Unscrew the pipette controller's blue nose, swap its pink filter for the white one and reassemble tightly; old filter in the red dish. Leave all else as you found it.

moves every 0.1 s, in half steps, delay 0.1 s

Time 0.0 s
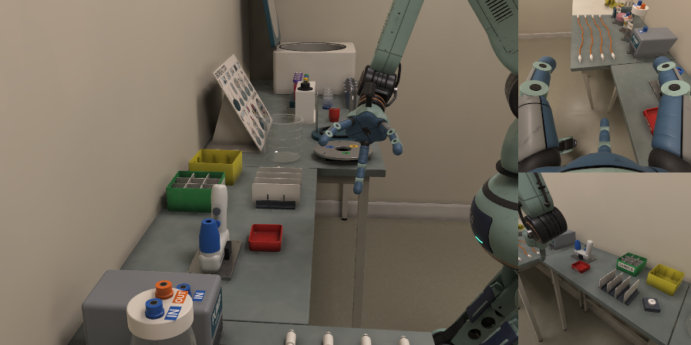C520 R551592517472543414421541546142t500418647i571541647m429541647e600485559

hold
B505502500
B517507500
B531513500
B542517500
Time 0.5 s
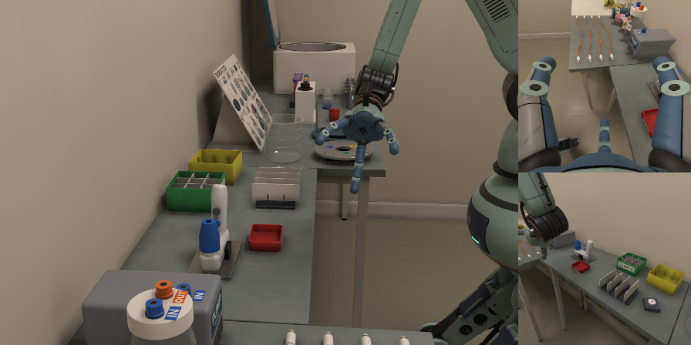C520 R545591515472543414421541546142t500418647i571541647m429541647e593485557

B546518500
B542516500
B530512501
B514506501
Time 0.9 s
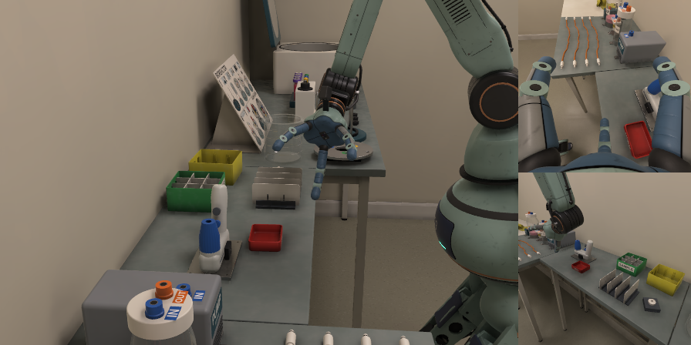C520 R524592510473543414421541546142t500418647i571541647m429541647e575485552

hold
hold
hold
hold
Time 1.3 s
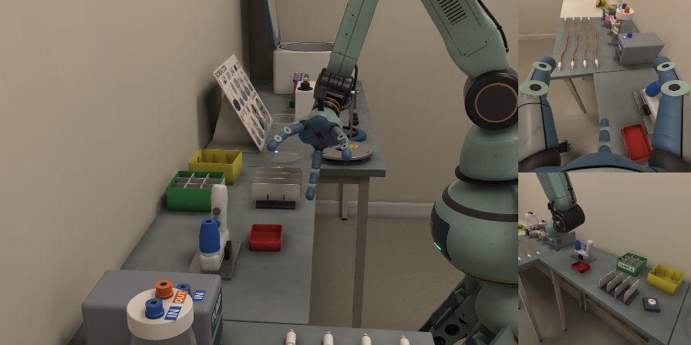C520 R525592510473543414421541546142t500418647i571541647m429541647e574485552

hold
hold
hold
R492498500499496493500t500502501i497499501m503499501
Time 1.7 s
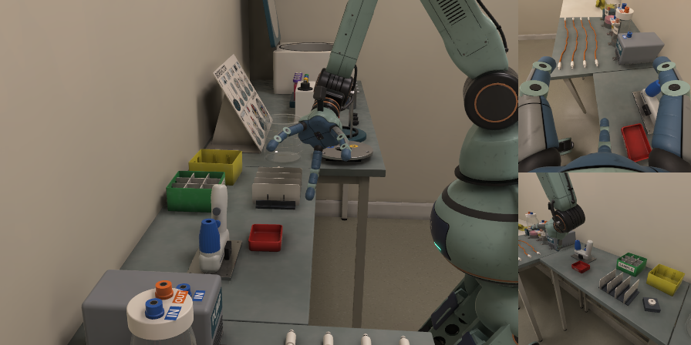C520 R525592510473543414421541546142t500418647i571541647m429541647e574485552

R480498499499492484500t500510503i487492504m513492504
R472496498501488475500t500507502i491495503m509495503
R466496498505486469500t500521504i472484505m528484505
R462494496509486465500t500499498i503502497m497502497
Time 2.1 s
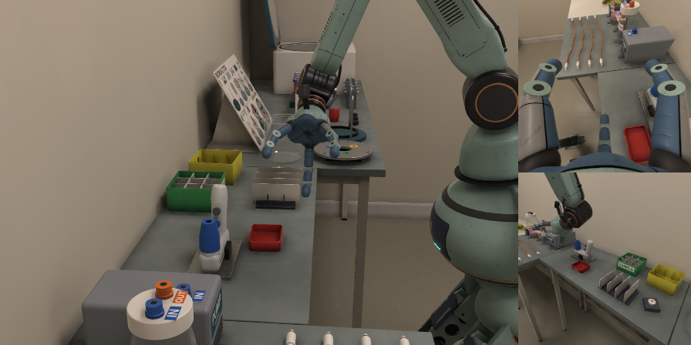C520 R520591509488547413426554540122t500428650i559534651m441534651e571487551

R461494495511488464500t500497497i506503496m494503496
R462494496515492463500t500493496i512507495m488507495
R461494495519494464500t500507500i493496500m507496500
R461494495523498466500t500527502i467481500m533481500
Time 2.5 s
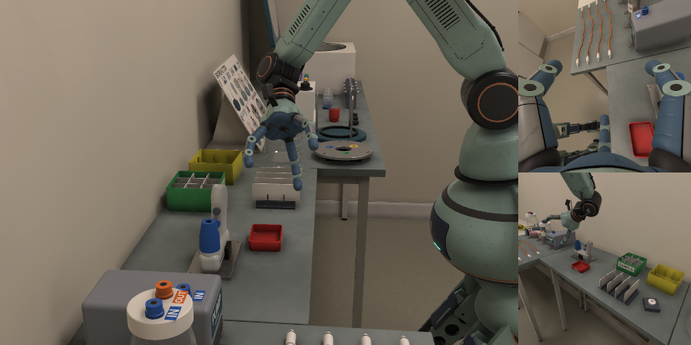C520 R512590508509558419439568542126t500428647i561535648m439535647e565491549

R461496495526502466500t500505499i498499499m502499499
R461496495530504468500t500502499i502501499m498501499
R462496494533508471500t500491498i514508498m486508498
R462496494534512475500i506503498m494503498
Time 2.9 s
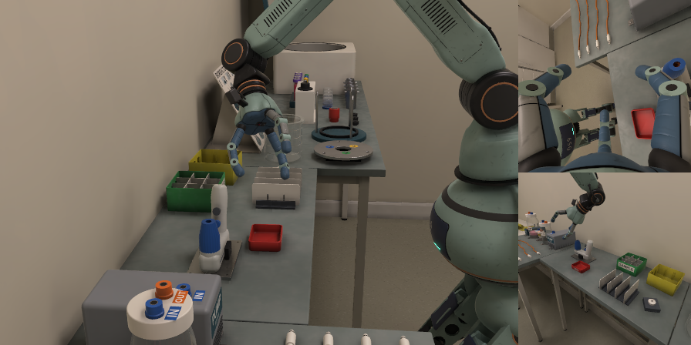C520 R504589508523571433458569558108t500437647i553531648m447531648e560494545

R463496495535516476500t500501499i500500498m500500498
R465498494538518479500t500511500i488493500m512493500
R465500494536522484500t500505500i497499500m503499500
R465502494538526488500t500511500i490494501m510494501
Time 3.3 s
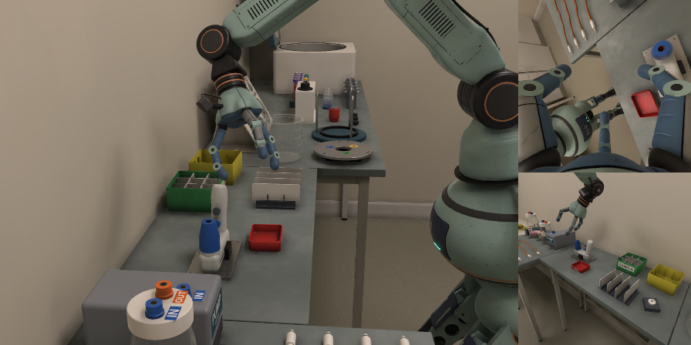C520 R496589507527583451477555580097t500443647i549528647m451528647e556497540

R468502494537528491500t500519498i479488497m521488497
R471502494536532492500t500499499i500500499m500500499
R471504494536534495500t500501500i494497499m506497499
R472506496533536498500t500491500i510506500m490506500
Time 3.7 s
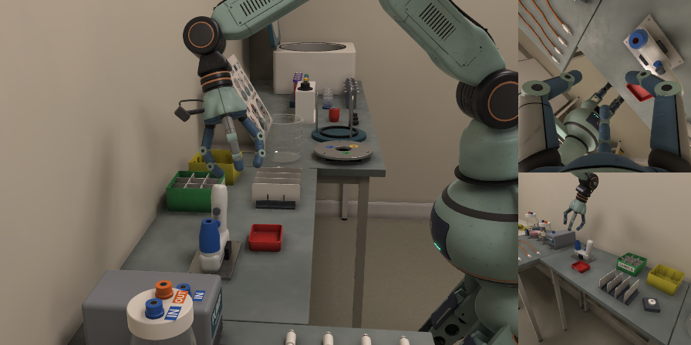C520 R489590506523592469500531595082t500449646i541524646m459524646e554500535

R472508496530538500500t500500501i503502500m497502500
R475510496528540504500t500501500
R476510497527542506500t500501500i499499500m501499500
R479512495522542507500t500509499i487492499m513492499
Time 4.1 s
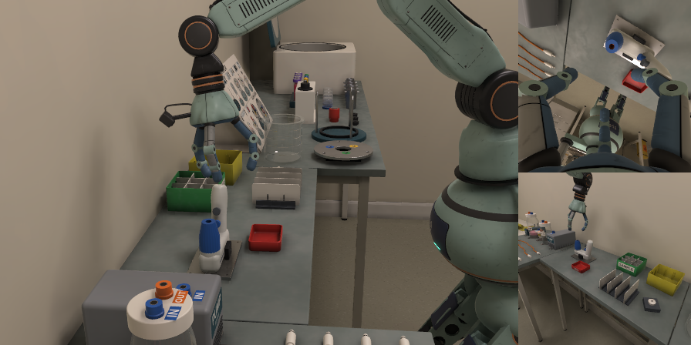C520 R483593506515598484528511595086t500449647i544526646m456526646e554501531

R480516496519542507500t500505500i496497500m504497500
R483518496517542507500t500511499i488493498m512493498
R483518496515542508500t500519497i480489495m520489495
R486520496512542508500t500503500i497498500m503498500
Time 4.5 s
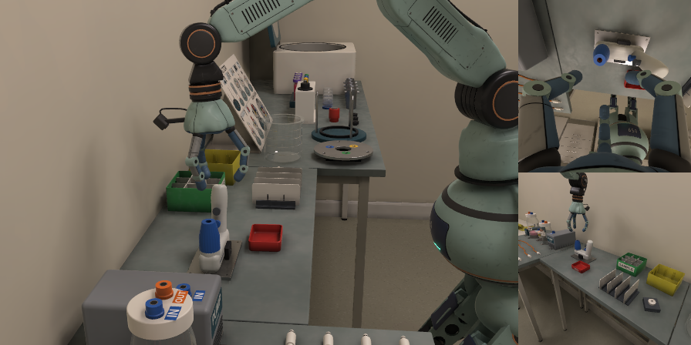C520 R479596505506600494557501582058t500461646i531518645m469518645e553501528

R487522498509542508500t500499501i503502502m497502502
R490524501508542506500t500493502i510506503m490506503
R493526501507540505500i505503501m495503501
R496526498503536503500
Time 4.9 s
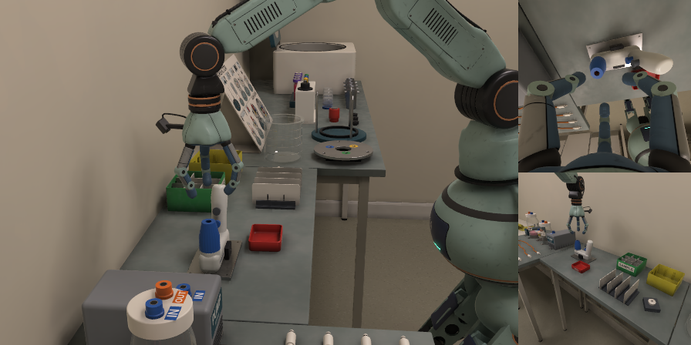C520 R476602505501600500579499561063t500460647i534520647m466520647e552503526

R499524499501528501500
R500514500501516501500
Rt500501500
hold
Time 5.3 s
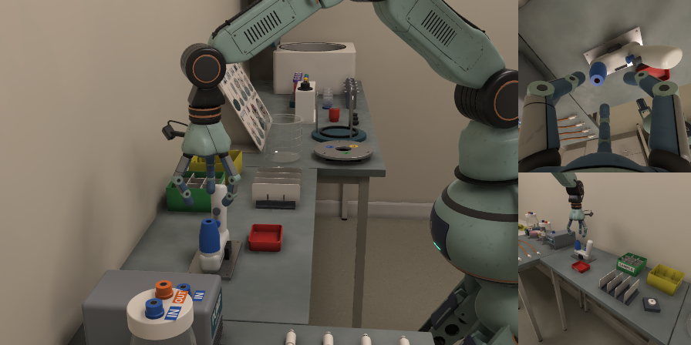C520 R476605505500600500587500549064t500460647i534520646m466520646e552504526

hold
R500510497
R499522493t500501500i499500500m501500500
R500542482t500508498i491495498m509495498
R500556476t500504500i497498500m503498500
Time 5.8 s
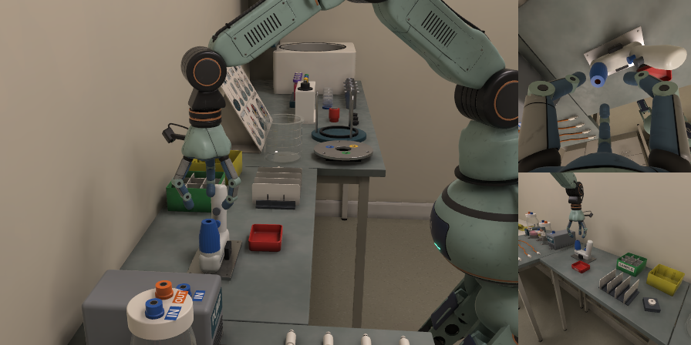C520 R476608504500600500587500550062t500461647i534520646m466520646e550506525

R500566482497500500500t500513496i484491495m516491495
R500568494t500499501i501500501m499500501
R500552500500500500500t500498501
R500532500
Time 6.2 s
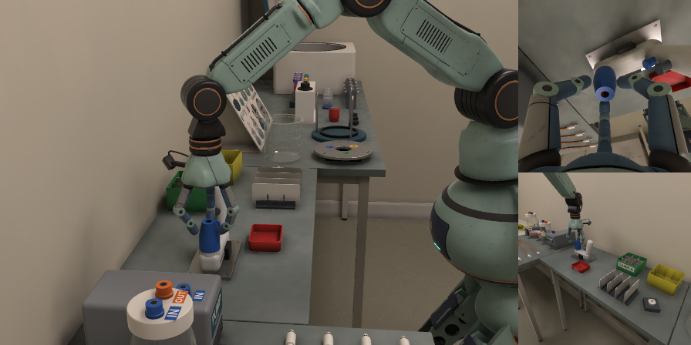C520 R476622501500600499587500550043t500469645i525515645m475514645e545513523

R500514500
hold
hold
Rt500506500i495497500m505497500
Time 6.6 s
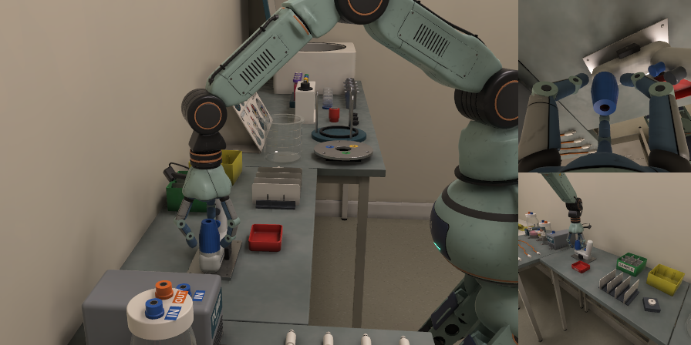C520 R476625501500600500587500550053t500465647i530517646m470517646e545513522

Rt500512500i490494500m510494500
Rt500512500i490494500m510494500
Rt500512500i490494500m510494500
Rt500507497i491495496m509495496
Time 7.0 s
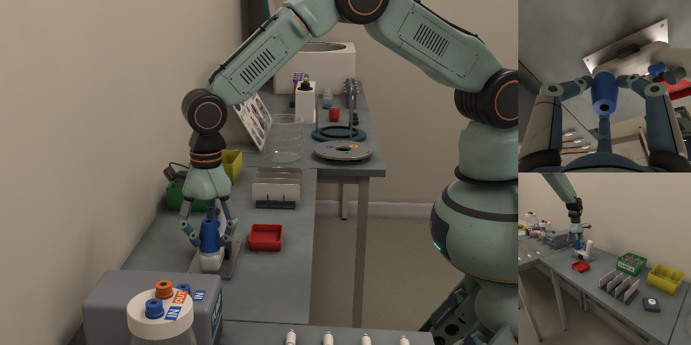C520 R476625501500600500587500550037t500474647i523513647m477513647e545513522

Rt500523487i471484481m528484481
Rt500536474i457476461m542476462
Rt500533480i462478469m537478470
Ri462479470
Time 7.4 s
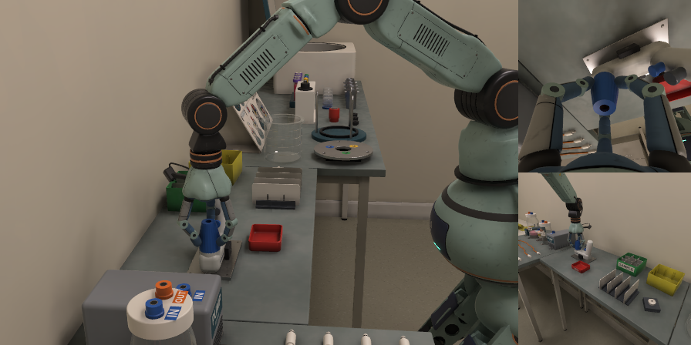C520 R476625501500600500587500550033t500476646i522512646m480512646e545514522

Rt500535478i459477465m539476466
Rt500538474i456475459m542475460
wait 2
R501496501500486500500m542474460
R501496501500466500500
R500496500500434500500
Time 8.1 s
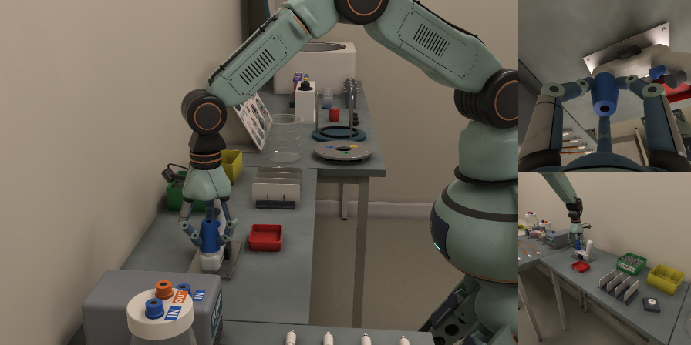C520 R476625501500600500580500560032t500476645i520514645m478510645e545514522

R501496499500406500500
R503496497500392500500i462470461m547480460
R504496499500388500500
R504496499500388500500t500537475i464468461m548483459
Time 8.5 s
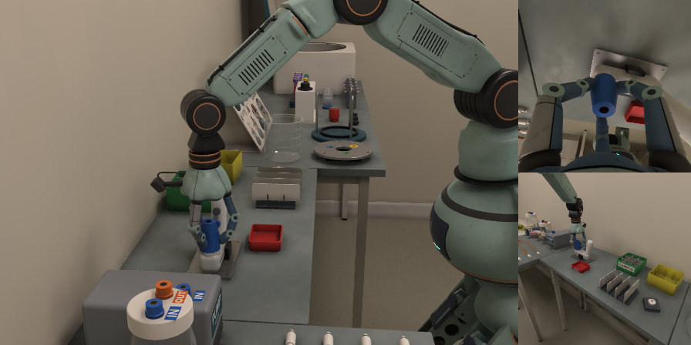C520 R476625501500600500519500598032t500476645i517516645m476508645e545514522

R503496500500388500500
R503496500500390500500
R503496500500390500500
R500496500500392500500i460470459m545479460
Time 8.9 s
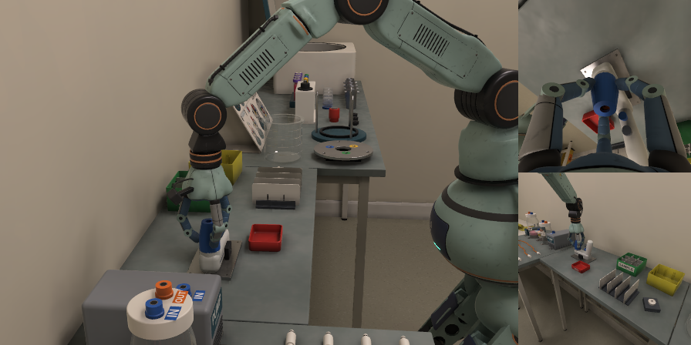C520 R476625501500600500440500580032t500476645i521514645m479511645e545514522

R500496500500392500500
R500496500501392501500
R500496500501392501500
R499496499501390499500
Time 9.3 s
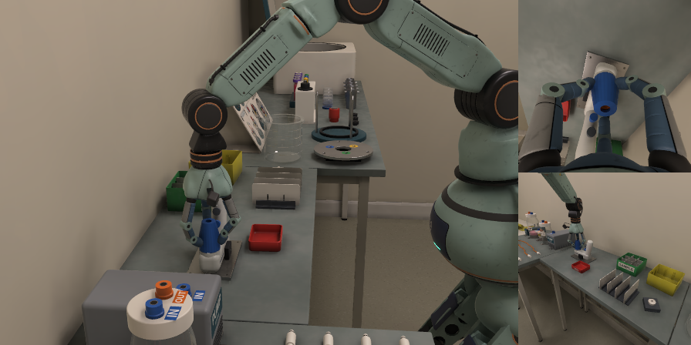C520 R476625501500600500401500512032t500476645i521513645m479512645e545513522

R500496497501390499500
R501496499500394500500
R501496499500392500500
R501496499500390500500
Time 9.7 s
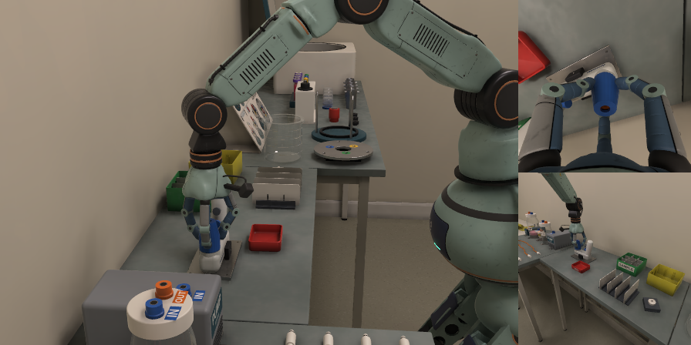C520 R476625501500600500423500436032t500476645i521513645m479512645e545513522

R501496499500390500500
R501496499501392501500
R501496499501390501500
R501496499501392499500
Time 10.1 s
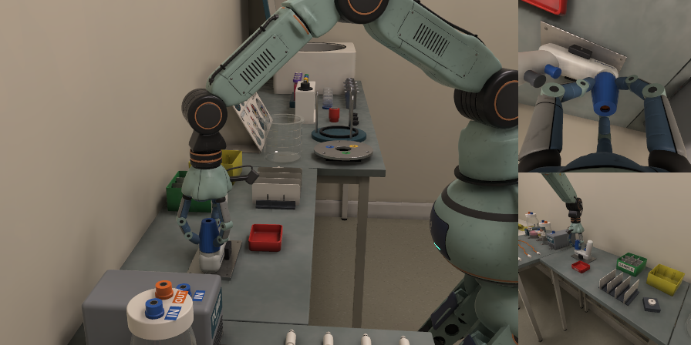C520 R476625501500600500494500400032t500476645i521513645m479511645e545513523

R501496499501392499500
R503496500500390500500
R503496500500390500500
R503496500500392500500
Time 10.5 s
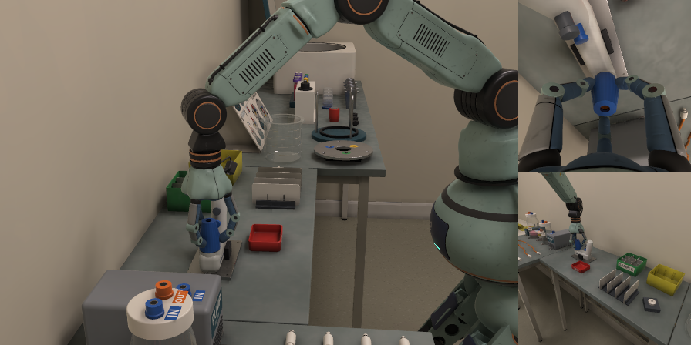C520 R476625501500600500569500427032t500476645i521513645m479511645e545513522

R503496500500392500500t500529483i465477472m536482473
R503496500500394500500t500511496i487490494m515493494
R503496500500398500500t500499500i501500500m499500500
R501496501500434500500t500497500i502501500m498502500
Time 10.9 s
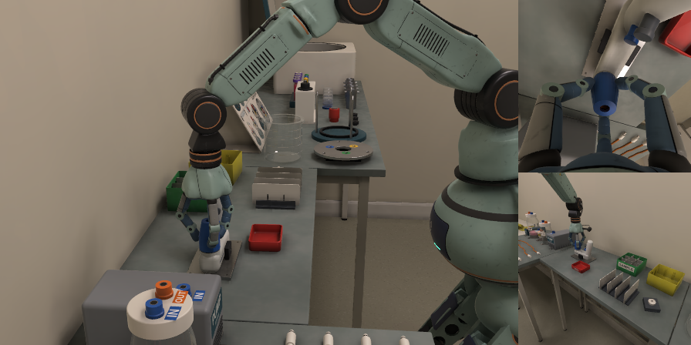C520 R476625501500600500600500498035t500475646i522514646m478511646e545513522

Rt500496500i504502500m496503500
Rt500493500i506503500m494505500
Rt500493500i506503500m494505500
Rt500496501m496503501
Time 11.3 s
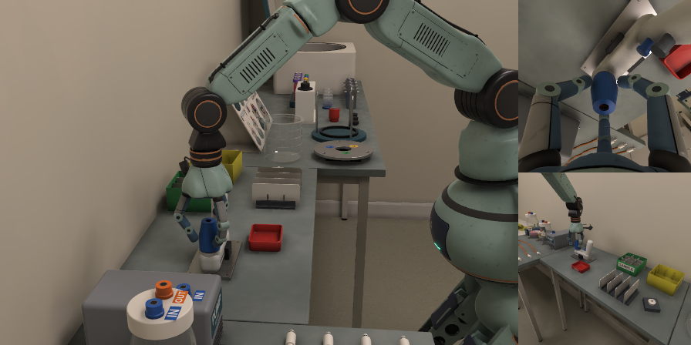C520 R476624501500600500600500508048t500468646i527516646m472516646e545513523

R500500500500510500500
R500500500500550500500
R500500500499592501500i500500501
R500500500499608501500
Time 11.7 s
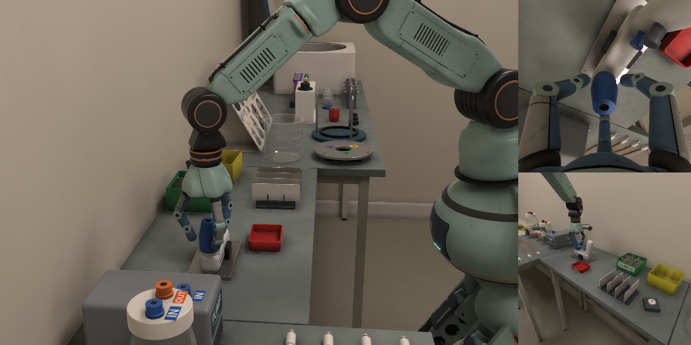C520 R476624501500600499596500472052t500466647i529518646m470517647e545513523

R500500500500610500500
R500500500500610500500
R500500500500612500500
R500500500500612500500
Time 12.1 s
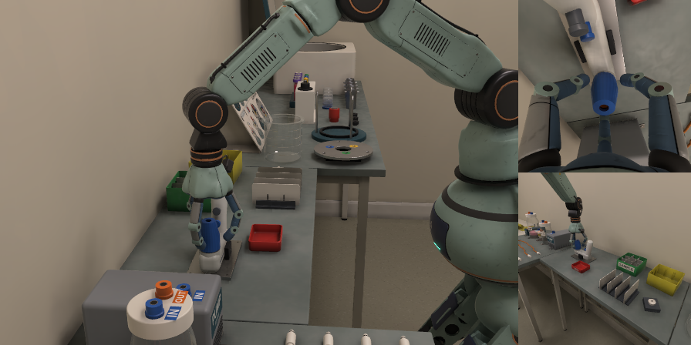C520 R476624501499600500545500411052t500466647i529517647m471517647e545513523

R500500500500612500500
R500500500500610500500
R500500500500612500500
R500500500499610501500
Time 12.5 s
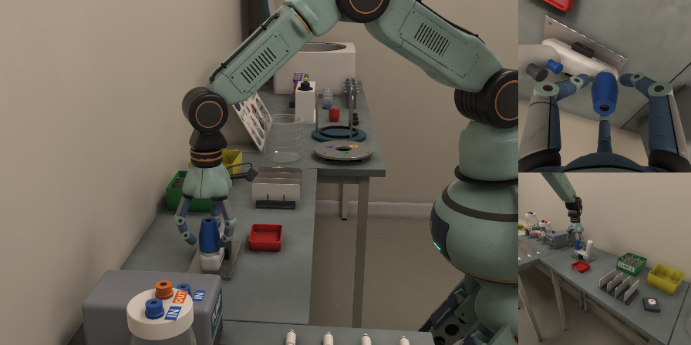C520 R476624501500600501463501407052t500466647i529517647m471517647e545513522

R500500500499612501500
R500500500499610499500
R500500500499610499500
R500500500500612500500
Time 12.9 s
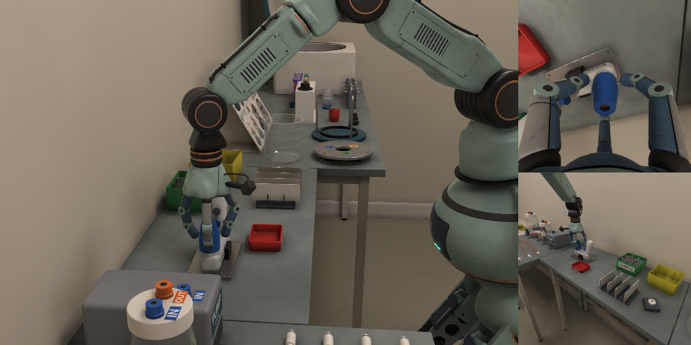C520 R476624501500600500406500465051t500466647i529517647m471517647e545513522

R500500500500612500500
R500500500499612501500
R500500500499610501500
R500500500500610500500
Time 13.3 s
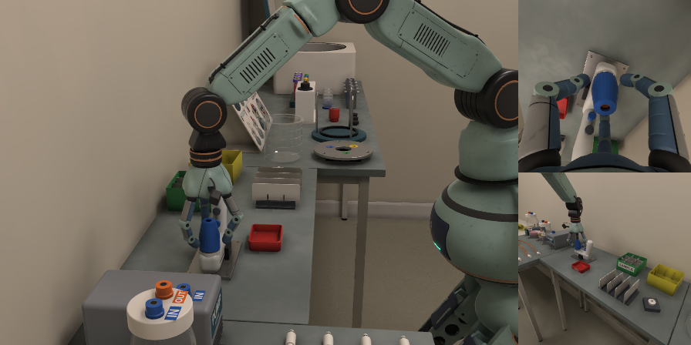C520 R476624501500600500411500546051t500466647i529517647m471517647e545513522

R500500500500612500500
R500500500500612500500
R500500500500610500500
R500500500500610500500
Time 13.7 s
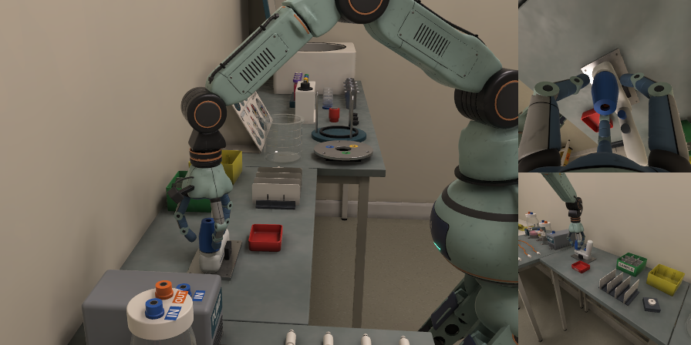C520 R476624501501600500475500597051t500466647i529517647m471517647e545513522

R500500500499610501500
R500500500499612501500
R500500500500612500500t500508500i493496500m507496500
R500500500500612500500t500513500i489493500m511494500
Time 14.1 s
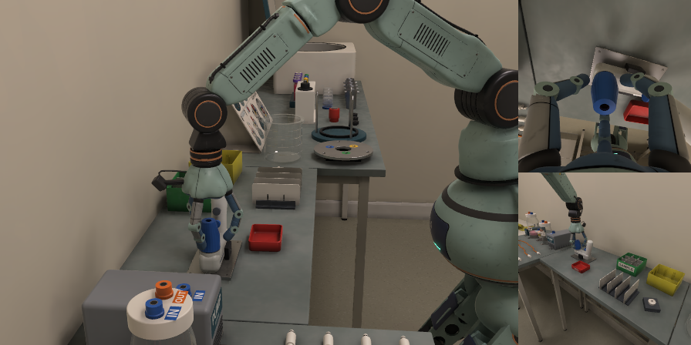C520 R476624501500600500555500583049t500468647i528517647m471516647e545513523

R500500500500600500500t500509500i492495500m508495500
R500500500500560500500t500504498i494496497m506497497
R500500500500522500500t500509495i488493493m510494494
Rt500515493i482490490m517490491
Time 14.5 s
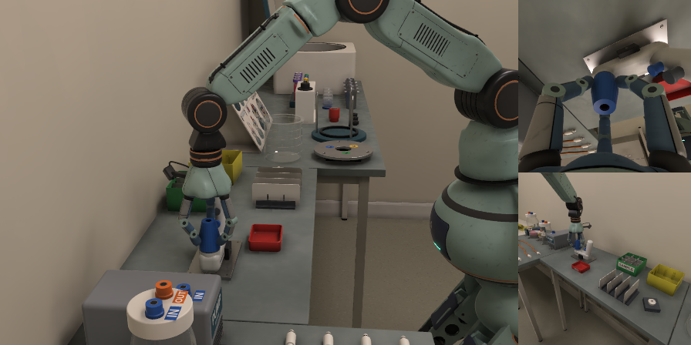C520 R476624501500600500587500549035t500474647i523513646m478513646e545513523

Ri482490491
hold
hold
R501496501
R501494501m516490492
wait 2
R501496501500454500500
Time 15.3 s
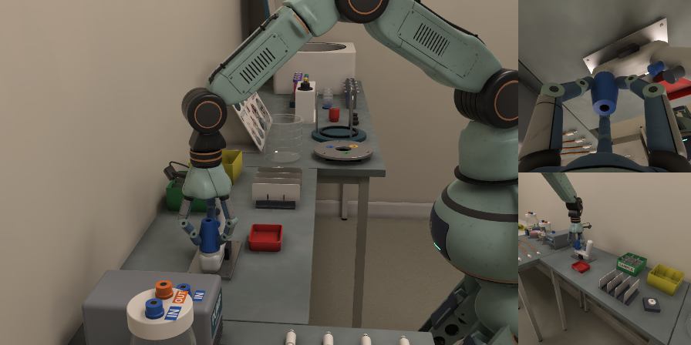C520 R476624501500600500587500549034t500475646i522513646m479512646e545513523

R500494500500406500500
R501494499500390500500
R503494500500390500500
R501494501500388500500
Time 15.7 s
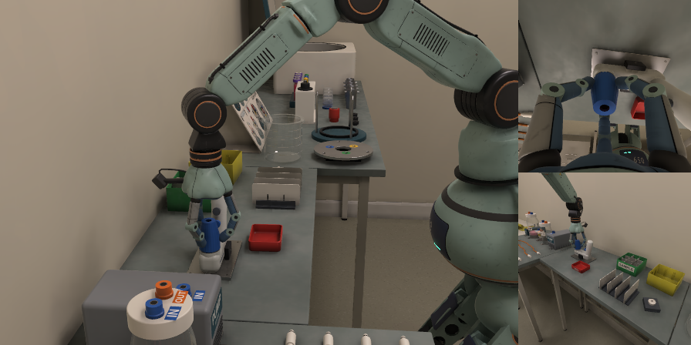C520 R476624501500600499530500595034t500475646i522513646m478512646e545513523

R500496500500388500500
R501494499501390501500
R503494500501390501500
R501496501501388499500
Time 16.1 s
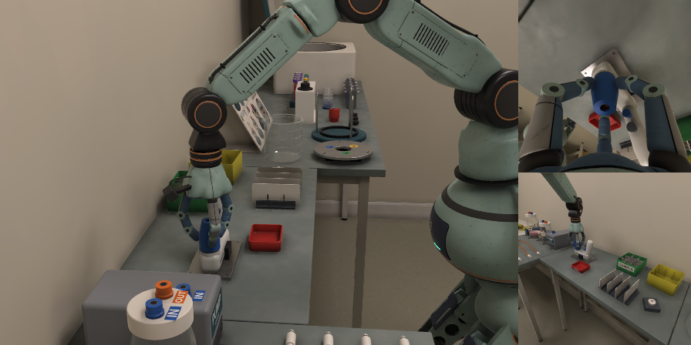C520 R476624501500600500450500587034t500475646i522513646m478512646e545513523

R500494500501386499500
R501494499500388500500
R503496500500390500500
R501496501500390500500
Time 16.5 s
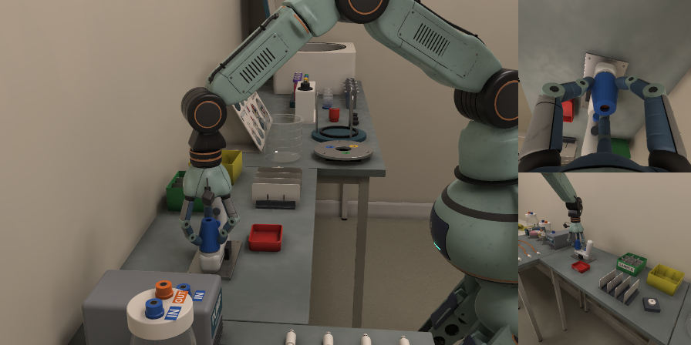C520 R476624501500600500402500520034t500475646i522513646m478512646e545513522

R500494500500388500500
R500494500500388500500
R501496499500388500500
R501496499501390501500i484488491
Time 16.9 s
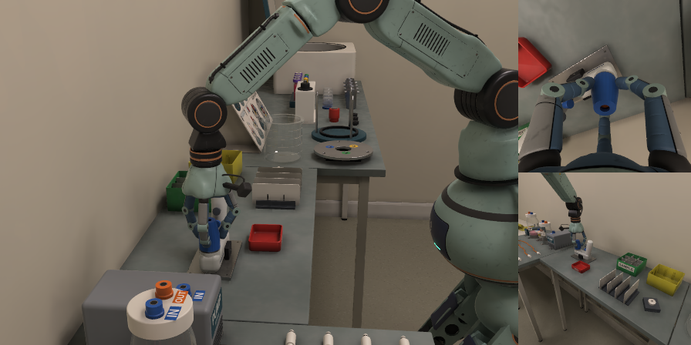C520 R476624501500600500420500440034t500475646i521513646m478512646e545513523

R501494499501390501500
R501494499501388499500
R501496501501390499500
R501496501500388500500
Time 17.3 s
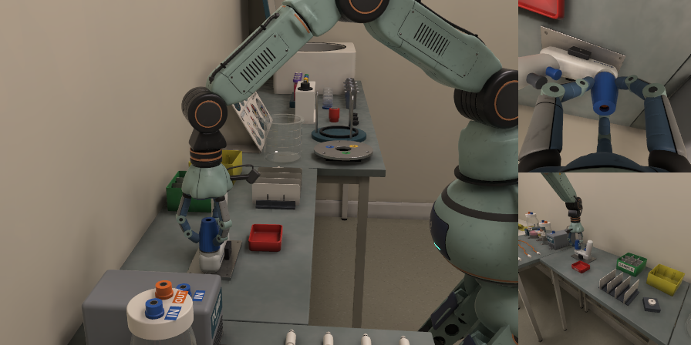C520 R476624501500600500490500401034t500475646i522513646m478512646e545513522

R503494500500388500500
R501494499500386500500
R501496499500388500500
R503496500500390500500
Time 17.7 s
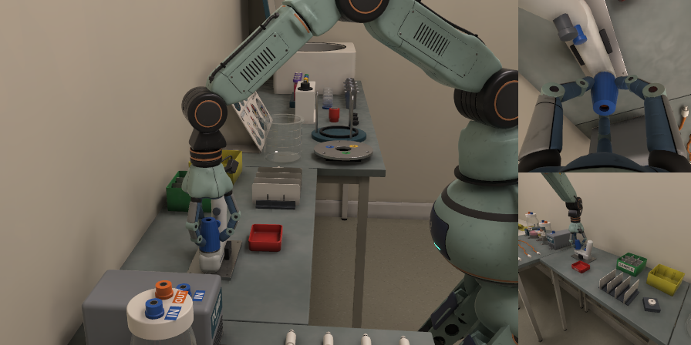C520 R476624501500600500567500426034t500475646i522513646m478512646e545513523

R501496501500390500500t500511495i488492494m513493494
R501496501500388500500t500504499i496497499m504498499
R503494500501394501500t500499500i501501500m499501500
R501496499501434501500t500497500i503502500m497502500
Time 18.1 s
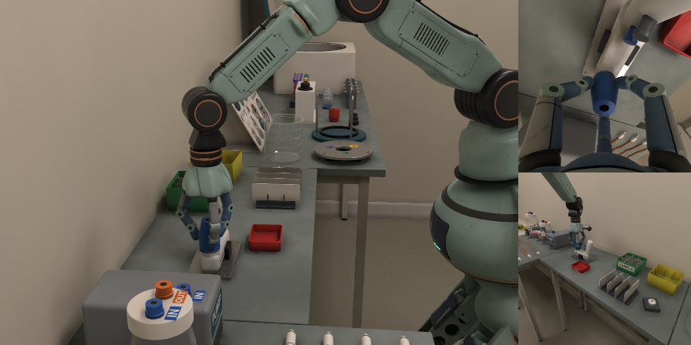C520 R476624501500600499600500498036t500473647i522513646m477512646e546512523

R500498500t500496500i504502500m496503500
Rt500493500i507503500m494504500
Rt500494500i505503500
Rt500496500
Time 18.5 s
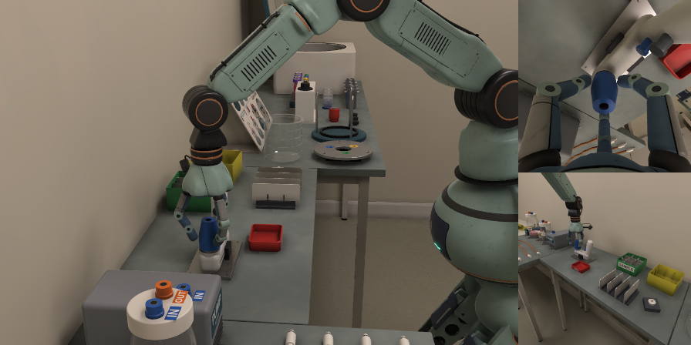C520 R476623501499600500600501508049t500467647i528516646m472516646e546512523

Rt500499500i501501500
hold
R500502500
hold
R500502500
hold
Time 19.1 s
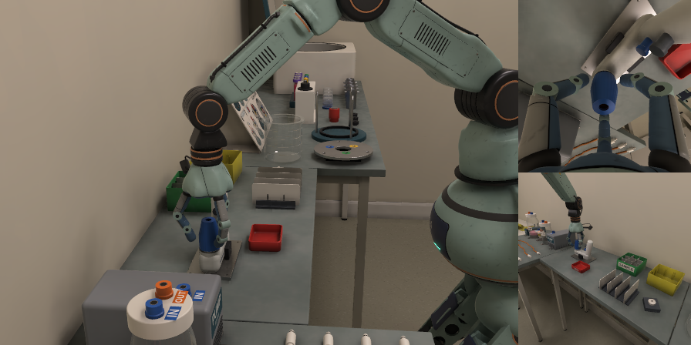C520 R476624501500600500600501508052t500466647i529517646m470517646e545513523

hold
R500500500500546500500
R500500500500592500500
R500500500500610500500
R500500500500612500500
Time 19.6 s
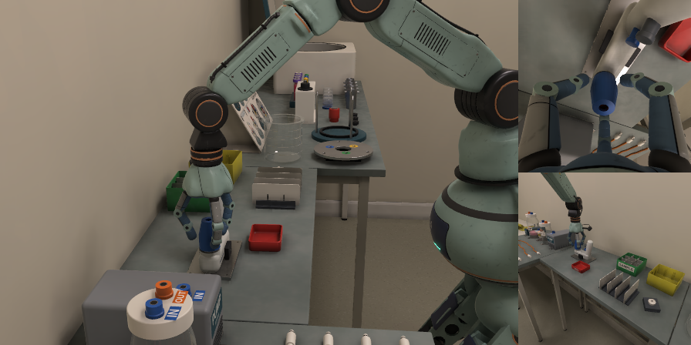C520 R476624501500600500593500464052t500466647i529517646m470517646e545513523

R500500500500610500500
R500498500499610501500
R500498500499610501500
R500500500499612499500
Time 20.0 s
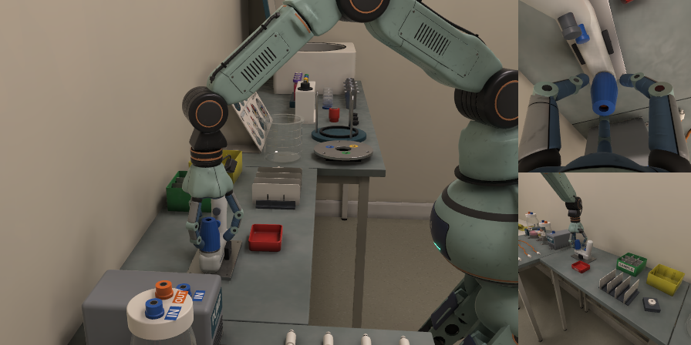C520 R476624501499600500537500407052t500466647i529517646m470517646e546512523

R500502500499612499500
R500500500500610500500
R500498500500612500500
R500500500500612500500
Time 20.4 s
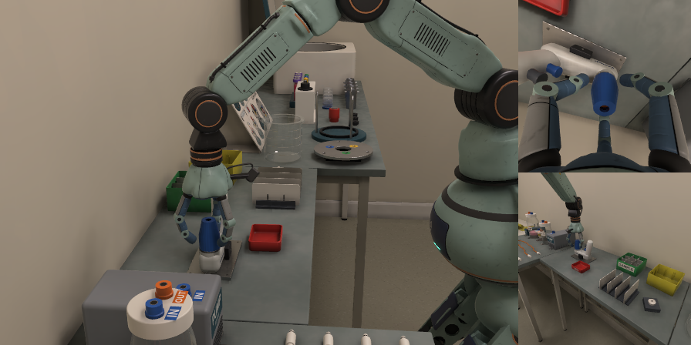C520 R476624501500600500456500410052t500466647i529517646m470517646e545513522

R500502500500612500500
R500500500499610501500
R500498500499610501500
R500500500500612500500
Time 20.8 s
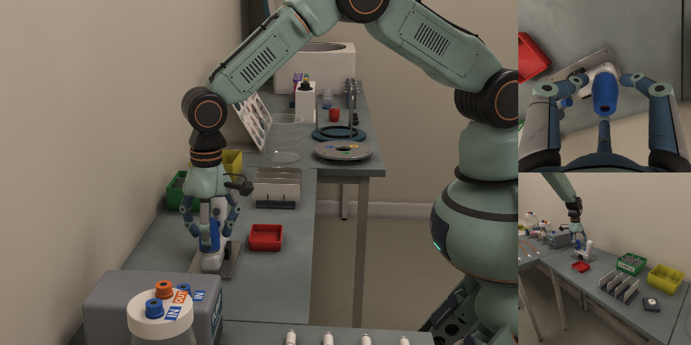C520 R476624501500600500404500473052t500466647i529517646m470517646e545513522

R500500500500612500500
R500500500500612500500
R500500500499610501500
R500500500499612501500
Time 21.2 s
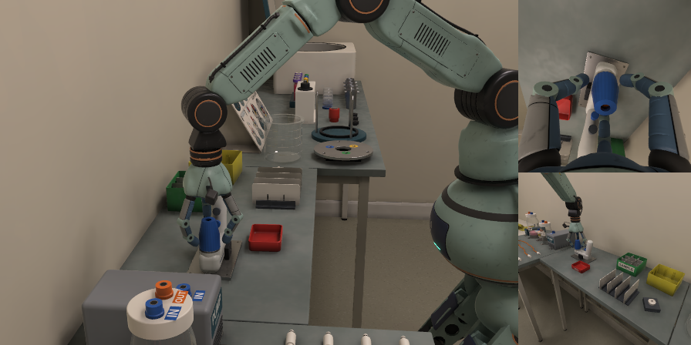C520 R476624501500600500415500553052t500466647i529517646m470517646e545513522

R500500500500612500500
R500500500500610500500
R500500500500612500500
R500500500499610501500
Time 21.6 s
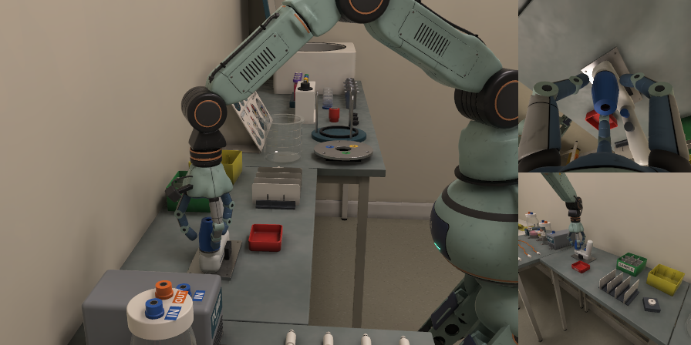C520 R476624501500600500482500598052t500466647i529517646m470517646e545513522

R500500500499610501500
R500500500500610500500t500506500i495497500m505498500
R500500500500612500500t500512500i490494500m510495500
R500500500500604500500t500512500m510495500
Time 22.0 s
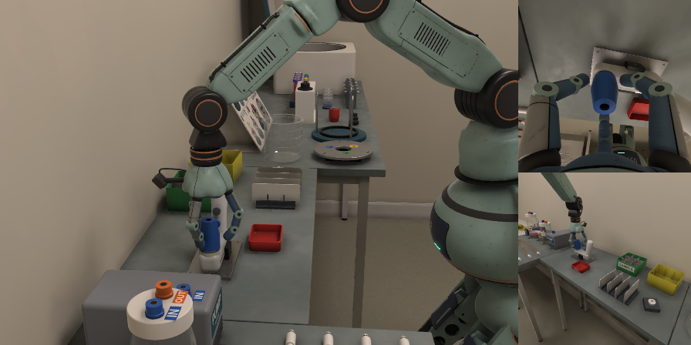C520 R476624501500600500561500579047t500468647i527516646m472516646e545513523

R500500500500566500500t500502499i498498499m502499499
R501500501500524500500t500506497i493496497m506496497
Rt500511494i485492492m513492493
Rt500516493i482491491m517490492
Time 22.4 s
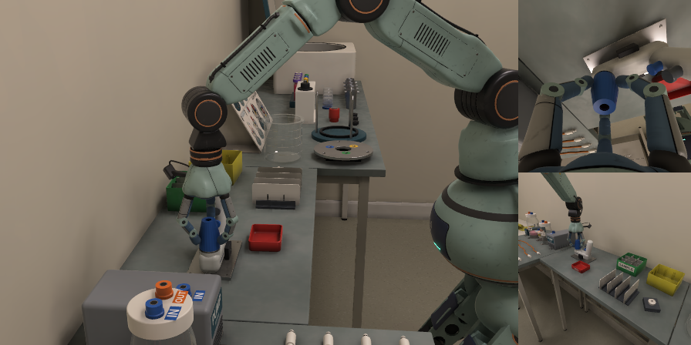C520 R476624501500600500587500549037t500473647i523513646m477513646e545513523

R500498500500492500500t500513495i486493493m513492494
R501498499500454500500t500510497i489495496m510494496
R501498499500412500500i490494496
R500498500500392500500t500510496i489493495m511494495
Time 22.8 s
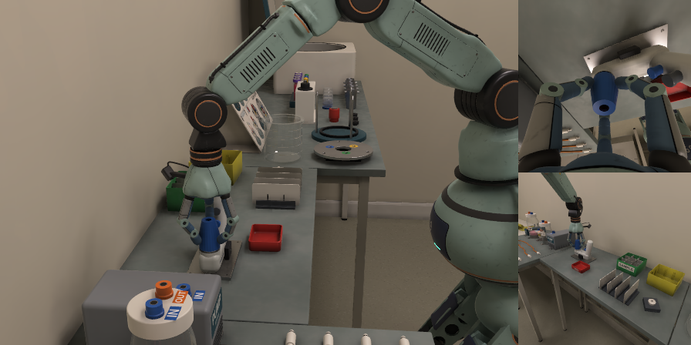C520 R476624501500600500573500568035t500474646i522513646m478512645e545513523

R500498500500388500500t500512495i486492494m513493494
R501498499500390500500t500513494i484491492m514491493
R501498499501390499500t500514494i483490492m515490493
R501498501501388499500
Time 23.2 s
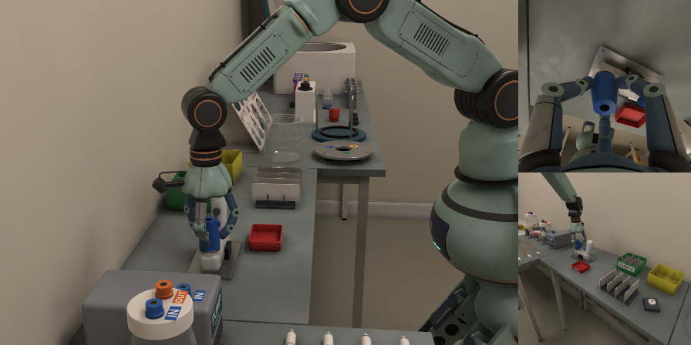C520 R476624501500600500499500600035t500475646i522513646m478513645e545513522

R501498501500388500500
R503498500500388500500
R501498499500388500500
R501498499500390500500
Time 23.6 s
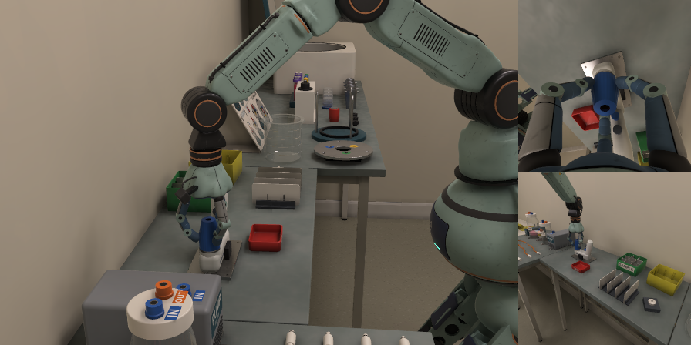C520 R476624501500600500425500566035t500475646i522513646m478513645e545513522

R501498501500388500500
R501498501501388499500
R501498499501388499500
R501498499500390500500
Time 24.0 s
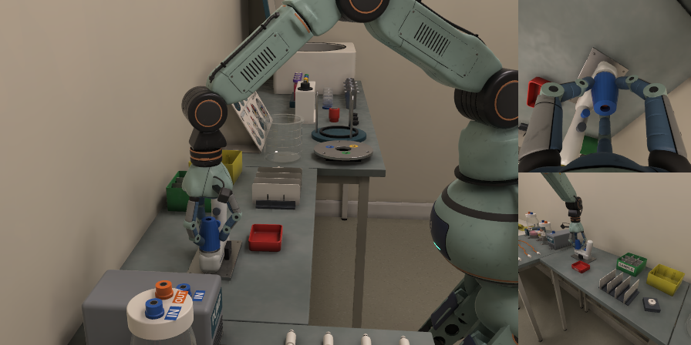C520 R476624501500600500401500488035t500475646i522513646m478513646e545513522

R501498501500390500500
R501498501501390499500
R501498499501390499500
R501498499500386500500
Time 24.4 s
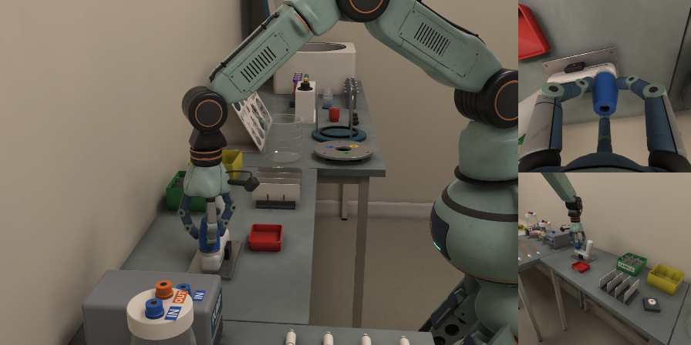C520 R476624501500600500441500419035t500475646i521513646m477513646e545513522

R501498501500388500500
R501498501500388500500t500513495i485489492m517491492
R500498500500388500500
R500498500501390501500
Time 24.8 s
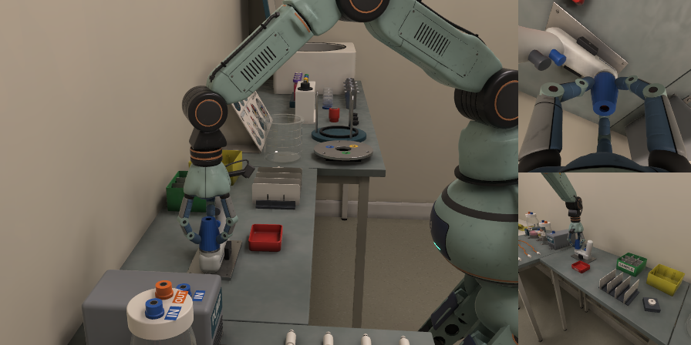C520 R476624501500600500522500402035t500474646i521513646m477512646e545513523

R503498500501390501500
R501498499501388499500
R500498500501388499500t500510496i489492495m512493495
R501498501500390500500t500504499i496497499m504498499
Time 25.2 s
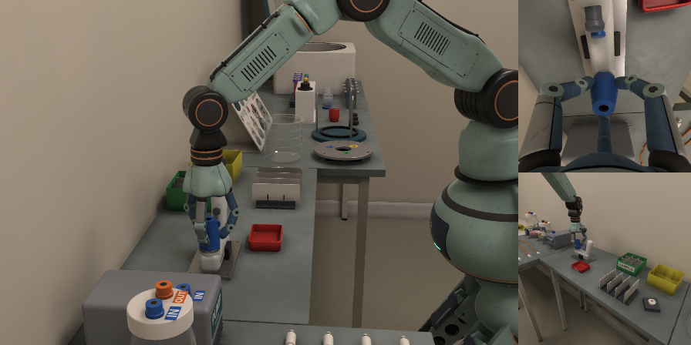C520 R476624501500600500587500450035t500474646i522512646m478512646e545513523

R501498501500394500500t500499500i501501500m499501500
R500498500500434500500t500497500i503502500m497502500
Rt500496500i504503500m496503500
Rt500494500i506503500m494504500
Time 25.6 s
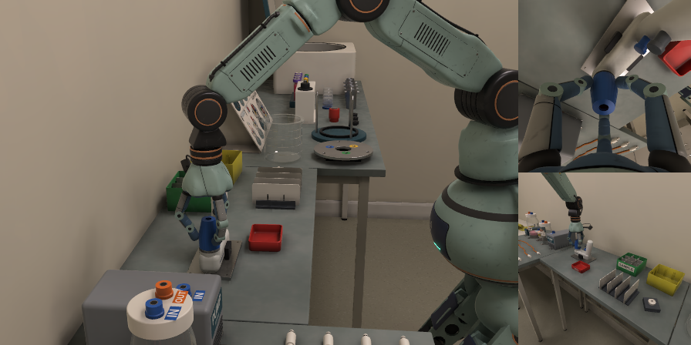C520 R476623501500600500600500508040t500471647i524514646m475513646e545513523

R500500500500500500500m496503500
Rt500497500
R500500500500508500500m499501501
R500500500500544500500
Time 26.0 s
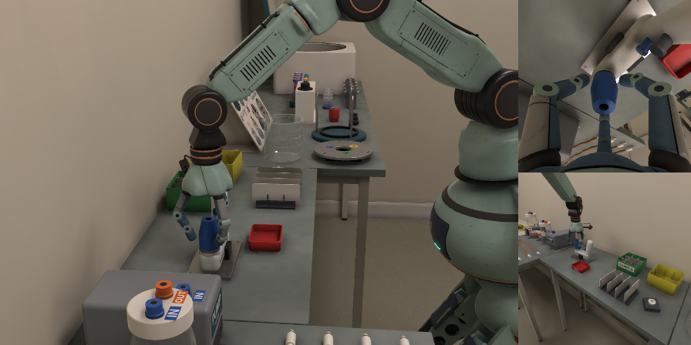C520 R476623501500600500600500508051t500466647i529517646m471517646e545513523

R500500500500582500500
R500500500500602500500
R500500500500606500500
R500500500500604500500
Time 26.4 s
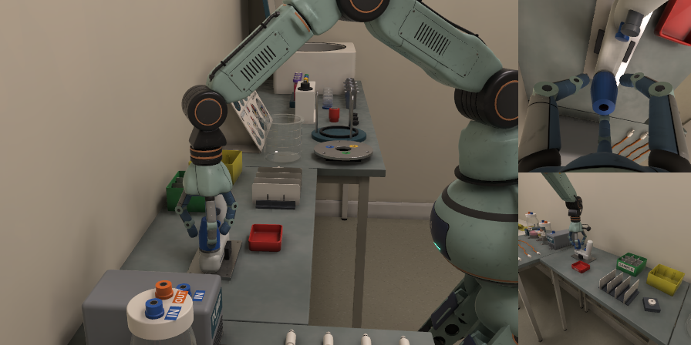C520 R476623501500600500586500449052t500466647i529517646m470517647e546512523

R500500500500604500500
R500500500500606500500
R500500500500606500500
R500500500500604500500
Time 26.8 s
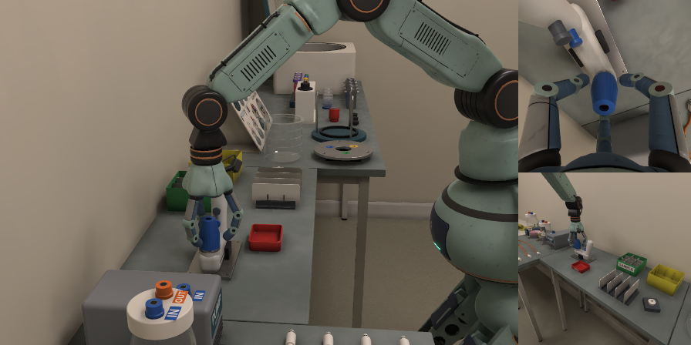C520 R476623501500600500524500403052t500466647i529517646m470517647e546512523

R500500500500604500500
R500500500500604500500
R500500500499604501500
R500500500499604501500
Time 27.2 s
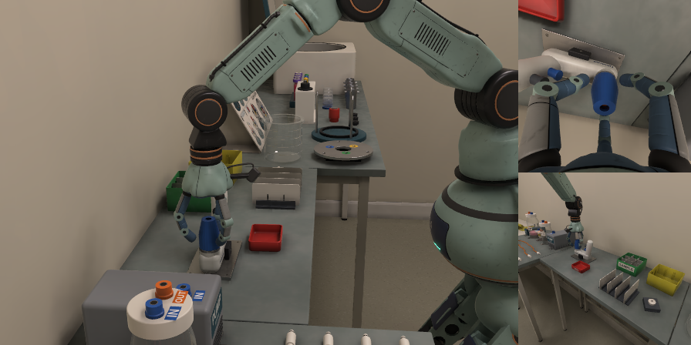C520 R476623501500600500448500414052t500466647i529517646m470517647e546512522

R500500500500604500500
R500500500500606500500
R500500500500606500500
R500500500500606500500
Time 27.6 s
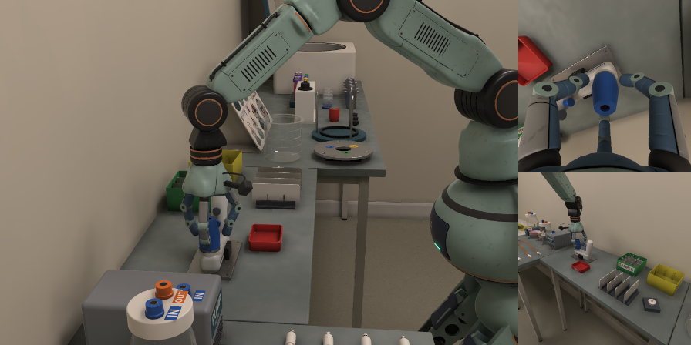C520 R476623501500600501403500476052t500466647i529517646m470517647e545513522

R500500500499604501500
R500500500499606501500
R500500500500604500500
R500500500500604500500
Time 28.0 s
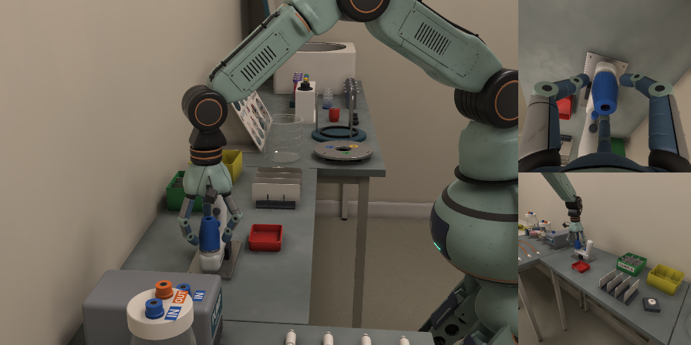C520 R476623501500600500415500552052t500466647i529517646m470517647e545513522

R500500500499606501500
R500500500499604501500
R500500500500598500500t500506500i496498501m506497500
R500500500500566500500t500512500i490494501m511494500
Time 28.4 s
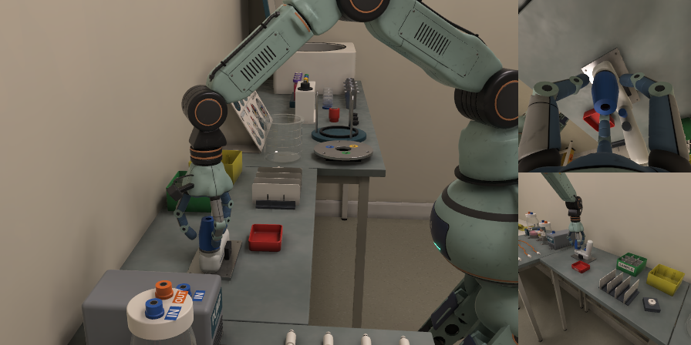C520 R476623501500600500476500597051t500466647i529517646m470517647e545513523

R500500500500528500500t500512500i490494500
R500500500500508500500t500502500i497498499m504498499
Rt500506497i492495496m508495496
Rt500511494i485491492m515491492
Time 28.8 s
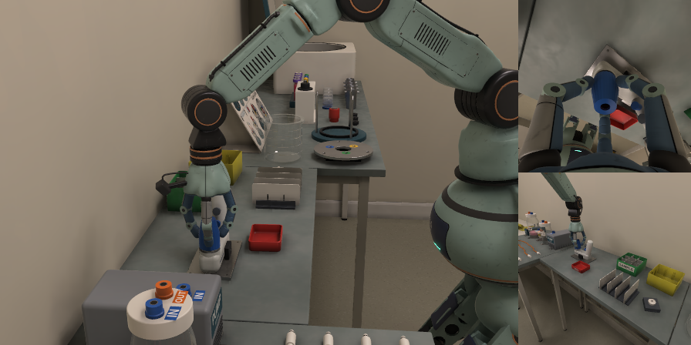C520 R476623501500600500498500600038t500473647i524514647m478513647e545513523

Rt500515493i481489490m518489490
R500498500500494500500t500511495i486492493m513492493
R500498500500458500500t500509497i488493495m511493495
R500498500500420500500
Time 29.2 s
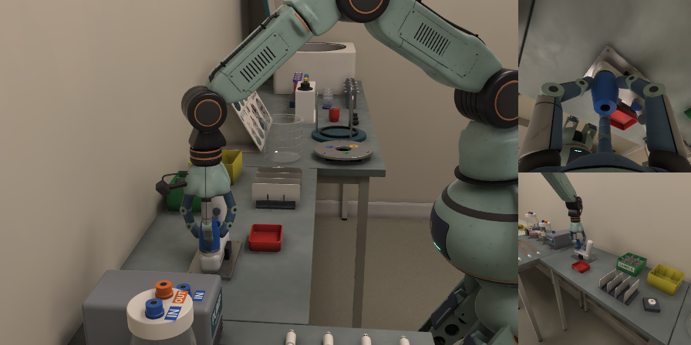C520 R476624501500600500492500600035t500475646i523513646m479512646e545513523

R500498500500402500500
R500498500500398500500t500511496i487492494m513492494
R500498500500398500500t500512495i485491493m515491493
R501498499500398500500t500514494i483489491m517490491
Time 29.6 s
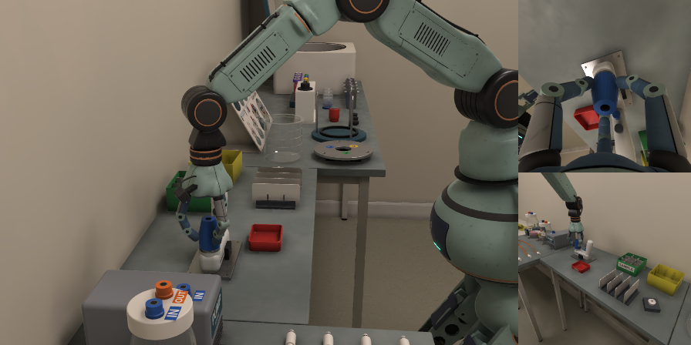C520 R476623501500600500428500570035t500474646i523513646m478512646e545513523

R501498499500398500500
R501498499501398499500
R501498499501396499500
R501498499500400500500
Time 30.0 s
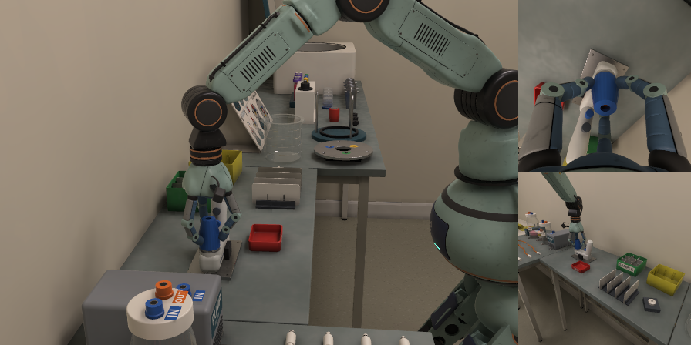C520 R476623501500600500400500500034t500475646i522513646m478512646e545513522

R501496499500400500500
R501492499500398500500
R501492499500398500500
R501494501500406500500
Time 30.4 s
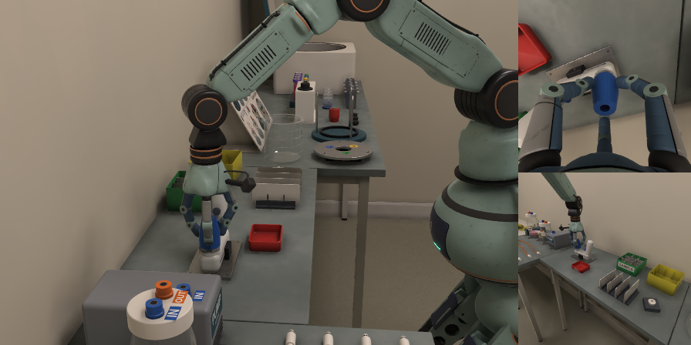C520 R476622501500600500427500431034t500475646i523513646m479512646e546512523

R500496500501442499500
R500498500501480499500
R500500500500496500500
hold
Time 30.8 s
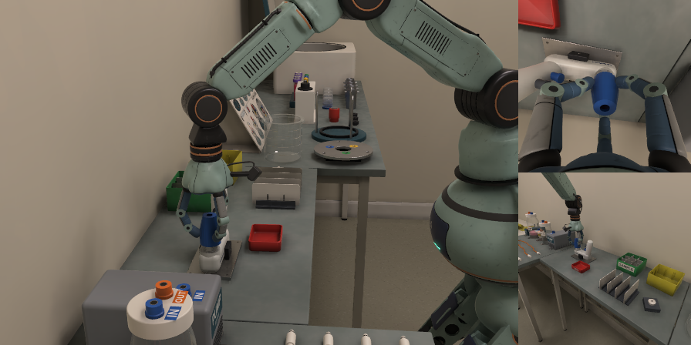C520 R476622501500600500456500410034t500475646i523513646m479512646e546512523

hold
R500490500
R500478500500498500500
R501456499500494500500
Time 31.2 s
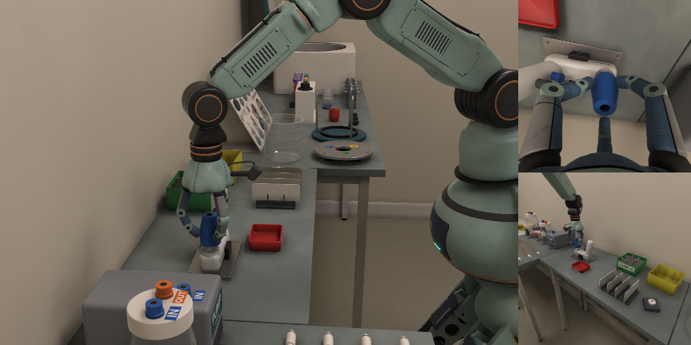C520 R476620501500600500456500410034t500475646i523513646m479512646e547510523

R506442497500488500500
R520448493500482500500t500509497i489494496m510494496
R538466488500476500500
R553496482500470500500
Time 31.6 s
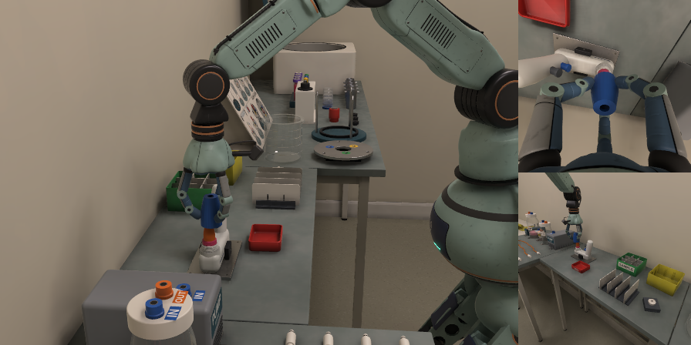C520 R479610500500600500466500406034t500475646i523512646m479512646e553503523

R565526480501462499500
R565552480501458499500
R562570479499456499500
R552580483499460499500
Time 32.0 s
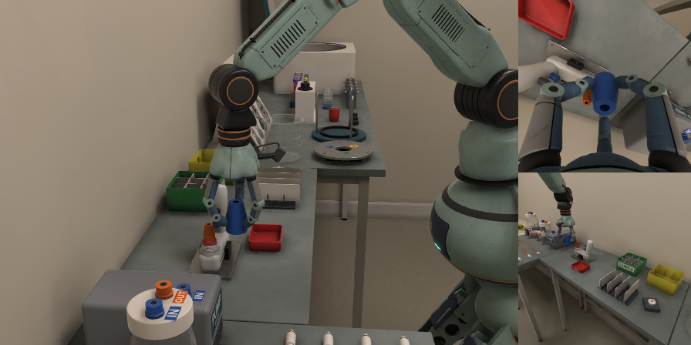C520 R493617496500600500495500400034t500475646i523513646m479512646e556500521

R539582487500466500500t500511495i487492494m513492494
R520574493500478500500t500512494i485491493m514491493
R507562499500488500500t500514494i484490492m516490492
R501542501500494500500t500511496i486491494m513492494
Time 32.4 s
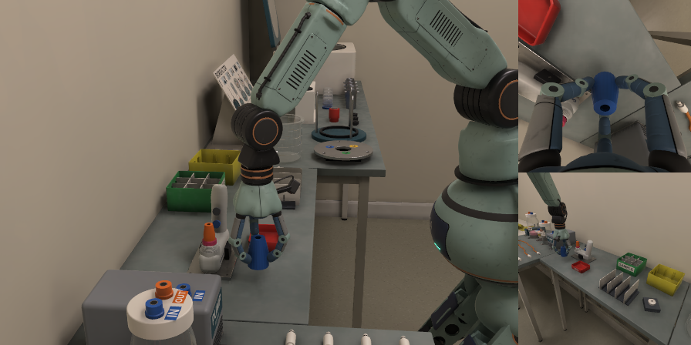C520 R500634494500600500517500401034t500475645i523513646m479512646e551506518

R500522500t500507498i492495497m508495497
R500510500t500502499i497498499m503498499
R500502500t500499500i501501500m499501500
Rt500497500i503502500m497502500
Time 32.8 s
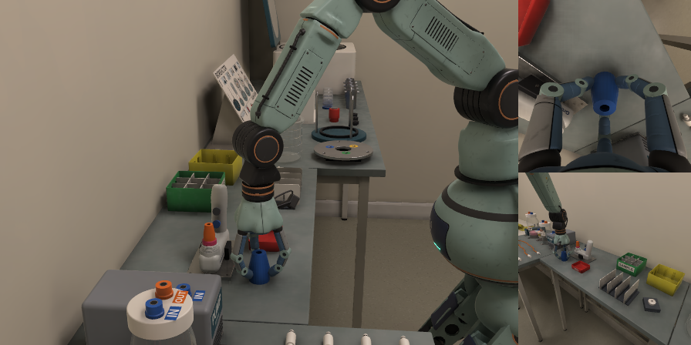C520 R500638494500600500518500402035t500474646i523513646m478512646e550508517

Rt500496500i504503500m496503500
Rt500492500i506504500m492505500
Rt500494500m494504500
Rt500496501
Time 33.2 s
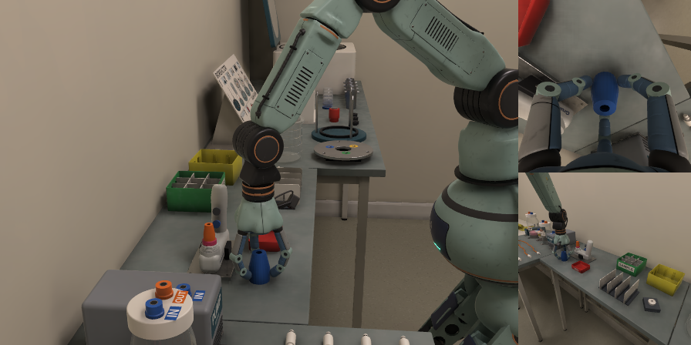C520 R500638494500600500518500402048t500468646i528516646m473516646e550508517

Rm498501501
hold
Ri500500501
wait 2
R500490500
R500478500m501500500
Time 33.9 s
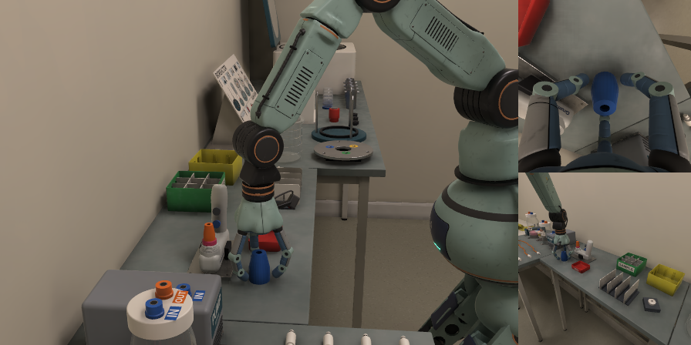C520 R500638494500600500518500402054t500465647i530517647m469518647e550508517

R497458500
R494444503t500501500i498499500m502499500
R483438505500502500500t500505499i494497498m506496498
R471440510500504500500t500505500i496498500m504497500
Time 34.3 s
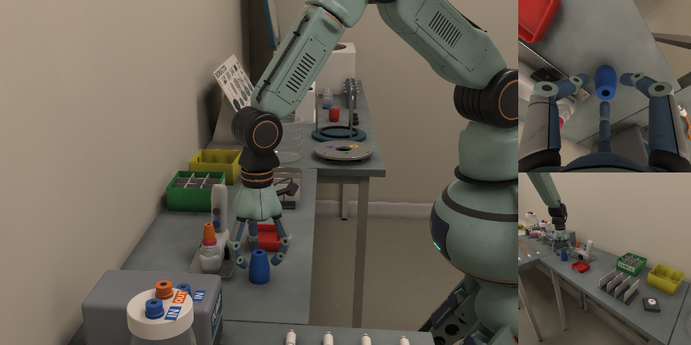C520 R499628494500600500518500402052t500466647i529517647m471517647e555502519

R461446513500506500500t500504499i495498499m504497499
R454452514500506500500t500504500i497499500m502499500
R450460516500506500500t500503499i496498499m504498499
R444466518501508499500t500503500i497498500m503498500
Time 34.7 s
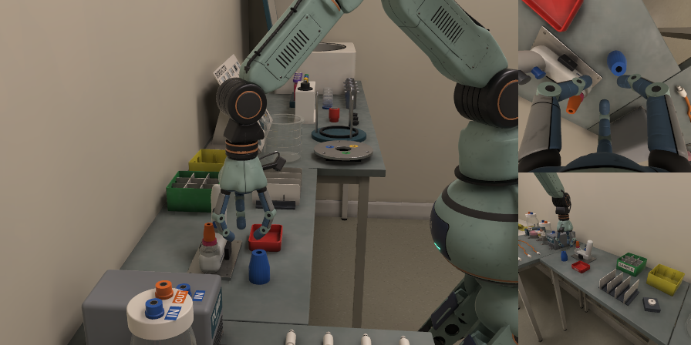C520 R490617497500600500514500401041t500472646i524515646m475514646e555502522

R442482519501508499500
R444500518500506500500t500505499i494496498m507496498
R458524513t500501500i499499500m501499500
R476540506499502501500t500505499i494496498m506497498
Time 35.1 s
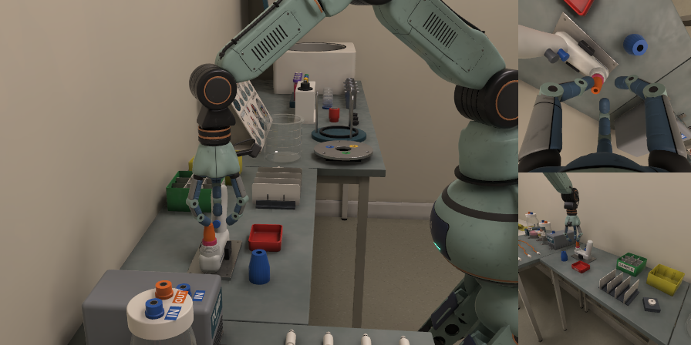C520 R478614501500600500509500400031t500475646i520512645m480511645e548508523

R491540502t500500501i500500501m500500501
R499528501t500499501i503501501m497502501
R500514500
Ri503502501m497502501
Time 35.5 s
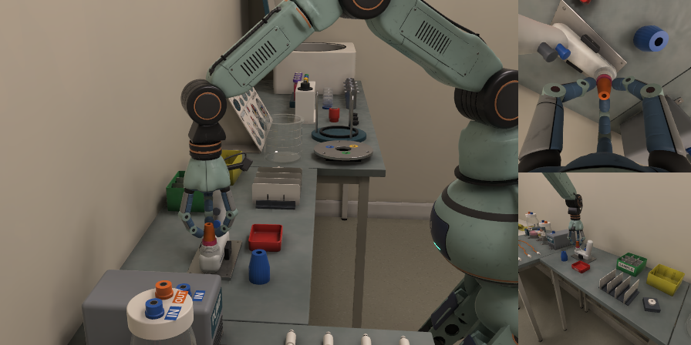C520 R476621501500600500508500400030t500476646i520511646m480511646e546512523

hold
Rt500506500i496498500m504498500
Rt500505500i497498500m503498500
Rt500504498i495497498m505497498
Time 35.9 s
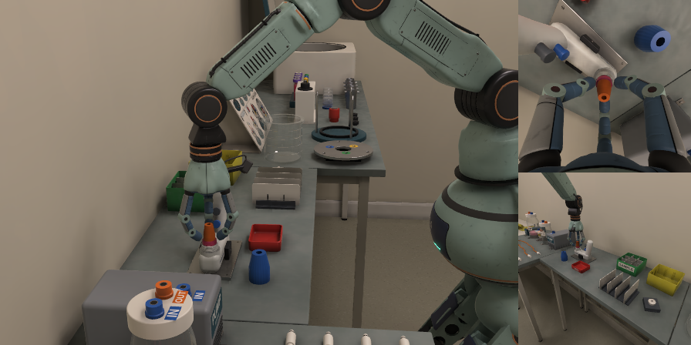C520 R476622501500600500508500400028t500479647i520511646m480511646e546512523

Rt500504500i497498500m503498500
Rt500504501i497498501m503498501
Rt500502501i498499501m502499501
Rt500499500i497498500m503498500
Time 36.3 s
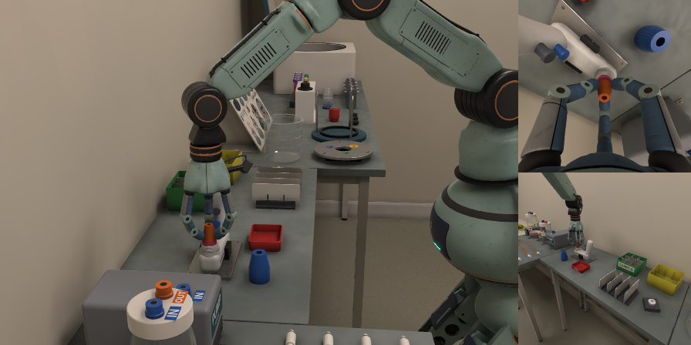C520 R476622501500600500508500400021t500482647i516509647m483510647e546512523

R500500500i496498500m505497500
Rt500505498i496498498m504498498
Rt500508498i494497497m506497497
Rm506497496
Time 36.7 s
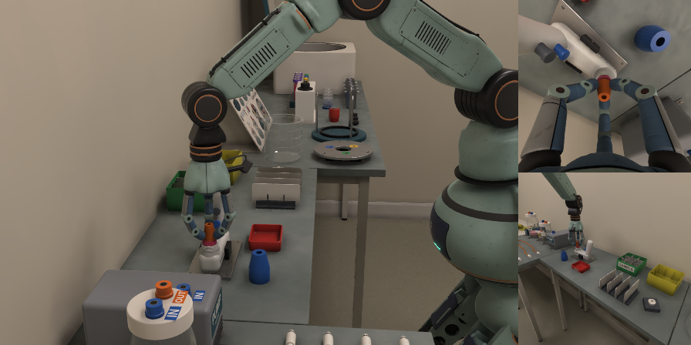C520 R476622501500600500508500400018t500483646i514508646m485509646e546512523

Rt500507498i493496496m508496496
Rt500507497i491494495m509495495
hold
Ri492495496
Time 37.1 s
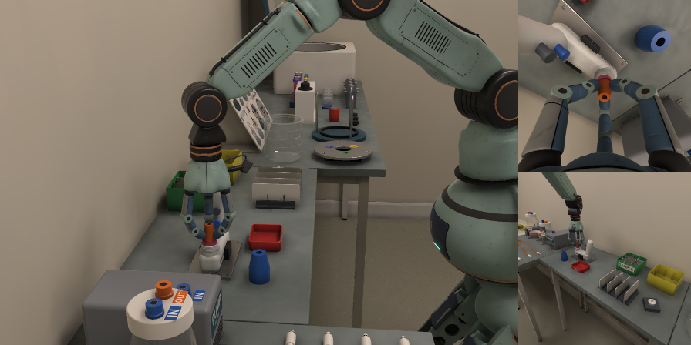C520 R476622501500600500508500400017t500484647i514508646m486508646e546512523

R500498500t500508497
R500488500
R503480497500498500500
R512478484500492500500
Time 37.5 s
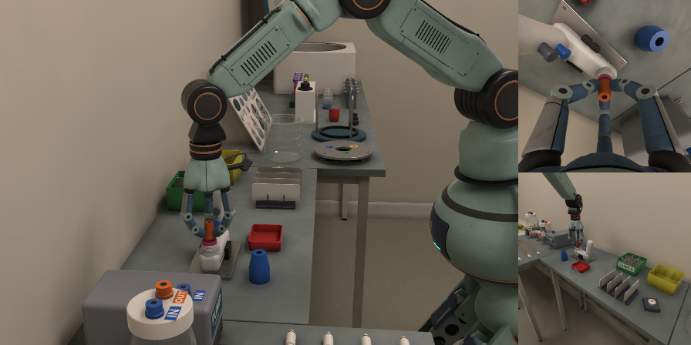C520 R476619501500600500509500400017t500484647i514508646m486509646e547511523

R524486467501486499500
R540504448501474499500
R550522436500464500500
R555536429500458500500
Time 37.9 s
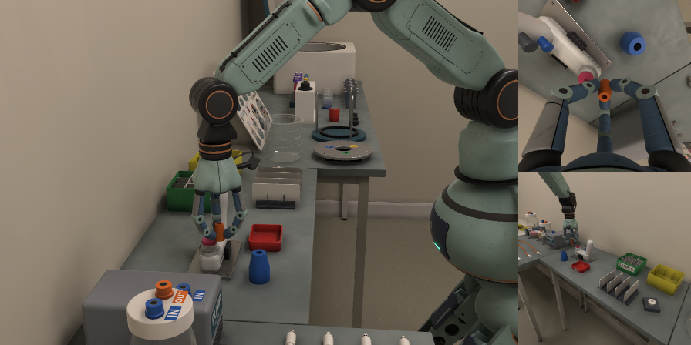C520 R484620491500600500527500404017t500484647i514508646m486509646e550508518

R555548429500454500500
R552556435500456500500t500508496i491496495m508496496
R547560442500462500500
R533558459500474500500
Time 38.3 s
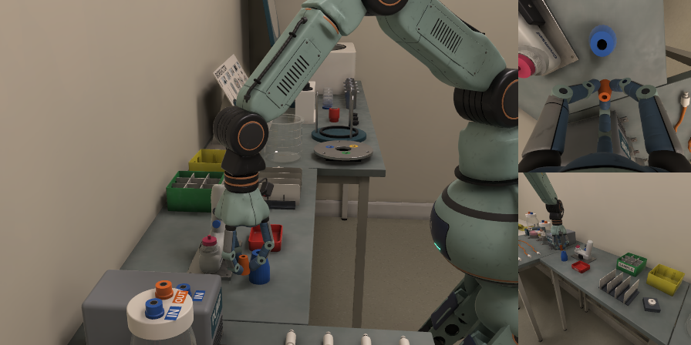C520 R496632477500600501556501417017t500485646i514509646m486509646e551510510

R518550476500486500500
R508536491499494499500
R501522499t500505497i494496497m507496497
R499510501t500502499i498498499m502499499
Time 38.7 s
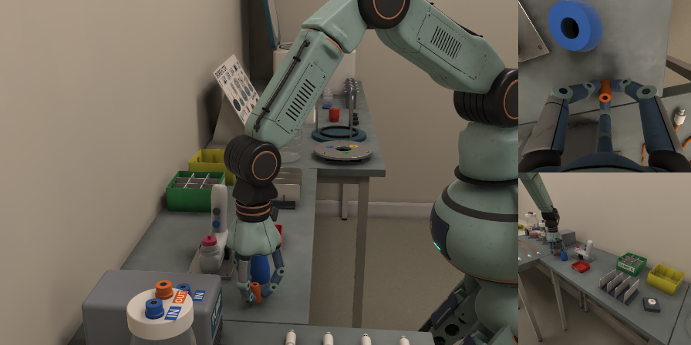C520 R498640474501600501562500421017t500485646i514510646m485509646e549515506

Rt500499500i501501500m499501500
Rt500497500i503502500m497502500
Rt500495500i504503500m496502500
Rt500490500i508504500m492504500
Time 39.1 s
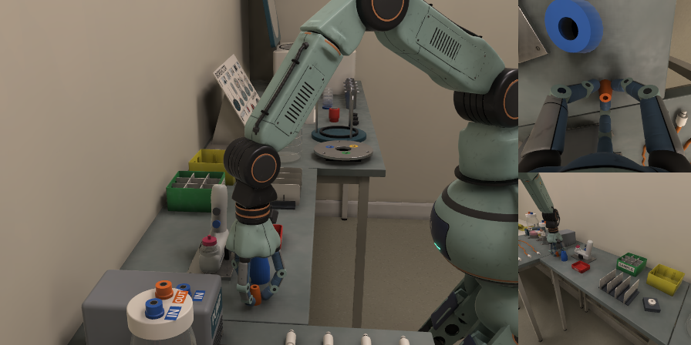C520 R498640474500600500561500421023t500482646i517511646m483511646e549515506

Rt500492500i506502500m495502500
hold
hold
hold
R500488500i500500501
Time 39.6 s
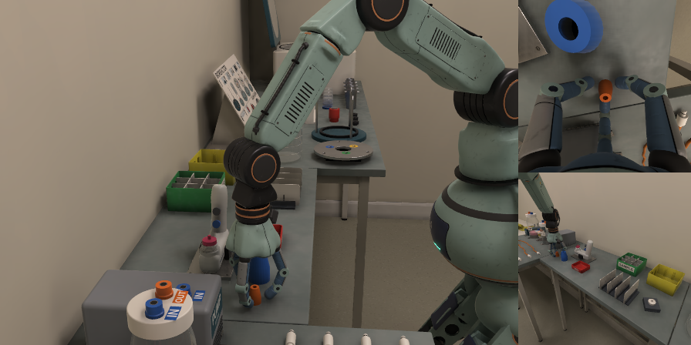C520 R498640474500600500561500421035t500474646i522513646m478513646e549515506

R500474503m499500501
R494454511500502500500
R483440523500506500500t500499500i501500500
R468432539500510500500m499500500
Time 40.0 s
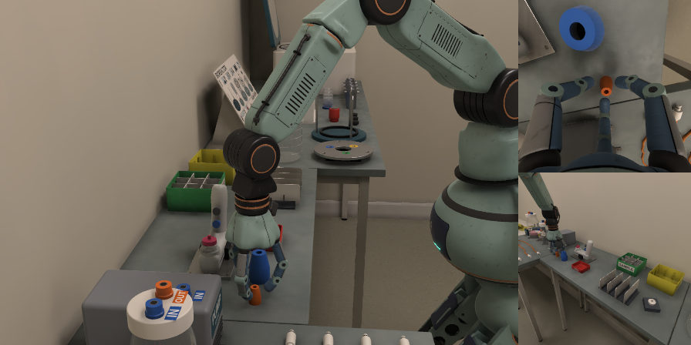C520 R497633475500600500560500420036t500474646i522513647m477513647e552510509

R456434556500514500500
R447444566500516500500m499501500
R444454572500518500500t500499501i501501500
R444474572500518500500
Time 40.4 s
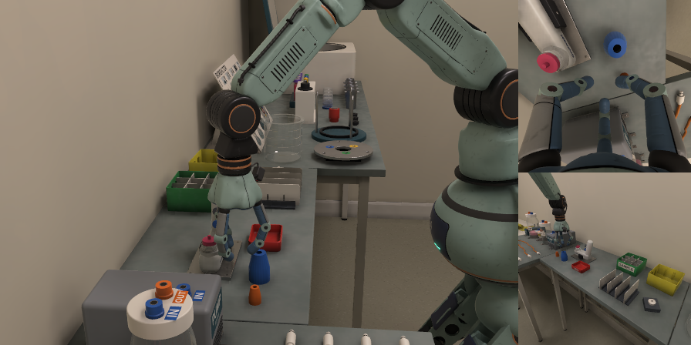C520 R487620488500600500551500414038t500473646i523513647m477513647e551507518

R445492568501516501500t500499500
R462518550501510501500
R477538528500506500500
R489540512
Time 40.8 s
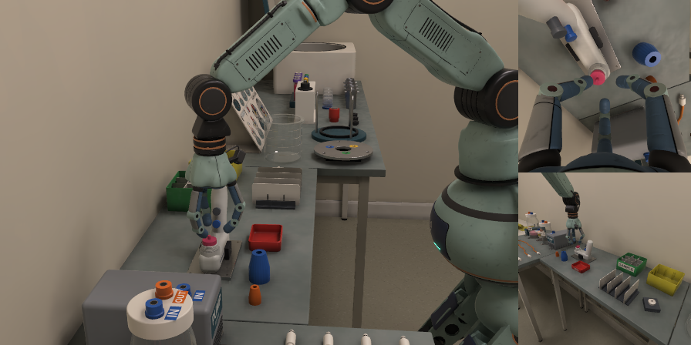C520 R477620500500600500543500410039t500472646i524514647m476514647e546511523

R497528503
R500514500501500501500
hold
hold
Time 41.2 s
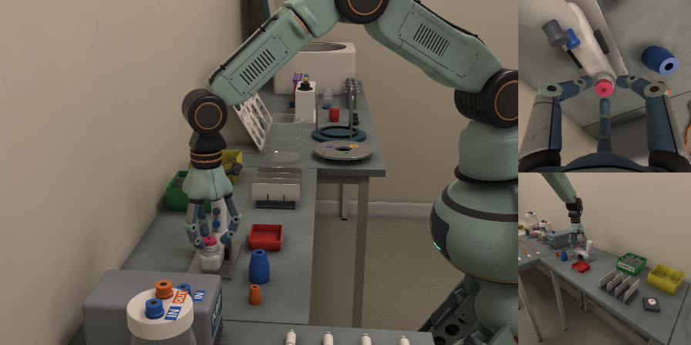C520 R476625501500600500542500409040t500472646i524514647m476514647e545513522

R500500500t500505500i495497500m506496500
Rt500511500i489494500m511494500
Rt500511500i489494500
Rt500505500i495497499m506497499
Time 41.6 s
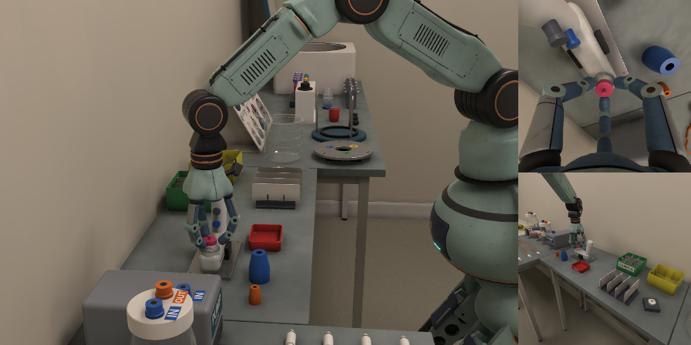C520 R476625501500600500542500409024t500479647i517510647m483510648e545513522

Rt500501499
Rt500507496i490494494m512493493
Rt500514493i482489490m519488489
Rt500513494i483491491m517489490
Ri484491492
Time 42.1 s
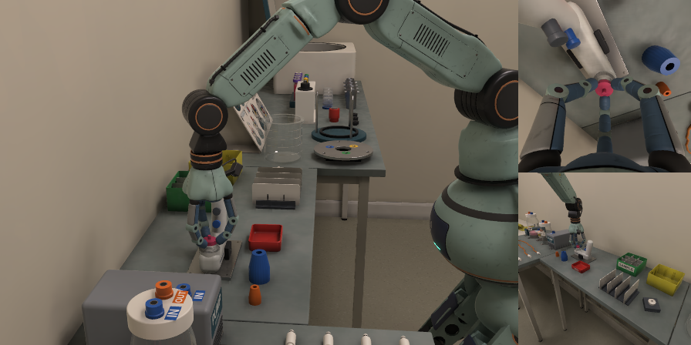C520 R476625501500600500542500409022t500480646i516509646m484510647e545513522

Rm517490491
Rm518490490
Rt500513494i484491491m518489490
Ri483490491
R500498500t500514494i483490490m519488489
R500494500i482490490
R500486500
R500468500t500515493i481490489m520488488
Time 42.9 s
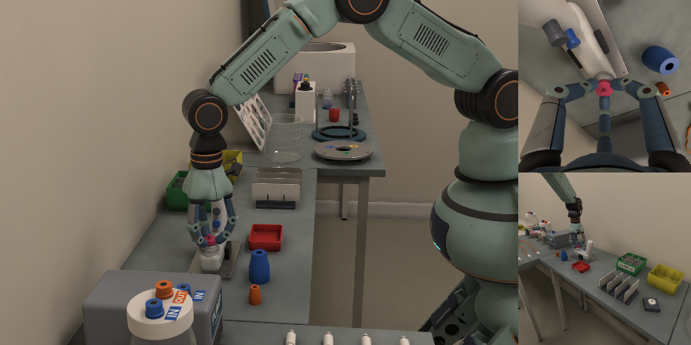C520 R476624501500600500542500409022t500480646i516509646m484509647e545513522

R501452501500498503500i481489489
R508436506498496513500t500516493m521487488
R515428514494496524500
R527432530492498536500t500516492i480489488m521487487
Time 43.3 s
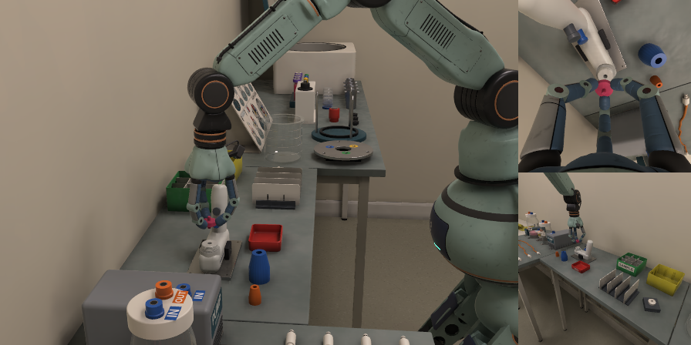C520 R477611502490599498544503410022t500480646i516509646m484509647e554502525

R540446545490500543500t500517492m522487487
R553462560492500542500i479488488m522486486
R561478569497502535500
R563496573502504517500
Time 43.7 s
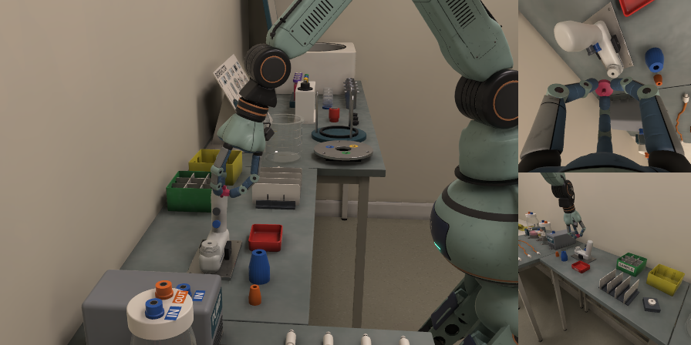C520 R487602515460592493541511410021t500480646i516509646m484509647e573485534

R563512573504506496500
R554532570506506476500
R546546561506506462500
R530552543505504461500
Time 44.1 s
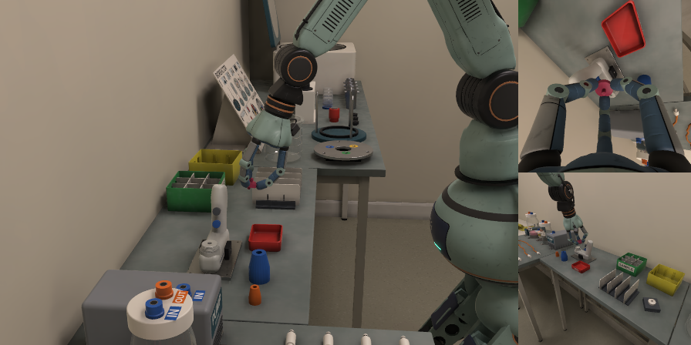C520 R500608530472596497539509408021t500480646i516509646m484509647e575483538

R518552527503502465500
R509542513503502476500
R503528506502502487500
R501514501500500494500
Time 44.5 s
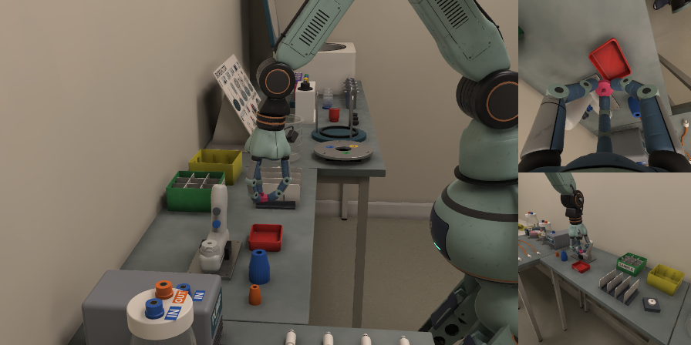C520 R503617534491600500538503408021t500480646i516509646m484509647e566489539

hold
hold
hold
R499510499
R499526499
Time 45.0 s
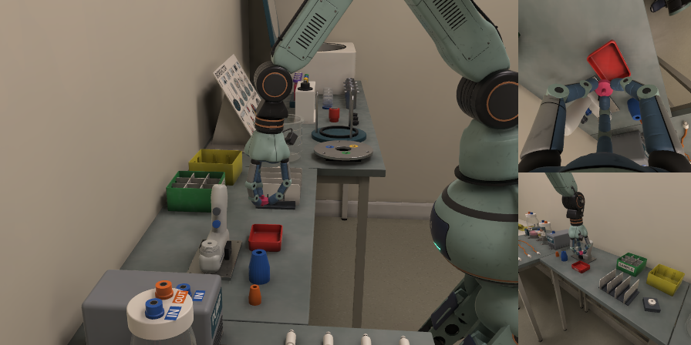C520 R503618534491600499539503408021t500480646i516509646m484509647e565490539

R497548497
R497564497
R496566498
R497554500
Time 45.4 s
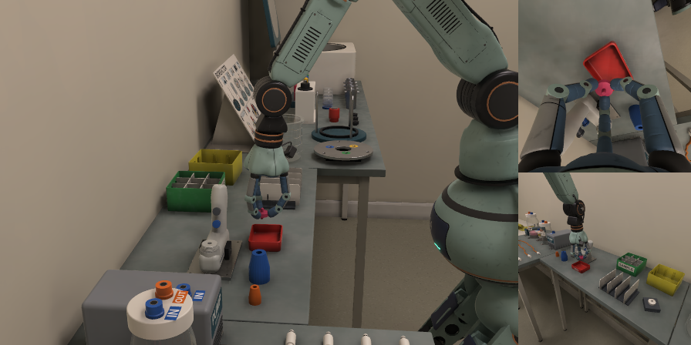C520 R502629533492600499539503408021t500480646i516509646m484509647e557497538

R500538500
R501522499t500513494i484491492m517489491
R500510500t500505498i494497497m506496497
R500502500t500499500i501500500m499500500
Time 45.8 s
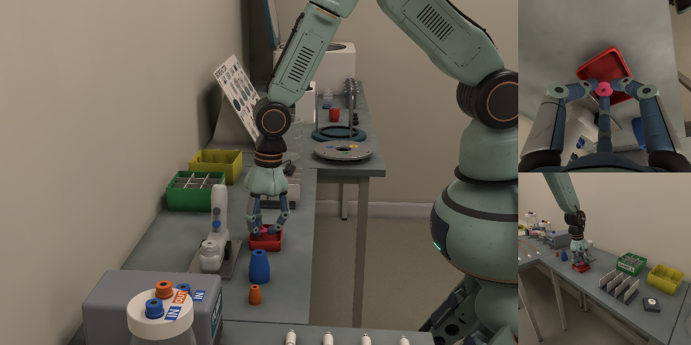C520 R502636533492600499539503408022t500480646i516509646m484509647e554500538

Rt500497500i503501500m497501500
Rt500496500i503502500m497502500
hold
Ri502502500m497502500
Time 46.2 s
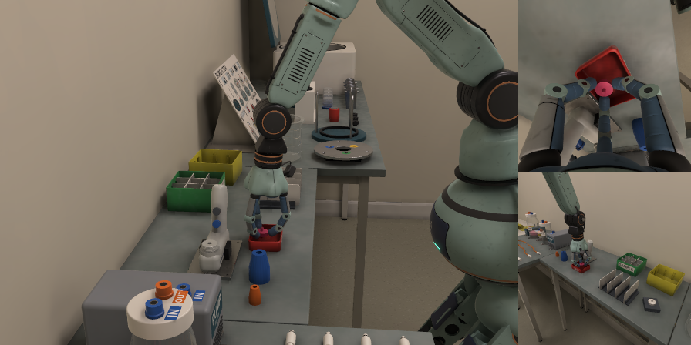C520 R502636533491600499539503408029t500477646i519511647m481511647e554500538

Ri502501500
Rm499501499
hold
hold
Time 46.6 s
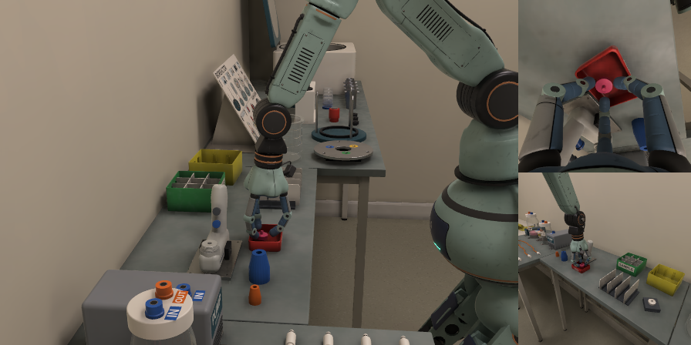C520 R502636533491600499539503408032t500476646i521512647m479512647e554500538

hold
hold
hold
hold
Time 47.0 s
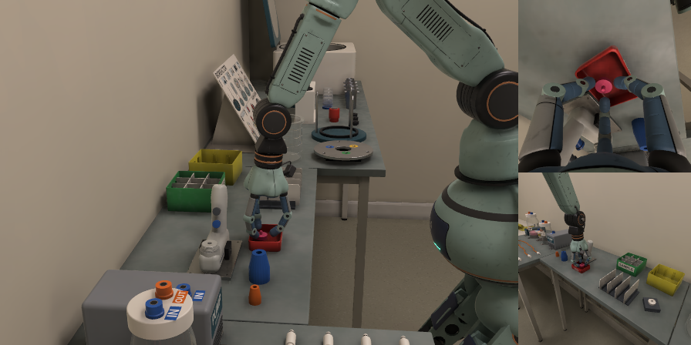C520 R502636533491600499539503408033t500476646i521512647m479512646e554500538

hold
hold
hold
hold
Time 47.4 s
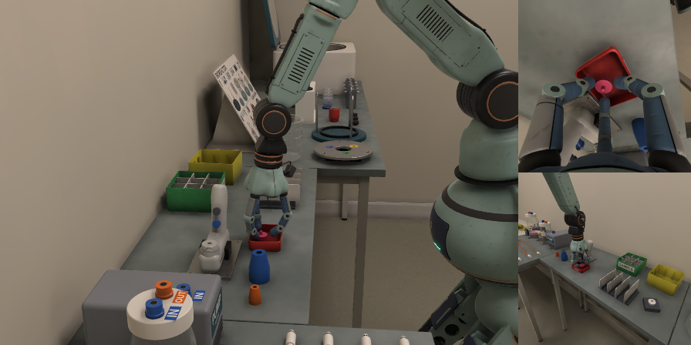C520 R502636533491600499539503408033t500476646i521512647m479512646e554500538

R500488500
R500474503501502501500
R503462519500510503500
R506456537498520504500t500499500i501501500m499500500
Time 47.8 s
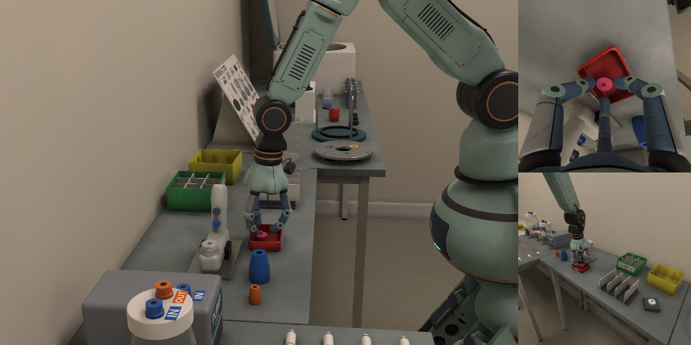C520 R502633534491600500537503407033t500476646i521512647m479512646e557497539

R510456566497534508500
R514462587498544513500
R514468600498550513500t500499500
R515472604498556513500t500499500i501501500m499501500
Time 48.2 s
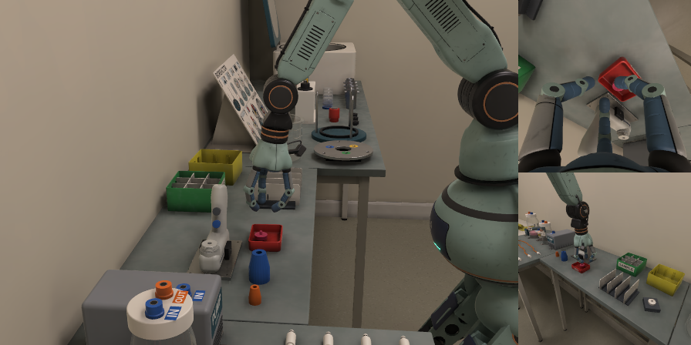C520 R504624549484599501511503401034t500475646i522513647m478512646e565490546

R515478604495560512500
R515484604495560510500t500499500i501501500m498501500
R514486606495560507500t500499500
R515488607494562505500t500498500i501500500
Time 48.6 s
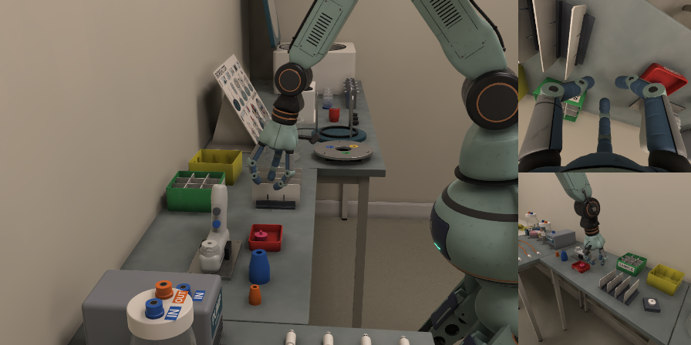C520 R507619572477597506466498406037t500474646i523514647m477513646e570488554

R515490607491562502500t500499500i501500500
R515492607492560500500t500499500i502500500m499501500
R514496608490558495500
R514500606491556492500t500499500i501501500m499501500
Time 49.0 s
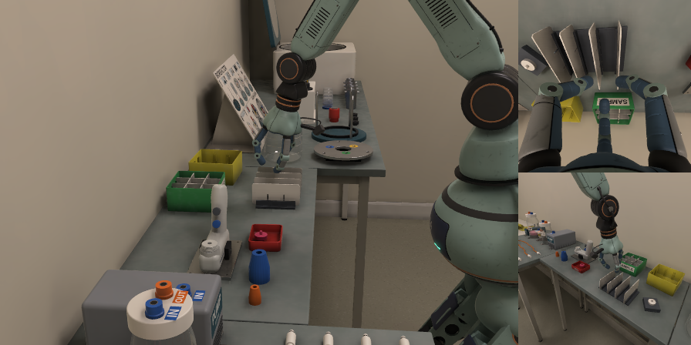C520 R510617595480598510428492431039t500472646i524514647m476514647e570490563

R514502608489554491500
R514506608488552489500
R514514608489548488500
R513522604491542487500
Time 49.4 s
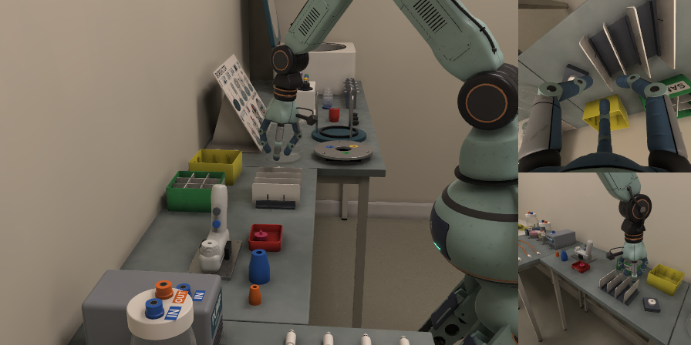C520 R513618619491599506406494466041t500471646i525514647m475514647e567498576

R511532590491532490500
R509538570493520493500
R506536540497510494500
R502528517499504496500
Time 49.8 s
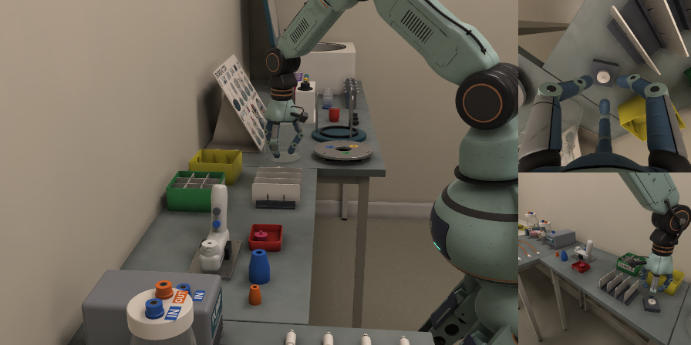C520 R515625636499600501401499486041t500471646i525514647m475515647e563509588

R501514504
hold
R500500500
hold
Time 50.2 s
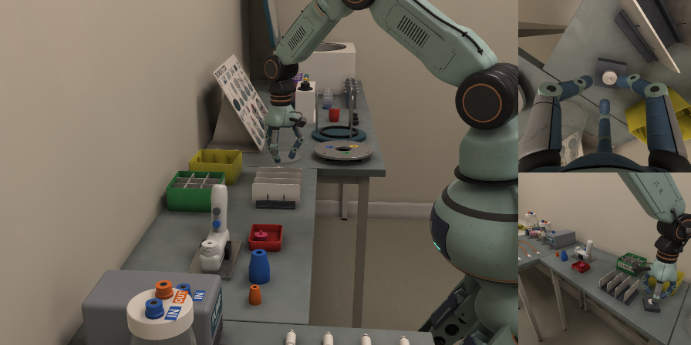C520 R516628637501600500401501487041t500471646i525514647m475515647e562511588

hold
hold
R496510496t500501500i499499500m501499500
R492522494
R491534492t500504499i495497498m505497498
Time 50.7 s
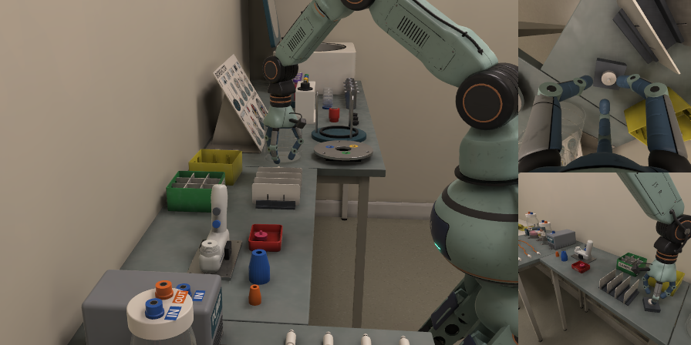C520 R515630637501600500401501487040t500472646i524514647m476514647e561512589

R492540494t500503500i497498500m503498500
R495534497t500503499i496498499m504498499
R499522499t500501501i500500501m501500501
R500512500t500503499i496497498m504498499
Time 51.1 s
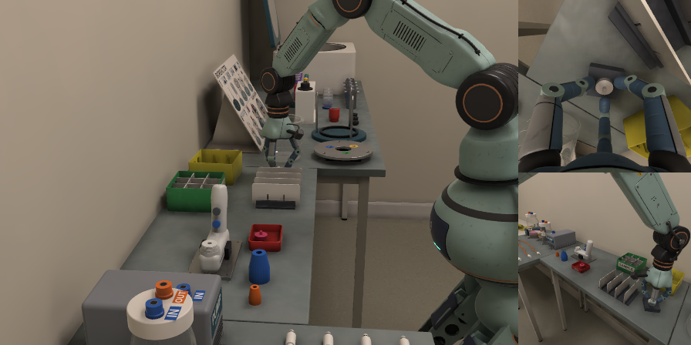C520 R514637636501600500401501487032t500475646i521512646m479512646e559516590

R500504500t500499500i501500500m499501500
Rt500500501m499500501
Rt500503501i498499501m502498501
Rm502499501
Rt500505500m503498500
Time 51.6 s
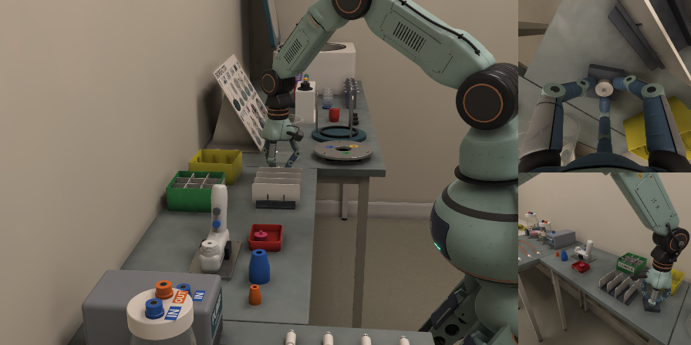C520 R514637636501600501401501487029t500477647i520511646m481511646e559516590

Rt500505500i496498500m504498500
Rt500502499i498499499m503498499
Rt500506497i492496496m508495496
R500504500t500509495i488493493m513493493
Rt500510495i487493493m513492493
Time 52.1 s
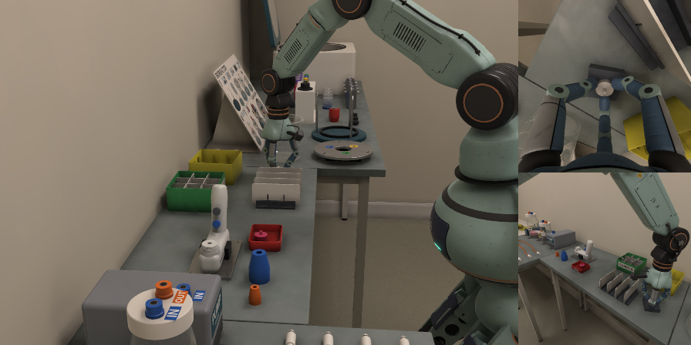C520 R514637636501600501401501487023t500480646i517510646m483510646e559516590

Ri488493494m512493494
hold
hold
R500492500
R500480497
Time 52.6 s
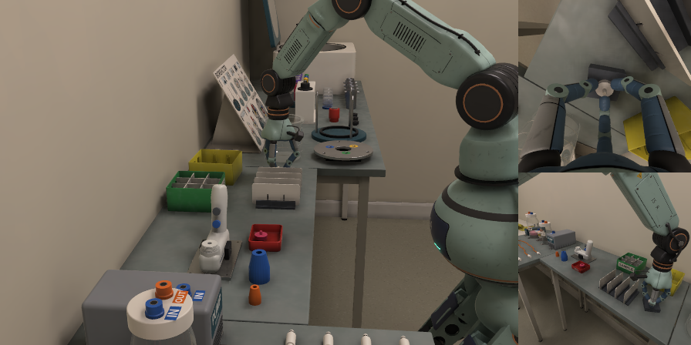C520 R514637636501600501401501487022t500481646i517509645m483510646e559516590

R498458489500498500500
R493442474500496500500
R484432450500492500500
R479432428500488500500
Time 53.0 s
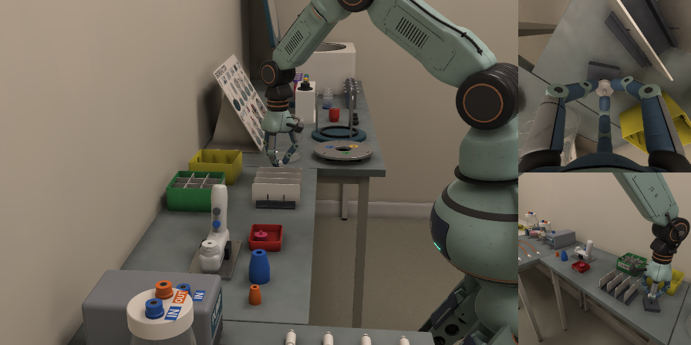C520 R513627632500600501401501485022t500481646i517509645m483510646e562508584

R475440415499486501500
R473448406497484500500
R473454404499484499500
R471460402500482500500
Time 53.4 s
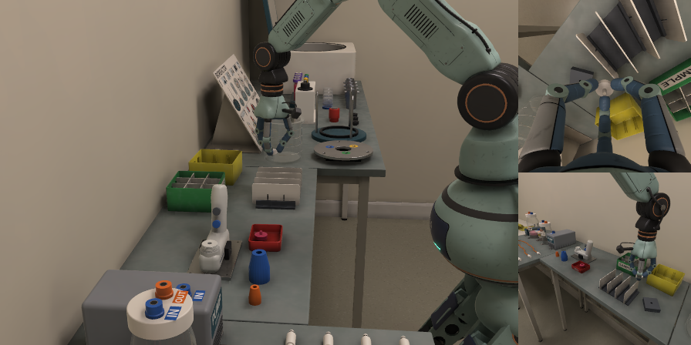C520 R507615613500600501403500474022t500481646i517509645m483510646e564498571

R470464401500482500500
R472468399499482499500
R472470399497482500500
R472474399497480500500
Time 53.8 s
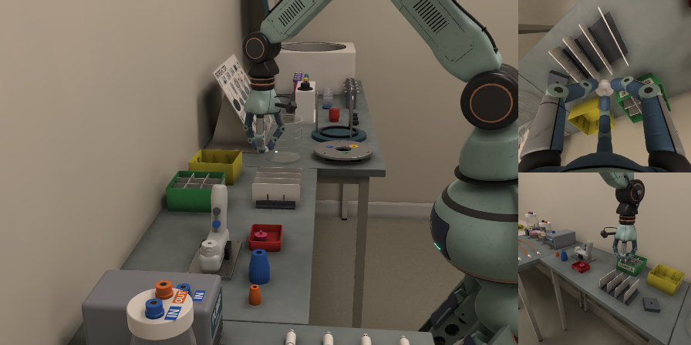C520 R501607591500600501408501461022t500481646i517509645m483510646e565492560

R470478401497480500500
R469480396499480501500
R469482396500482500500
R470484398499482499500
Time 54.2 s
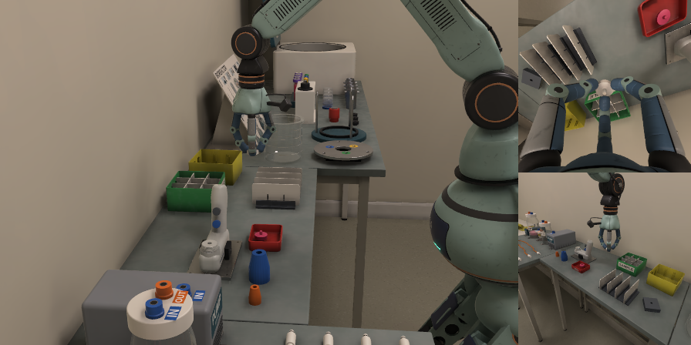C520 R495602569500600501415500448022t500481646i517509645m483510646e565491550

R469488396497480500500
R469492396499480501500
R470496395499480501500
R470498395499482501500
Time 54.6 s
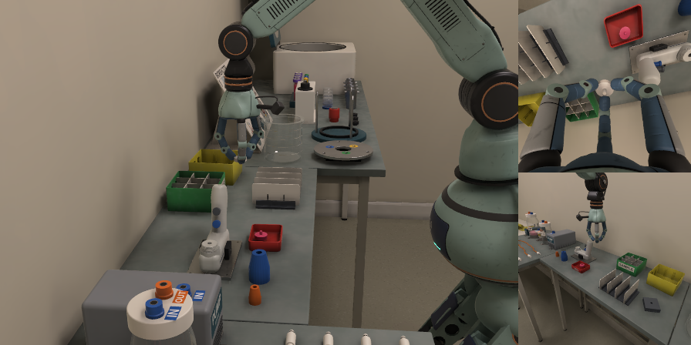C520 R489599546500600500423500436022t500481646i517509645m483510646e562492542

R469504396499482499500
R470510395499482499500
R469518396499482501500
R472526399499482501500
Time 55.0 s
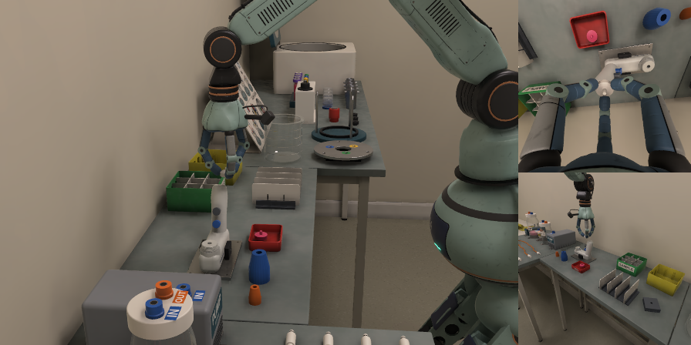C520 R482601523501600500433501426022t500481646i517509645m483510646e557497533

R474542408499484501500
R476558417499488501500
R483570442499492501500
R490574468
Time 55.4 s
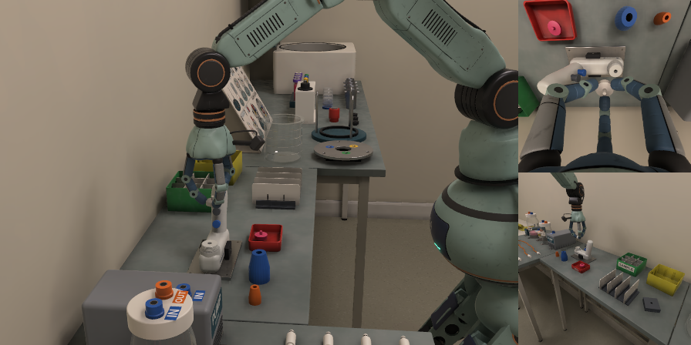C520 R477611504500600500441500419022t500481646i517509645m483510646e549507524

R496558490499498501500
R499536499
R501516501
hold
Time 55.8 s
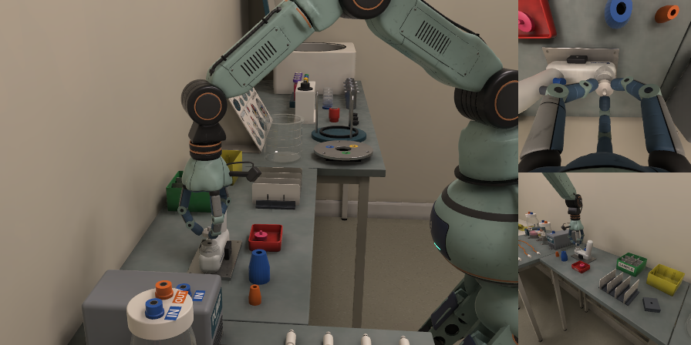C520 R476622501500600500442500418022t500481646i517509645m483510646e546512523

hold
R500500500
Ri487494494m513492493
R500502500
R499504501
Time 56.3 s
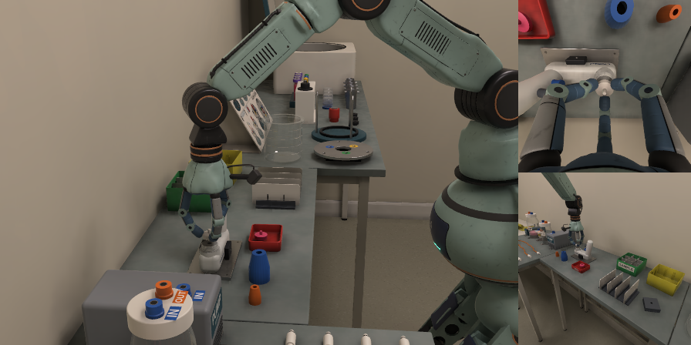C520 R476622501500600500442499418022t500481646i517509645m483510646e546512523

R499508501
R500510500
R500510500
R500510500
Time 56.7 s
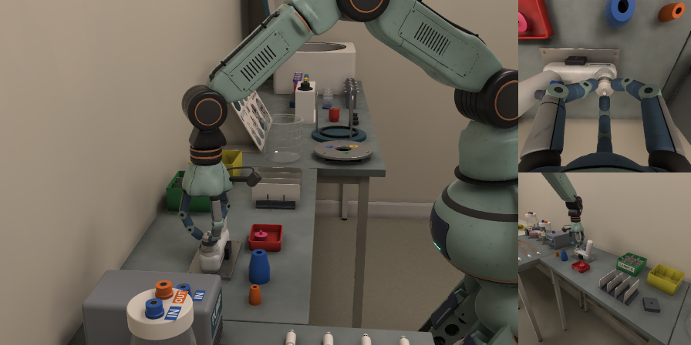C520 R476624501500600500442500418022t500481646i517510645m483510646e545513523

R500512500
R500512500
R500514500
R500514500
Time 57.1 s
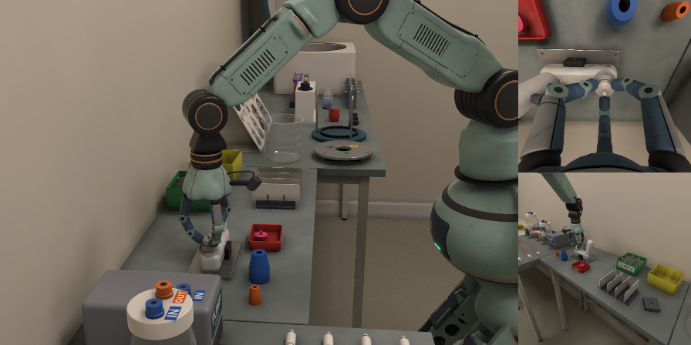C520 R476626501500600500442499418022t500481645i517510645m483510646e545514522

R500518500
R500522500
R500500500
hold
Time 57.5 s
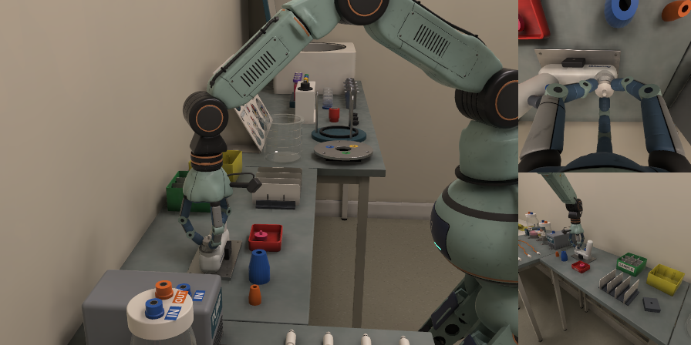C520 R476626501499600499442499418022t500480645i517509645m484509645e545514522

hold
hold
hold
Rt500510496i487492493m514493493
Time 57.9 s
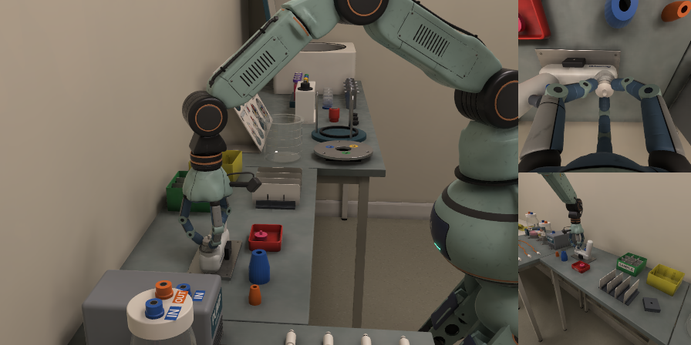C520 R476626501500600500442499418022t500480645i517510645m483509645e545514522

Rt500508497i490494495m511495495
Rt500503499i497498499m504498499
Rt500499500i501501500m499500500
Rt500497500i503502500m497501500
Rt500495500i504503500m496502500
Ri503502500
Ri503502500m497502500
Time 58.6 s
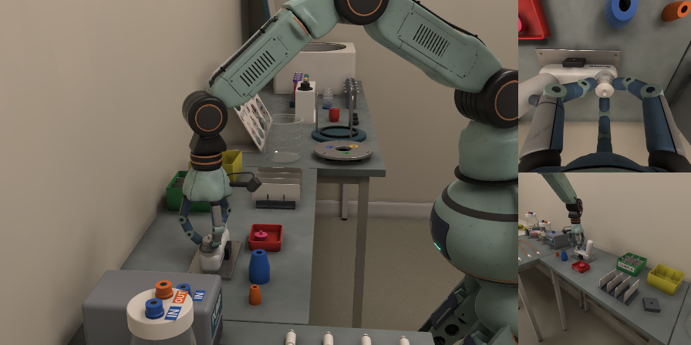C520 R476626501500600500442499418030t500476646i520512646m480511646e545514522

Rt500498500i503501500m497502500
Rt500498501i502501501m497502501
Ri502501501
hold
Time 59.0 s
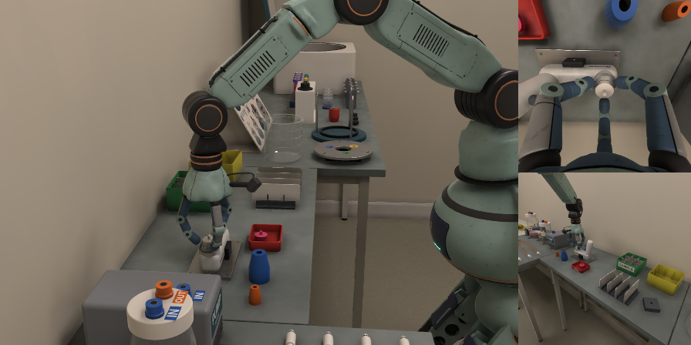C520 R476626501500600500442499418037t500473647i523513646m477513646e545514522

R500488500t500499500
R503476497
R512466487500502500500
R523466472500506500500
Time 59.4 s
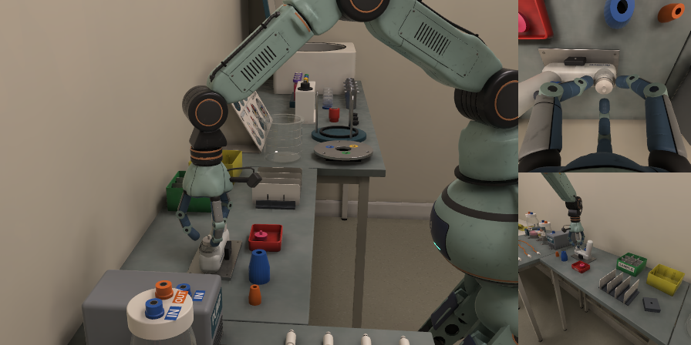C520 R477622500500600500442499419039t500472647i524513647m476513647e547511522

R540480448501508499500
R556496428500510497500t500501500
R564512419499512499500
R564524419500512500500
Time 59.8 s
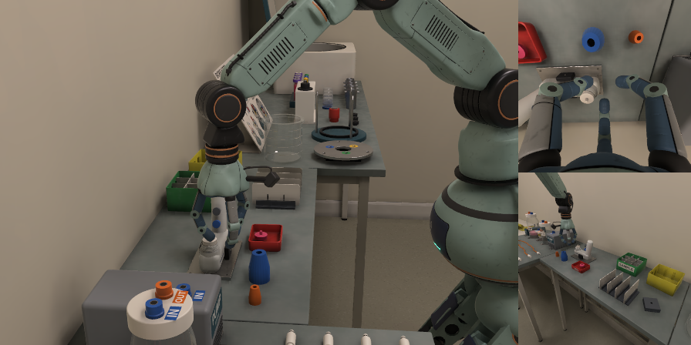C520 R488620486500600500436500423038t500473647i524513647m476513647e552506516

R558536430
R546540443499504499500
R527536465
R512526484500498500500
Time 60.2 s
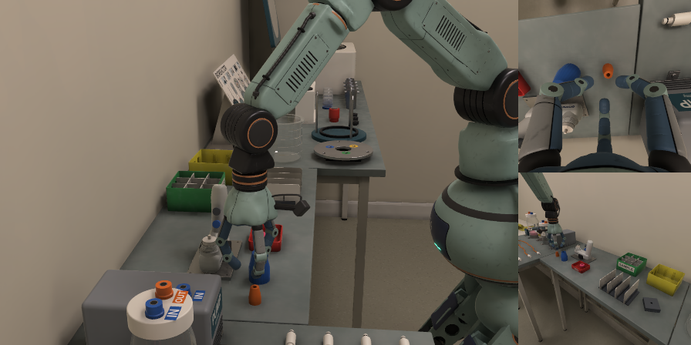C520 R498628474500600500433500426038t500473647i524513647m476513647e553508509

R504514496
hold
hold
R500500500
hold
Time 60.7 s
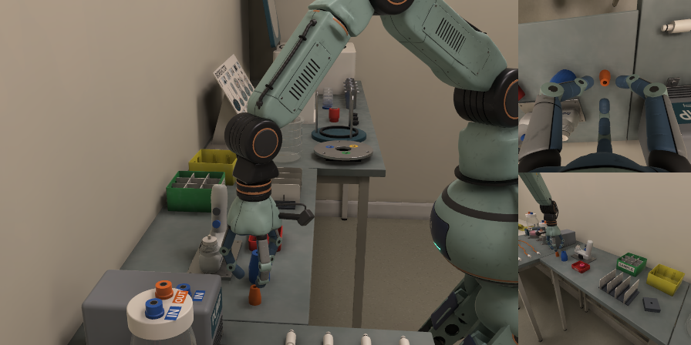C520 R499629473500600500434500425038t500473647i524513647m476513647e553509508

R499500499
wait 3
R500510500i499500500m501500500
R499522501
R499536501t500504499i495497498m505497498
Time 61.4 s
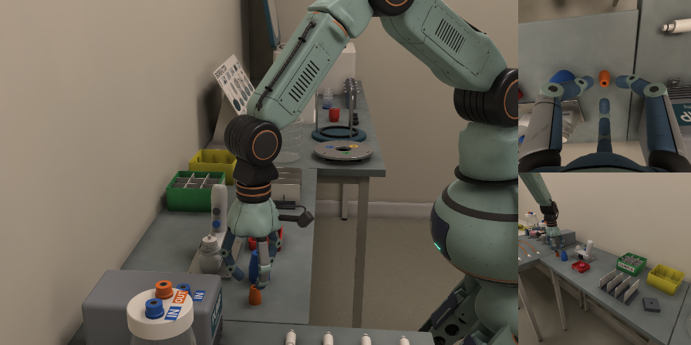C520 R499632473500600500434500425038t500473647i523514647m477513647e552510508

R500544500t500501500i500499500m501500500
R500540500t500503499i496497499m504497499
R500528500t500499501i501501501m499501501
R500512500
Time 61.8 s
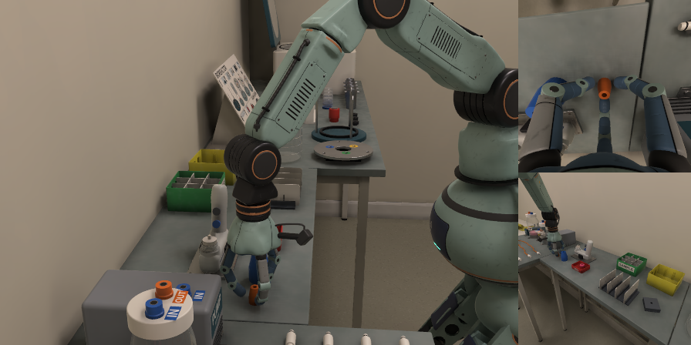C520 R499640473500600500434501425031t500476646i520511646m480512646e549515506

R500504500
hold
Rt500512500i491494500m509494500
Rt500504499i496498499m504498499
R500498500t500505500i497498500m504498500
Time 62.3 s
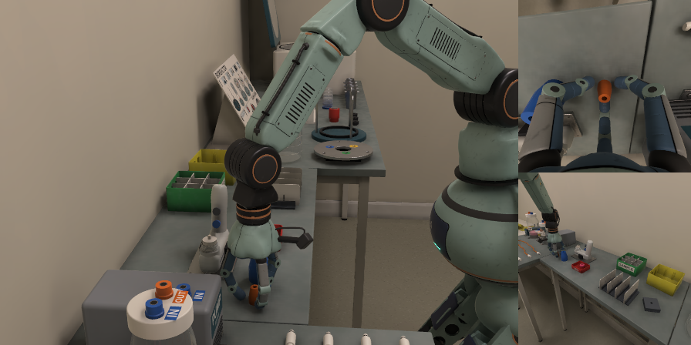C520 R499640474500600500434500425026t500479647i519511647m481511647e549515506

Rt500505500i495498500m505497500
Rt500505500i497498500m503498500
Rt500505500i496498500m504497500
Rt500503498i497498498m503498498
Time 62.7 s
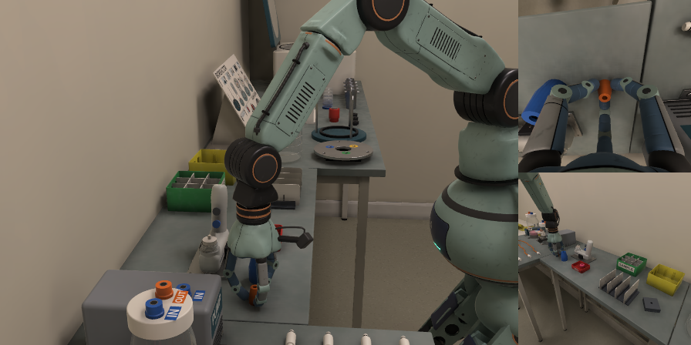C520 R499640474500600500434500425019t500483648i515509647m485509647e549515506

Rt500507497i493495496m508495496
Rt500510495i488493494m513492493
Rt500511495i488493494m513492493
Ri488493494
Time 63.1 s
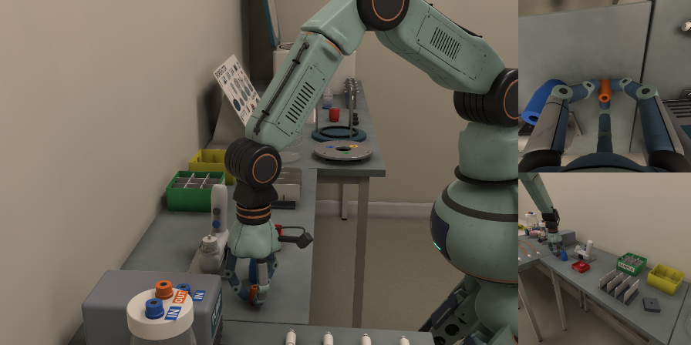C520 R499640474500600500434500425016t500484647i514509646m486509647e549515506

Ri489493494
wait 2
R500490500
R497478503
R491462514500504500500
R480450529500508500500
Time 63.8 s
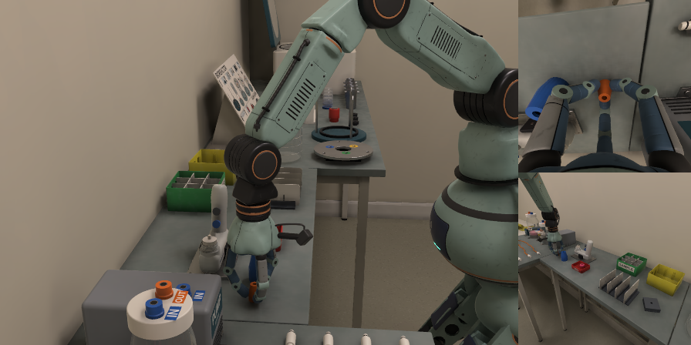C520 R498637474500600500433500425016t500484647i514509646m486509647e550512508

R466442543500510500500
R457440554500514500500
R451442562500516500500
R451448565500516500500
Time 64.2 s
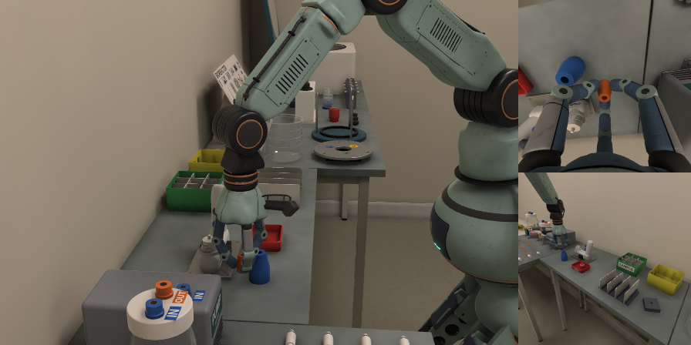C520 R490624484500600500427500432016t500484647i514509646m486509647e551508515

R448454565500516500500
R450464564500514500500
R459484553500512500500
R470502538500508500500
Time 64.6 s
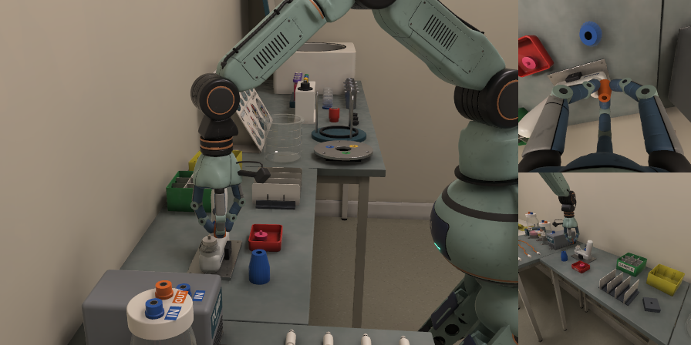C520 R479616498500600499420500440016t500484647i514509646m486509647e549508522

R483514520
R494518505501502501500
R500512500
hold
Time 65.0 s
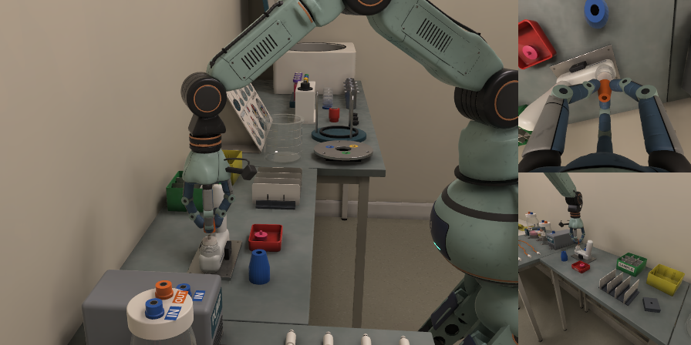C520 R476618501500600500418500443016t500484647i514509646m486509647e547510523

R500500500
hold
hold
R500502500
hold
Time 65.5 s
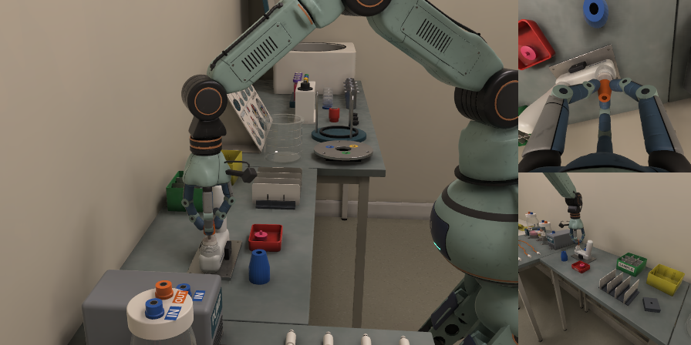C520 R476619501500600500418500443016t500484647i514509646m486509647e547510523

R500506500
R500508500
R500510500
R500510500
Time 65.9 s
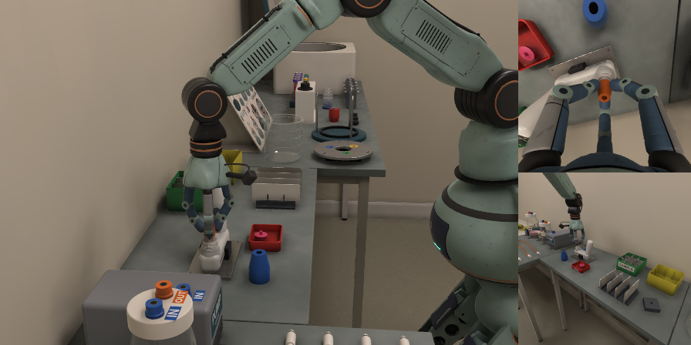C520 R476620501500600500418500443016t500484647i514509646m486509647e547511523

R500510500
R500510500i490492494m511491493
hold
hold
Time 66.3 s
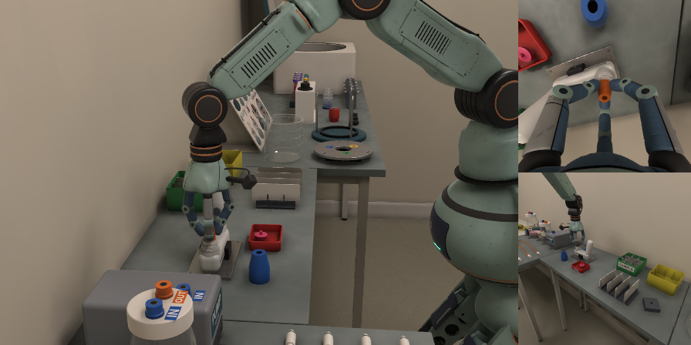C520 R476622501500600500418500443016t500484647i514508646m486508646e546512523

hold
Rt500508496i492494496m508494495
R500502500t500503499i497498499m503498499
Rt500499500i501501500m499500500
Rt500497500i503502500m497501500
Rt500495500i504502500m496502500
Rt500490500i509505500m492505500
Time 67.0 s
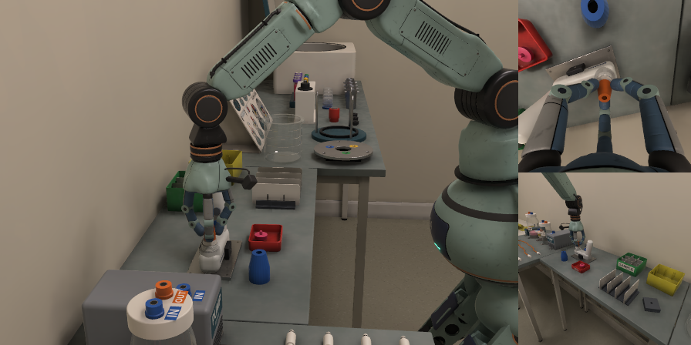C520 R476622501500600500418500443022t500481647i517510646m484509646e546512523

Rt500492499i506503500m493504500
Rt500496499m496503500
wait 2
R500498500
R500488500500496500500
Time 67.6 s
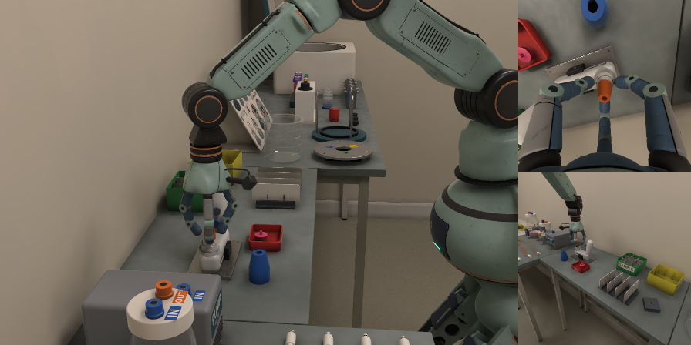C520 R476622501500600500418500443036t500474646i523513646m478513646e546512523

R501474499500490500500t500499500i501501500m498500500
R509458498500468500500
R519450494500444500500t500496500i503502500m496502500
R535460488501424499500
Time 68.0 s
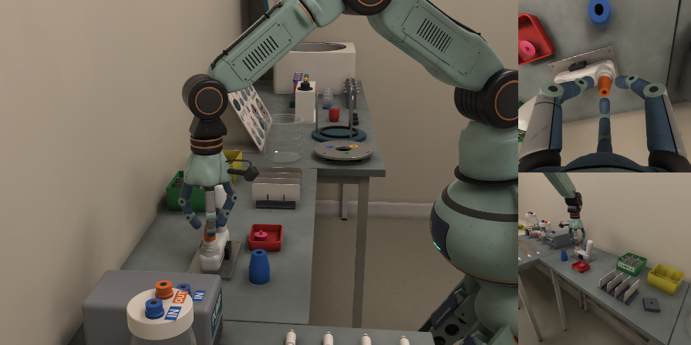C520 R478615501500600500429500429038t500473646i523514646m476513647e550507523

R546474483501410499500t500494500i505503500m496503500
R553490482501402499500m497502500
R556502482500400500500t500495500i505503500m495503500
R556516482500400500500
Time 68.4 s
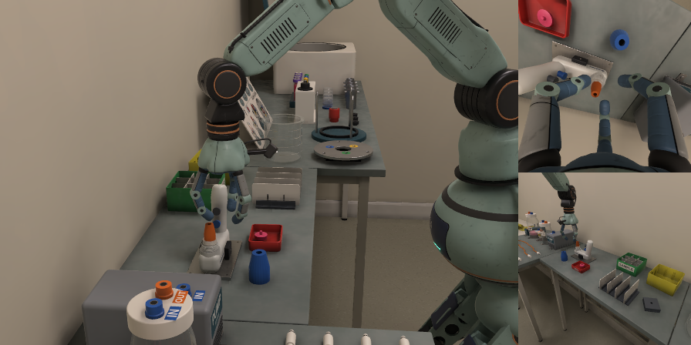C520 R488611498500600500489500401048t500467646i528516646m472516647e557499523

R552526483501404499500t500497500i503502500
R543538485501416499500i502501500m498501500
R535546488500430500500
R522542494500458500500
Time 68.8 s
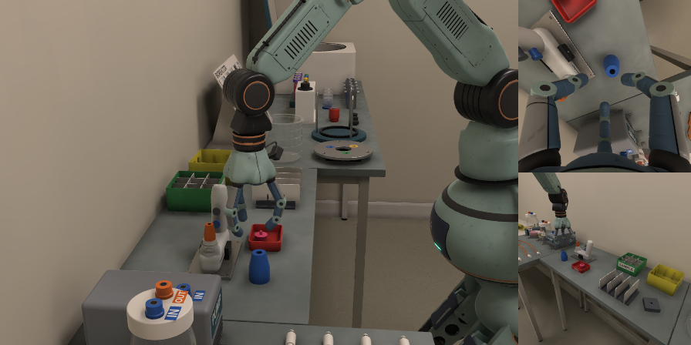C520 R498617494500600500554500416056t500464646i531518647m469518647e558498521

R510532496
R503518497500498500500
hold
hold
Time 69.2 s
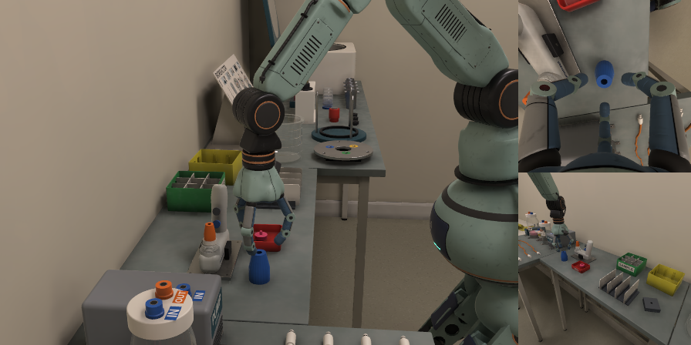C520 R501623493500600500564500423057t500464646i532518647m468518647e557500520

R500506503
R500516503i499499500m501499500
R501532501t500504500i494497499m506497499
R500546500t500499500i499500500m501500500
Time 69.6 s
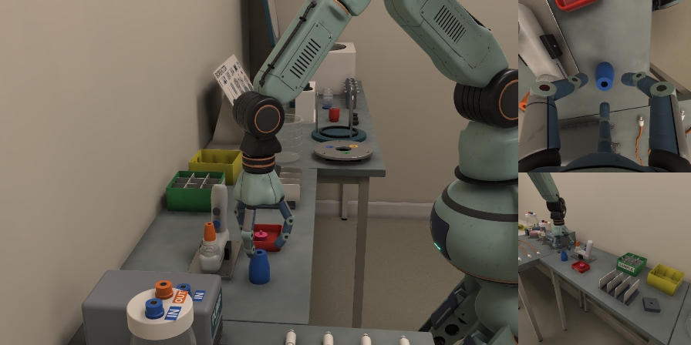C520 R501627494500600500564500423055t500464646i530518646m469518647e555501519

R499552501t500504499i495497498m506497498
R499550501t500499500i502501500m498501500
R500536500
R500520500500500500500t500499501m497501501
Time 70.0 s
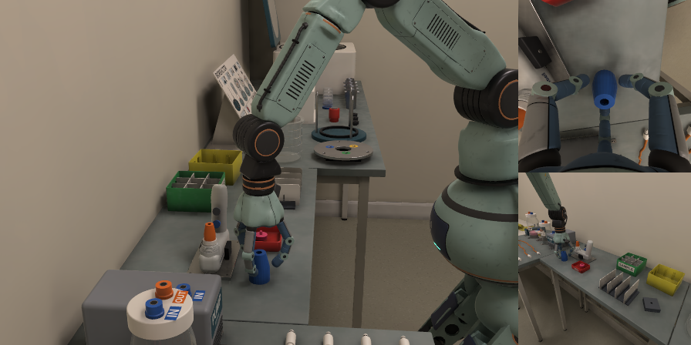C520 R500637494500600500564500423051t500466646i529517646m471517646e551507517

R500510500
hold
R500500500
Rt500506500i496497501m505497500
Rt500512500i491494501m510494500
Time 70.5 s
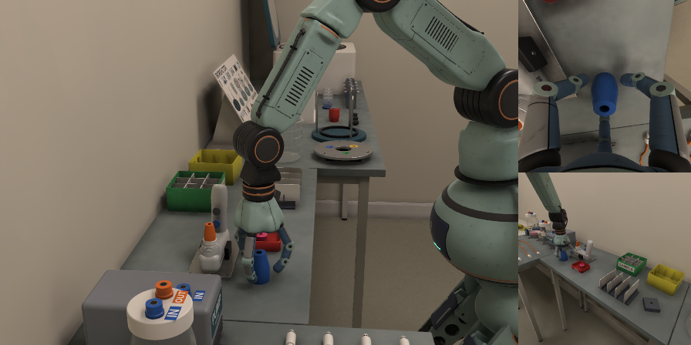C520 R501638494500600500564500423053t500465647i530518646m470517646e550508517

R500498500t500512500i490494500m510494500
Rt500502500i498499500m501499500
Rt500504498i494497497m505497497
Rt500507496i490495495m510494495
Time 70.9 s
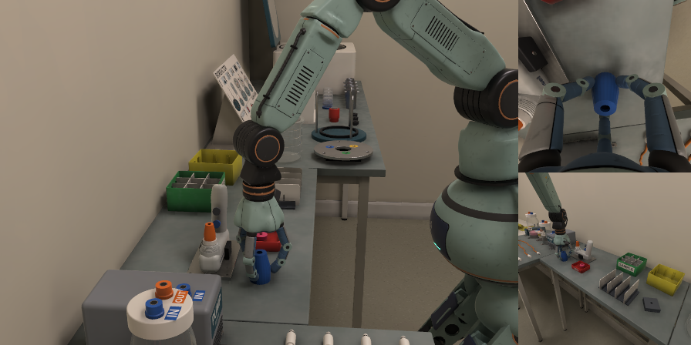C520 R501638494500600500564500423038t500474647i524514647m476514647e550508517

Rt500510496i488493495m512493495
hold
hold
R500488500500498500500m512494496
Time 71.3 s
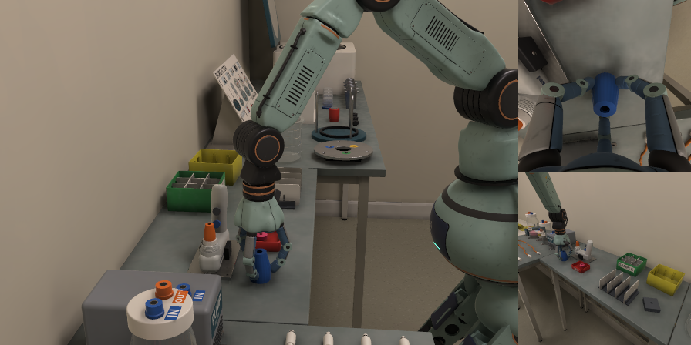C520 R501638494500600500564500423035t500476646i522513646m477513646e550508517

R499474501500494500500t500509497i488493495m512493495
R494450503500482500500
R486430505500466500500i487493495m512493495
R465416509500448500500t500510496m513493494
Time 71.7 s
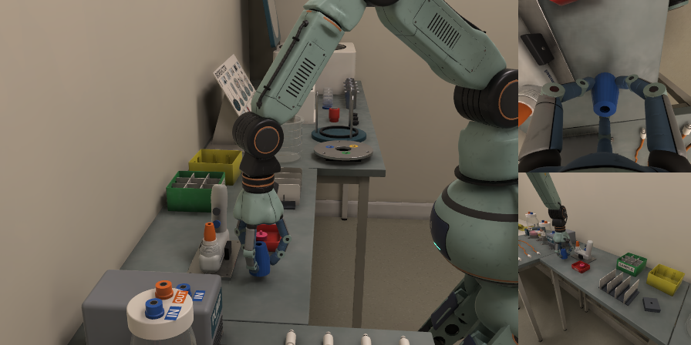C520 R500630494500600500571500429034t500476646i523513646m478513646e554503519

R450414516501434499500i487493494
R437420519501428499500t500512495i485492493m515492493
R428432521500428500500
R431462522500442500500
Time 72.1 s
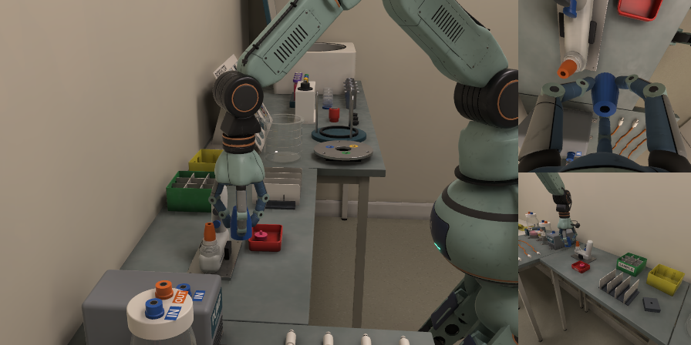C520 R488612498500600500596500471034t500476646i522513646m478513646e555501523

R437488519500456500500
R457522512500468500500
R477546507500474500500
R491546502500486500500
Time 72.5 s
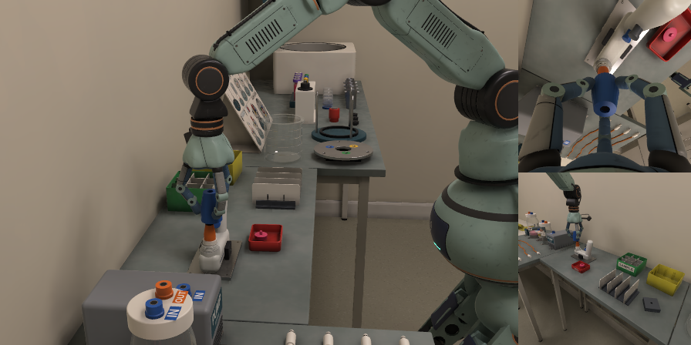C520 R476612501501600500600499503034t500476646i522513646m478513646e548509523

R499534501
R501518499
hold
hold
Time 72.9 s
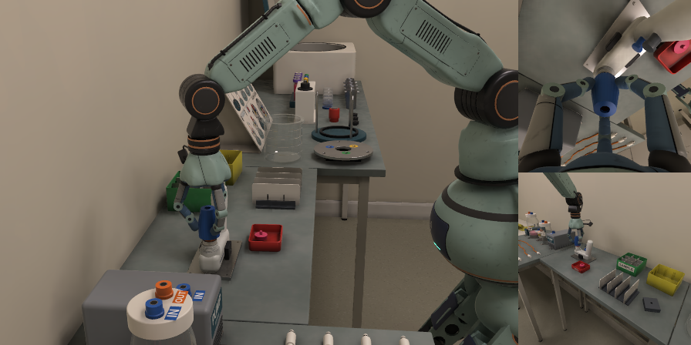C520 R476618501501600500600499507034t500476646i522513646m478513646e547511523

hold
R499502501
R499506501
R499510501
R500510500
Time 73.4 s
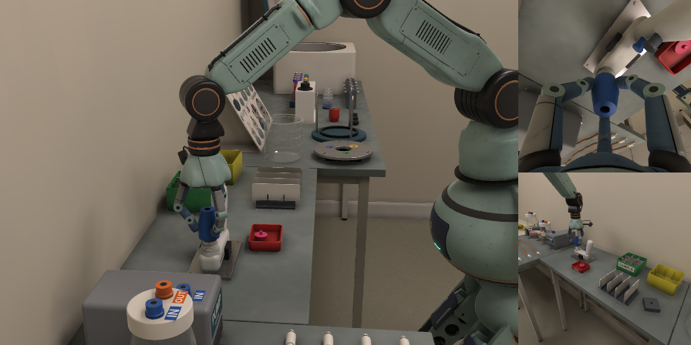C520 R476619501500600500600500507034t500476646i522513646m478513646e546511523

R500510500
R501510501
R501510501
R500510500
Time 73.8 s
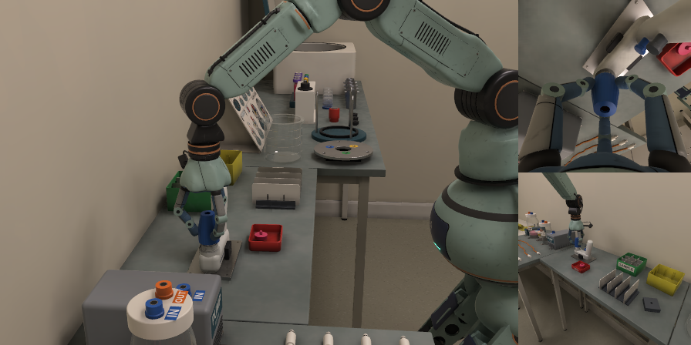C520 R476621501500600500600500507034t500476646i522513646m478513646e546512523

R500510500
R500510500
R500508500
hold
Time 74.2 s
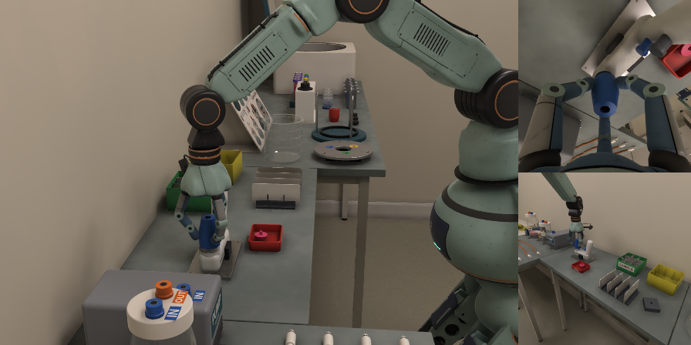C520 R476624501501600500600499507034t500476646i522513646m478513646e545513523

Rt500511496m515491494
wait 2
R499502501500522500500
R499502501500550500500
R500502503500576500500
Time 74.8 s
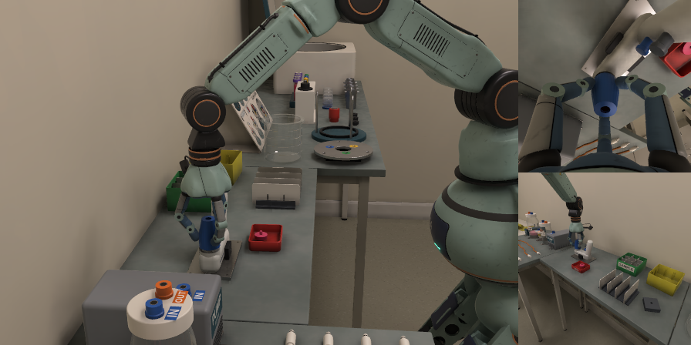C520 R476624501500600500600500495034t500476646i522513646m478513646e545513523

R500502503500596500500
R500502503500606500500
R501502501500608500500
R501502501500608500500m515490493
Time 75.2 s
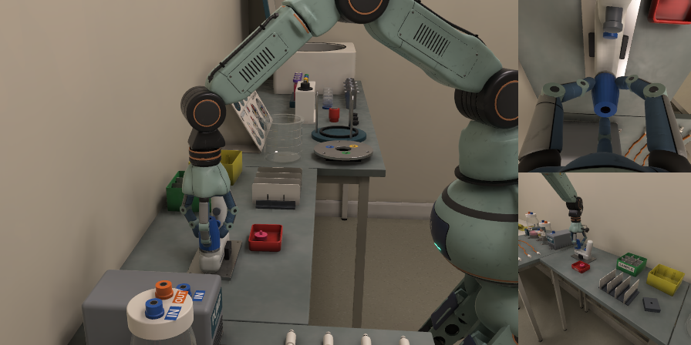C520 R476624501500600500573500431034t500476646i522513646m478513646e545513523

R501502501500608500500
R501502501500606500500
R501502501500606500500
R500502500499608499500
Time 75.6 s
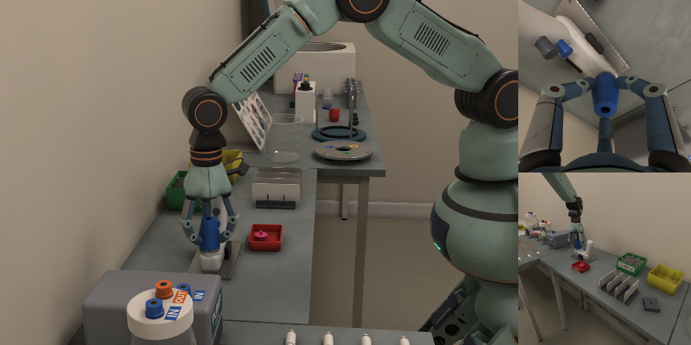C520 R476624501500600500500500400034t500476646i522513646m478513646e545513523

R500502500499608499500
R500502500500608500500
R501502499500606500500
R501502499500606500500
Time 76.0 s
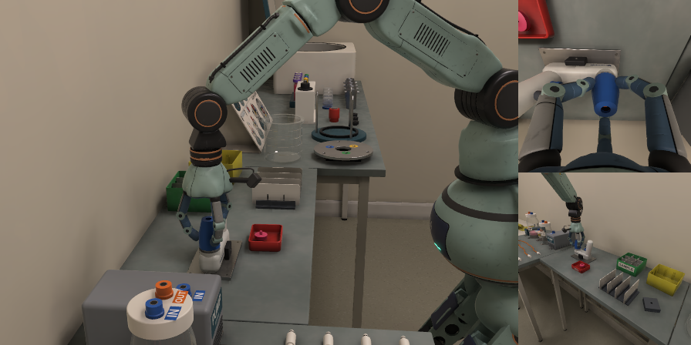C520 R476624501500600500428500431034t500476646i522513646m478513646e545513523

R500502500500606500500
R500502500499608501500
R500502500499606501500
R500502500500606500500
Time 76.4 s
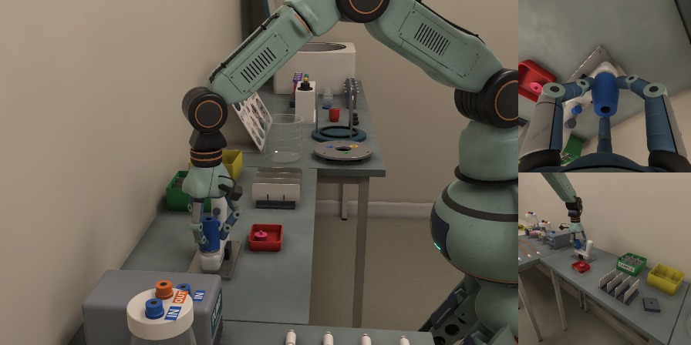C520 R476624501500600500400500504034t500476646i523513646m478513646e545513523

R499502499500606500500
R499502499499608501500
R499502499499608501500
R499502499500608500500
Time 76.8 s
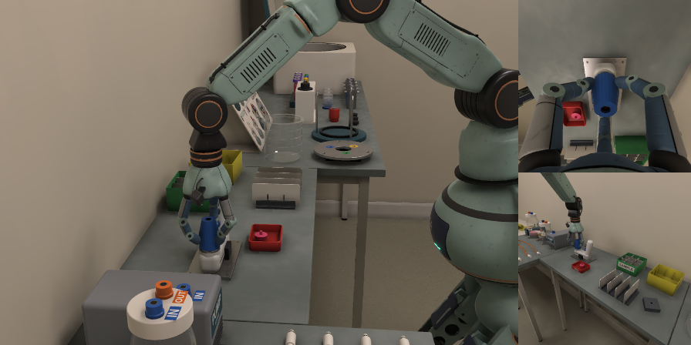C520 R476624501500600500433500574034t500476646i522513646m478513646e545513522

R497502500500608500500
R497502500500606500500
R499502501499606501500
R499502501499608501500
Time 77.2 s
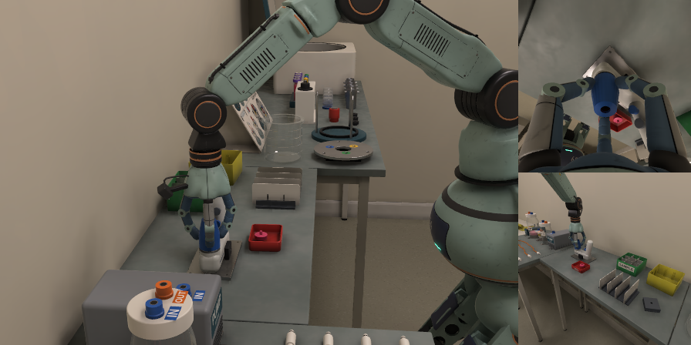C520 R476624501500600500507500600034t500476646i522513646m478513646e545513522

R499502501500608500500t500508497i489494496m511493495
R499502501500606500500t500503499i496498499m504497499
R499502501500600500500t500499500i501501500m499501500
R499502501500562500500t500497500i503502500m497502500
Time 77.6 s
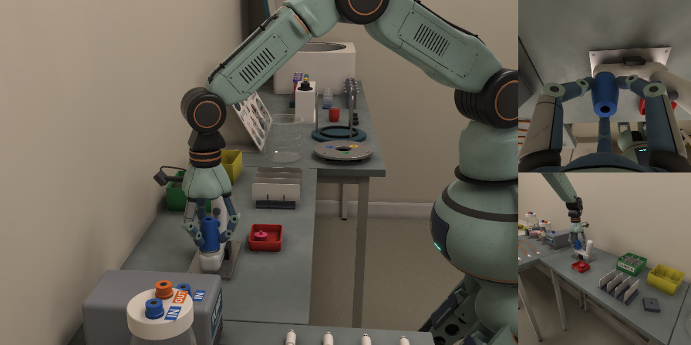C520 R476624501500600500576500564035t500475646i523513646m477513646e545513522

Rt500495500i504503500m496502500
Rt500492500i506504500m494503500
Ri504503500m495503500
R500500500500496500500m497502500
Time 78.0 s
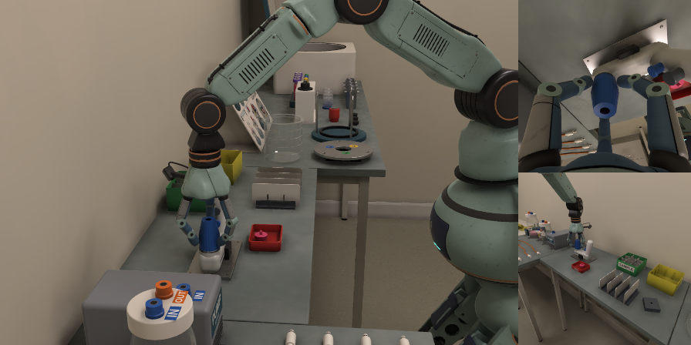C520 R476625501500600500587500549047t500469646i527516646m473516646e545514523

R500500500500458500500
R500500500500414500500
R500500500501394501500
R500500500501390501500
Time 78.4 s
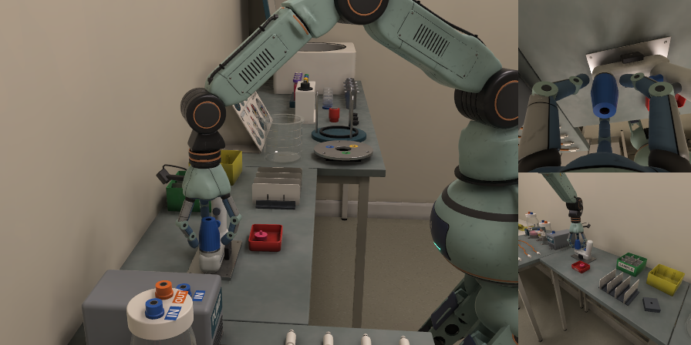C520 R476625501500600500559500580051t500466646i529517646m471517646e545513522

R500498500501388499500
R500500500501390499500
R500500500500390500500
R500500500500388500500
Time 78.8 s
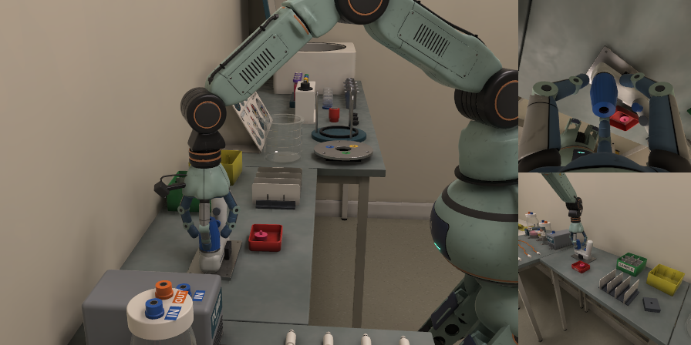C520 R476625501500600500480499598051t500466646i529517646m471517646e545513522

R500500500500388500500
R500500500500388500500
R500500500500388500500
R500500500501390499500
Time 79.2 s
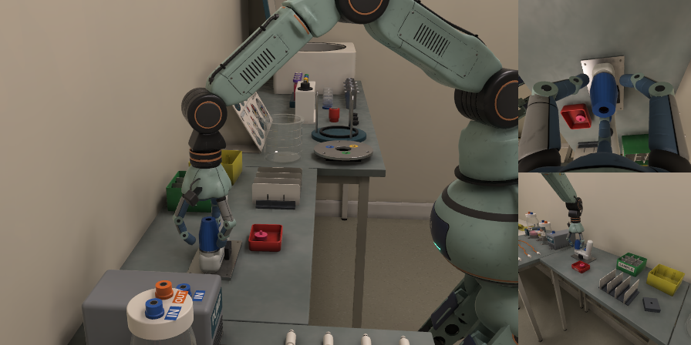C520 R476624501499600500414500551051t500466646i529517646m471517646e545513523

R500500500501390499500
R501500499500388500500
R501500501500388500500
R501500501500390500500
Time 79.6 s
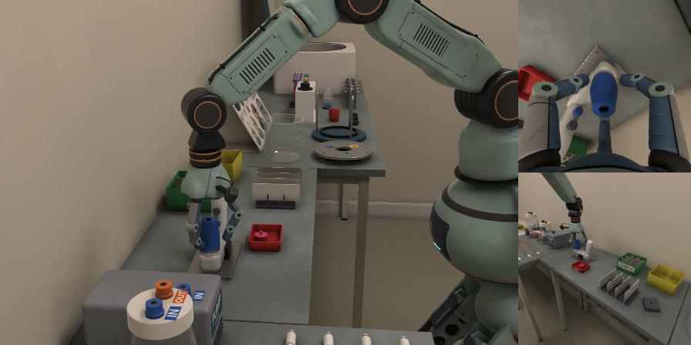C520 R476624501500600500405500470051t500466646i529517646m471517646e545513523

R500500500501390499500
R500500500501388499500
R500500500500388500500
R500500500500390500500
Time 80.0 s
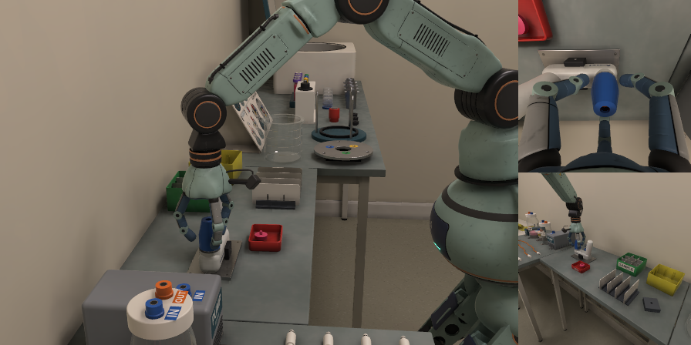C520 R476624501500600500458500409051t500466646i529517646m471517646e545513523

R500500500500388500500
R501500499500388500500
R500500500500390500500
R500500500501388501500
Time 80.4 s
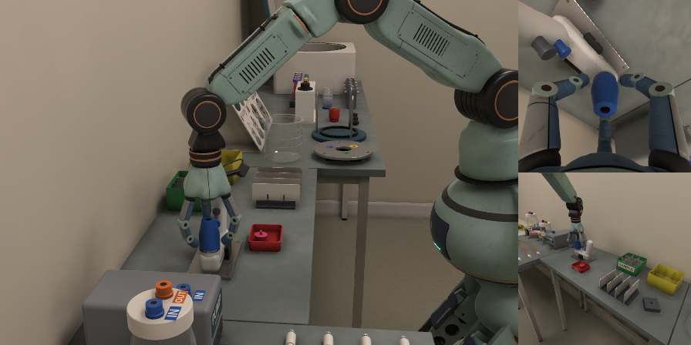C520 R476624501500600499539499408051t500466646i529517646m471517646e545513523

R500500500501388501500
R501500499500388500500t500504500i497498500m503498500
R500500500501388499500t500511500i491494500m510495500
R500498500501396499500t500511500m510495500
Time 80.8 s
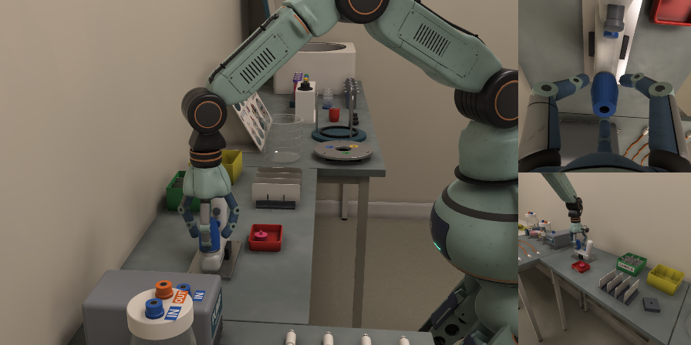C520 R476624501500600500594500467048t500468646i528516646m472516646e545513522

R500498500500430500500t500505500i497498500m504498500
R500500500t500502498i497498498m503498498
Rt500507496i491494495m509494495
R500500500500500500500t500512495i485491493m515491493
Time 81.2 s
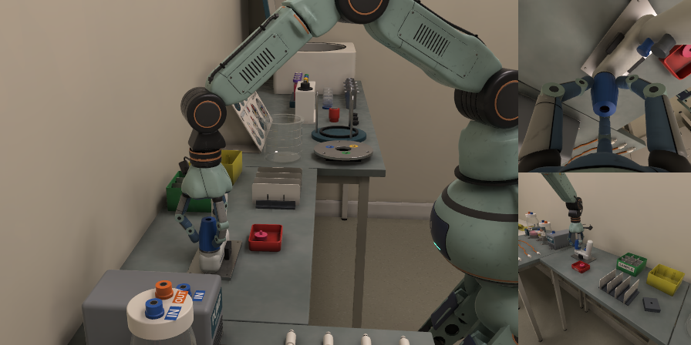C520 R476624501500600500600500508037t500473646i523513646m477513646e545513522

Ri487492494m514492494
R500498500500506500500t500512496i486492494m515492494
R500498500500542500500
R500498500500584500500m514492494
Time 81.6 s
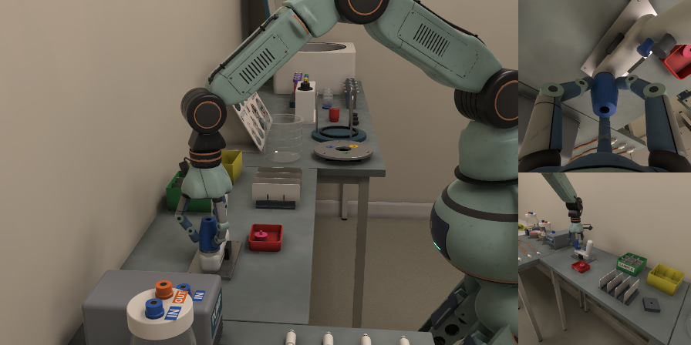C520 R476624501500600500600500502034t500475646i522512645m478513646e545513522

R500500500500606500500i486492494
R500500500500612500500
R500498500500610500500
R500498500500612500500
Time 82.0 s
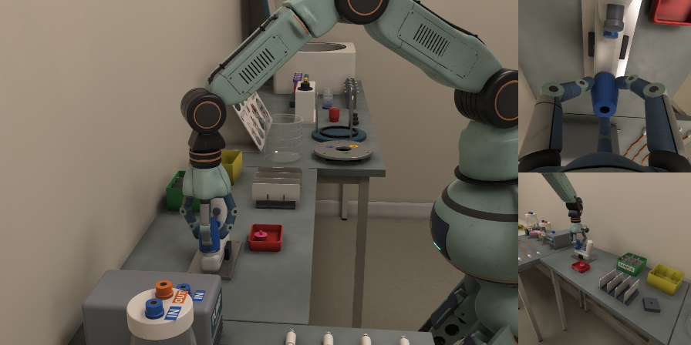C520 R476624501501600500572500431034t500475646i522512645m478513646e545514522

R500500500499610501500
R500500500499610501500
R500498500500610500500
R500500500500610500500
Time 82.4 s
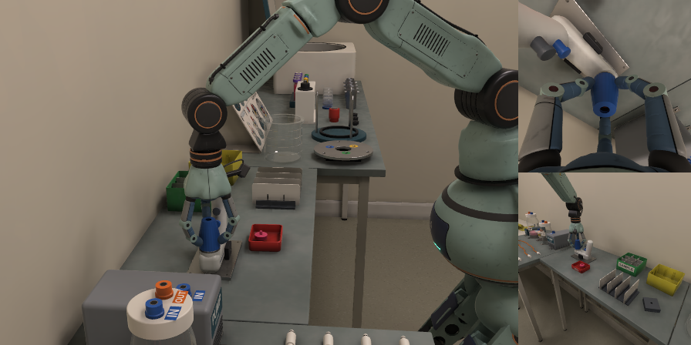C520 R476625501500600500498500400034t500475646i522512645m479513646e545513523

R500500500500612500500m513490494
R500498500500612500500
R500500500500614500500
R500500500499612501500
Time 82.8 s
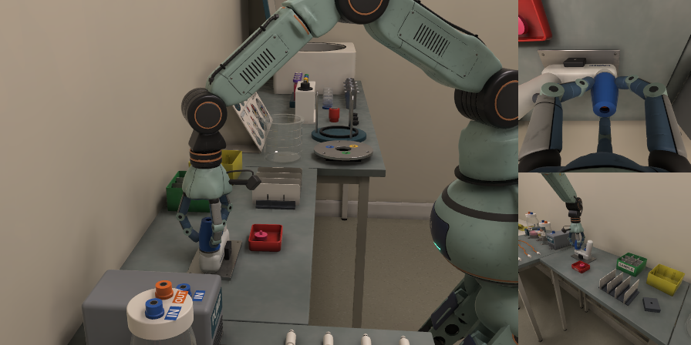C520 R476625501500600500425500434034t500475646i522512645m478513646e545513522

R501498501499612501500
R501500501499612501500
R500500500500612500500
R500498500500610500500
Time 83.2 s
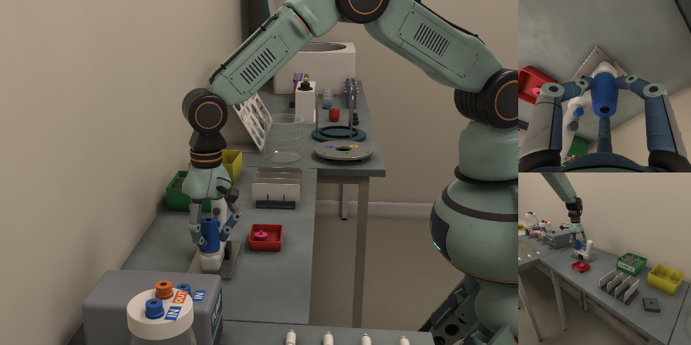C520 R476625501500600500401500513034t500475646i522513645m478513646e545513522

R500500500499610501500
R500500500499612501500
R500500500500612500500
R500500500500610500500
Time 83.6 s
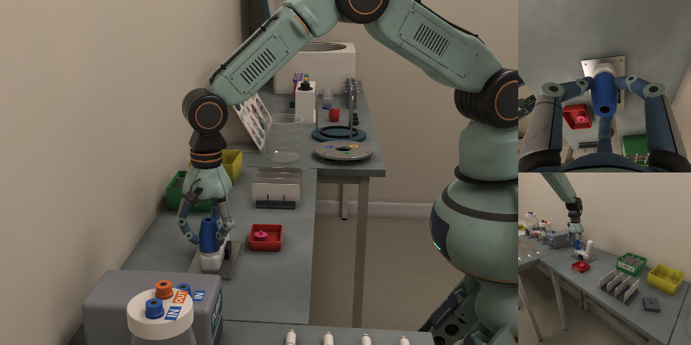C520 R476625501500600500442500582034t500475646i522513645m478513646e545513522

R500500500499612501500
R500500500499614501500
R500500500500612500500
R500500500500610500500t500509497i489493496m511493495
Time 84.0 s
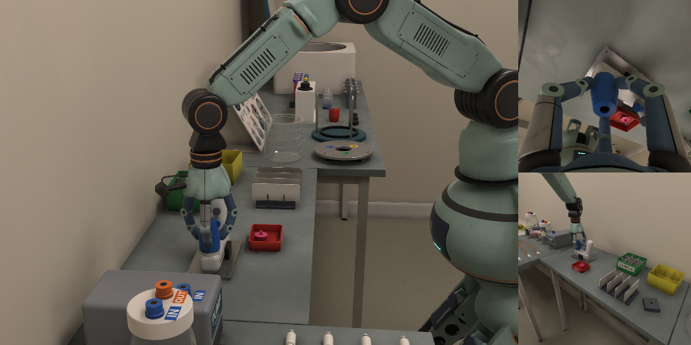C520 R476625501500600500523500597034t500475646i522513645m478513646e545513522

R500500500500610500500t500503499i496497499m504497499
R500500500500606500500t500499500i501500500m499500500
R500500500500570500500t500497500i502502500m497501500
R500500500500528500500t500495500i504503500m496502500
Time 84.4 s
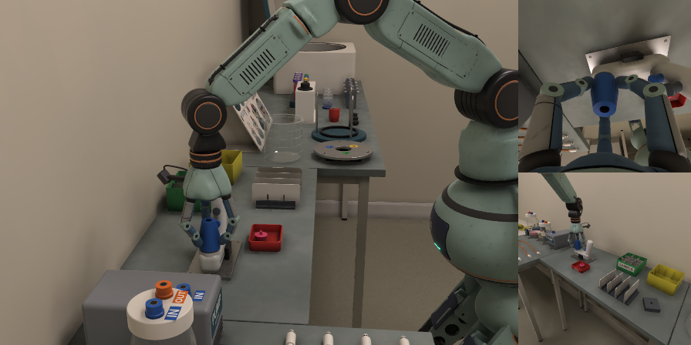C520 R476625501500600500584500554037t500473646i523513646m477513646e545514522

Rt500493500i506504500m494503500
Rm495503500
R500500500500496500500t500497500
R500500500500462500500
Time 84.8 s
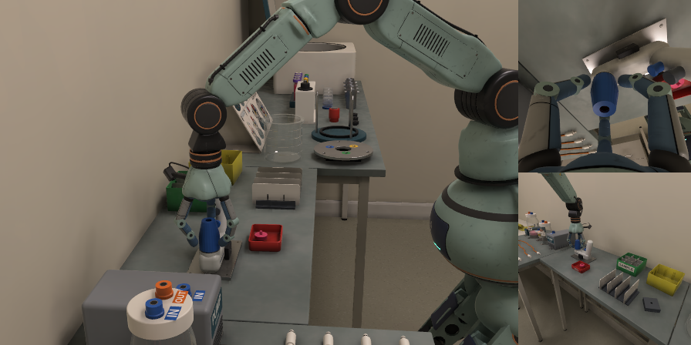C520 R476625501500600500587500549050t500466646i528516646m472516646e545514522

R500500500500418500500
R500500500500394500500
R500500500500388500500
R500500500500388500500
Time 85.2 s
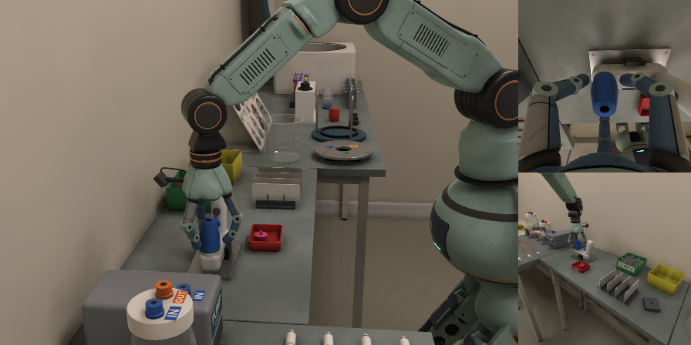C520 R476625501500600500543500590051t500466646i529517646m471517646e545513522

R500500500500390500500
R500500500500388500500
R500500500500390500500
R500500500500388500500
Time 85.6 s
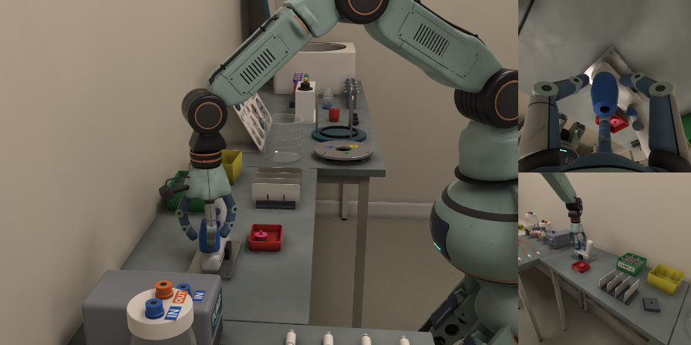C520 R476625501500600500461500592051t500466646i529517646m471517646e545513522

R500500500500390500500
R500500500500388500500
R500500500500388500500
R500500500501390499500
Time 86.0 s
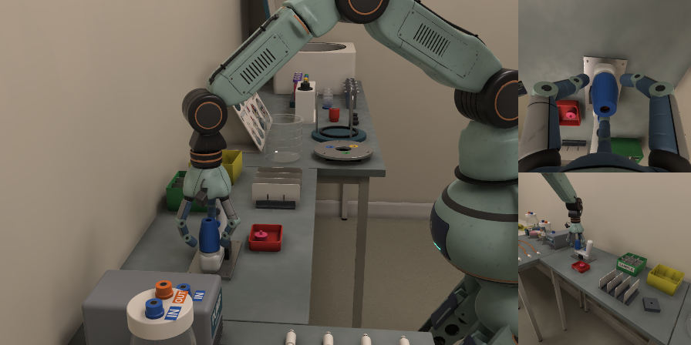C520 R476625501500600500406500533051t500466646i529517646m471517646e545513523

R500500500503390500500
R500500500500390500500
R500500500500388500500
R500500500500388500500
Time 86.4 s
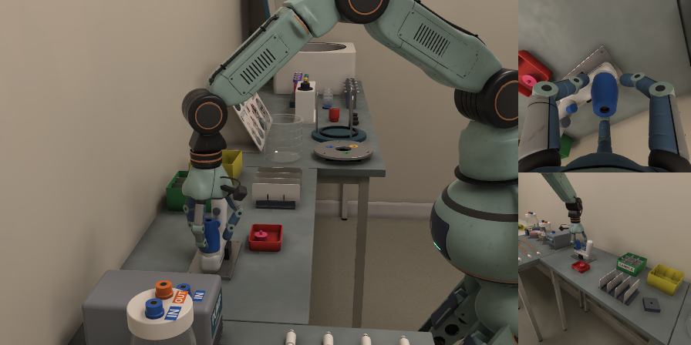C520 R476625501500600500412500453051t500466646i529517646m471517646e545513523

R500500500500388500500
R500500500500388500500
R500500500501388499500
R500500500503390500500
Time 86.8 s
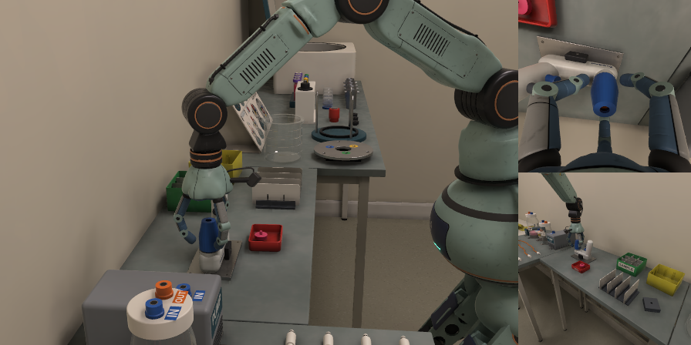C520 R476625501500600499476499403051t500466646i529517646m471517646e545514523

R500500500500388500500
R500500500500388500500
R500500500500390500500
R500500500500390500500
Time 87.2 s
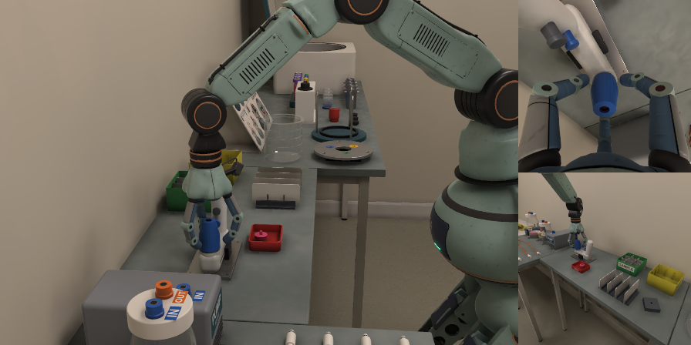C520 R476625501500600500557500418051t500466646i529517646m471517646e545514522

R500500500500390500500t500503500i498499500m502499500
R500498500500390500500t500511500i491495500m510494500
R500498500501390501500t500511500
R500500500501426501500t500510500i491495500m509495500
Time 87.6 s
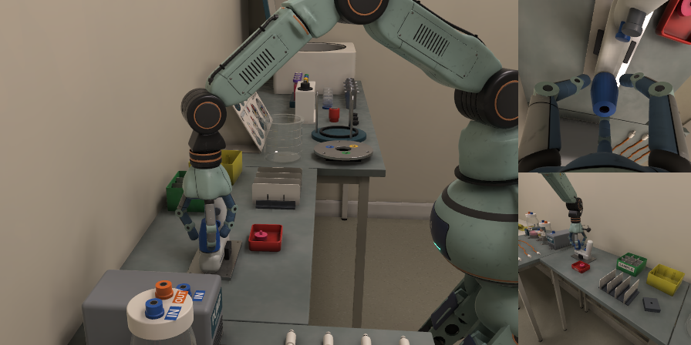C520 R476625501500600500599500486041t500472646i526515646m475514646e545513522

R500500500500470500500t500501499i498499499m502499499
Rt500505496i493495496m508496495
Rt500509495i489493494m513494493
R500500500500504500500t500507497i492495496m510496495
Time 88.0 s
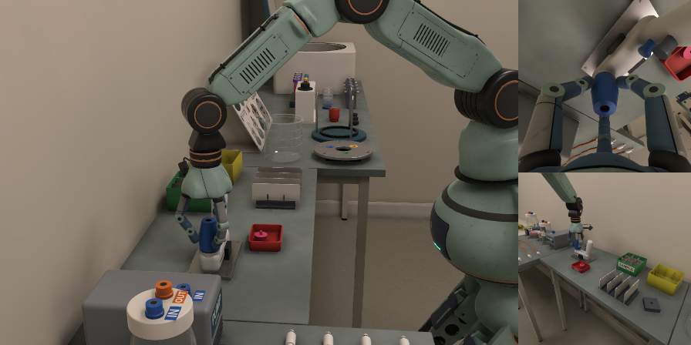C520 R476625501500600500600500510036t500474646i522513646m477512646e545513522

R500498500500536500500t500507498m510496496
R500498500500576500500t500508497i490494496m511494495
R501498501500598500500t500510496i488493494m513493494
R501498501500604500500i487493494m513492494
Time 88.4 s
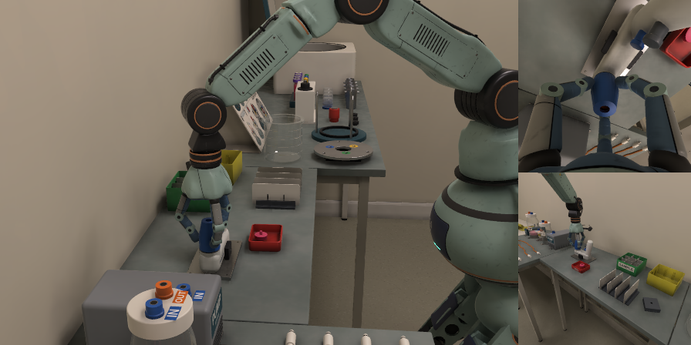C520 R476625501500600500596500472035t500475646i523512646m478513646e545513522

R500498500500604500500
R500498500500604500500t500510496
R500498500500604500500
R500498500499606501500
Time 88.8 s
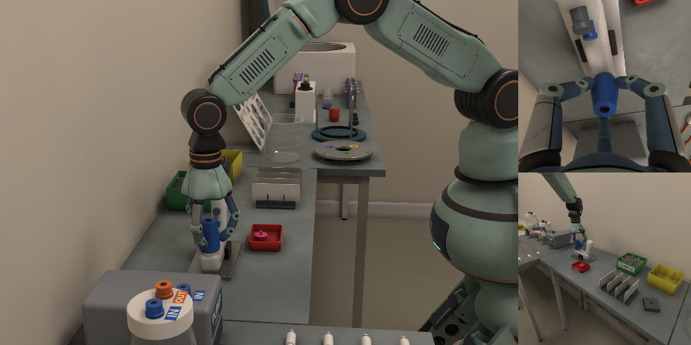C520 R476625501500600500549500413035t500475645i522512645m478513646e545514522

R500498500499606501500
R500498500500604500500
R500498500500606500500
R500498500499604501500
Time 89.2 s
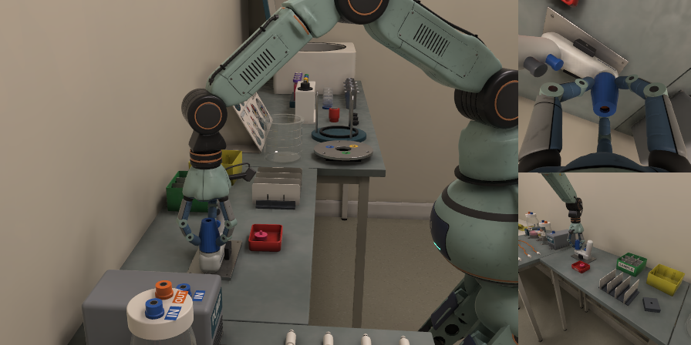C520 R476625501500600500474500404035t500475645i522512645m478512645e545514522

R500498500499604501500
R500498500500604500500
R500498500500604500500
R500498500499604501500
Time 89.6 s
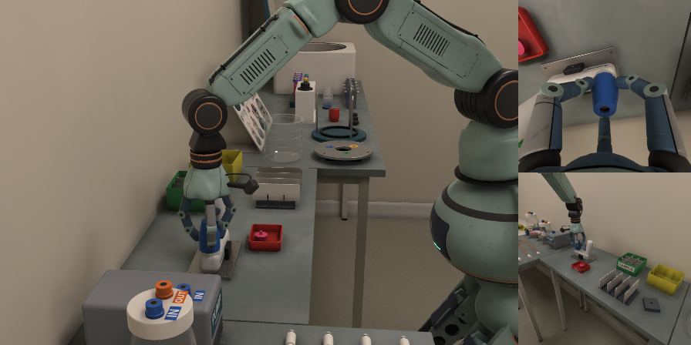C520 R476625501500600500413500451035t500475645i522512645m478512645e545514522

R500498500499604501500
R500498500500606500500
R500498500500604500500
R500498500499604501500
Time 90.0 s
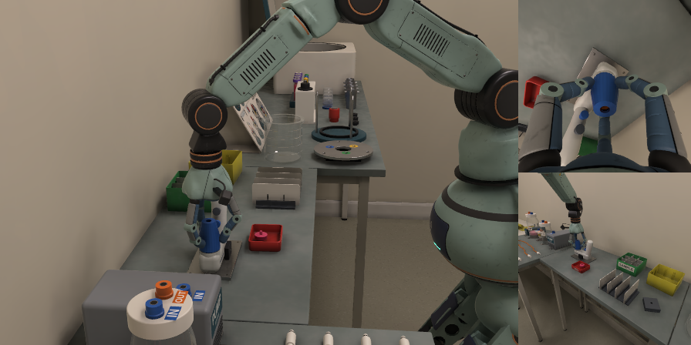C520 R476625501500600500404500527035t500475645i522512645m478512646e545514522

R500498500499604501500
R500498500500604500500
R500498500500604500500
R500498500500606500500
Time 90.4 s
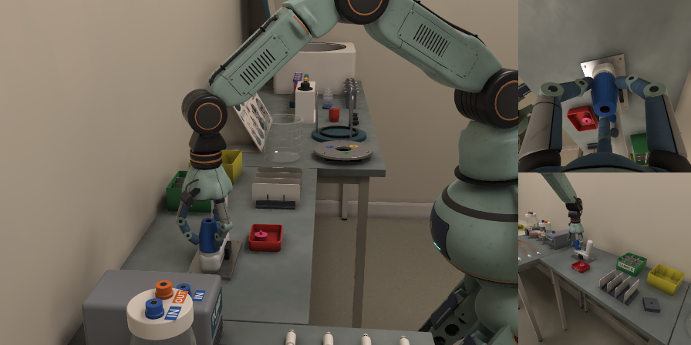C520 R476625501500600500450500587035t500475645i522512645m478512646e545514522

R500498500499604501500
R500498500499604501500
R500498500500604500500
R500498500500604500500t500509497i489494496m511493495
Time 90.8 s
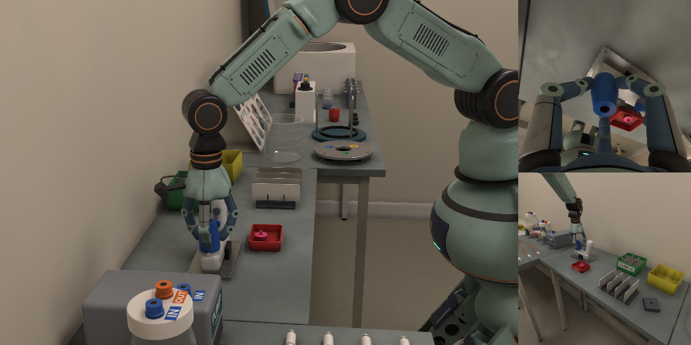C520 R476625501500600500526500597035t500475645i522512645m478512645e545514522

R500498500500604500500t500504499i495498498m505497498
R500498500500602500500t500499500i501500500m499500500
R500500500500570500500t500497500i502501500m498501500
R501500501500528500500t500495500i504502500m496502500
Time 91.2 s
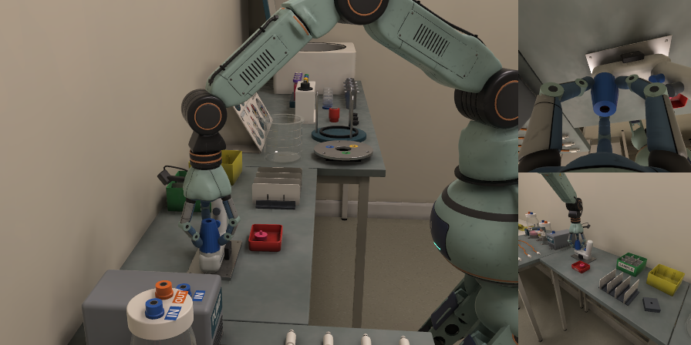C520 R476625501500600500584500554037t500474646i524513646m477513646e545514522

Ri503502500
R500500500t500497500m497502500
R500500500500496500500t500497500i502502500m497502500
R500500500500464500500i502502501m498502501
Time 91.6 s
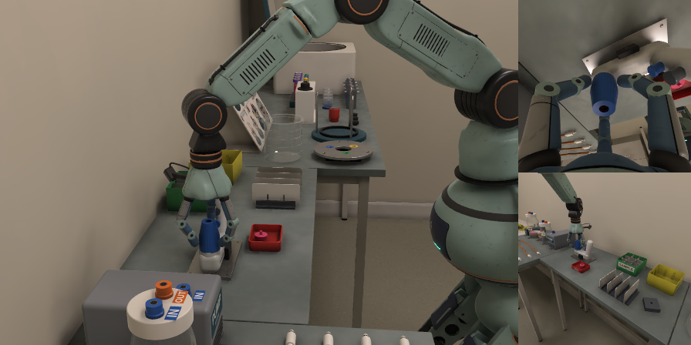C520 R476625501500600500587500549045t500469646i527515646m473515646e545514522

R500500500500422500500t500498501i502502501m498501501
R500500500501398499500
R500500500501392499500
R500500500500392500500t500499500
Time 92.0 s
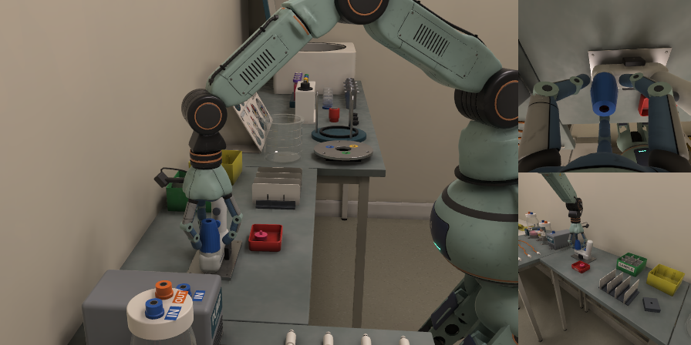C520 R476625501500600500545499589050t500467647i529517647m471517647e545514522

R500500500500392500500i501500500
R500500500500390500500
R500500500500392500500
R500500500500392500500
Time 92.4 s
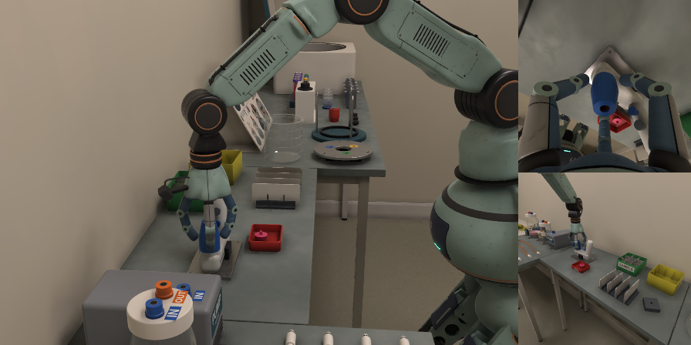C520 R476625501500600500466500594051t500466647i529517647m471517647e545514522

R500500500500394500500
R500500500500392500500
R500500500500392500500
R500500500500392500500
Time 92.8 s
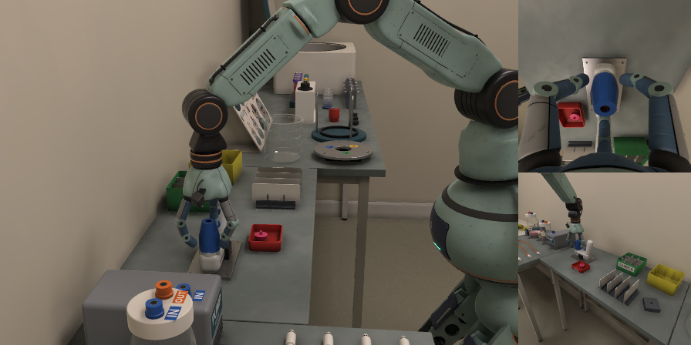C520 R476625501500600500409500541051t500466647i529517647m471516647e545513522

R500500500500392500500
R500500500501392499500
R500500500501392499500t500504500i497498500m504498500
R500498500500390500500t500512500i489494500m511494500
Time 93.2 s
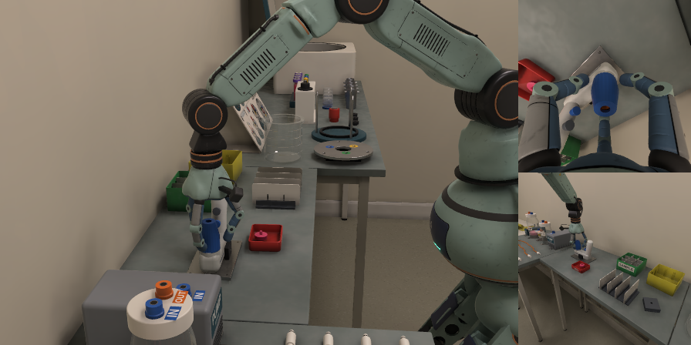C520 R476625501500600500408500462051t500466647i529517647m471516647e545514522

R500498500500396500500t500512500
R500500500500428500500t500512500i489494500m510494500
R500500500500470500500t500507497i490494495m511494495
Rt500523487i471483480m531483479
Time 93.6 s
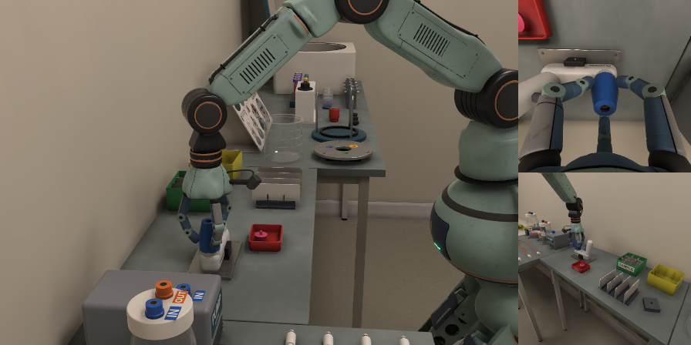C520 R476625501500600499447500415036t500475648i523513648m477513648e545513523

Rt500536475i457475460m544475459
R500500500500504500500t500539472i455474456m546474454
R500498500500532500500t500538473i456475457m545475456
R500498500500570500500t500537474i456475458m545475457
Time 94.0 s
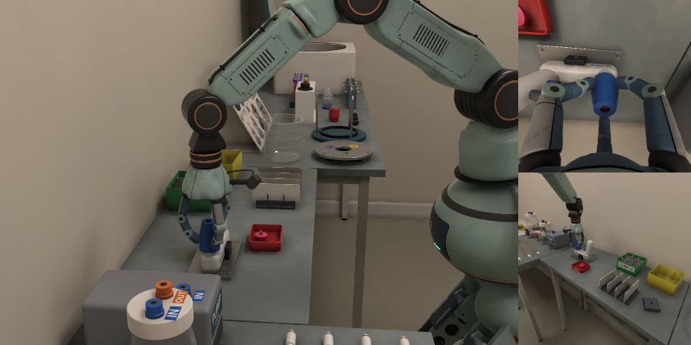C520 R476625501500600500444500417032t500477645i522512646m479512646e545514523

R500498500500592500500m544474457
R500498500500596500500
R499498499500598500500
R499498499500598500500
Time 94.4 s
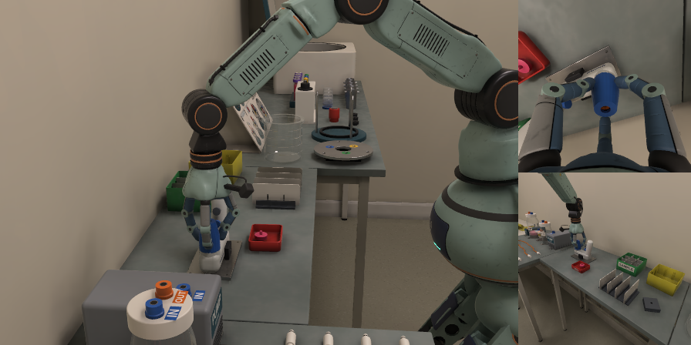C520 R476625501500600500405500470032t500477645i522512646m480513646e545514523

R500498500500598500500
R500498500500598500500
R500498500500582500500
R500498500500562500500
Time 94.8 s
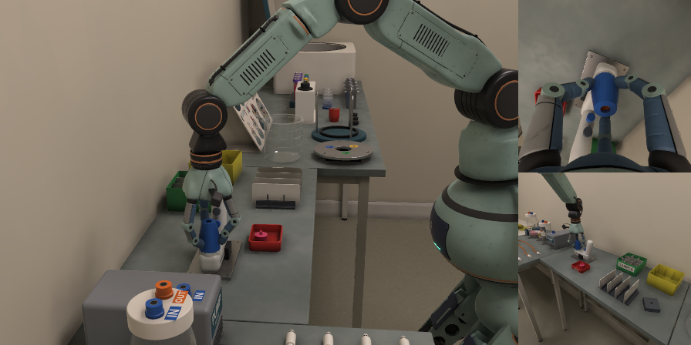C520 R476625501500600500408500540032t500476645i522512646m480513646e545514522

R500498500500554500500
R500498500500552500500
R499498499500550500500t500537475i454477458m542472458
R497498500500550500500
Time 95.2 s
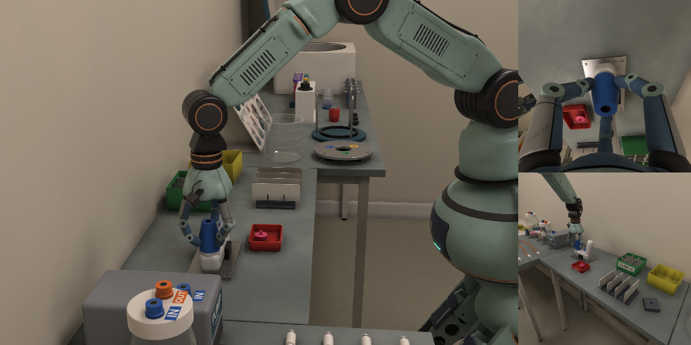C520 R476625501500600500432500573032t500477645i523510646m481514646e545514522

R497498500500552500500
R497498500500552500500
R497498500500540500500i452480457m540470458
R497498500500528500500
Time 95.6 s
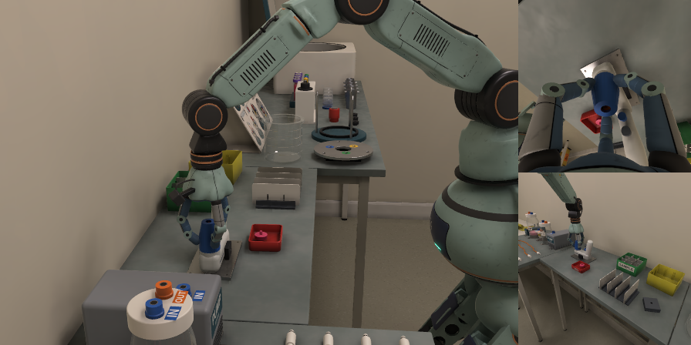C520 R477625501500600500462500593032t500477645i525507646m484517645e545514522

R497498500500520500500i450484458m536466459
R500500500500500500500i449486457m535464459
hold
hold
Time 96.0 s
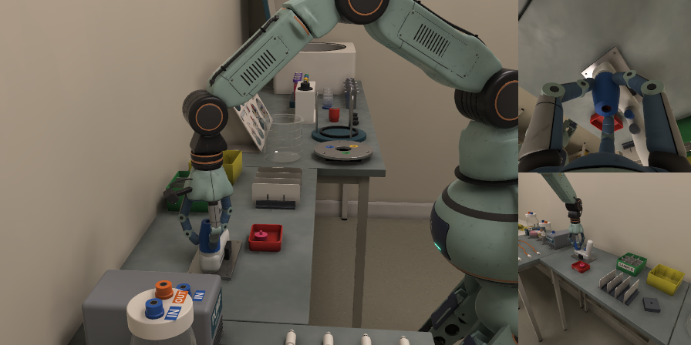C520 R477625501500600500468500595032t500477645i525506646m485518645e545513522

Rt501536475i448487457m535462458
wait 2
R500500500500504500500t501536475i448488457m535461457
R500500500500508500500
R500500500501510499500t501536476i447489457m534460457
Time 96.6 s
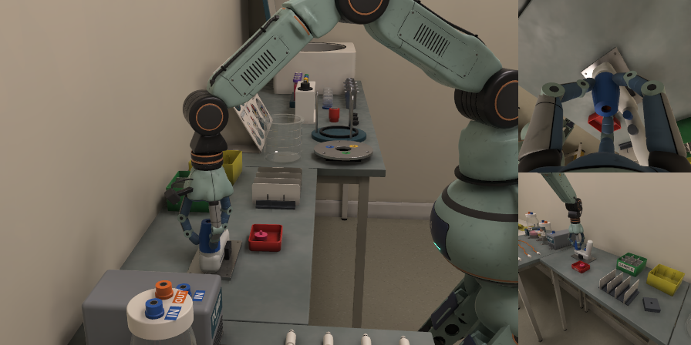C520 R477625501500600500468500595032t500477645i525507646m484517645e545513522

hold
Rt501536476i447490457m534459457
Rt501536476i447491457
Rt501533479i448489459m534461458
Rt501516492i469493484m522476483
Rt500499500i500500501m500500501
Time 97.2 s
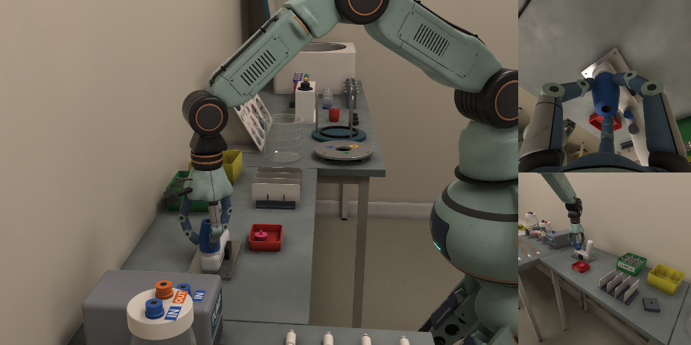C520 R477625501500600500469500595033t500476645i525506646m484517645e545514522

Rt500498500i502501500m498501500
Rt500496500i503503500m496502500
Rt500491500i505507500m489502500
Rt500489501i506508500m487503500
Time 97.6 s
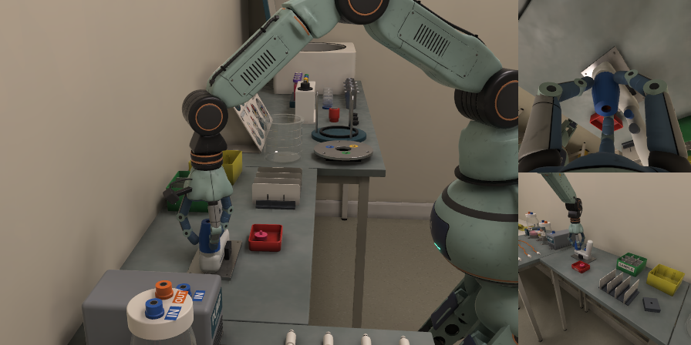C520 R477625501500600500471500596042t500471645i529509646m480520646e545514522

Rt500494501i502509500m488499500
Rm494498501
Rm498497501
Rt500500501m499498501
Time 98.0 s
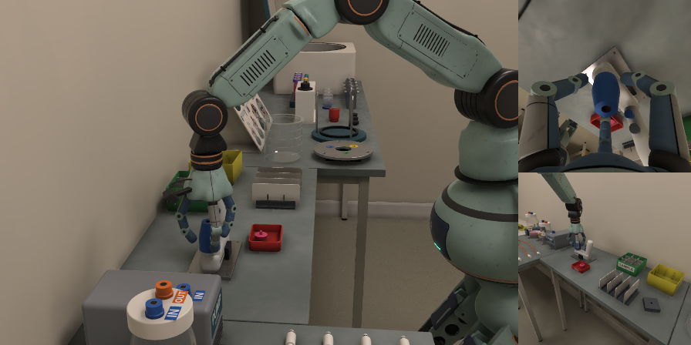C520 R477625501500600501471500596055t500465646i531517646m469519646e545514522

R499494501
R500482500497500500500t500497500i501501500m498501500
R500460500
R500440500
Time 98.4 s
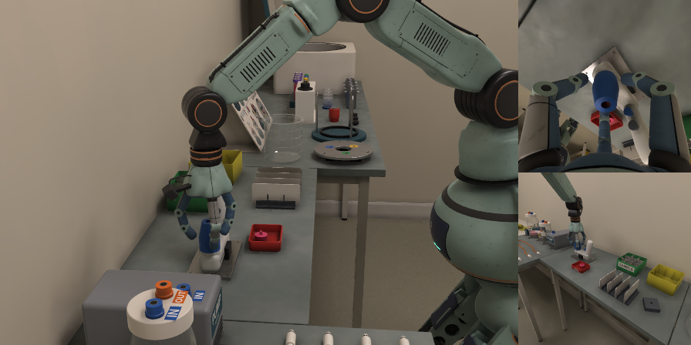C520 R476621501500600499472501596057t500463647i532518646m468519647e546511523

R504424502498500510500t500497500i503502501m497501500
R508416503494500524500
R517414504491500538500t500496500i504503500m496502500
R522418504489500545500t500498500i502502500m498501500
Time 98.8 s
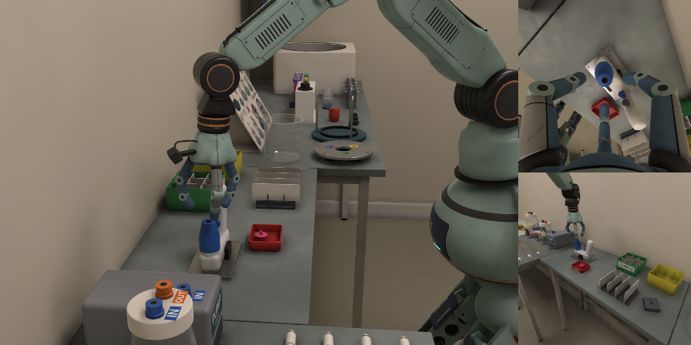C520 R478604502484599495471500596063t500460646i534520647m465520647e559497526

R525428504489500545500t500496500i503502500m497502500
R524442506489498539500t500498500
R518462505491500529500t500498500i502501500m498502500
R511476503496500520500t500499500i502501500
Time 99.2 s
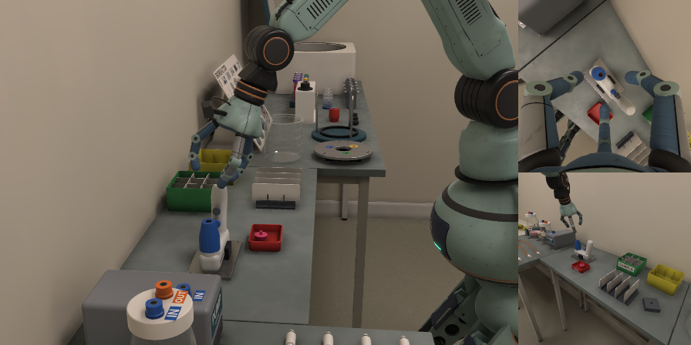C520 R482591503456589488472499596069t500457646i537521647m463521647e576483532

R506488500498500510500
hold
hold
R500500500500500500500
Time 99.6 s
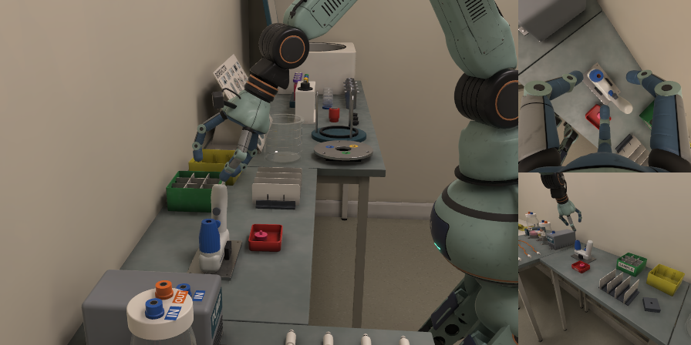C520 R483589503452587487472499596071t500456646i538522647m463522647e578482532

R500500500
hold
hold
hold
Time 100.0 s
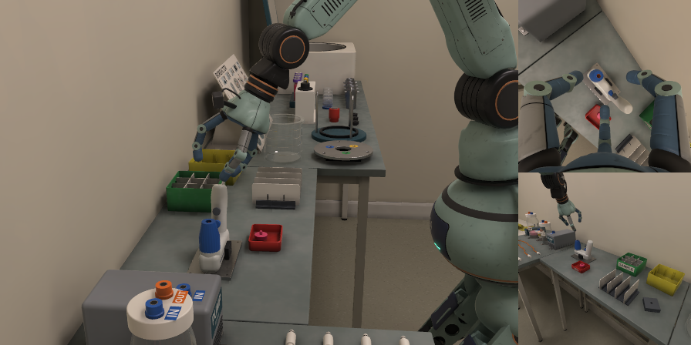C520 R483589503452587487472499596071t500456646i538522647m462522647e578482532

hold
hold
hold
hold
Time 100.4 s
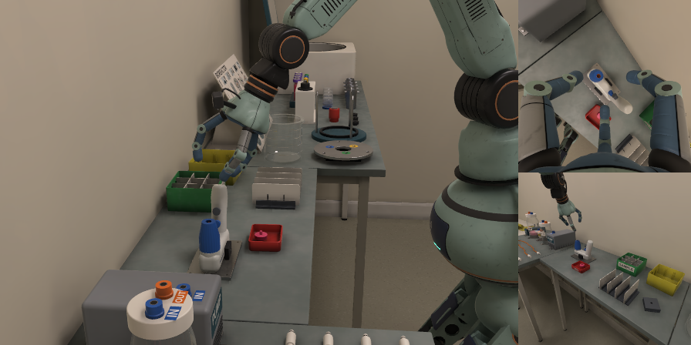C520 R483589503452587487472499596071t500456646i538522647m462522647e578482532

done
